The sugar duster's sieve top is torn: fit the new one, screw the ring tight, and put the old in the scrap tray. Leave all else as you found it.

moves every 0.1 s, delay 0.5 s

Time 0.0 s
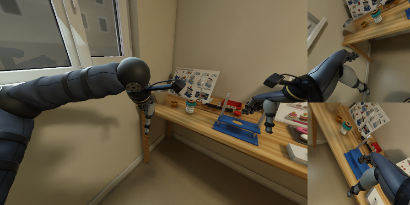C525 R597557334500600500511500599096t515488623i521606624m504606625r487607622l472604602e634555257 L495559334500600500489500401096t515512623i521394624m504394625r487393622l472396602e413529308 E507525

hold
R500499500 L500499500
R500497500e500497500 L500497500e500497500
R500493500e500493500 L500493500e500493500
R500489500e500489500 L500490500e500489500
R500486500e500486500 L500487499e500487500
R499484500e500483500 L500483499e500484500
R499481500e500482500 L500480500e500481500
R500477499e500480501 L500478500e500479500
R500475499e499478502 L499475500e500478500
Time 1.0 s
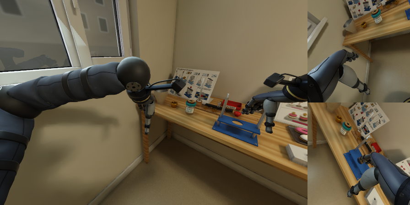C525 R597557334500600500511500599096t515488623i521606624m504606625r487607622l472604602e633555257 L495559334500600500489500401096t515512623i521394624m504394625r487393622l472396602e413529308 E507525

R500475500e499477501 L499475500e500477499
R500478500e500478500 L500478500e500479500
R500479500e500479500 L500479500e500479500
R500480500e500479500 L500479500e500479500
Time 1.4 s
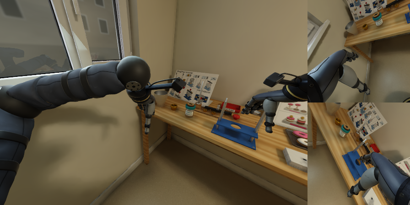C525 R597556334500600500511500599096t515488623i521606624m504606625r487607622l472604602e633555257 L496559334500600500489500401096t515512623i521394624m504394625r487393622l472396602e413528308 E507525

R500479500e500479500 L500480500e500479500
R500479500e500479500 L500480500e500479500
R500478500e500479500 L500479500e500479500
R500480500e500480500 L500479499e500480500
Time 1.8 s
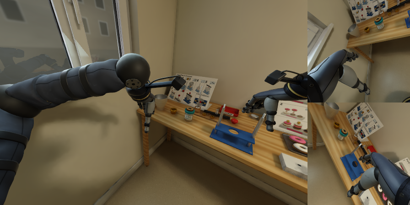C525 R597555334500600500511500599096t515488623i521606624m504606625r487607622l472604602e633555258 L495557334500600500489500401096t515512623i521394624m504394625r487393622l472396602e414528308 E507525

R500481499e500481500 L500480499e500480500
R500479499e500480500 L500479500e500480500
R500479500e500479500 L500479500e500480500
R499480500e500480500 L500480500e500480500
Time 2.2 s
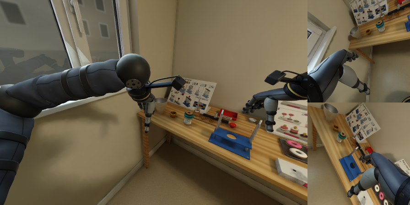C525 R597555334500600500511500599096t515488623i521606624m504606625r487607622l472604602e633555257 L496558334500600500489500401096t515512623i521394624m504394625r487393622l472396602e414528308 E507525

R499480500e500480500 L499480500e500480500
R500480500e500480500 L499480500e499480500
R500480500e500480500 L500480500e500480500
R500480500e500480500 L500480500e500480500
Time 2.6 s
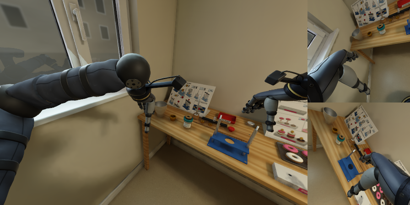C525 R597555334500600500511500599096t515488623i521606624m504606625r487607622l472604602e633555257 L496557334500600500489500401096t515512623i521394624m504394625r487393622l472396602e414528308 E507525

R500480500e500480500 L500480500e500480500
R500480500e500480500 L500480500e500480500
R500480500e500480500 L500480500e500480500
R500479500e500480500 L500480500e500480500
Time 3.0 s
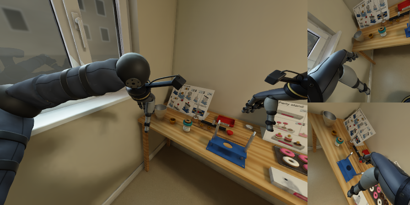C525 R597555334500600500511500599096t515488623i521606624m504606625r487607622l472604602e633555258 L495557334500600500489500401096t515512623i521394624m504394625r487393622l472396602e414528308 E507525

R500480500e500480500 L500480499e500480500
R500480499e500480499 L500480499e500480500
R500481499e500480499 L500480500e500480500
R500480500e500480500 L500481500e500480500
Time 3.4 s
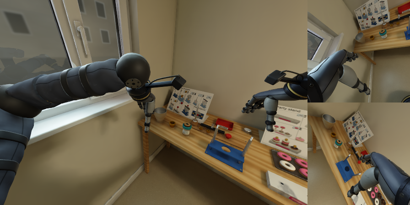C525 R597555334500600500511500599096t515488623i521606624m504606625r487607622l472604602e633554258 L495557334500600500489500401096t515512623i521394624m504394625r487393622l472396602e414527308 E507525

R500479500e500480501 L500480500e500480500
R500480500e500480500 L499480500e500480500
R499480500e500480500 L499479500e500480500
R499481500e500480500 L500480500e500480500
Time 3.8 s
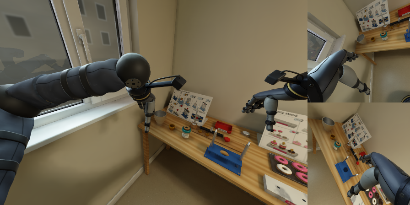C525 R597555334500600500511500599096t515488623i521606624m504606625r487607622l472604602e633555257 L496557334500600500489500401096t515512623i521394624m504394625r487393622l472396602e414528308 E507525

R500480500e500480500 L500481500e500480500
R500480500e500480499 L500481500e500480500
R500480499e500480499 L500480500e500480500
R500480499e500480500 L500480500e500480500
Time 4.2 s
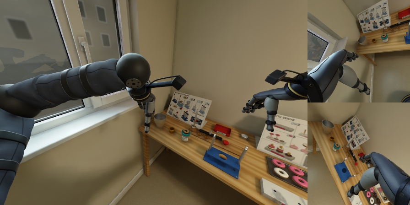C525 R597555334500600500511500599096t515488623i521606624m504606625r487607622l472604602e633555257 L496557334500600500489500401096t515512623i521394624m504394625r487393622l472396602e414528308 E507525

R500480500e500480500 L500479499e500480500
R500480500e500480500 L500480499e500481500
R500480500e500481501 L500481500e500481500
R500480500e500481500 L500481500e500480500
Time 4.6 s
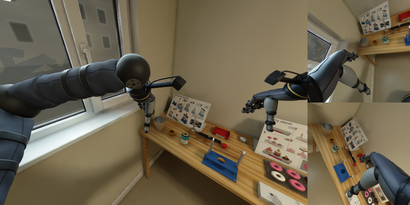C525 R597555334500600500511500599096t515488623i521606624m504606625r487607622l472604602e633554257 L495558334500600500489500401096t515512623i521394624m504394625r487393622l472396602e414527308 E507525

R500481500e500480500 L500480500e500480500
R500482500e500481499 L499481500e499481500
R500484500e501482498 L499484500e499482501
R499488500e501485498 L500488500e499485501
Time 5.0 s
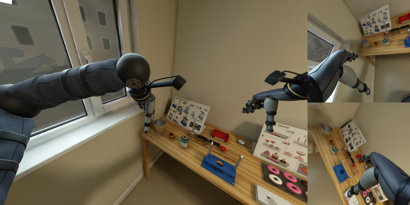C525 R597555334500600500511500599096t515488623i521606624m504606625r487607622l472604602e633554257 L496557334500600500489500401096t515512623i521394624m504394625r487393622l472396602e414527308 E507525

R499491500e501490498 L500492500e500490501
R500495500e500495500 L500495500e500495500
hold
L500499500
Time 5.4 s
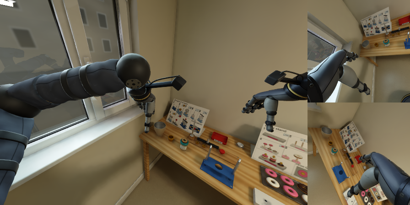C525 R597555334500600500511500599096t515488623i521606624m504606625r487607622l472604602e633555257 L495557334500600500489500401096t515512623i521394624m504394625r487393622l472396602e414528308 E507525

hold
hold
hold
R498500499500500501500
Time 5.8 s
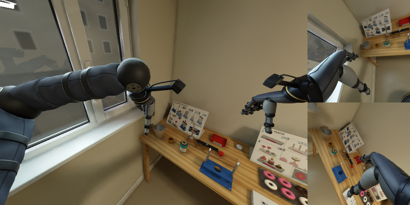C525 R597557334500600500511500599096t515488623i521606624m504606625r487607622l472604602e634556257 L495559334500600500489500401096t515512623i521394624m504394625r487393622l472396602e413529308 E507525

R495502500500500504500
R492505500499500507500
R487507499499501511500
R483508498499501515500
R479509497498502519500e503506492
R475508495496503522500e504506490
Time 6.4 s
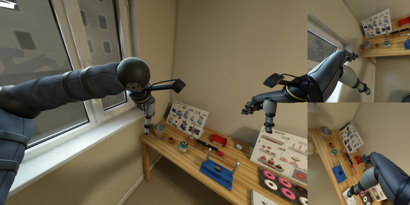C525 R597557334499600500511500599096t515488623i521606624m504606625r487607622l472604602e634556257 L495559334500600500489500401096t515512623i521394624m504394625r487393622l472396602e413529308 E507525

R471507494494504526500e504506489
R469505492493505530500
R468502491490507533500
R469496490487508536500
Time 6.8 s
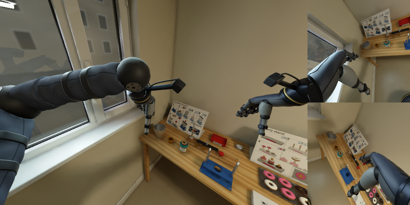C525 R591560333484599499512503599096t515488623i521606624m504606625r487607622l472604602e634558255 L495559334500600500489500401096t515512623i521394624m504394625r487393622l472396602e413529308 E507525

R470491490484510540500
R474486491481513542500
R479481492477514544500
R485476495473515546500
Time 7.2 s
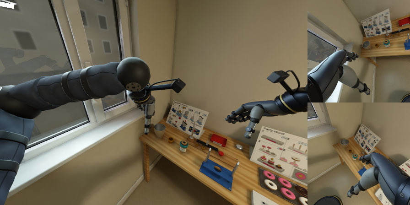C525 R578563331449586493514516598096t515488623i521606624m504606625r487607622l472604602e636560251 L495559334500600500489500401096t515512623i521394624m504394625r487393622l472396602e413529308 E507525

R493474501469516548500
R503475506466517549500
R513478511463517549500
R521484516460517549500
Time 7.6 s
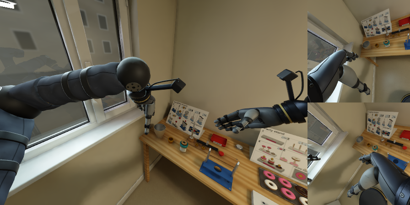C525 R562556326407535490509550586096t515488623i521606624m504606625r487607622l472604602e638565243 L495559334500600500489500401096t515512623i521394624m504394625r487393622l472396602e413529308 E507525

R529492520458518550500
R535502522456518551500
R539513522456518551500
R542525521456518550500
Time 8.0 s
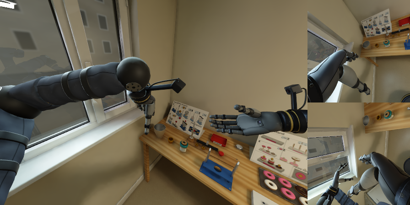C525 R561543328407465515478581555096t515488623i521606624m504606625r487607622l472604602e639565234 L495559334500600500489500401096t515512623i521394624m504394625r487393622l472396602e413529308 E507525

R542536516456519549500
R540545511457520549500
R536552504459521547500
R532556496460521545500
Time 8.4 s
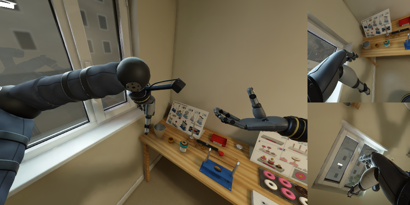C525 R576540339458439567428568516096t515488623i521606624m504606625r487607622l472604602e639563226 L495559334500600500489500401096t515512623i521394624m504394625r487393622l472396602e413529308 E507525

R526558488462522543500
R520559481463523540500
R515556476465524536500
R510552472468523533500e498486494
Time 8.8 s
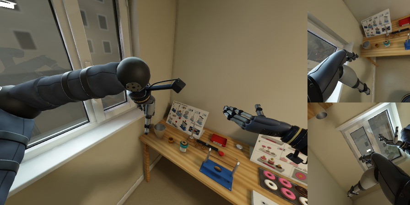C525 R596559346513486598402511515096t515488623i521606624m504606625r487607622l472604602e639559220 L495559334500600500489500401096t515512623i521394624m504394625r487393622l472396602e413529308 E507525

R505547469471523529500e498485495
R502541468473522526500
R499535468475520522500
R497528470477518519500
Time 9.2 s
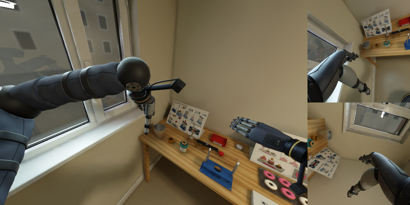C525 R607586340532554578419472552096t515488623i521606624m504606625r487607622l472604602e638553216 L495559334500600500489500401096t515512623i521394624m504394625r487393622l472396602e413529308 E507525

R496523472480516515500e498490501
R496518476484514512500
R496514480487511509500
R497509486490508507500
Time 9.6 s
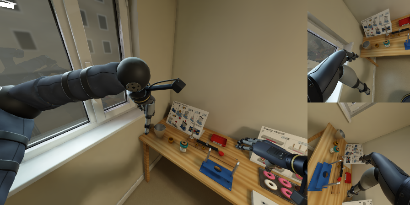C525 R609605327523588542451473583096t515488623i521606624m504606625r487607622l472604602e638549215 L495559334500600500489500401096t515512623i521394624m504394625r487393622l472396602e413529308 E507525

R498506491494505504500
R499503495497503502500
hold
hold
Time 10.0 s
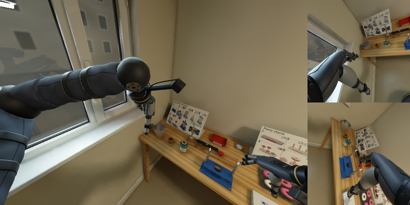C525 R607617313505600508480493598096t515488623i521606624m504606625r487607622l472604602e637544214 L495559334500600500489500401096t515512623i521394624m504394625r487393622l472396602e413529308 E507525

hold
R493498503 L501502500501501497500t500492501i500508501m500508500r500508500l500506503
R484496505 L502505501501502494500t500496501i500504501m500501500r500506500l500504502
R471494508 L503510502502504490500t500484503i500508502m500506500r500508500l500505503
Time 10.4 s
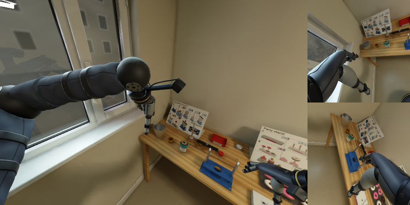C525 R606619309500600500487500599096t515488623i521606624m504606625r487607622l472604602e637544214 L495559334500600500489500401096t515512623i521394624m504394625r487393622l472396602e413529308 E507525

R460493511 L504513503503506487500t500494500i500505500m500505500l500501501
R453492514500499499500 L505516504503506484500t500497500i500504500m500505500r500505500l500504502
R451491515 L506517504502506482500t500502499i500501499m500505500l500503501
R450491515 L507519503501506482500t500494500i500502500m500503500
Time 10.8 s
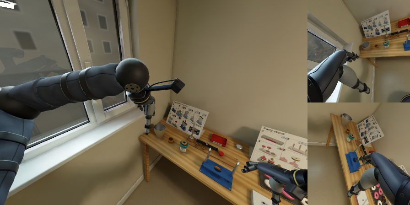C525 R603618310500600500487500599096t515488623i521606624m504606625r487607622l472604602e637547216 L496560334504600501488501401092t515507624i521400625m504398625r488399622l472400604e411531308 E507525

R450490515 L507519502501506482500t500482501i500508501m500505500
R452491514 L507519501501505481500t500498500i500502500m500501500
R456492512 L507520501500505481500t500507499i500498499l500497499
R467494508 L508521501499504481500i500496499e484531490
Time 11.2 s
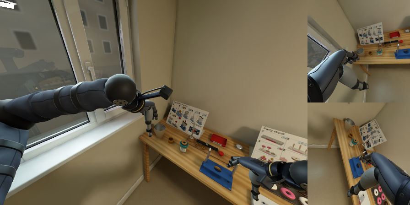C525 R587616314500600500486500599096t515488623i521606624m504606625r487607622l472604602e639563223 L499565336523597504481508402082t515500625i521405626m504403625r488404622l472403606e405538308 E507525

R479496505 L510521500499503481500
R491498502501500500500 L511521498498503481500
L511522498497502481500
R500500499 L511523497497500481500
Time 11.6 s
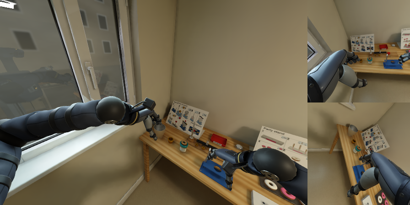C525 R566612320500600500486500599096t515488623i521606624m504606625r487607622l472604602e631591247 L503573336548588502476515404069t515492625i521409626m504407625r488405622l473407608e396552305 E507525

L511524496496499481500
L511524494495498481500
L512524493495497481500
L514524491495495482500
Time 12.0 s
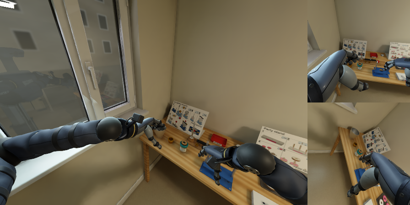C525 R559610322501600501486500599096t515488623i521606624m504606625r487607622l472604602e625596259 L508582336570571497476520405079t515500624i521406625m504406625r488405622l473404607e391566301 E507525

L514524489495493483500
L514524488494492484500
L513524486494490485500e526560463
L513523485495488486500e531559456
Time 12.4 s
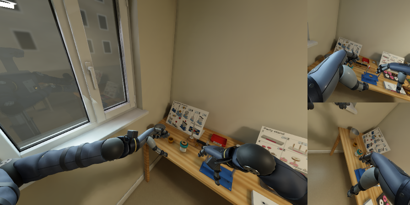C525 R559610322501600501486499599096t515488623i521606624m504606625r487607622l472604602e624596259 L514591334587549495483520403079t515500624i521406625m504406625r488405622l473404607e390583296 E507525

L513521483495486487500
L513520482495485488500
L513518482496484490500
L512517482497484492500
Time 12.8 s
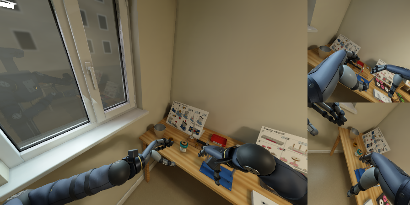C525 R559610322501600501486499599096t515488623i521606624m504606625r487607622l472604602e624596259 L521601329597523503500513401079t515500624i521406625m504406625r488405622l473404607e399615282 E507525

L510514483498485493500e543522438
L507510487499489495500e533511453
L505506492499492497500e523505468
L502503497e513502484
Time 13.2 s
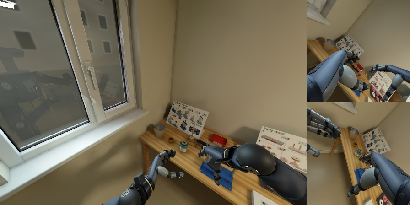C525 R559610322501600501486500599096t515488623i521606624m504606625r487607622l472604602e624596259 L526609323597507523522505403079t515500624i521406625m504406625r488405622l473404607e417636258 E507525

Le504501495
hold
hold
hold
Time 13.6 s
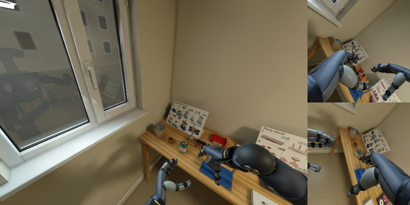C525 R559610322500600501486499599096t515488623i521606624m504606625r487607622l472604602e624596259 L529613318592501539539500408079t515500624i521406625m504406625r488405622l473404607e431643238 E507525

Rr500499500
Ri501500500m501500500r500480501l501492504
Ri502500500r501448487l503463506
Ri502500500m502500500r502438457l507439486
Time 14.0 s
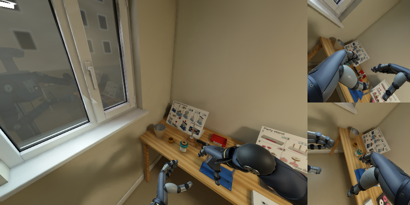C525 R559610322501600501486499599096t515488623i521606624m504606625r487607622l472604602e624596259 L529614318592501540540500408079t515500624i521406625m504406625r488405622l473404607e432643236 E507525

R500500500r502459447l506447460
Rl505474456
Rr501499488l501497474
Rr500500498l500500492
Rr500500498l500500498
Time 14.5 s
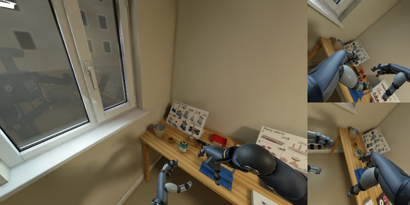C525 R559610322501600501486499599096t515488623i523605624m505606625r488553606l475564607e624596259 L529614318592501540540500408079t515500624i521406625m504406625r488405622l473404607e432643236 E507525

Rr500500498l500500498 B504500499
Rr500500498 B512500498
Rr500500498l500500498 B521500496
Rl500500498 B530500495
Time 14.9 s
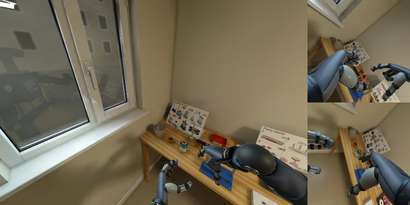C525 R559610322501600501486499599096t515488623i523606624m506606625r490540570l479539564e624596259 L529614318592501540540500408079t515500624i521406625m504406625r488405622l473404607e432643236 E507525

B538500493
B546500491
B552499490
B558499489
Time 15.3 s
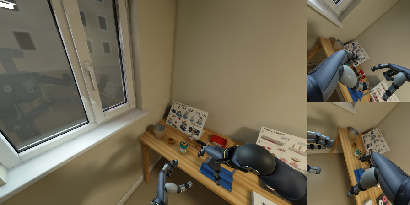C525 R559610323501600501486499599096t515488623i523606624m506606625r490540567l479539561e625596260 L529613318592500540540500408079t515500624i521406625m504406625r488405622l473404607e433643238 E507525

B562499489
B566499489
B569499488
B571499488
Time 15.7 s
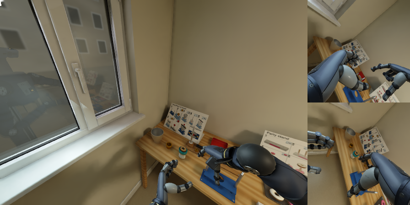C525 R559610322501600501486499599096t515488623i523606624m506606625r490540566l478539560e624596257 L529613318592500540540500408079t515500624i521406625m504406625r488405622l473404607e432643234 E507525

B572499488
B571499488
B569499488
B567499488
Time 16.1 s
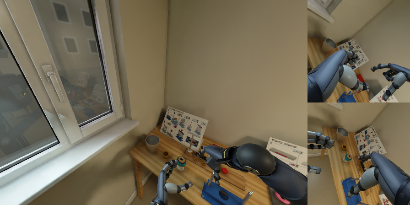C525 R559610322501600501486499599096t515488623i523606624m506606625r490540566l478539560e624596256 L529614318592501540540500408079t515500624i521406625m504406625r488405622l473404607e432643232 E507525

B563499489
B557500490
B551500492
B545500492
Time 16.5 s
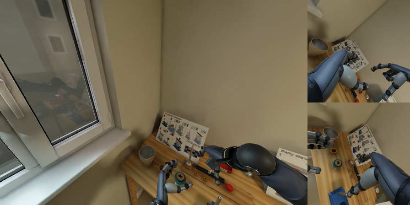C525 R559610322501600501486500599096t515488623i523606624m506606625r490540566l478539560e624596255 L529614318592501540540500408079t515500624i521406625m504406625r488405622l473404607e432643232 E507525

B538500492
B529500494
B521500496
B512500498
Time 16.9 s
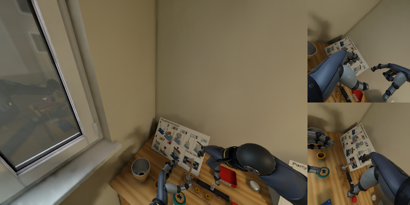C525 R559610322500600500486500599096t515488623i523606624m506606625r490540566l478539560e624596258 L529614317592501540540500408079t515500624i521406625m504406625r488405622l473404607e432643235 E507525

hold
hold
hold
hold
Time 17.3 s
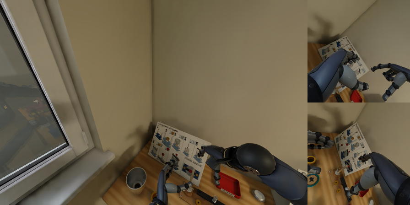C525 R559611322500600500486500599096t515488623i523606624m506606625r490540566l478539560e624596257 L529614317592501540540500408079t515500624i521406625m504406625r488405622l473404607e432643234 E507525

hold
E499501
E487514
E464541
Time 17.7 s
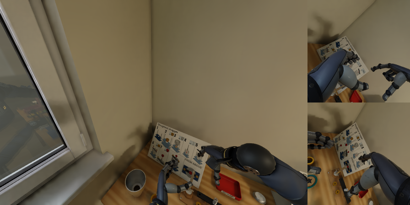C525 R559610322501600501486499599096t515488623i523606624m506606625r490540566l478539560e624596259 L529614318592501540540500408079t515500624i521406625m504406625r488405622l473404607e432643237 E507525

E437572
E420592
E420592
E440569
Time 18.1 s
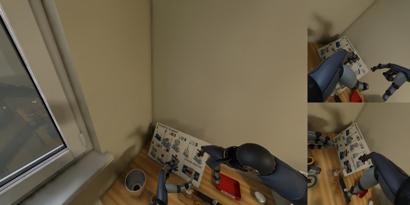C526 R558610323501600501485500599096t515488623i523606624m506606625r490540566l478539560e624596260 L528613318591501541541500409079t515500624i521406625m504406625r488405622l473404607e432642235 E506526

hold
hold
hold
hold
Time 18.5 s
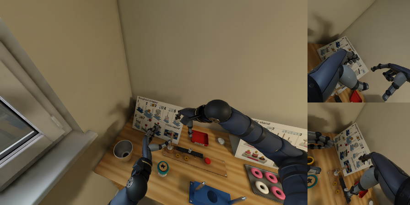C542 R533604336500600501461499592096t515488623i523606624m506606625r490540566l478539560e612590291 L505607324579501562562500421079t515500624i521406625m504406625r488405622l473404607e432636221 E492542

hold
hold
R500501499t500501500i501498501m500499500
R499506496500499500500t500505501i501495501m500495500
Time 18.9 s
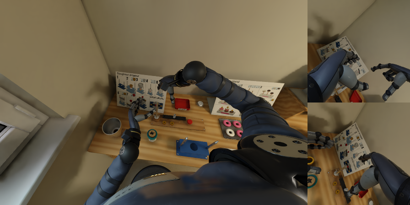C552 R515601342500600501447499585096t515488623i523606624m506606625r490540566l478539560e601586311 L490604326568501574574500432079t515500624i521406625m504406625r488405622l473404607e435633212 E483553

R498513493500498500500i500495501
R497523488500497500500t500504501i500499500m500499500
R496532483500496500500t500507502i500498501m500498501r500500499l501500499
R495538479500495500500t500501500i500499500m500498500r500501500
R494542477500494500500t500499500i500499500r500501500
R493544477500494500500r500500501
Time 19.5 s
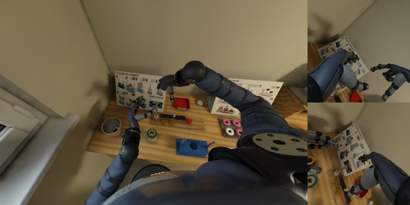C553 R515602341500600501446499584096t515490624i524602625m506603625r490540566l478539560e602587310 L490604326567501574574500433079t515500624i521406625m504406625r488405622l473404607e435633212 E483553

R492544477500494500500
R489542477500494500500
R485541477500494500500
R480539477500494500500
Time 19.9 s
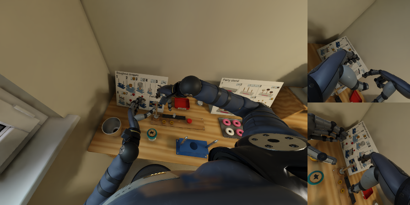C553 R513614335500600501442500581090t515496625i524600626m506601626r490540566l479539559e604591305 L490604326567501574574500433079t515500624i521406625m504406625r488405622l473404607e435633212 E483553

R477537477500494500500
R477534480500494501500
R480530484499495501500
R487524490500496500500
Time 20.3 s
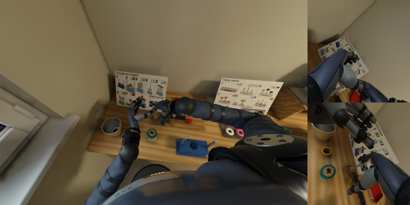C553 R510633325500600501435500576092t515493625i524600626m506600625r490540566l479539559e605599297 L490604326567501574574500433079t515500624i521406625m504406625r488405622l473404607e435633212 E483553

R494517496
R498509498500499500500
hold
hold
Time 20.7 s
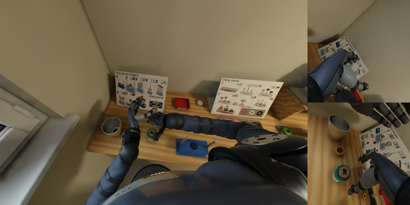C553 R501649316500600500428500569092t515493625i524600626m506600625r490540566l479539559e599609291 L490604326567501574574500433079t515500624i521406625m504406625r488405622l473404607e435633212 E483553

hold
R500503502e501498503
R500507503t500503500i500496500m500496500
R500513503t500504500i500495500m500495500
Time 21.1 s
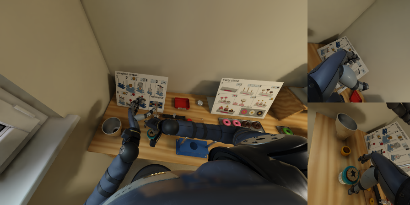C553 R497657313500600500425500566092t515493625i524600626m506600625r490540566l479539559e596612289 L490604326567501574574500433079t515500624i521406625m504406625r488405622l473404607e435633212 E483553

R500517501t500504500m500495500
R500518500t500504500i500496500m500495500
R500517500t500504500
R500514500t499500500i499500500m500499500
R499510500t500505500i500497500m500497500r500500499
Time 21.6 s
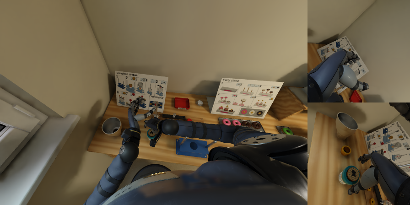C553 R497658314500600500425500566088t515495625i524597626m506598625r490540566l479539559e596612289 L490604326567501574574500433079t515500624i521406625m504406625r488405622l473404607e435633212 E483553

R500505500t500501500i500499500m501500500
Rt500504500i500498500m500498500
Rt500499500i500501500m500501500
Rt500502500i500497500m500496500l500500501
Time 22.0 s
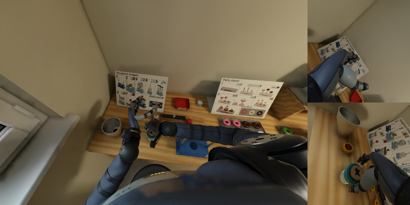C553 R497665314500600500425500566078t515500625i524593626m506593625r490540566l479539559e596613288 L490604326567501574574500433079t515500624i521406625m504406625r488405622l473404607e435633212 E483553

Rt500503500i500496500m500495500
Rt500503500m500495500
Rt500503500i500496500m500495500
Rt500498500i500496500m500495500
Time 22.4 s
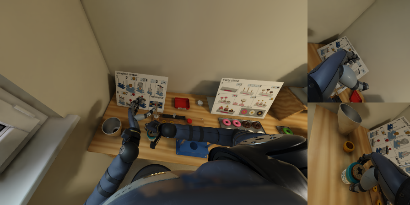C553 R497668314500600500425500566074t515502625i523592626m506591625r490540566l479539559e595614287 L490604326567501574574500433079t515500624i521406625m504406625r488405622l473404607e435633212 E483553

Ri500496500m500499500
Rt500504500i500499500m500498500l500500499
Rt501517500i500494500m500493499r500500498l500500498
R500500500t501528497i499488499m500488497r500500497l501500497
Rt501529497i499486499m500486497r500500497
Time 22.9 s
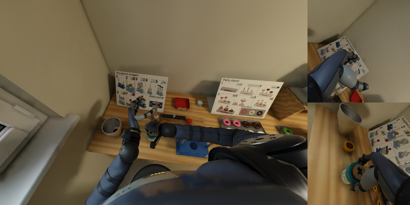C553 R497668314500600500425500566067t515504625i523586626m506585625r490540566l479539560e595614287 L490604326567501574574500433079t515500624i521406625m504406625r488405622l473404607e435633212 E483553

Rt501529496i499484499m500484497r500500497l501501497
Rr500500497
Rr500500497l500500498
Rr500500497l500500498
hold
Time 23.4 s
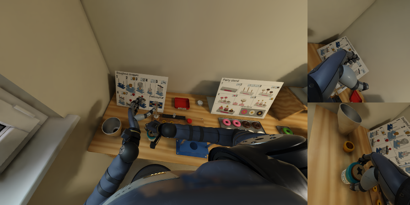C553 R497668314500600500425500566063t515506625i524585626m506584625r490540564l479539558e595614287 L490604326567501574574500433079t515500624i521406625m504406625r488405622l473404607e435633212 E483553

R500499500t502530496r500501498l500501498
R500492500
R501484501500502500500
R506473504500507500500r499501498l500501499
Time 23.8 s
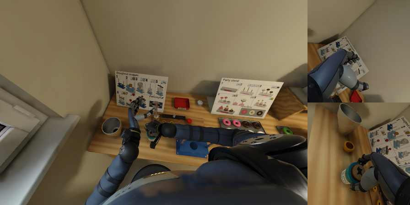C553 R497668314500600500425500566062t515506625i524584626m506583625r490540559l479540554e595614287 L490604326567501574574500433079t515500624i521406625m504406625r488405622l473404607e435633212 E483553

R512464507500511500500
R517459511500515500500
R520459513500517500500r500502499l500501499e507491507
R520461514500518500500e504491508
R519463514500518500500e501494508
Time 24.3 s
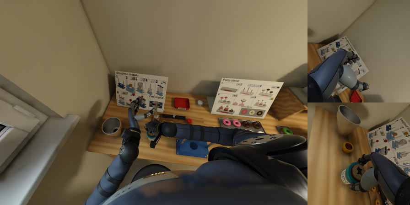C553 R497665314500600500426500567062t515506625i524584626m506583625r490541558l479540552e596613287 L490604326567501574574500433079t515500624i521406625m504406625r488405622l473404607e435633212 E483553

R518466514500518499500
R517468514500518499500
R515469514500519500500
R513470514499519500500
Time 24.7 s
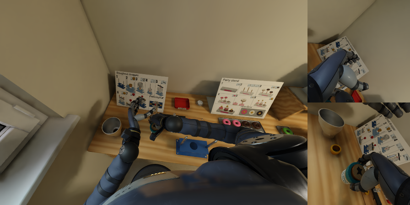C553 R505647319500600500444500583062t515507625i524584626m506583625r490542556l478542551e599609290 L490604326567501574574500433079t515500624i521406625m504406625r488405622l473404607e435633212 E483553

R511471514500518499500
R508472513500517499500
R504476512500516500500e480496522
R500480510500513500500e495469538
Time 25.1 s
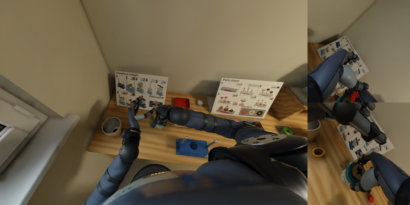C553 R512634324500600500465500594062t515507625i524584626m506583625r490543556l478542551e598609292 L490604326567501574574500433079t515500624i521406625m504406625r488405622l473404607e435633212 E483553

R498482508500511499500e506442552
R498482508500512499500e504430552
R497483507499513500500e497432543
R494482506499513500500e489438535
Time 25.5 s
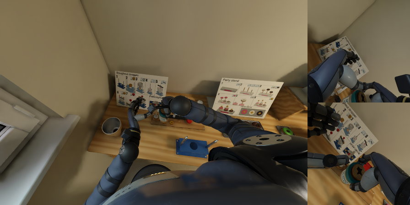C553 R517621330500600500493500600062t515507625i524584626m506583625r490543556l478542551e589609300 L490604326567501574574500433079t515500624i521406625m504406625r488405622l473404607e435633212 E483553

R490480504499514500500e481438531
R486478503500516500500e472437528
R484478503500518500500e466442522
R483479502500519500500e464448516 Le500499499
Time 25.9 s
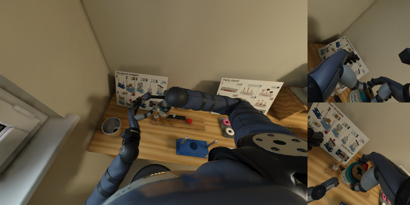C553 R516613334500600501512499599062t515507625i524584626m506583625r490543556l478542551e590583320 L490604326567501574574500433079t515500624i521406625m504406625r488405622l473404607e435633212 E483553

R482480500500518500500e465455511
R482481498500518500500e464460506
R482482497500518500500e466465503
R482483496500518500500e468471501
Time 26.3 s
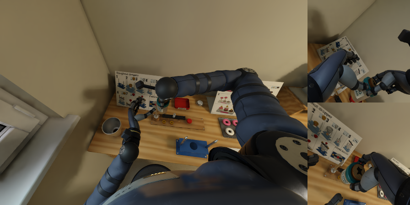C553 R512607336500600500530500595062t515507625i524584626m506583625r490543556l478542551e583564330 L490604326567501574574500433079t515500624i521406625m504406625r488405622l473404607e435633212 E483553

R483485495500517500500e470475499
R484489494500515500500e473480498
R488493495500511500500e479484497
R492496496499508500500e486488497
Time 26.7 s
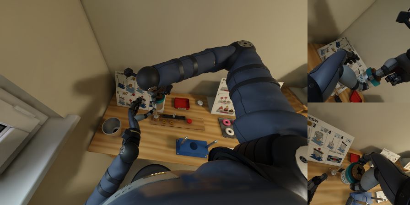C553 R505599336500600500555500584062t515507625i524584626m506583625r490543556l478542551e568544335 L490604326567501574574500433079t515500624i521406625m504406625r488405622l473404607e435633212 E483553

R497498497
hold
hold
hold
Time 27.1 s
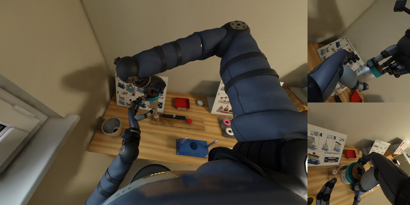C553 R497592333500600500575500566062t515507625i524584626m506583625r490543556l478542551e553532334 L490604326567501574574500433079t515500624i521406625m504406625r488405622l473404607e435633212 E483553

hold
R495499494e493493498
R489499488501500500500e484484495
R483499481e475476491
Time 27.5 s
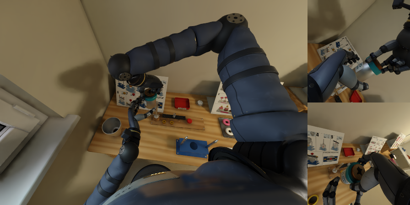C553 R496592332500600500579500562062t515507625i524584626m506583625r490543556l478542551e551530334 L490604326567501574574500433079t515500624i521406625m504406625r488405622l473404607e435633212 E483553

R479499476501500500500e469473487 Lt500495500i500505500m500504500r500504500l500503501
R480499476501500500500e469475486 Lt500487500i500513500m500512500r500512500l500511502
R483499479501500501500e474479486 Lm500512500r500512500
R488499486e481485489 Lt500488500i500511500m500512500r500512500l500508501
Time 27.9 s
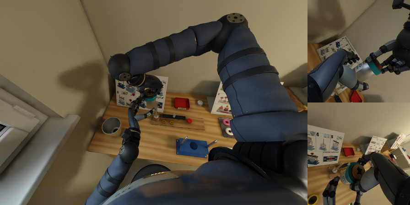C553 R494592331500600499578500562062t515507625i524584626m506583625r490543556l478542551e548527333 L490604326567501574574500433079t515500624i521406625m504406625r488405622l473404607e435633212 E483553

R493499492e488490492 Lt500496500i500502500m500501500l500505500
R497499497500500500500e494494495 Lt501486498i500507499m500503499r500505500l500506500
Lt501477496i500512499m500504499r500503500
Lt502476494i500513498m500506498
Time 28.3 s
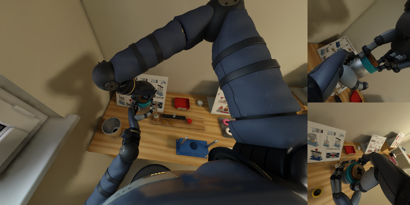C553 R487592322500600502578499562062t515507625i524584626m506583625r490543556l478542551e536517327 L490604326567500574574500433063t515492624i521415625m504414625r488413622l473412609e435633212 E483553

Lt501482495i500511498m500505499
Li499510498
R500499500500499500500 Lt501481495i499515497m500509499r500503500l500503500
R500499500500492500500e501488494 Lr500507500l500507500
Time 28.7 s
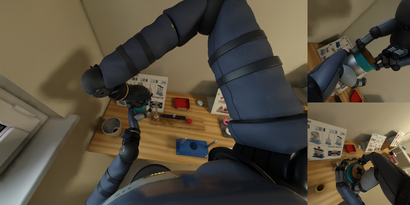C553 R484592319500600502579499562062t515507625i524584626m506583625r490543556l478542551e532514325 L490604326567501574574500433048t515483624i521421625m504419625r488422622l473419609e435633212 E483553

R500499500500483500500e504483492 Li500513498
R500499500500472500500
R500499500500464500500e520499503
R500499500501468500500
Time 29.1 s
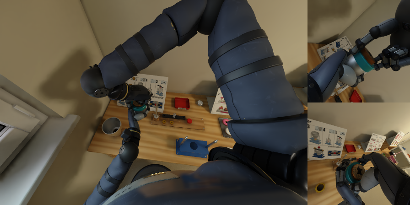C553 R484592318500600502579499562062t515507625i524584626m506583625r490543556l478542551e532514325 L490604326568500574574500432026t516469621i521429623m504426624r488423622l473421609e435633212 E483553

R500499501501477500500 Lt503480493
R499499500500488500500
R499499500500496500500
hold
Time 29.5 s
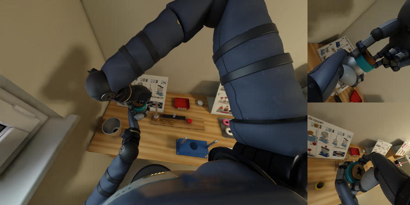C553 R484592319500600502556499583062t515507625i524584626m506583625r490543556l478542551e538510324 L490604326568500574574499432022t515470622i521431623m504434623r488430622l472428609e435633212 E483553

hold
R500499500500491500500
R499499500500478500500
R499499500500464500500
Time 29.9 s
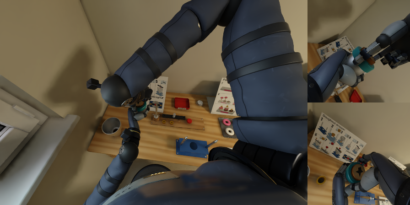C553 R484592319499600502530498595062t515507625i524584626m506583625r490543556l478542551e541510324 L490604326568501574574499432021t515469621i521431623m504434623r488430622l472428609e434633212 E483553

R499499500500453499500
R499499500500447499500e557511503
R499499499500446500500
R499499499500447500500e555515495
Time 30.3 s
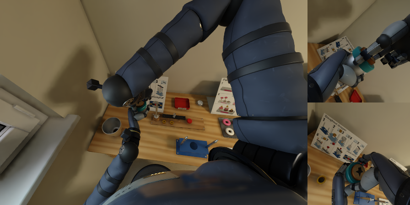C553 R484592319500600502520498598062t515507625i524584626m506583625r490543556l478542551e545510325 L490604326568500574574499432021t516469621i521431623m504434623r488430622l472428609e435633212 E483553

R499500498500449500500e544507490
R498499498500455500500 Lt502482495
R498499498500463500500
R499499498500467500500
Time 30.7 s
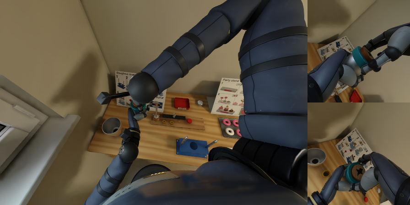C553 R483592319500600502462498593062t515506625i524584626m506583625r490543556l478542551e561513327 L490604326568500574574499432021t516469621i521431623m504434623r488430622l472428609e435633212 E483553

R499499499500467500500e509513502
R499499499500467500500e508532510 Lt504480494
R499499499500467500500e505542514
R500499498500465500500 Lr500504499
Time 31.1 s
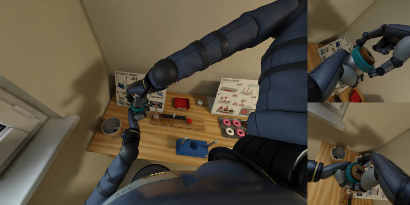C553 R483592319500600502407499538062t515506625i524584626m506583625r490543556l478542551e581517323 L490604326567500574574500433021t515469621i521432623m504434623r488430622l472428609e435633212 E483553

R500499498500460500500
R500500497500456500500
R500500496500451499500e469520514 Lr500500501
R501499496500447499500e459515514
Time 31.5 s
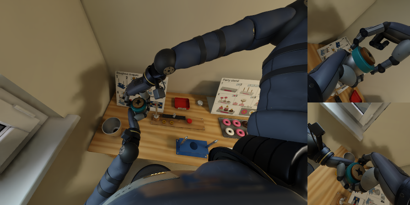C553 R482592319500600502400500497062t515506625i524584626m506582625r490543556l478542551e584523325 L490604326567500574574500433021t515469621i521432623m504434623r488430622l472428609e435633212 E483553

R501499497500445499500e455509512 Lt505481494r500499500
R501499497500445498500 Lr500498500
R502499497500445498500
R502500498501446497500t502525498i498489499m500489498e451502503 Lr500502499
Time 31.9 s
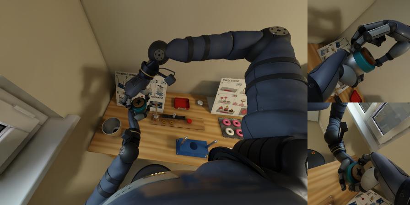C553 R482592318499600502417500444062t515506625i524583626m506582625r490543556l478542551e580537331 L490604326567501574574500433021t515470621i521432623m504434623r488433621l472428609e435633212 E483553

R502500498501456497500t501510500i499496500m500496499
R502499499501470498500t500499500i500501500m500501500
R503499500501492499500t499498500i501502500m500502500
R503500500501513499500t499498500i501504500m500504500e510497500
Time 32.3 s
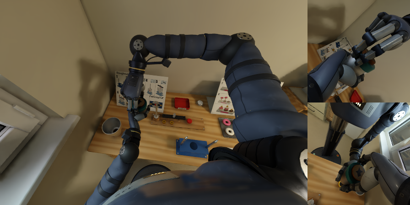C553 R483591318498600502480502402062t515506625i524583626m506582625r490543556l478542551e562542335 L490604326567501574574500433021t516470621i521433623m504434623r488432621l472428609e435633211 E483553

R502500500500534500500t500498500i500505500m500505500
R501500500500549500500t501497500i500505500m500508500r500499502l500500502e542496498
R501499501500555501500i500504500m500506500r500498506l501498505
R501499501500557501500t501499500r500498504l501496505
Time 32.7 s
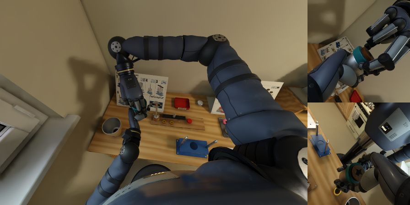C553 R483591317499600501543502410066t515503624i523584626m506583626r490543556l478542551e548543336 L490604326567500574574500433021t517470621i521433623m504434623r488433621l472428609e436633212 E483553

R501499500500557501500t500502500r500497504l501498505e552490488
R501500499500556502500t500503500r500498503l500500503
R500499499500551502500r500499503l500500503e537478484 Lt502481495
R500499499500546502500r500500502e525469483
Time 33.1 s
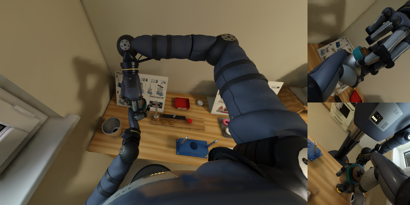C553 R483591317500600502490502401076t515499624i524590626m506590626r490542557l478542552e562541335 L490604326567500574574500433021t517470621i521433623m504434623r488433621l472428609e435633212 E483553

R499499500500542501500r500500502
R499500500500537501500
R500499500500534501500r500501501
R500499499500532501500r500501501e495470490
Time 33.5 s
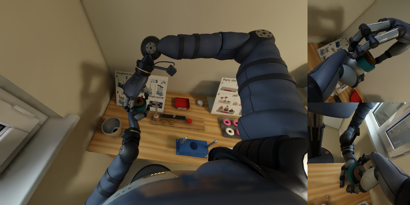C553 R483591318500600502426502432076t515500624i524591626m506592626r490539562l479539557e577538331 L490604326568500574574500432021t517470621i521433623m504434623r488433621l472428609e435633212 E483553

R500500499500533501500
R500500499500534501500e485482497
R499499500500534501500
R499499501500537501500
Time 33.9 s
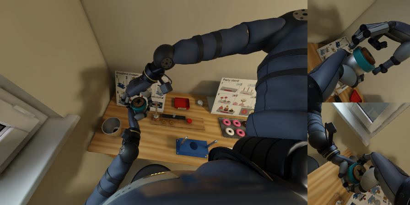C553 R483591318500600502400500494075t515502624i524591626m506592626r490539565l478539559e585522324 L490604326567500574574500433022t516470621i521433623m504434623r488433621l472428609e435633212 E483553

R499500500500544501500e462488506
R499500500500551501500
R499500500500554501500e439482501
R499500500500556501500
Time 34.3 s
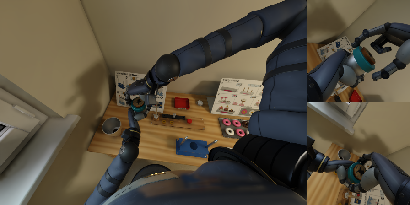C553 R484591318500600502407499536075t515502624i524591626m506592626r490540566l478539559e581515323 L490604326567500574574500433022t516470621i521433623m504434623r488433621l472428609e435633212 E483553

R499499500500557500500e439491494
R500500499499557500500
R500500499499557500500e455501494
R501500500499553500500t500505500i500498500m500495500
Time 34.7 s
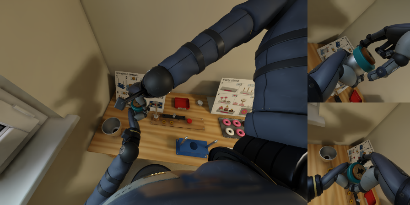C553 R483591318499600502446498584075t515502624i524591626m506592626r490540566l478539559e566510324 L490604326567500574574500433022t516470621i521433623m504434623r488433621l472428609e435633212 E483553

R500500499499542500500
R500500499499525500500t500505500i500497500m500495500
R500500499500501500500t500505500m500495500 Lt504480495i499509499r500502500
R501500499500480500500t500505500i500497500m500495500
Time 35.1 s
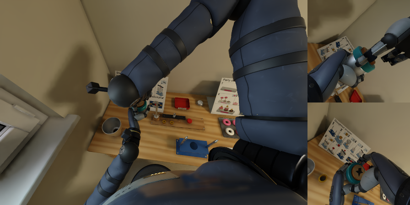C553 R483590318499600503534498594075t515502624i524591626m506592626r490540566l478539559e538507322 L490604326567500574574500433022t516470621i521433623m504434623r488433621l472428609e435633212 E483553

R501500499500461499500t500499500m500500499e520493501
R501500500500449499500t499499500 Li500511498r500497500
R501500500500444499500t500508500m500496499
R501499500500443499500t501521499i499494500m500490499r500501498l501501498e551502506
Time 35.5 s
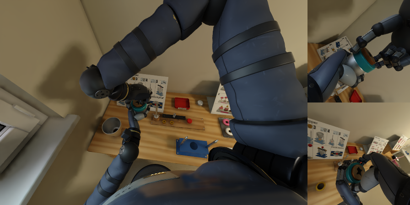C553 R483590318500600502575499566068t515506624i524589626m506588626r490540566l478539559e532508322 L490604326567500574574500433022t516470621i521433623m504434623r488433621l472428609e435633212 E483553

R501499500500443499500t501530496i499487499m500486498r500500497 Lr500502500
R500499499500444499500t501529496i499486499m500485498r500500497l501501497e563513503
R500500499500446500500t501529495i499485499m500484497r500500497
R500499499500449500500r500500497l500500498e554514494
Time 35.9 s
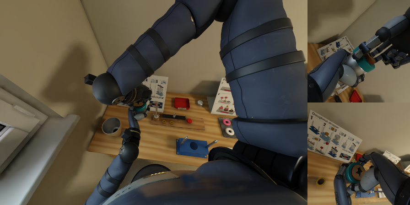C553 R483591318500600502525498597067t515506624i524587626m506587625r490540566l478539559e545507324 L490604326567500574574500433023t516471622i521432624m504434623r488433621l472428609e435633212 E483553

R500500500500455500500r500500497l500500498e538505490 Lr500498501
R500500500500462500500r500500497l500500498
R499499500499466500500
R499499500499467500500r500501497l500501498 Li499510498r500501499
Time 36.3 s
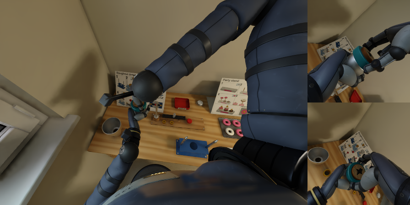C553 R483591318501600502445498584062t515510625i524587626m506586625r490540563l479540556e569512325 L490604326567500574574500433023t516471622i521432623m504434623r488434621l472428609e435633212 E483553

R499499500500468500500e511523507
R500500500501468500500e510538513
R501500500500467500500r499501499l500501498 Lt505480494r500502500
R500500500500463500500
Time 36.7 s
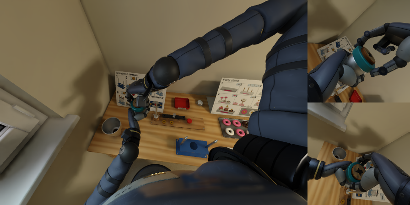C553 R483590318500600503409499541062t515510624i524587626m506586625r490540560l479540554e580513322 L490604326567500574574500433023t516471622i521432623m504434623r488432621l472428609e435633212 E483553

R499499499500460500500
R499500499500455500500r500502499 Lr500499500
R500500499500449499500
R500500499500445499500e458516515
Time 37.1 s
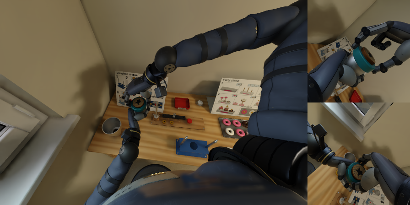C553 R483590318500600502401501489062t515510624i524586626m505586625r490541557l478541552e584526326 L490604326567500574574500433022t515471622i521433623m504434623r488433620l472428609e435633212 E483553

R500500499499443499500 Lr500501500
R500500498500443498500e449505509
R500500498500443498500
R500499498501449498500t501517499i499493500m500492499e453499502
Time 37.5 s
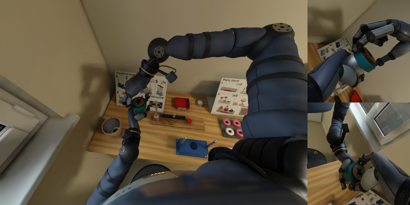C553 R483590318500600503419502441062t514509624i524586626m505585625r490542556l478542551e579535330 L490604326567501574574500433022t516470622i521433623m504434623r488434621l472428609e435633212 E483553

R500500499501461498500t500502500i500499500m500499500
R501500499501475499500t500499500i500502500m500502500
R502500500500488499500t500499500i500503500m500503500
Rt500498500i500505500m500505500
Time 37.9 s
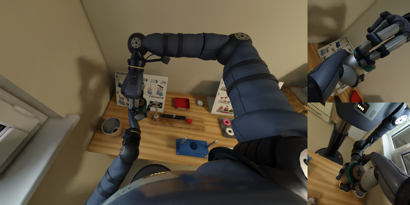C553 R483590318499600502488502401062t514509624i524586626m505585625r490543556l478542550e561541335 L490604326567501574574500433022t516471622i521433623m504434623r488434621l472428609e435633211 E483553

Rt500494500i500506500m500506500r500499502l500499501 Lt502481495r500499500
Ri500503500m501504500r500498504l500499503
R499500499502503499500t500497500r500496505l501498506e501495499
R499500499504508499500t500501500r500498506l500499504 Lt503480494
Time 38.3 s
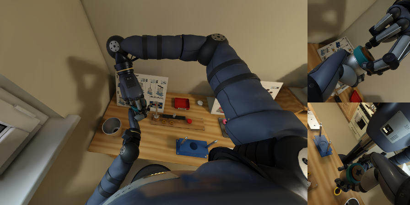C553 R483591318499600501544502410065t515506624i523586626m505585625r490543556l478542550e547542336 L490605326567500574574500433022t517471622i521433623m504434623r488434621l472428609e436633211 E483553

R500500499504514499500r500500504
R501500500502520500500r500501503l500500502
R501500500501529501500r500500502e524497500
R500500500501541502500r500500502
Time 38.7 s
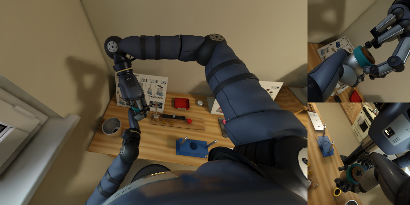C553 R483591318500600501547501412077t515500624i524592626m506592625r490542558l478541553e546541336 L490604326567500574574500433022t516471622i521433623m504434623r487433621l472428609e435633212 E483553

R500499500501551503500r500500502l501500502e547495496
R501500500501555504500
R501500500501555504500e550490489
R500500499501555504500l500499501
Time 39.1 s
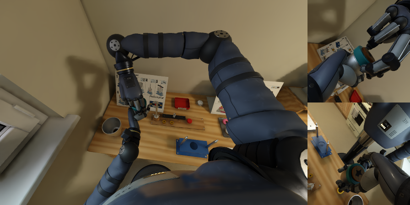C553 R483590318502600506529505405076t515501624i524592626m506592625r490541563l478540556e549540336 L490604326567500574574500433022t516470622i521433623m504434623r487433621l472428609e435633212 E483553

R499499499501552504500e538480484
R499499499501546504500e527471483
R499499499501541504500
R500499499501538503500
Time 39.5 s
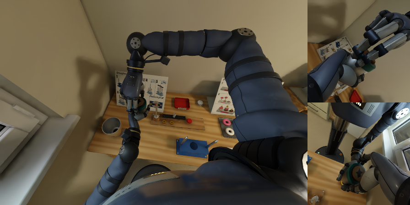C553 R483590318502600506461507408076t515501624i523592626m506592625r490540566l479540559e566538334 L490604326568500574574500432022t516470622i521433623m504434623r487433621l472428609e435633212 E483553

R500500499500535502500
R500500499500533502500e492469489
R500500499500533502500
R499500499501535502500
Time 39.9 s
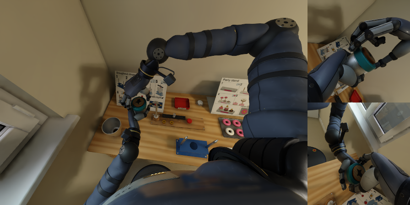C553 R483590318502600506409504459076t515501624i523592626m506592625r490540566l478539560e581529328 L490604326568500574574500432022t516470622i521433623m504434623r487433621l472428609e435633212 E483553

R499500500501537502500e479490502
R499499500501539503500
R499500500501546503500e457487504
R499500500501552503500
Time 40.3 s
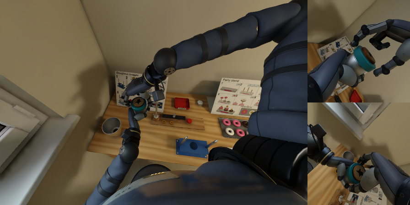C553 R483590318502600506401501517076t515501624i523592626m506592625r490540566l478539560e581514322 L490604326567500574574500433022t516470622i521433623m504434623r487433621l472428609e435633212 E483553

R498500500501555503500e435485499
R498500499501556502500
R499500499501556502500e440494493
R500500499501556502500
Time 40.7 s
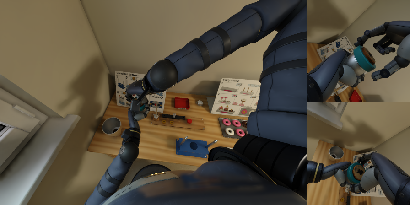C553 R483590318501600506425497566076t515501624i524592626m506592625r490540566l478539560e569510324 L490604326567500574574500433022t516470622i521433623m504434623r487433621l472428609e435633212 E483553

R500500499500556502500
R500500499500552502500t500505500i500496500m500495500e467506496
R500501499500541502500
R500500499500524501500t500505500m500495500
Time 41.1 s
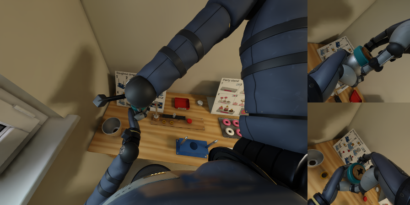C553 R483591318501600506486494599076t515501624i523592626m506592625r490540566l478539560e550506323 L490604326567500574574500433022t516470622i521433623m504434623r487433621l472428609e435633212 E483553

R500500499499501500500t500505500i500497500m500500501
R501500499499479499500t500505500i500496500m500501500
R501500499499460498500t500501500i500501500m500499500
R501499499499449497500t500511500i500495500m500493499r500500498l501500499e529492502
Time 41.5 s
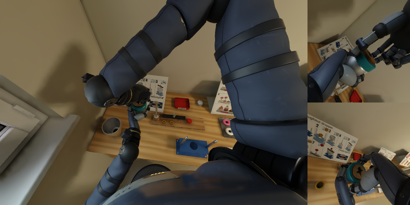C553 R483590318501600506561494579074t515502624i523591626m506591625r490540566l478539560e532507321 L490604326567500574574500433022t516470622i521433623m504434623r487433621l472428609e435633212 E483553

R500499500499444497500t501523498i499489500m500488498r500500497l501500497
R500500500499444497500t502529496i499485500m500485498
R500500500499444497500i499486499r500500497l501500497e557505506
R501499500499444497500t502530495i499485499m500485498r500500497l501500497
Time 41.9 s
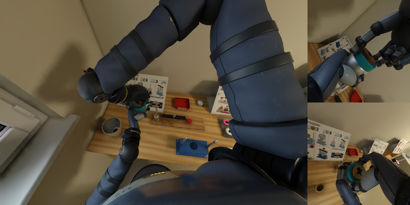C553 R483590318501600506566495575066t515508624i523588626m506589626r490540566l478539560e531508321 L490604326567500574574500433022t516470622i521433623m504434623r487433621l472428609e435633212 E483553

R501499499500445498500e563514501
R500499499500448498500r500500497l500500498
R500500500499454498500l500500498e540506492
R499500500499461498500
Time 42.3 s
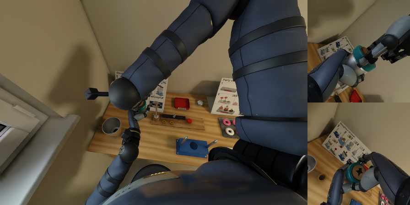C553 R483590318502600505493495600062t515509624i523587626m506586625r490540564l479539557e547506323 L490604326567500574574500433022t516470622i521432623m504434623r487433621l472428609e435633212 E483553

R499499500499464498500r500501498l500501498
R499499500499466499500 Lt502481495r500502500
R499499500500468499500e511518506
R500500500500469499500r499501499l500501499
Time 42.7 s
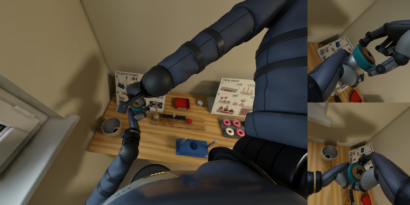C553 R483590317502600506424498564062t515509625i523586626m506586625r490540560l479539554e571511324 L490604326568500574574500432022t516470622i521432623m504434623r487433621l472428609e435633212 E483553

R500500500499467499500 Lr500498500
R499500500499463499500
R499500499499460498500r500501499l500501500
R499500499499455498500 Lr500503499
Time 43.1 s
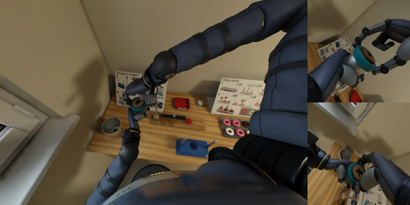C553 R483590318502600506401502510062t515509625i523586626m506586625r490541558l479540552e581515323 L490604326567500574574500433022t515470622i521432623m504434623r487434621l472428609e435633212 E483553

R499500499499449497500e466524517
R499499499499445497500
R499499498499443497500e451511512 Lr500500501
R499500498499442496500
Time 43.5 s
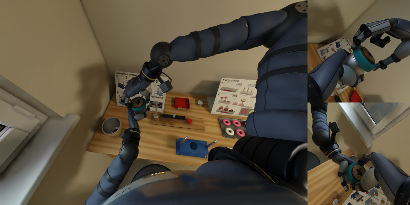C553 R483590318502600506405504468062t515509625i523586626m506585625r490542557l478541551e581525327 L490604326567500574574500433022t515470622i521432623m504434623r487433621l472428609e435633212 E483553

R499499498499442496500e447502504 Lt503480494r500498501
R500499498499449496500
R500499499500462496500
R501499499500476497500
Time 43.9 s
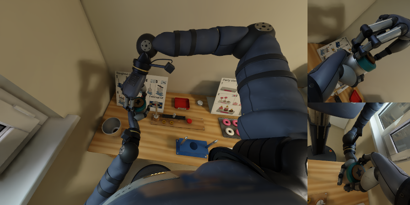C553 R483590318501600506450506414062t515509625i523586626m506585625r490542556l478542551e569535333 L490604326567500574574500433022t515471622i521432623m504434623r487435620l472428609e435633212 E483553

R502497500501489498500t500530495r500501499 Lt504481495r500501499
R501496500501497499500
hold
hold
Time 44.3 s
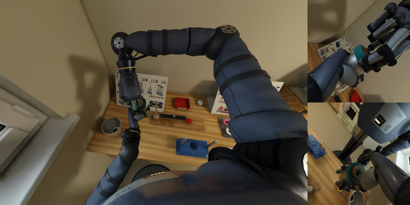C553 R483589318500600505533504406062t516509625i523586626m506586625r490542556l478542551e547537335 L490604326567500574574500433022t515470622i521432623m504434623r487433621l472428609e435633212 E483553

hold
R500499499
R500497499
R500492499
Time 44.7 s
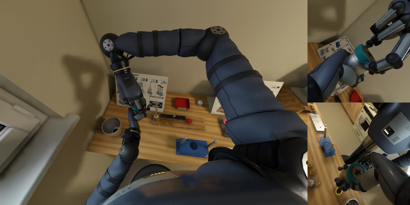C553 R483588318501600505547504412062t515509625i523586626m506586625r490543556l478542551e544537335 L490604326567500574574500433022t516471622i521432623m504434623r487434620l472428609e435633212 E483553

R500487499e501489498
R501481498500503500500
R504477497500506500500
R513479492500510500500
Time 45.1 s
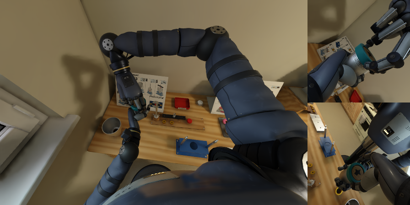C553 R483588318502600506547504412062t514509625i523586626m506586625r490543556l478542551e544537335 L490604326567500574574500433022t516471622i521432623m504434623r487434620l472428609e435633212 E483553

R522486487500513500500
R531499483500516501500
R536512480500518501500e549503497
R536522479500519500500e550507495
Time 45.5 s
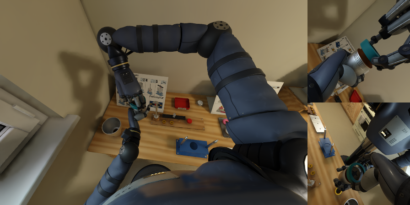C553 R483583317502600506546504411062t514509625i523586626m506586625r490543556l478542551e544533334 L490604326567500574574500433022t516471622i521432623m504434623r487434620l472428609e435633212 E483553

R533527480499519500500e547511493
R529531482499519500500
R526534483499519501500
R523537485500518501500
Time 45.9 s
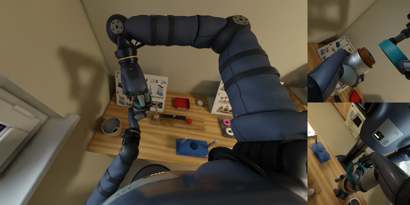C553 R491578312502600506529505404062t514509625i523586626m506586625r490543556l478542551e557531334 L490604326568500574574500432022t516471622i521432623m504434623r487434620l472428609e435633212 E483553

R520540487500518500500e533518488
R514542489500519500500e527517488 Lt502480494r500501500
R509543492499519501500e522518489
R503544495499519501500
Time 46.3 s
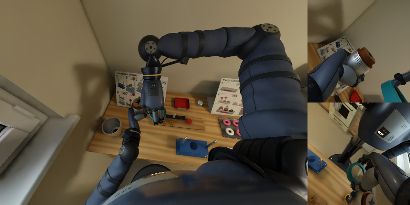C553 R505589304503600505501505400062t514509625i523586626m506586625r490543556l478542551e577536331 L490604326568500574574500432022t516471622i521432623m504434623r487434620l472428609e435633212 E483553

R499545497500519501500
R496546499500519501500
R494545501500518501500
R491544503500518501500e498520500
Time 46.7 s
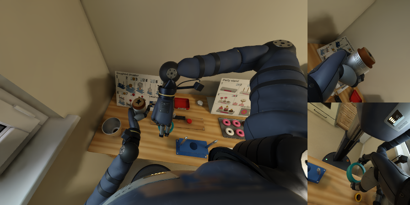C553 R513606299504600504473505404062t514509624i523586626m506586625r490543556l478542551e591543327 L490604326567500574574500433022t516470622i521432623m504434623r487434620l472428609e435633212 E483553

R489543504501519501500e494517502
R487543504501519501500
R486543505500519501500
R486543505500519501500 Lt504481495i500509499r500501500
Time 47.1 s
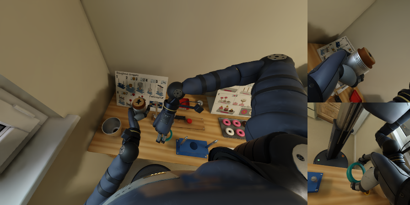C553 R513628297504600501445503417062t514509624i523586626m506586625r490543556l478542551e596555324 L490604326567500574574500433022t515470622i521432623m504434623r487434620l472428609e435633212 E483553

R486542506500519501500
R486542506500519501500
R485542507500519501500
R485541506501518501500
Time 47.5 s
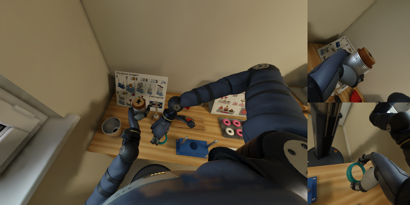C553 R509647298504600500424503435062t514509624i523586626m506586625r490543556l478542551e593564325 L490604326567500574574500433022t515470622i521432623m504434623r487434620l472428609e435633212 E483553

R487540506501518501500
R490535505500515501500
R494529504500512501500
R497521502
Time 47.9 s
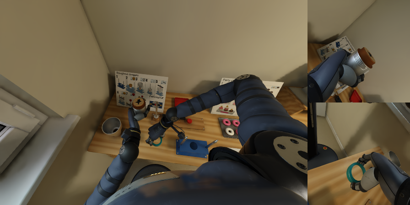C553 R503663301503600499410502456062t514509624i523586626m506586625r490543556l478542551e590573324 L490604326567500574574500433023t516471622i521432624m504434623r487435620l472428609e435633212 E483553

R499514501501502500500t503530495
R499506501
R500502500
hold
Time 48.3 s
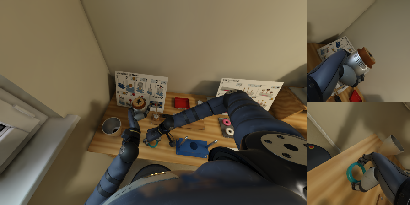C553 R498681303502600497402501481062t514509624i523586626m506586625r490543556l478542551e587591318 L490604326567500574574500433023t516471622i521432624m504434623r487435620l472428609e435633212 E483553

hold
Rt501516499i499493500m500493499
Rt499500500i500499500m500499500
Rt500499500i500501500m500501500
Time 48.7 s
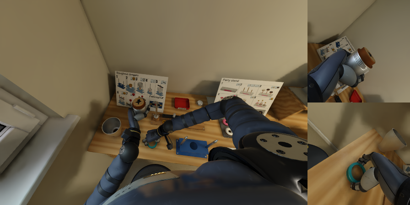C553 R497686303501600498401500485062t515509625i523586626m506585625r490543556l478542551e586594316 L490604326567500574574500433023t516471622i521432624m504434623r487435620l472428609e435633212 E483553

Rt500498500i500503500m500503500
Rt500497500i500504500m500504500
Rt500493500i500507500m500508501r500499502l500499501
Ri500504500m500508501r500497503l500499503
Rt500497500i500501500m500509501r500499505
R500497500m500508501r500499503l501499505
R500490500m500507500r500501505
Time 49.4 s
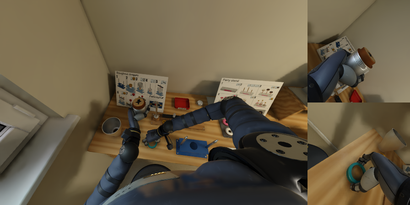C553 R497686303501600498401500485067t515506624i524588626m506587625r490543556l478542551e586594316 L490604326567500574574500433023t516471622i521432624m504434623r487435620l472428609e435633212 E483553

R502478503500503499500m500501500r500499505l500500503
R508466508501508499500m500497500l500500502
R513458513501511500500m500496500r500500502
R517455517501513500500r500500501
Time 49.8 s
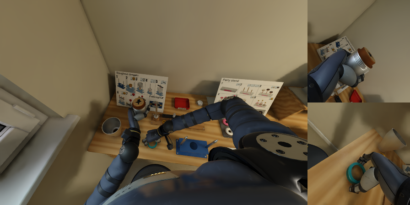C553 R497686303500600498401500485078t515500625i524593626m506592625r490541560l478541554e587594316 L490604326567500574574500433023t516471622i521432624m504434623r487435620l472428609e435633212 E483553

R518454520501513500500l501500501e528473493
R517454521500513500500
R516454521500512500500l500499501
R515454521500512500500l500499501
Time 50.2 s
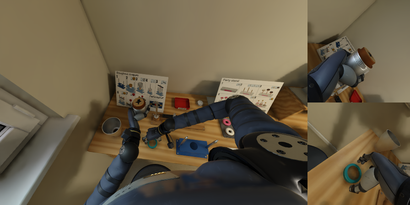C553 R499677305501600498400501490079t515500625i524592626m506596626r490540565l478540558e592591315 L490604326567500574574500433023t516471622i521432624m504434623r487435620l472428609e435633212 E483553

R513453521501512500500
R512452521501511500500
R509452521500511500500t500504500i500496500m500495500
R505451520500510500500
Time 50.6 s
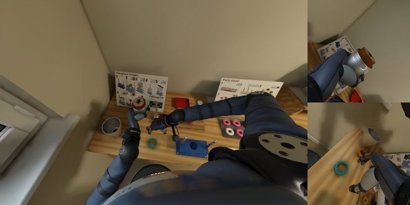C553 R506658313501600499400501510078t515500625i524592626m506593625r490540566l479540559e604580312 L490604326568500574574500432023t516471622i521432624m504434623r487435620l472428609e435633212 E483553

R501450517500510500500t500504500m500495500
R498449515500510500500t500504500i500497500m500496500e499481505 Lt504481495r500501499
R492449511500509500500t500504500i500496500
R486449506501509500500t500502500i500499500
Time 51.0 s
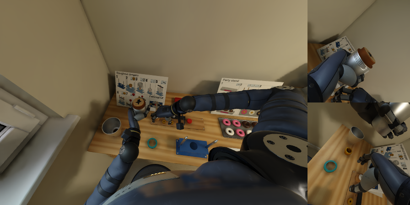C553 R512637322500600500404500527078t515500625i524592626m506593625r490540566l479539560e612569308 L490604326568500574574500432023t516471622i521432624m504434623r487435620l472428609e435633212 E483553

R479452499501509500500t501510500i500496500m500495499r500500498l500501498 Lr500502499
R472456493501508500500t500502500i500499500m500499500r500499500l501500500
R466461487500507500500t501508500i500496500m500496500r500500499l500500499
R463465482500507500500t500496500i500501500m500502501r500500501l500500501e455482534
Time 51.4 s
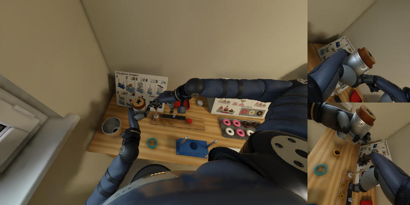C553 R513616330500600500409500541068t515505625i523588626m506587625r490540566l479539560e614561308 L490604326567500574574500433023t516471622i521432624m504434623r487435620l472428609e435633212 E483553

R462471478500507500500m500502500e450478531
R463477477501506500500
R469484480500505500500
R478491486500503501500
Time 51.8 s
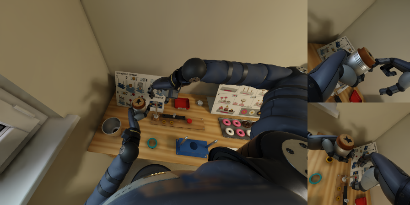C553 R503593329499600502416499554057t515512625i523584626m506584625r490540565l479539559e602554320 L490604326567500574574500433023t517471622i521432624m504434623r487437619l472428609e435633212 E483553

R488497491
R496499496
R500500499500500500500
hold
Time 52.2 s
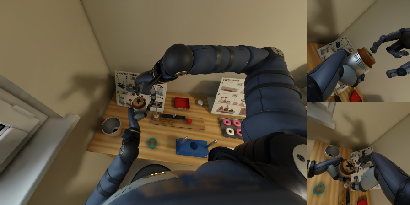C553 R487581320500600502421498561062t515509625i523585626m506585625r490540566l478539560e581546331 L490603326567500574574500433023t517471622i521432624m504434623r487437619l472428609e435633212 E483553

hold
R500505502500500499500t500501500m500499500
R501510503500500498500t500507500i500497500m500496500r500500499l501500499
R501513503t500501500i500500499m500499500r500500501l501500500
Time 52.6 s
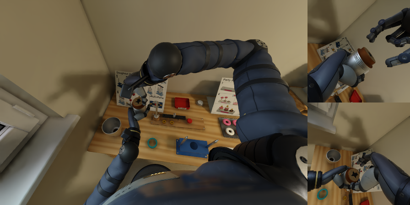C553 R483580317499600502422498563062t515508625i523585626m506585625r490540566l478539560e576545333 L490603326567500574574500433023t517471622i521432624m504434623r487437619l472428609e435633212 E483553

R500515501t500508499i500496499m500496499r500500499l500500499
R500513500t500499500i500499500m500499500r500500501l500500501
R500509499t500499500
hold
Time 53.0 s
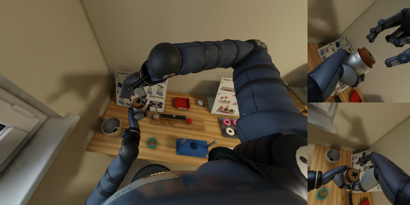C553 R483581318500600502423499563061t515509625i523585626m506585625r490540566l478539560e576546333 L490603326567500574574500433023t517471622i521432624m504434623r487437619l472428609e435633212 E483553

R500502500
hold
R500500500t500505500i500495500m500495500
hold
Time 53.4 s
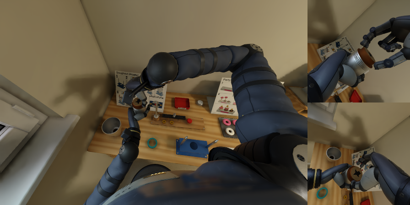C553 R483586318501600502422499563052t515514624i523582625m506582625r490540565l479539559e576548333 L490603326567500574574500433023t517471622i521432624m504434623r487437619l472428609e435633212 E483553

Ri500495500m500495500
Rt500504500i500495500m500495500 Lt502481495i499511498r501500501
Rt500499500i500495500m501500500
Ri500495500
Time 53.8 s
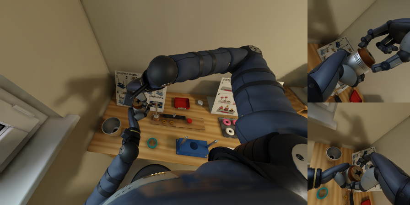C553 R483588318501600502422499563056t515512625i523582625m506582625r490540566l479539560e576549333 L490603326567500574574500433023t517471622i521432624m504434623r487437619l472428609e435633212 E483553

Rt500506499i500498499m500497499r500500499l500500499 Lr500499500
Rt501515498i500496499m500493498r500500497l500500497
Rt501520497i499493499m499491498l501500497
Rt501518497i499492499r500500497 Lr500501500
Ri499490499m500490498r500500497l501501497
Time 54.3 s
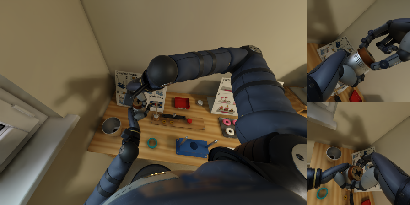C553 R483587318501600502422499563046t515516625i524576626m506576626r490540566l479539560e576549333 L490603326567500574574500433023t516471622i521432623m504434623r488436619l472428609e435633212 E483553

Rr500500497
Rr500500497l500500498
Ri499491498r500500497l500500498
hold
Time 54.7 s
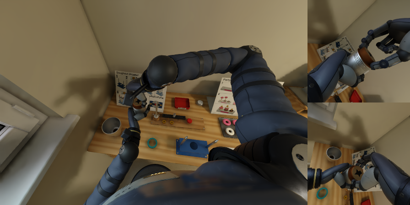C553 R483587318501600502422499563043t515518624i524575625m506576625r490540564l479539558e576549333 L490603326567500574574500433023t516471622i521432623m504434623r488435620l472428609e435633212 E483553

R500496500t502518496r500501497l500501498
R500491500
R501482500
R503473501r499501499l500501499
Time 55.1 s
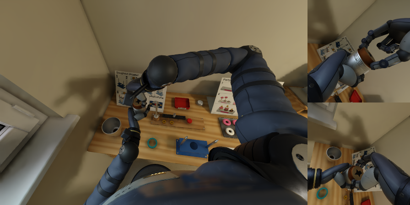C553 R483587318501600502422499563042t515517624i524574626m507575625r490540561l479540555e576549333 L490603326567500574574500433023t516471622i521432623m504434623r488436620l472428609e435633212 E483553

R508472505
R516479511
R524494518t501518497r500502499l500500499
R531511523e541511483
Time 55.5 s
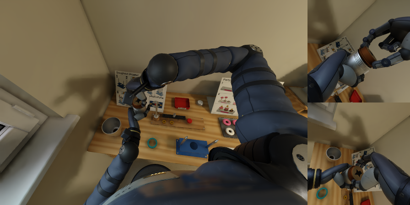C553 R483586318501600502422499563042t515517624i524574625m507575625r491541557l479541552e576548333 L490603326567500574574500433023t516471622i521432623m504434623r488436620l472428609e435633212 E483553

R534524526e546516478
R534532526
R532535525
R530536525
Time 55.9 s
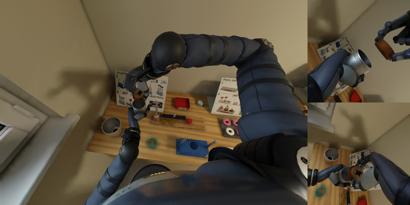C553 R487575321501600502422499563042t516517624i524574625m507575625r490542557l478542551e581544332 L490603326567500574574500433023t516471622i521432623m504434623r488436620l472428609e435633212 E483553

R530537525
R529537525
R529538525
R529538524
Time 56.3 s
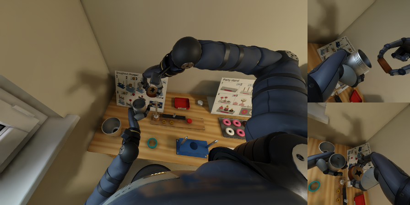C553 R501586333501600502422499563042t515517624i524574625m507575625r490543556l478542551e602552320 L490603326567500574574500433023t516471622i521432623m504434623r488436620l472428609e435633212 E483553

R528538524
R528538525500500501500e509504487 Lt504481495i500510498
R528539525e507503490
R528538525500501500500e504504494
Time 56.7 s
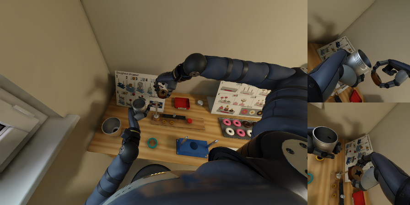C553 R513600342501600502422500563042t515517624i524574625m507575625r490543556l478542551e611557312 L490603326568500574574500432023t516471622i521432623m504434623r488436620l472428609e435633212 E483553

R528538525
R528538526500500500500
R528538526
R527537526
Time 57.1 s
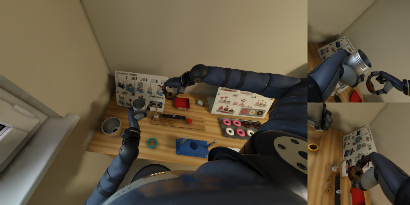C553 R526619354500600501422499563042t515517624i524574625m507575625r490543556l478542551e617561304 L490604326567500574574500433023t516471622i521433623m504434623r488436620l472428609e435633212 E483553

R527537526
R528537525500500500500 Li500508499
R528537525
R528538526
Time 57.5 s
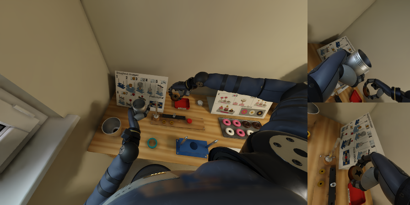C553 R537633364500600501423500563042t515517624i524574625m507575625r490543556l478542551e617563304 L490604326567500574574500433023t517471622i521433623m504434623r488436620l472428609e435633212 E483553

R526538524
R523536521500500500500
R517531516
R510523509
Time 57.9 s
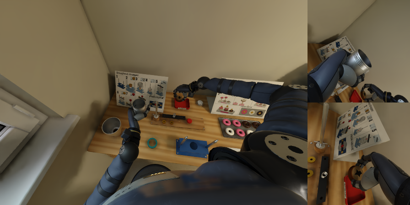C553 R550651376500600500422500563042t515517624i524574625m507575625r490543556l478542551e613570307 L490604326567500574574500433023t517471622i521433623m504434623r488436620l472428609e435633212 E483553

R505514504
hold
R500501500
hold
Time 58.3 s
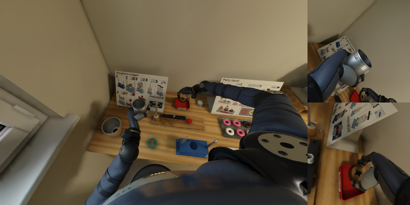C553 R559666385500600500423500563042t515517624i524574625m507575625r490543556l478542551e607579309 L490604326567500574574500433023t517471622i521432623m504434623r488436620l472428609e435633212 E483553

R500500500
R500503503
R501509507
R500515507
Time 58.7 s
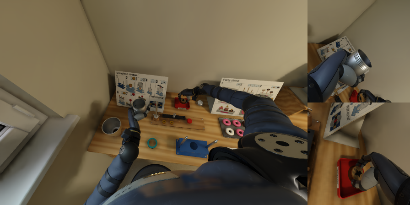C553 R562673388500600500423500563042t515517624i524574625m507575625r490543556l478542551e603584310 L490604326567500574574500433023t517471622i521432623m504434623r488436620l472428609e435633212 E483553

R500519504
R500519500e487510503
R501514500
R501509500
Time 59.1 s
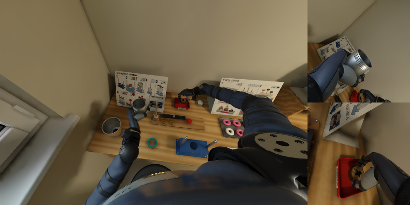C553 R562674390500600500422500563042t515517624i524574625m507575625r490543556l478542551e601586311 L490604326567500574574500433023t517471622i521432623m504434623r488436620l472428609e435633212 E483553

R500506499
R500503500
hold
hold
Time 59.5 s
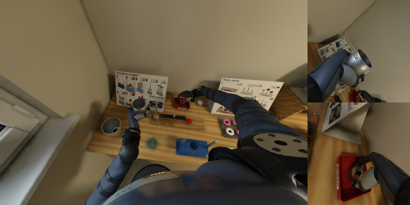C553 R563681390500600500422500563042t515517624i524574625m507575625r490543556l478542551e596590312 L490604326567500574574500433023t517471622i521432623m504434623r488436620l472428609e435633212 E483553

hold
Rt500509499i499496499m500496499
Rt500501500i500500501m500500501
Rt500499500i500502500m500502500
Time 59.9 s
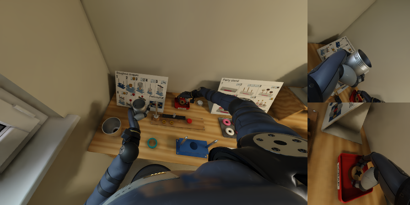C553 R563683391500600500423500563042t515517624i524574625m507575625r490543556l478542551e594592313 L490604326567500574574500433023t517471622i521432623m504434623r488436620l472428609e435633212 E483553

Rt500498500i500503500m500503500
Rt500497500i500504500m500504500
Rt500495500i500506500m500506501r500499502l500499501
Rt500496500m500507501r500496504l501498505
Rt500498500m500507501r500499505l500499504
Rt500501500m500502500r500499503l501498504
Rm500499500r500501504l501499504
R500495500l501499504
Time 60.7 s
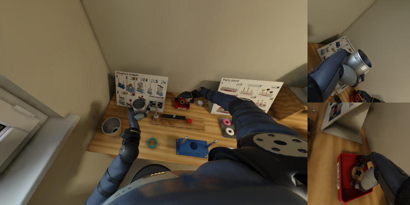C553 R563683391500600500423500563051t515513625i524579626m507578625r490543556l478541551e594592313 L490604326567500574574500433023t517471622i521432623m504434623r488436620l472428609e435633212 E483553

R500488500r500501503
R501482500500503500500r500500502
R503479500500507500500 Lr499501499
R508479499500512500500t500493500i500506500m500506500r500499501
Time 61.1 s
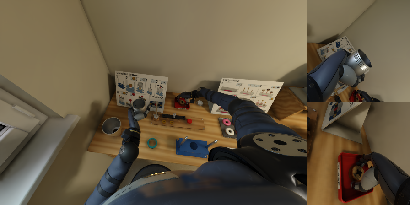C553 R563684391500600500423500563056t515511624i524582625m507583626r490541561l479539556e594592313 L490604326567500574574500433023t517471622i521432623m504434623r488436620l472428609e435633212 E483553

R514482498500515500500r500499501
R519485497500517500500
R523490497500518500500t500498500
R525493497500518500500e513479497
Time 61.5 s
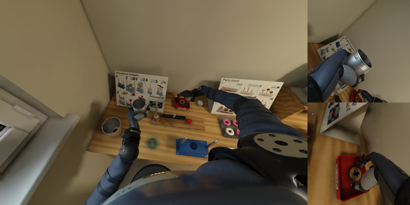C553 R563678391500600500424500565055t515512624i524582625m507582626r490541565l479539559e597589312 L490604326567500574574500433023t517471622i521432623m504434623r488436620l472428609e435633212 E483553

R525495498500518500500e509480500
R525497498500518501500e507483500
R525499498500518501500e506488498
R526499499500518500500
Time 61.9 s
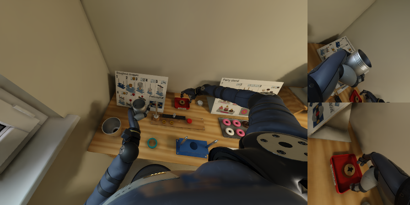C553 R570671390500600500441500581067t515505625i524587626m507588626r490540566l479539559e606580310 L490604326567500574574500433023t517471622i521432623m504434623r487437619l472428609e435633212 E483553

R525500499499518500500
R525501500500518500500
R526502500500518500500
R525503500500518500500
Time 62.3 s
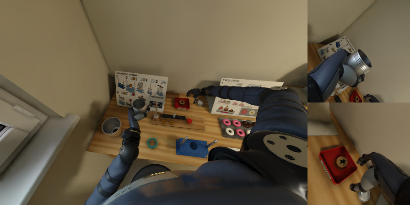C553 R582670389500600500467500594068t515505625i524588625m507588626r490540566l479539559e611571309 L490604326567500574574500433023t517471622i521432623m504434623r487437619l472428609e435633212 E483553

R525504500500519500500
R523507500500518500500
R519510500500516500500
R513511500500513499500
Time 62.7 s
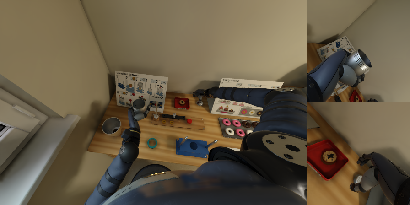C553 R593670389500600500493500600068t515505625i524588625m507588626r490540566l479539559e614572306 L490604326567500574574500433023t517471622i521432623m504434623r487437619l472428609e435633212 E483553

R506509501500509499500 Lt502481495r501501500
R502506500500505500500
hold
hold
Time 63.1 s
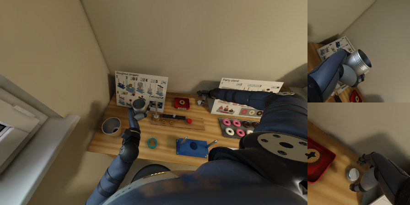C553 R602673389499600500519500598068t515505625i524588625m507588626r490540566l479539559e614575304 L490604326567500574574500433023t517471622i521432623m504434623r487437619l472428609e435633212 E483553

hold
hold
R499503504
R498505507t500504500i500496500m500496500
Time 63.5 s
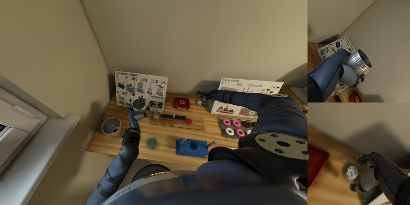C553 R604676389500600500528500596068t515505625i524588625m507588626r490540566l479539559e612577304 L490604326567500574574500433023t516471622i521432623m504434623r488437619l472428609e435633212 E483553

R498509506t500505500i500495500m500495500
R500512503m500495500
R500514501t500501500i499500500m500499500
R500513500t500506500i499497500m500497499r500500499
R500510500t500502500i500499500m500499500r500500501
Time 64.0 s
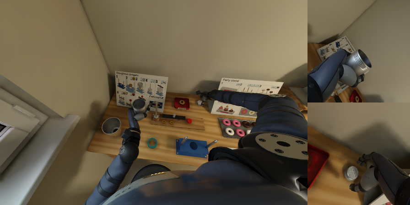C553 R604677390500600500527500596068t515505625i524588625m507588626r490540566l479539559e612578305 L490604326567500574574500433023t516471622i521432623m504434623r488437619l472428609e435633212 E483553

R500507500t500503500i500498500m500497500r499500500
Rt500499500i500501500m500501500r500500501
hold
hold
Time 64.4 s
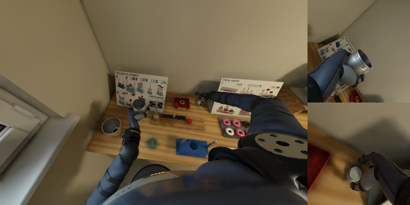C553 R604683391500600500527500596058t515510625i523583626m507583625r490540566l479539559e607583307 L490604326567500574574500433023t516471622i521432623m504434623r488437619l472428609e435633212 E483553

Rt500504500i500496500m500495500
Rt500505500m500495500
Ri500495500m500495500
R500500500t500504500i500495500m500495500
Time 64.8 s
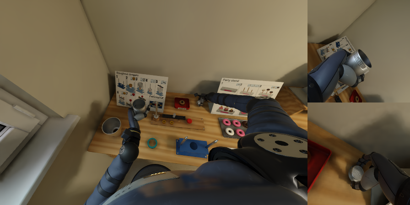C553 R604684391500600500527500596056t515512625i523582626m507582625r490540566l479539559e606584308 L490604326567500574574500433023t516471622i521432623m504434623r488437619l472428609e435633212 E483553

Rt500504500i500495500m499500500
Rt500499500i500495500
Rt500501500i500499500m500499500
Rt500507499i500497499m500496499r500500499
Rt501515498i500494499m500493499r500500497l500501498 Lt504481495
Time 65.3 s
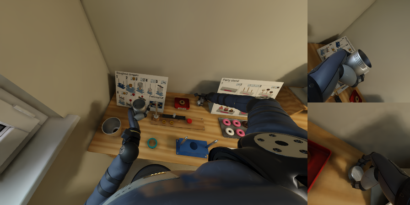C553 R604684391500600500527500596048t515515625i523578626m507578625r490540566l479539559e606584308 L490604326567500574574500433023t516471622i521432623m504434623r488437619l472428609e435633212 E483553

Rt501519497i499492499m500491498l501500497
Ri499492499r500500497l501500497
Rt501519496i499491498m500489497r500500497l501500498
Rr500500497l500500498
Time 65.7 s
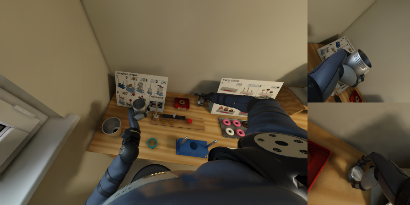C553 R604684392500600500527500596046t515515625i524575626m506577625r490540566l479539559e606584308 L490604326567500574574500433023t516471622i521432623m504434623r488437619l472428609e435633212 E483553

Rr500500497l500500498
R500500500
R500499500t502518497r500500497l500501498
R499492500e504492501
R497483498500499500500
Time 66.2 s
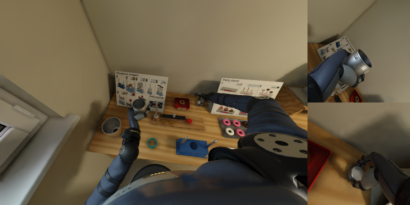C553 R604684392500600500527500596044t515517624i524574625m506577626r490540562l479539556e606584308 L490604326567500574574500433023t517471622i521432623m504434623r488437619l472428609e435633212 E483553

R489473492500497500500r499501499l500501499
R478467486500494500500
R470463482501492500500
R466463479500492500500r500501499l500501499
R465464478500491500500
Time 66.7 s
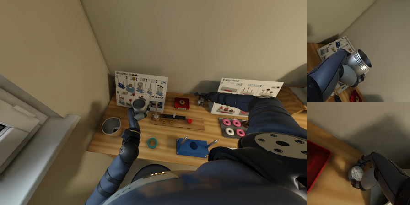C553 R603682391500600500527500596044t515517624i524574625m506577626r491540558l479540553e607583308 L490604326567500574574500433023t517471622i521432623m504434623r488437619l472428609e435633212 E483553

R464464478500491500500 Lr499499500
R463465478499491500500r500502499
R463465478499491500500
R464465478500491501500
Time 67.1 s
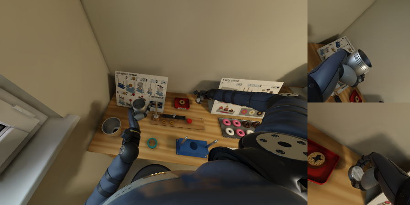C553 R592666384500600501517499599044t515517624i524574625m506577626r490541557l478541552e617571301 L490604326568500574574500432023t517471622i521432623m504434623r488437619l472428609e435633212 E483553

R464464478500491501500
R464465478499490500500
R463465479499490500500
R464465479499490500500
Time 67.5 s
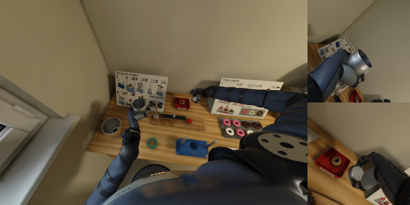C553 R577651375501600501504499600044t515517624i524574625m506577626r490543556l478542551e622565296 L490604326567500574574500433023t517471622i521432623m504434623r487436619l472428609e435633212 E483553

R464464479500490500500
R464464479500490500500e498492506
R464464479500490500500e495494509
R464464480500490500500
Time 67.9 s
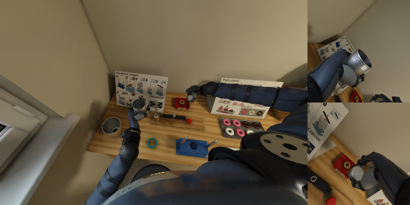C553 R561636365500600501490499600044t515517624i524574625m506577626r490543556l478542551e624561294 L490604326567500574574500433023t517471622i521432623m504434623r487436619l472428609e435633212 E483553

R463465479499490500500
R463465479499489500500
R463466478500489500500 Lt502481495r501501500
R463467478500489500500
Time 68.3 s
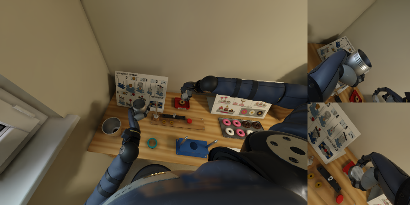C553 R548622358501600502478498597044t515517624i524574625m506577626r490543556l478542551e624559295 L490604326567500574574500433023t517471622i521432623m504434623r487436619l472428609e435633212 E483553

R462467478500489500500
R461468477500489500500
R461469476499489500500e470491531
R460470477499489499500e465488533
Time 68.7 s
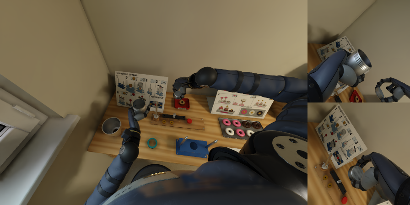C553 R533608348501600502463499593044t515517624i524574625m506577626r490543556l478542551e620558300 L490604326567500574574500433023t517471622i521432623m504434623r487436619l472428609e435633212 E483553

R460472476500489499500e461488532
R459474475500489500500e458486530
R459475474500488500500
R459479474500488500500
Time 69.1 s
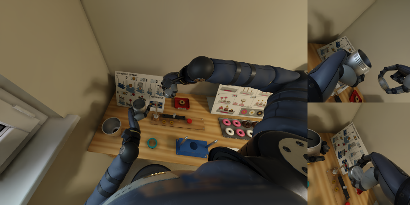C553 R516594338500600502448498586044t515517624i524574625m506577626r490543556l478542551e611558312 L490604326567500574574500433023t516471622i521432623m504434623r488437619l472428609e435633212 E483553

R460486476500489500500
R468499481500491500500t503518497
R478510487500493500500
R490516493499496500500
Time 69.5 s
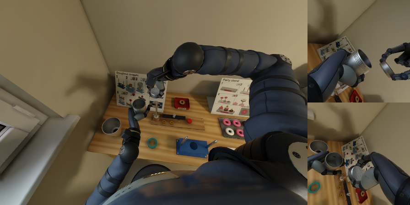C553 R499582328501600502435499576044t515517624i524574625m506577626r490543556l478542551e595552325 L490604326567500574574500433023t516471622i521432623m504434623r488437619l472428609e435633212 E483553

R498516498
R501511500500499501500
R501504500
hold
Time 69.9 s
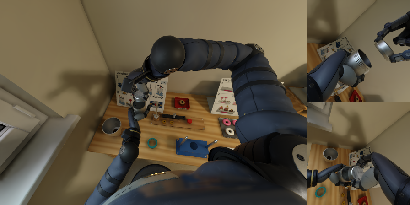C553 R485578319501600503424499565044t516517624i524574625m506577626r490543556l478542551e577548333 L490604326567500574574500433023t516471622i521432623m504434623r488437619l472428609e436633212 E483553

hold
R500503501493500500500t500518497
R500506503488500501500
R501507503489501501500
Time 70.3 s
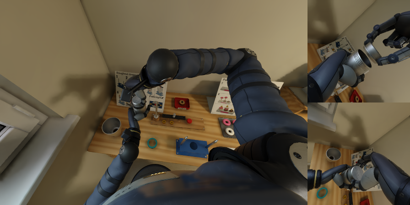C553 R483584318501600502422499563044t517517624i524574625m506577626r490543556l478542551e574552334 L490604326567500574574500433023t516471622i521432623m504434623r488437619l472428609e435633212 E483553

R501507502494500501500
R500504502
R500502503500500500500
R500502502503500499500
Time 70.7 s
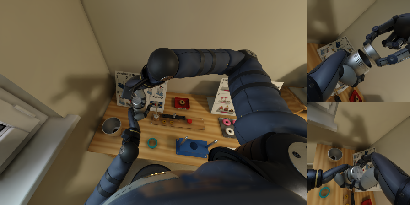C553 R483585318500600493422504563044t516517624i524574625m506577626r490543556l478542551e577554333 L490604326567500574574500433023t516471622i521432623m504434623r488437619l472428609e435633212 E483553

R500503500506500499500
R500503497508500499500
R500503496508500499500
R499502497506500499500
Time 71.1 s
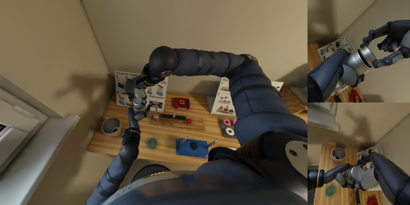C553 R483587319500599488422507563044t516517624i524574625m506577626r490543556l478542551e578556332 L490604326567500574574500433023t516471622i521432623m504434623r488437619l472428609e435633212 E483553

Lt504481495
R500500499
hold
Rt500514498i499494499m500492498
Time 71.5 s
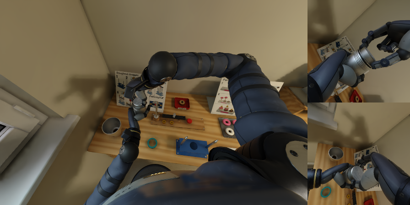C553 R483588319501600497422503563044t516517624i524574625m506577625r490543556l478542551e577556333 L490604326567500574574500433023t516471622i521432623m504434623r488437619l472428609e435633212 E483553

R500500500499501500500t500505500i500498500m500497500
Rt500499500i500501500m500501500
R500500499500501500500t500498500i500502500m500502500
R500499500t500497500i500503500m500504500
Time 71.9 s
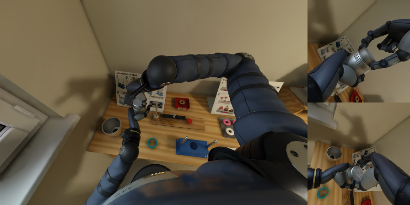C553 R483588319501600501422501563044t516517624i524574625m506577625r490543556l478542551e575555333 L490604326567500574574500433023t516471622i521432623m504434623r488437619l472428609e435633212 E483553

R500493500500501500500t500496500i500504500m500505500e500492501
R502488501500500500500t500489500i500513500m500512500r500498504l500498504 Le499500501
R510493507500496500500t500483500i500519500m500518500r500499503l500499503
R520502516500493500500i500516500m500514500r500498507l501498506
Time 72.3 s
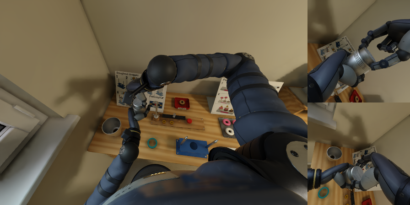C553 R483588318501600500423501564047t515515625i524575625m506578625r490543556l478542551e575555333 L490604326567500574574500433023t517471622i521432623m504434623r488437619l472428609e435633212 E483553

R531514522500489500500r500500504
R537520526500487500500r500500504l500500503
R538527524499486501500r500500502l500500502
R536531521500485501500r500500502l500500502
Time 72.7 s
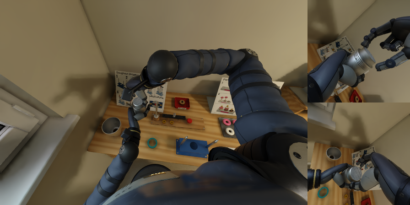C553 R485585320501600500422501563071t515504625i524589626m506591626r490542559l478540554e578552333 L490604326567500574574500433023t517471622i521432623m504434623r488437619l472428609e435633212 E483553

R532536515500484500500
R528541509500484500500r500499501
R523546501500485500500r500499501
R517548494500485500500
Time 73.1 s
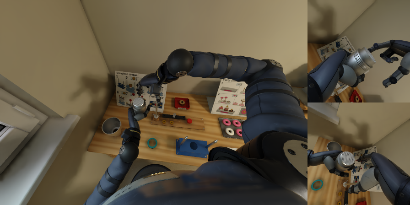C553 R498593330501600500412501548086t515496625i524597626m506598626r490541564l478540558e599558322 L490604326568500574574500432023t517471622i521432623m504434623r488437619l472428609e435633212 E483553

R510549487500484500500
R504548481500484500500e501511496
R498547477500484500500
R493546476501484500500
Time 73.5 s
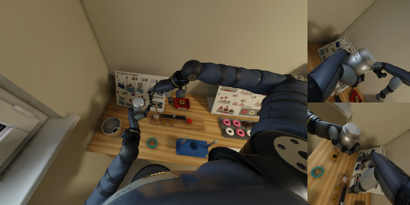C553 R510608334501600500404501529086t515496625i524597626m506598626r490541565l478539559e610562313 L490604326568500574574500432023t517471622i521432623m504434623r488437619l472428609e435633212 E483553

R490545475500483500500
R488544475500483500500
R484543474500483501500
R482542474500483501500
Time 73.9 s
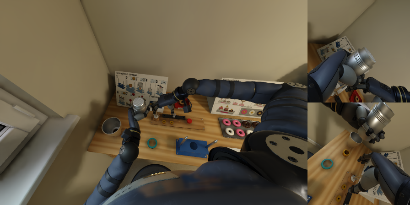C553 R513629328501600500400501506086t515496625i524597626m506598626r490540566l478539559e613567308 L490604326567500574574500433023t517471622i521432623m504434623r488437619l472428609e435633212 E483553

R481541475500483500500
R480541476500483500500e470524510
R481540479500484500500e469523509
R484536484500486501500e472521505
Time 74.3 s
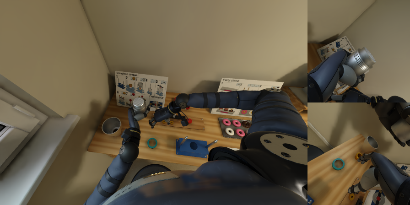C553 R509648318501600500402501481086t515496625i524597626m506598626r490540566l478539559e607576310 L490604326567500574574500433023t517471622i521432623m504434623r488437619l472428609e435633212 E483553

R490528489500489501500
R495519494500493500500
R498510497500497500500
hold
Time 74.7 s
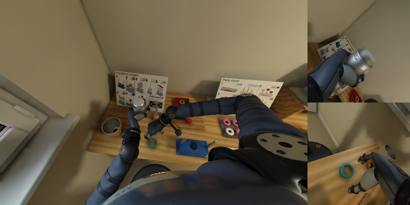C553 R501666307500600500410500457086t515496625i524597626m506598626r490540566l478539559e596587314 L490604326567500574574500433023t517471622i521432623m504434623r488437619l472428609e435633212 E483553

hold
hold
hold
R501504501
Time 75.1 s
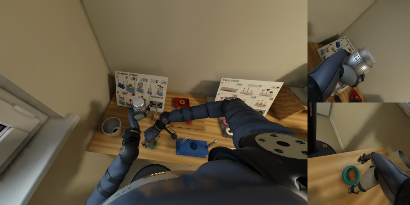C553 R497677303500600499417500445086t515496625i524597626m506598626r490540566l478539559e587594316 L490604326567500574574500433023t517471622i521432623m504434623r488437619l472428609e435633212 E483553

R502509501t500503500i500496500m500497500
R502513500t500504500m500496500
R501515500t500504500m500496500
R500515500m500499500
R500511500t500509501i499495501m500496500r500500499l501500499
R500506499t500502500i500499500m500499500r499500500l501500500
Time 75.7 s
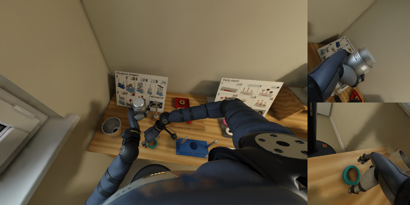C553 R497678303500600500417500445086t515496625i524597626m506598626r490540566l478539559e586595315 L490604326567500574574500433023t517471622i521432623m504434623r488437619l472428609e435633212 E483553

Rt500507500i500496500m500496499r500500499l500500499
Rt499496499i500502499m500501499r500500501l500500501
Rt499500500i500499500m500496500
Rt500502500i500496500m500495501
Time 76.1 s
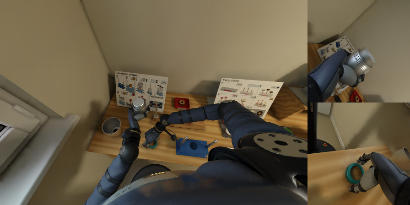C553 R497685303500600500417500445078t515501625i524593626m506594626r490540566l478539559e584598314 L490604326567500574574500433023t517471622i521432623m504434623r488437619l472428609e435633212 E483553

Rt500503500
Ri500496500m500495500
Rt500497500i500501500m500495500
Rm500499500
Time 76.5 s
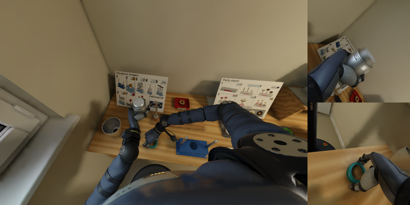C553 R497686303500600500417500445071t515504625i524590625m506591625r490540566l479539559e584599314 L490604326567500574574500433023t517471622i521432623m504434623r488437619l472428609e435633212 E483553

Rt501511500i500496500m500496499r500500499l500500499
Rt501523498i499489499m500491498r500500497l500500497
Rt502531496i499485499m500486497l501500497
Rt501528496m500485497r500500497
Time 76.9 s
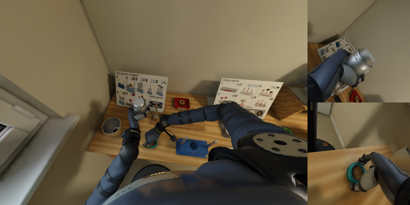C553 R497686303500600500417499445066t515505625i524586626m506585626r490540566l479539560e584599314 L490604326567500574574500433023t517471622i521432623m504434623r488437619l472428609e435633212 E483553

Rt501529496i499484499m500483497r500500497l501501497
hold
Rr500500497l500500498
R500498500m500484497r500500497l500500498
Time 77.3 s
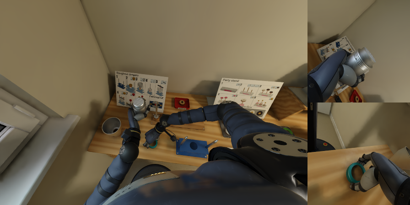C553 R498686303500600500417500445062t515508625i524585625m506584625r490540563l479539557e584599314 L490604326567500574574500433023t517471622i521432623m504434623r488437619l472428609e435633212 E483553

R500491500500499500500
R501482500500497500500r500501498l500501498
R506470499500492500500
R512460498500488500500
R516453496500485500500r499501499l500501499e514472510
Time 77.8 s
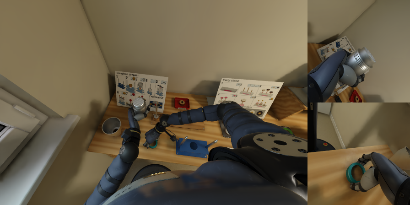C553 R498686303500600500417500445062t515507625i524584626m506584625r490540560l479540554e584599314 L490604326567500574574500433023t517471622i521432623m504434623r488437619l472428609e435633212 E483553

R519451495500483499500
R520450495500483499500
R520449495500483499500r500501499
R519448496500482499500
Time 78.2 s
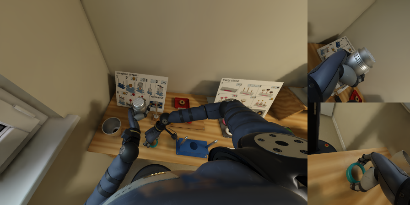C553 R499676303500600500421500438062t515508625i524584626m506584625r490541558l479541552e588593316 L490604326567500574574500433023t517471622i521432623m504434623r488437619l472428609e435633212 E483553

R516447496500482499500
R513447496499482499500
R510447497499482499500e498476509
R505446499500482499500e493476512
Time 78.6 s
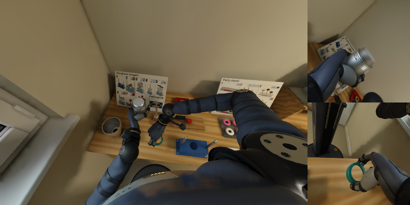C553 R506658301500600501436500423062t515508625i524584626m506584625r490542557l478542552e593584318 L490604326567500574574500433023t517471622i521432623m504434623r488437619l472428609e435633212 E483553

R500445500500482499500e487475515 Lt503480494r499499500
R495445502500482499500
R491446504500482499500
R485448507499482499500
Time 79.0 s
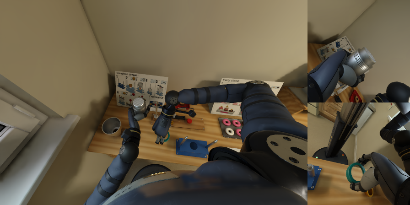C553 R514633299500600501461501408062t515508625i524584626m506584625r490542556l478542551e597571321 L490604326567500574574500433023t517471622i521432623m504434623r488437619l472428609e435633212 E483553

R479450510499482499500
R472454513500482499500e452476519
R467458517500482499500e447476517
R463465521500481499500e443479512 Lt502481495r500501500
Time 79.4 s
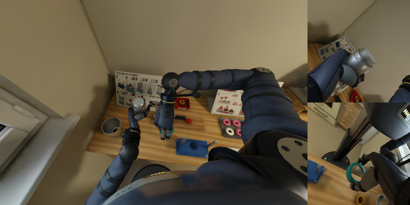C553 R514612300500600502483502401062t515508625i524584626m506584625r490542556l478542551e592563325 L490604326567500574574500433022t517471622i521432623m504434623r487436619l472428609e435633212 E483553

R460473523500481499500e443476507
R460483524501483499500e448472502
R464492522501485499500e455472498
R476503516501489500500e469479497
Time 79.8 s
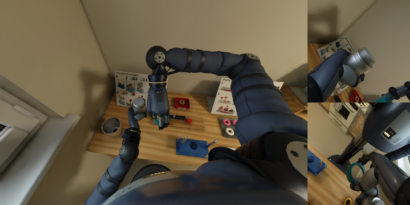C553 R506591304500600502510502400062t515508625i524584626m506584625r490542556l478542551e576554333 L490604326567500574574500433022t517470622i521432623m504434623r487436619l472428609e435633212 E483553

R487510509501492500500e483487497
R496509504e493493498
hold
hold
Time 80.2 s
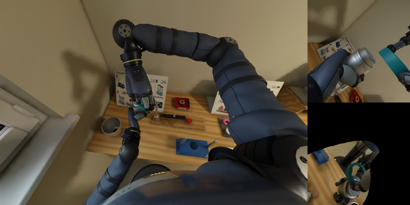C553 R490579313501600502536501407062t515508625i524584626m506584625r490542556l478542551e553543336 L490603326567500574574500433023t516471622i521432623m504434623r487436619l472428609e435633212 E483553

hold
R500504500
R500508500499500500500
R500510500
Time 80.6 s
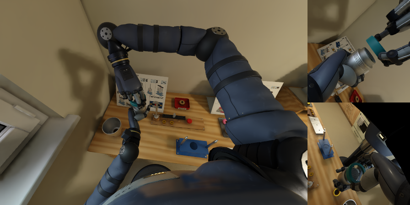C553 R483582318502600502547501412062t515508625i524584626m506584625r490542556l478542551e544537335 L490604326567500574574500433023t516471622i521432623m504434623r487436619l472428609e435633212 E483553

R500510501
R501510500
R501509499
R500508499
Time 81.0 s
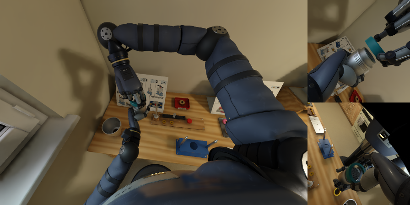C553 R483583318502600503547502412062t515508625i524584626m506584625r490542556l478542551e544538335 L490604326567500574574500433023t516471622i521432623m504434623r487436619l472428609e435633212 E483553

R500507500
R500506500
R500504500
hold
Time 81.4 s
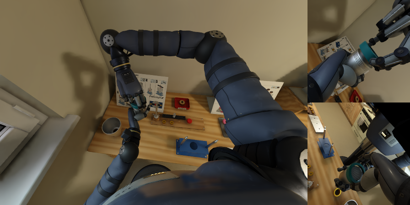C553 R483587318502600502547501412062t515508625i524584626m506584625r490542556l478542551e544540335 L490604326567500574574500433023t516471622i521432623m504434623r487436619l472428609e435633212 E483553

hold
hold
R500500500500510501500e509496500
R500500500500523501500
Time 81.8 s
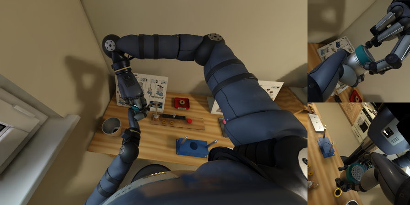C553 R483590318502600502547501412062t515508625i524584626m506584625r490542556l478542551e544542336 L490604326567500574574500433023t516471622i521432623m504434623r487436619l472428609e435633212 E483553

R500500500500538501500
R501500500500549501500e543499499
R501500500501555501500
R500500499501557501500e550495493
R500500499501557502500t503530495m500485497r500501499e550491489
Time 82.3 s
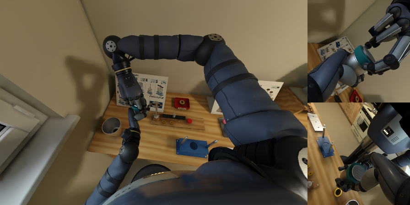C553 R483590318501600502538501407062t515507625i524584626m506584625r490542556l478542551e548541336 L490603326567500574574500433023t516471622i521432623m504434623r487436619l472428609e435633212 E483553

R500500500500555502500e545485486
R500500500500551502500
R500500500501546502500e525468483
R500500500501542501500
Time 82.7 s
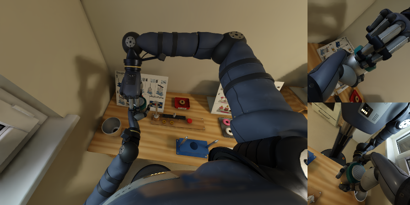C553 R483590318502600502467503406062t515507625i524584626m506584625r490542556l478542551e567540334 L490603326568500574574500432023t516471622i521432623m504434623r487436619l472428609e435633212 E483553

R499499499500538501500
R499500499500535501500
R500500499500533500500e492467489
R500500500500533500500 Lt504481495
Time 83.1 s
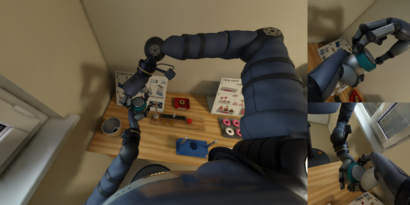C553 R483591319502600502414502449062t515507624i524584626m506584625r490543556l478542551e580536330 L490604326568500574574500432023t516471622i521432623m504434623r487436619l472428609e435633212 E483553

R500500500501534500500
R500500500501535501500
R500500500501540501500e471488504
R500501500500547501500
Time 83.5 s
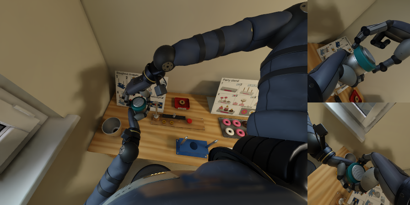C553 R483590319501600502400501503062t515507624i524584626m506584625r490543556l478542551e584521325 L490604326568500574574500432023t516471622i521432623m504434623r487436619l472428609e435633212 E483553

R499501500500552500500e444483502
R499501500500555500500
R499500499501557500500e436487495
R500500499501558500500
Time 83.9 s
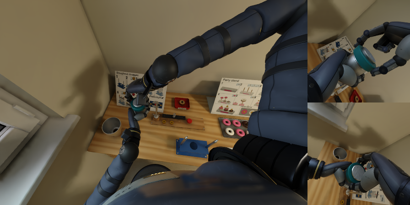C553 R483590319501600502413500550062t515507624i524584626m506584625r490543556l478542551e578513323 L490604326568500574574500432023t517471622i521432623m504434623r487436619l472428609e435633212 E483553

R500500499500558500500e447498493
R501501499500557500500
R500501499500550500500t502515499i499493499m500492499
R500500499500538500500t501500500i500500501m500499500
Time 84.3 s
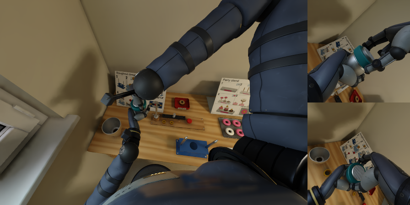C553 R483591319500600502479498598062t515507624i524584626m506584625r490543556l478542551e551506323 L490604326567500574574500433023t517471622i521432623m504434623r487437619l472428609e435633212 E483553

R500500498t500499500i500502500m500501500
R500500498499495499500t501498500i500503500m500503500
R500500498498473499500t501497500i500504500m500504500
R501500499499456499500t501494500i500506500m500507500r500499502l500499501e524493502
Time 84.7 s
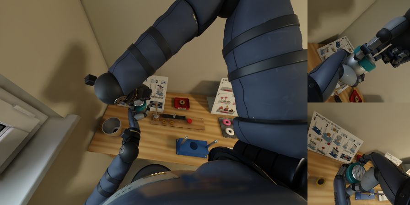C553 R483591319500600503550498587062t514507624i524584626m506584625r490543556l478542551e536505321 L490604326568500574574500432023t517471622i521432623m504434623r487437619l472428609e435633212 E483553

R501500500499447499500t500496500i500504500r500497503l500498504
R501500499499444499500t500499500m500503500r500498506l500499503
R501499499499444499500r500499504l501499505e553503506
R501499500499444499500l501499504
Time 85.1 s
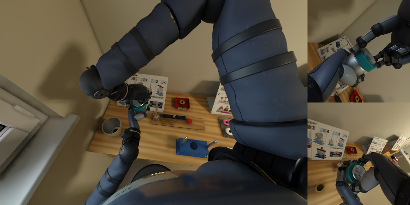C553 R483591319501600503572497570067t514505624i524587626m506586625r490543556l478542551e532507320 L490604326568500574574500432023t517471622i521432623m504434623r487437619l472428609e435633212 E483553

R500499500500445499500t500501500r500500502l501499504e562514503
R501500499500447500500r500500502l500500502
R501500500499451500500r500500502l500500502e549512494
R500500500499458500500r500500502
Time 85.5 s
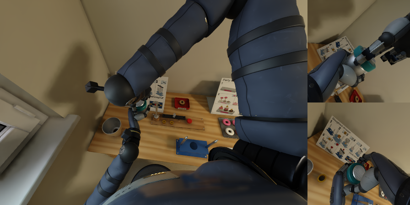C553 R483591319501600502497498600077t515500624i524592626m506592625r490540560l478540555e551506323 L490604326568500574574500432023t517471622i521432623m504434623r487437619l472428609e435633212 E483553

R499499501499464500500r500500502e522502493 Lt502481495i499510499r501500500
R499500500499466499500r500500502
R499499501499467500500e512514502
R499499501499468500500e513535512
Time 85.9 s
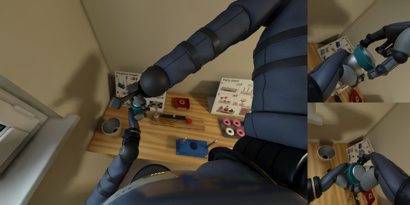C553 R483591318501600502426499568076t515501624i524592626m506592625r490540563l479539559e574512323 L490604326568500574574500432023t517471622i521432623m504434623r487437619l472428609e435633212 E483553

R500500501499468500500e510545516
R501501501500465500500
R501500501500460499500
R499500499500457499500
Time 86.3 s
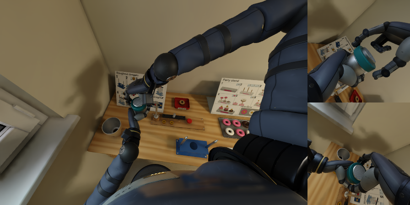C553 R483591318502600502402501520076t515501624i524592626m506592625r490540566l478539560e581514322 L490604326567500574574500433023t516471622i521431624m504434623r488436619l472428609e435633212 E483553

R498500499499451499500
R499500500499446499500e462517515
R500500500499444499500
R499500500500443499500e450507510
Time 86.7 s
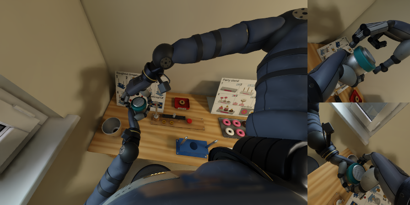C553 R483591318501600502403501478076t515501624i524592626m506592625r490540566l478539560e583528327 L490604326567500574574500433023t516471622i521431624m504434623r488436619l472428609e435633212 E483553

R499500499500443498500
R499500499500445498500t500505500i500498500m500497500e449502503
R499500499500455498500t500506500i500497500m500495500
R500500500501469499500t500506500i500497500m500495500
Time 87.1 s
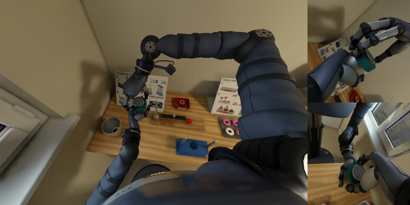C553 R483591319501600502440502420076t515501624i524592626m506592625r490540566l478539560e573538333 L490604326567500574574500433023t516471622i521431624m504434623r488436619l472428609e435633212 E483553

R501500501501492499500t500506500i500497500m500495500
R502500501501514499500t500501500i500497500m500495500e510496500
R502501500501535500500i500496500m501500500
R501500500502549501500m500501500e542496499
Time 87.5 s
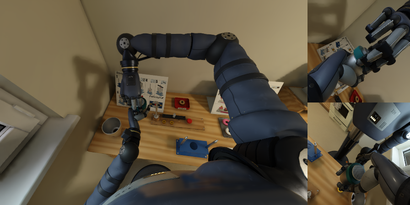C553 R483591318500600501526500404072t515504624i524591626m506591625r490540566l478539560e548542336 L490604326567500574574500433023t516471622i521431624m504434623r488436619l472428609e435633212 E483553

R501500500501555501500t501512500i499498500m500496499r500500499l500500499
R501500500501557502500t502523499i499493500m499489499r500500497l501500497e552492492
R500500499501557502500t503532495i498487499m500485497
R500500499501557502500r500500497l501501497
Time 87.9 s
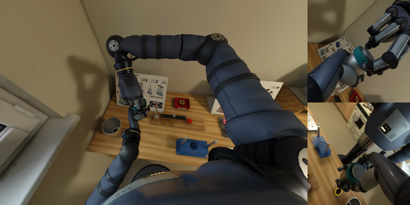C553 R483591318502600501528501404066t515506624i524587626m506586625r490540566l478539560e551541336 L490604326567500574574500433023t516471622i521431624m504434623r488436619l472428609e435633212 E483553

R500500499500553502500t502530495i499485499m500484497r500500497l501500497e537480484
R500499499500547502500l500500498e526468483
R499500499501542502500r500500497l500500498 Lt504480495r500499501
R499500499501537501500e506464485
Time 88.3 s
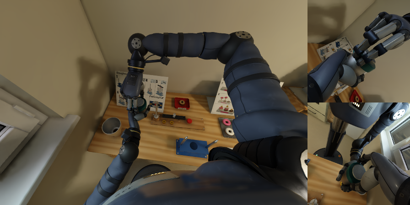C553 R483591318502600502460503408063t515508624i524587626m506586625r490540565l479539559e566539334 L490604326568500574574500432023t515471622i521431624m504434623r488436619l472428609e435633212 E483553

R499500499500533501500r500501497l500501498
R500500499500532501500
R500500499500533501500e494489497
R500500499500535501500t503530495r499501498l500501498
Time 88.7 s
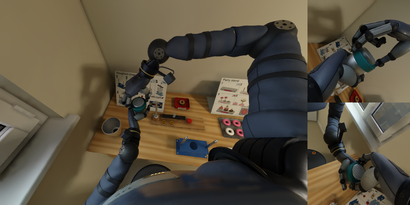C553 R483591319502600502408502462062t515509624i524586626m506586625r490540561l479539555e581530328 L490604326568500574574500432023t515471622i521431624m504434623r488436619l472428609e435633212 E483553

R500500500500537501500
R499500501501541501500
R498500500501547500500r500502499l500501499
R498500500501552500500e444483504 Lt503479493i499512497r500498501
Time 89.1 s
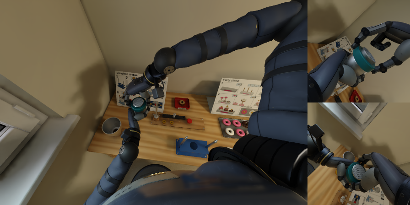C553 R483591318501600502401501512062t514509624i524586626m506586625r490541558l479540553e582517323 L490604326568500574574500432024t516471622i521431624m504434623r488435620l472428609e435633212 E483553

R498500500501555500500
R499500500501556501500e436487497
R500500500501557501500
R500500500500558500500e446498493
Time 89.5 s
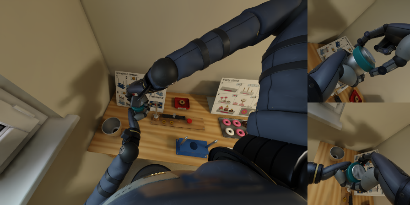C553 R483591318500600502427499568062t514509624i524586626m506585625r490542556l478541551e570513325 L490604326568500574574500432024t516471622i521431624m504434623r488435620l472428609e435633212 E483553

R500501499500558500500 Lt502481495
R500500499500551500500t502517499i499492500m500491499
R500500499500539499500t500502500i500499500m500499500
R500500499500525499500t500499500i500501500m500501500
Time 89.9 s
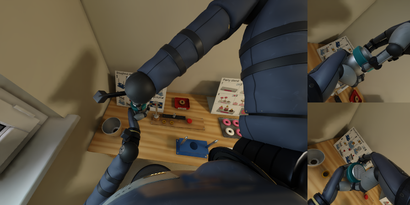C553 R483591319500600502487498599062t514509624i524586626m506585625r490543556l478542551e552508325 L490604326568500574574499432021t517470621i520433623m504434623r488433621l472428609e435633212 E483553

R501500499500512499500t501498500i500503500m500503500 Li500509499r500502499
Rt501497500i500504500m500503500 Li500510498r500501500
Rt501493500i500506500m500506500r500499502l500499501 Lt503481495i500509499r500502499
R500500499499500500500t501494500i500503500m500504500r500498504l500499503
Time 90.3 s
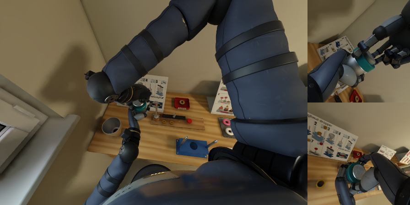C553 R483591319500600503568498574062t514509624i524586626m506586625r490543556l478542551e532509322 L490604326568500574574500432022t516470622i520433623m504434623r488433621l472428609e435633212 E483553

R500500500499498501500t501497500m500502500r500496505l501498506
R500500500498492501500t501500500i499499500r500498506l501499504
R500499500498486500500r500500504
R501499499499481500500r500501503l501499503
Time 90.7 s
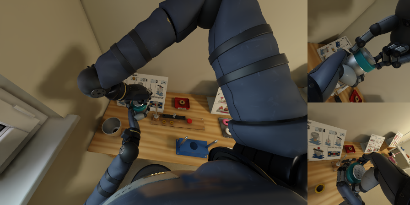C553 R483591319502600503579497562069t514505624i524590626m506589625r490543556l478542551e530510322 L490604326568500574574500432022t516470622i520433623m504434623r488434620l472428609e435633212 E483553

R500500500500472500500r500500502e514494500
R500500500500459500500r500500502
R501500500500450500500r500500502l500500502
R501500500499447500500e545500506
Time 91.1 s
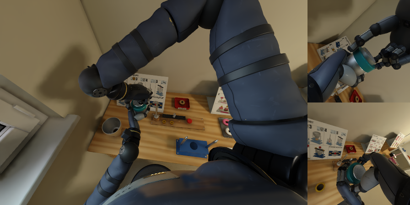C553 R483591318501600501574499568076t515501624i524592626m506592625r490540562l478540556e532510323 L490604326567500574574500433023t516471622i520432624m504434623r488435620l472428609e435633212 E483553

R501500500499447500500
R501500500500447500500
R501500499500447501500e560515500
R500500499499448501500
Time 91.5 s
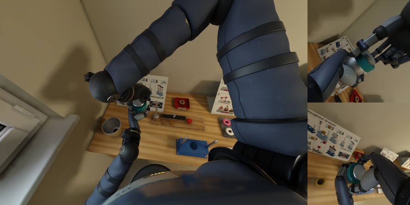C553 R483591319501600500542499591076t515501624i524592626m506592625r490540565l479539558e538508323 L490604326567500574574500433023t516471622i520432624m504434623r488435620l472428609e435633212 E483553

R500499500499452500500e548513494
R501499501499458500500e534506492
R500500501499462501500
R499500501499465501500
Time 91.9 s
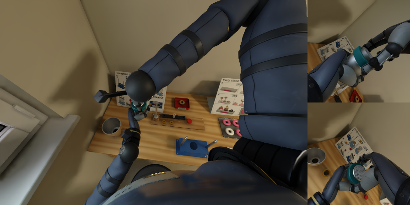C553 R483591319501600500465500594076t515501624i523592626m506592625r490540566l479539560e559511326 L490604326567500574574500433023t516471622i520432624m504434623r488435620l472428609e435633212 E483553

R499500501500466501500
R499499501500467501500e509528508
R500500501500466500500
R501501501499463500500
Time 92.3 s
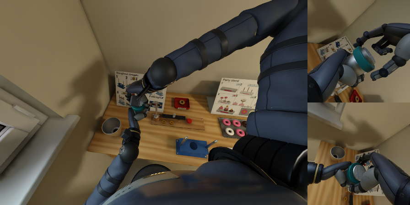C553 R483591318502600500413501549076t515501624i523592626m506592625r490540566l479539560e578516324 L490604326568500574574500432023t516471622i520432624m504434623r488435620l472428609e435633212 E483553

R500500500499460500500
R499500500500456500500
R499500500500451500500e469521515
R499500499500447500500
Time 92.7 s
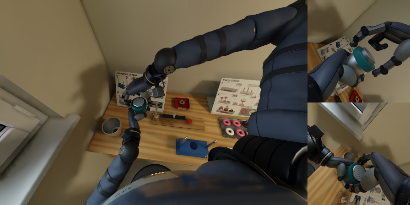C553 R483591319500600500400500500076t515501624i523592626m506592625r490540566l479539560e584523325 L490604326567500574574500433023t516471622i520432624m504434623r488435620l472428609e435633212 E483553

R499500499500446500500e456510512
R500501500500446499500
R500500500500446499500e450504506
R500500500500446499500
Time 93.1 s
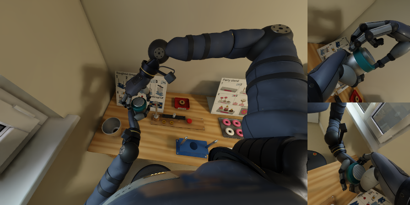C553 R483591319501600500416501445076t515501624i523592626m506592625r490540566l479539560e580536330 L490604326567500574574500433023t516471622i520432624m504434623r488435620l472428609e435633212 E483553

R500500500501446499500e455496499
R499500500501453499500t500505500i500496500m500495500e462485496
R500500500501465499500e473477494
Rt500505500i500496500m500495500
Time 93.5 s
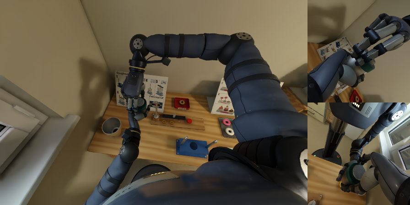C553 R483591319500600500489500401076t515501624i523592626m506592625r490540566l479539560e557542336 L490604326567500574574500433023t516471622i520432624m504434623r488435620l472428609e435633212 E483553

R501500500501504500500t500504500i500496500m500495500
R501500500501524500500t500504500i500496500m500495500
R501500500501540500500t501500500i500501500m500499500
R501500500501549500500t501511500i500496500m500496499r500500499l500500499
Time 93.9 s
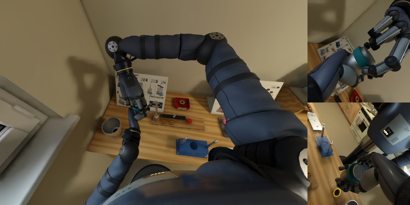C553 R483591319500600499552499415074t515502624i523591626m506591625r490540566l479539560e544540335 L490604326567500574574500433023t516471622i520432624m504434623r488435620l472428609e435633212 E483553

R501500500500551500500t502523498i499491499m500491498r500500497l500500497e543501500
R501500499500551501500t502531496i499486499m500486497l501500497
R500500499500552501500r500500497e548494493
R500500499500552501500t503531495i499485499m499484497r500500497l501501498
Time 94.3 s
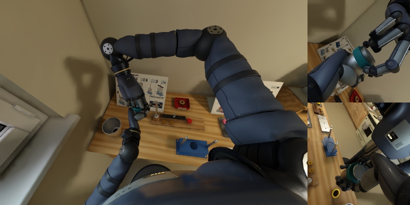C553 R483591319501600500551500414065t514506624i524586626m506586625r490540566l479539560e544537335 L490604326568500574574500432023t516471622i520432624m504434623r488435620l472428609e435633212 E483553

R500500499500551501500l501500498e543483486
R500500498501550501500r500500497l500500498
R500499498501549500500r500500497l500500498
R499499498500545501500e517466482
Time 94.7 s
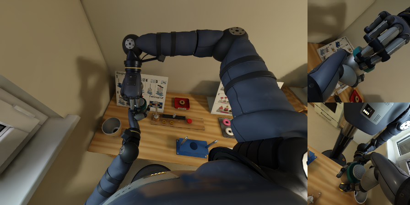C553 R483591319501600500482501402062t514508624i524585625m506585625r490540564l479539557e561538335 L490604326568500574574500432023t516471622i520432624m504434623r488435620l472428609e435633212 E483553

R499499499500537501500i499485499r500501497l500501498
R499499499500532501500
R499500499501530501500
R499500499501528500500m500485498r499501499l500501499e488467486
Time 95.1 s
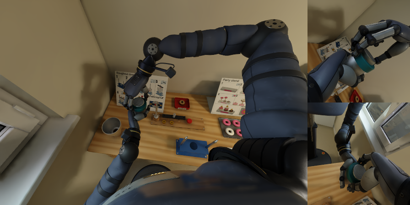C553 R483592318501600501419501441062t514508624i524585625m506585625r490540561l479540555e578531330 L490604326568500574574500432023t516471622i520432624m504434623r488435620l472428609e435633212 E483553

R500500498500527500500e492488496
R500500499500527500500e497507506
R500500501501528500500r500502499e495515511
R500501501501534500500
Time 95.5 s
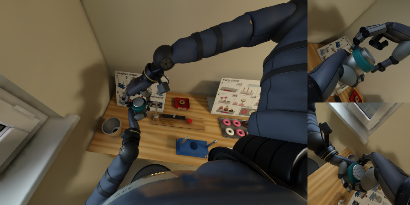C553 R483591318501600500400501494062t514508624i524585625m506585625r490541557l479541552e582517323 L490604326568500574574500432023t516471622i520432624m504434623r488435620l472428609e435633212 E483553

R499500500501541500500
R497500499501546499500e455486505 Lt501480495i500512498r500499501
R497500499501549499500
R498500500501551499500e441484497
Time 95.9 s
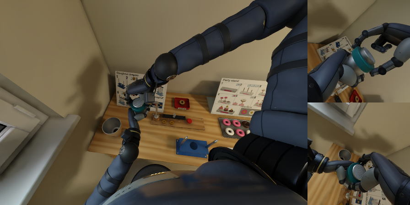C553 R483592318500600499406501534062t514509624i524585625m506585625r490542557l478542552e579510321 L490604326568500574574500432023t516471622i520432624m504434623r488435620l472428609e435633212 E483553

R499500501501552500500 Lt502480494i500510498
R499499501501549500500e448493493
R499500500500545499500
R499500500500541499500
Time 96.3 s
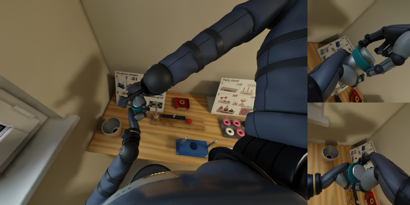C553 R483592318500600500447500585062t513509624i524585625m506585625r490543556l478542551e562509324 L490604326567500574574499433023t516471622i520432624m504434623r488435620l472428609e435633212 E483553

R500500500500537499500t507530495m500484497
R500499500500530499500e480502497 Lt503482495r500501499
R500500500500524500500t513530496i497485499m499483497
R500500500500515500500t515530496 Lr500502499
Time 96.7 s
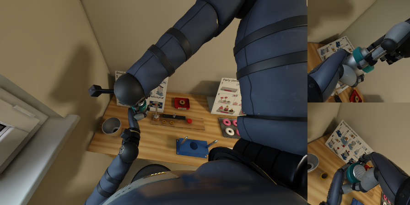C553 R483592319499600501509499600062t513509624i524585625m506585625r490543556l478542551e545505322 L490604326568500574574499432022t515470622i521432623m504434623r488434621l472428609e435633212 E483553

R501500500500507500500t516531496
Rt517531495 Lt502484496r500503499
hold
R500499500 Lt502485497i500509499r500502500
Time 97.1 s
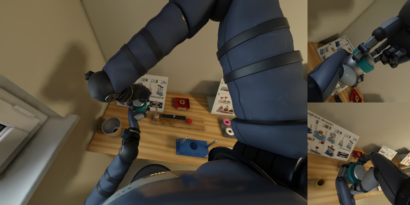C553 R483592319501600501558499582061t507509624i525584625m508586625r490543556l478542551e534506321 L490604326568500573573500432022t515470621i521432623m504434623r488434620l472428609e434633212 E483553

R500499500500501500500t517532495m498483497 Lt501493499i500504500r500500501
R500499500500499500500 Lt500499500i500499500r500499500
R500500500500499500500 Lt500500499i500499500m500498500r500497500l500498500
R499499501500500500500 Lt500501499i500498500m500496500r500496500l500496500
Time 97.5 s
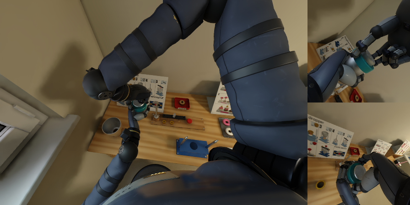C553 R483592319500600501567499574062t509509624i525584626m508586625r490543556l478542551e532507321 L490604326569500573573500431021t516469621i521432623m504434623r488435619l472428609e434633212 E483553

R499499501 Lt500502500i500498500m500495500r500495500l500495500
Rt504532494i498485498m500487497 Lt499510502i500491501m500490501r500488501l500489500
Rt501532494 Lt499523502i500482501m500482502r500481502l500483499
Rt498532495 Lt500525502i500480501m500483502r500482501
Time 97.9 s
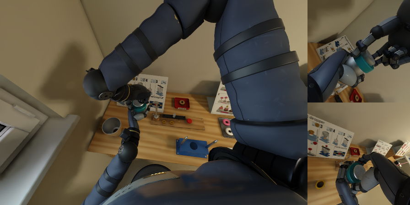C553 R483592319500600501566499575062t514508624i524585626m507585625r490543556l478542551e532507321 L490604326569500572572500431025t516472622i521431624m504434623r488435620l472428609e433633213 E483553

Lt500515501i500481499m500488501r500488501
Rt496531495i500484499 Lt500504501i500487499l500498499
Lt500499500r500497500
Li500504501l500499500
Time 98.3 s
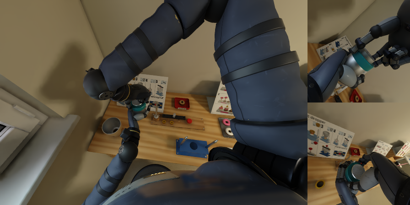C553 R483592319501600500565499576061t523508625i522585626m505583625r490543556l478542551e532507321 L490604326568500573573500432035t515476622i521424624m504428623r488428620l472422609e434633212 E483553

R504500504t498531495i500484499m501486498 Li500508501l501500501
R510500510 Li500509501l500498499
R517500517t498530495 Li500506500l501502501
R523500522 Li500505500l500501500
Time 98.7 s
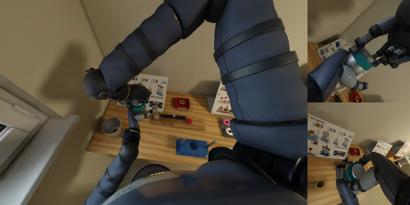C553 R483592319501600500566499575061t521508625i522586625m505584625r490543556l478542551e532507321 L490604326568500574574500432078t515498624i521399624m504410625r488410622l472407608e435633212 E483553

R525499525500498500500
R524499525500495500500 Li500501500
R522502520500490500500e531499501
R519505514500485500500
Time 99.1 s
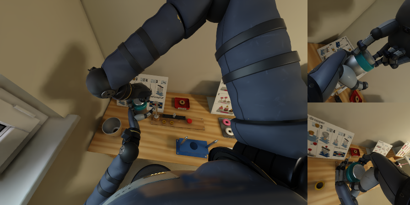C553 R485592321500600501566499575062t517509625i523586625m505585625r490543556l478542551e535507322 L490604326568500574574500432075t515497624i521405625m504410625r488408621l472407608e435633212 E483553

R518509508500481500500 Ll499496499
R518511505501481500500
R517514503501481500500t499530495m501484497
R516516501500481500500
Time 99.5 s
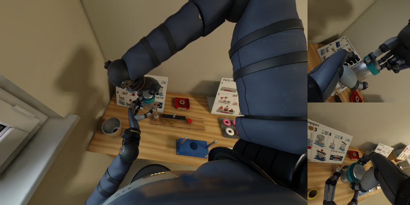C553 R494592331500600500563500578062t516509624i523586625m506585626r490543556l478542551e547508324 L490604326568501574574500432072t515497624i521409625m504410625r488408621l473411609e435633212 E483553

R515518499500481500500
R514519497500482500500e530521503
R512521496500482500500e534532505
R511522495500481500500e536539504
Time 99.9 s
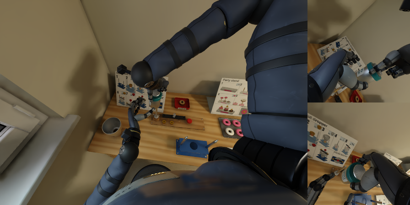C553 R502596336500600500542499591062t516509624i523586625m506585626r490543556l478542551e561509325 L490604326568501574574500432072t515497624i521409625m504410625r488408621l473409609e435633212 E483553

R509523494500481500500t503530495e537541502
R507524493500481500500e533541499
R505525492500481500500e528534496
R502525491500482501500e524532494
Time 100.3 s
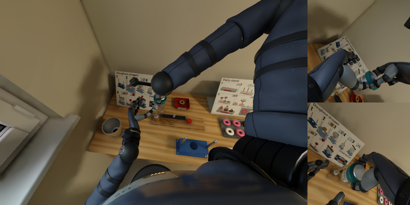C553 R509605336501600501512499599062t513509624i524585626m507585626r490543556l478542551e577519326 L490604326568501574574500432072t515497624i521409625m504410625r488408621l472408608e435633212 E483553

R500526490500482501500e521533493
R498527490500481500500e519532493
R496527490500481500500e511525495
R493527488500481501500e507524496 Le500501501
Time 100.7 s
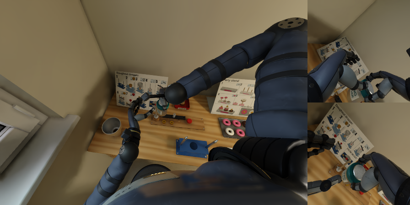C553 R512614333501600500486500599062t514509624i524585626m507585626r490543556l478542551e587532326 L490604326568501574574500432072t515497624i521409625m504410625r488408621l472408608e435633212 E483553

R490527487500481501500e502522498
R489528486500482500500e499523500
R487528486500482500500e495524501
R485528486499481501500e492521502
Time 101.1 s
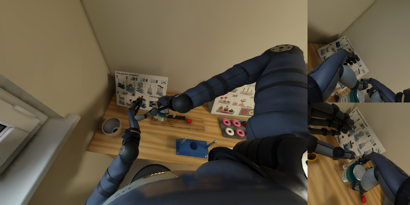C553 R513627329501600501456500590062t514509624i524585626m507585626r490543556l478542551e597548324 L490604326567501574574500433072t515497624i521409625m504410625r488408621l472408608e435633212 E483553

R483529485499481501500t504530495m499484497e488516506
R482530484500481501500e481516508
R482533484500481500500
R483534486500482500500
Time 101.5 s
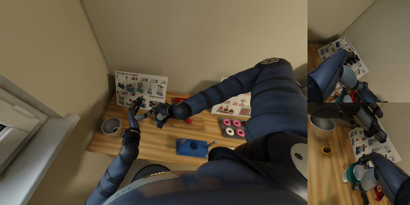C553 R509637324501600501436500577062t514509624i524585626m507585626r490543556l478542551e597556324 L490604326567501574574500433072t515497624i521409625m504410625r488408621l472408608e435633212 E483553

R487532489500486500500
R493528494500490501500
R497521497500494501500t500531495
R499514499
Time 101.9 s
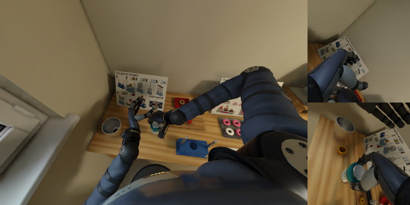C553 R501652317500600500415500553062t516508625i524585626m506585626r490543556l478542551e588566327 L490604326567501574574500433072t515497624i521409625m504410625r488408621l472408608e435633212 E483553

R499507500
Re497500501
hold
hold
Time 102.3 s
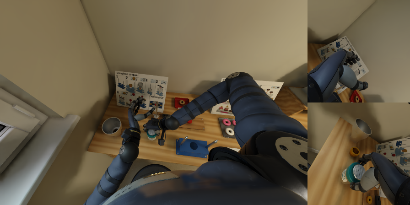C553 R497664313500600500407500537062t516508625i524585626m506585626r490543556l478542551e584572328 L490604326567501574574500433072t515497624i521409625m504410625r488408621l472408608e435633212 E483553

hold
hold
Rt501520498i499490499m500490498
Rt500505500i500498500m500498500
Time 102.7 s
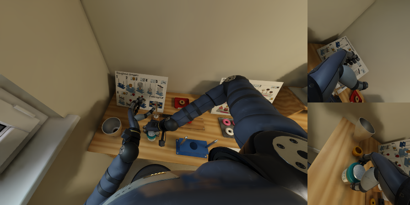C553 R496668313499600500406499535062t515508624i524585626m506585625r490543556l478542551e582574328 L490604326567500574574500433072t515497624i521409625m504410625r488408621l472408608e435633212 E483553

Rt500499500i500501500m500501500
Rt500498500i500503500m500502500
Rt500497500i500504500m500504500
Rt500495500i500505500m500505500r500499501l500500501
Rt500494500i500506500m500506500r500498503
Rt500496500i500503500r500497505l501498505
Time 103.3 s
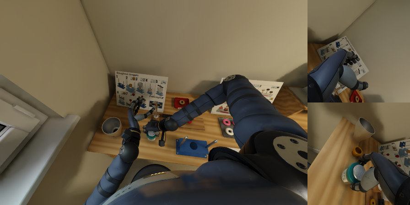C553 R496668313499600500406499535065t515506624i524586625m506585625r490543556l478542551e582574328 L490604326567501574574500433072t515497624i521409625m504410625r488408621l472408608e435633212 E483553

Rt500499500r500498506l500499503
Rr500500504
R500498500t500494500i500507500m500507500r500500502l501498503
R500492500t500490499i500511499m500511500r500500502l501499504
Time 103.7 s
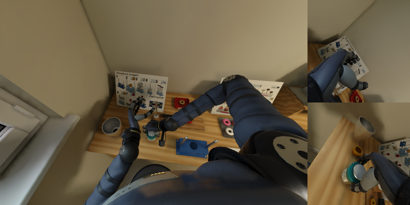C553 R496668313500600500406500535073t515502624i524591625m506590625r490543557l478542552e582574328 L490604326567501574574500433072t515497624i521409625m504410625r488408621l472408608e435633212 E483553

R501485500r500500502l501499503
R501478500r500500502
R502472502r500500502l500500501e509483500
R508466508e517476497
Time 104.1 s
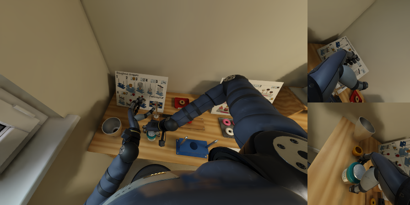C553 R496668313500600500406500535081t515498625i524595626m506595625r490541563l478540556e582574328 L490604326567501574574500433072t515497624i521409625m504410625r488408621l472408608e435633212 E483553

R514462514e522469494
R518461518e530470488
R519463518e532474484
R517466517e528477484
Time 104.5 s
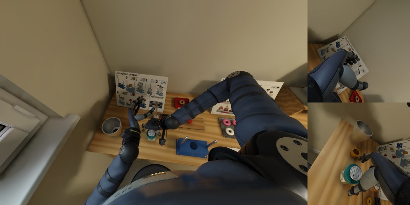C553 R497659314500600500406499535096t515490624i524604625m506604625r490540565l479539559e585568328 L490604326567501574574500433072t515497624i521409625m504410625r488408621l472408608e435633212 E483553

R514471515e521482486
R510479511e517490488
R507487507e512497491
R503494504e506499495
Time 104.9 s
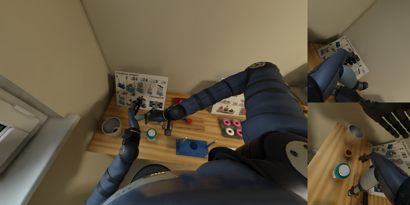C553 R504643321499600500406499535096t515490623i524604624m506604625r490540566l479539560e597556323 L490604326567501574574500433072t515497624i521409625m504410625r488408621l472408608e435633212 E483553

R501498501
hold
hold
hold
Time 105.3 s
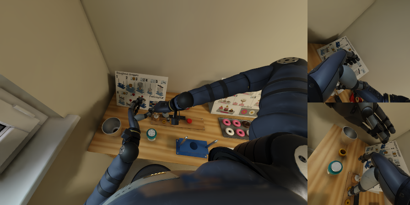C553 R509633325499600500406499535096t515490623i524604624m506604625r490540566l479539560e605551318 L490604326567501574574500433072t515497624i521409625m504410625r488408621l472408608e435633212 E483553

hold
hold
hold
hold
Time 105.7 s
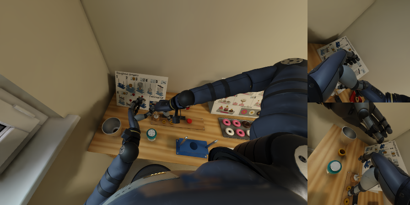C553 R509633326500600500406500535096t515490623i524604624m506604625r490540566l479539560e605551318 L490604326567501574574500433072t515497624i521409625m504410625r488408621l472408608e435633212 E483553

hold
hold
hold
hold
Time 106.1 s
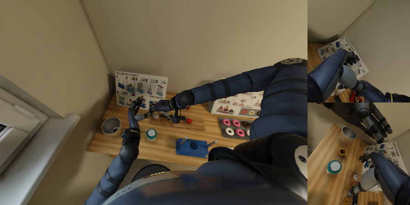C553 R509633326500600500406500535096t515490623i524604624m506604625r490540566l479539560e605551318 L490604326567501574574500433072t515497624i521409625m504410625r488408621l472408608e435633212 E483553

hold
hold
hold
hold
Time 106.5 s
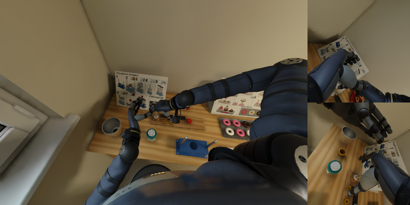C553 R509633326500600500406500535096t515490623i524604624m506604625r490540566l479539560e605551318 L490604326567501574574500433072t515497624i521409625m504410625r488408621l472408608e435633212 E483553

done
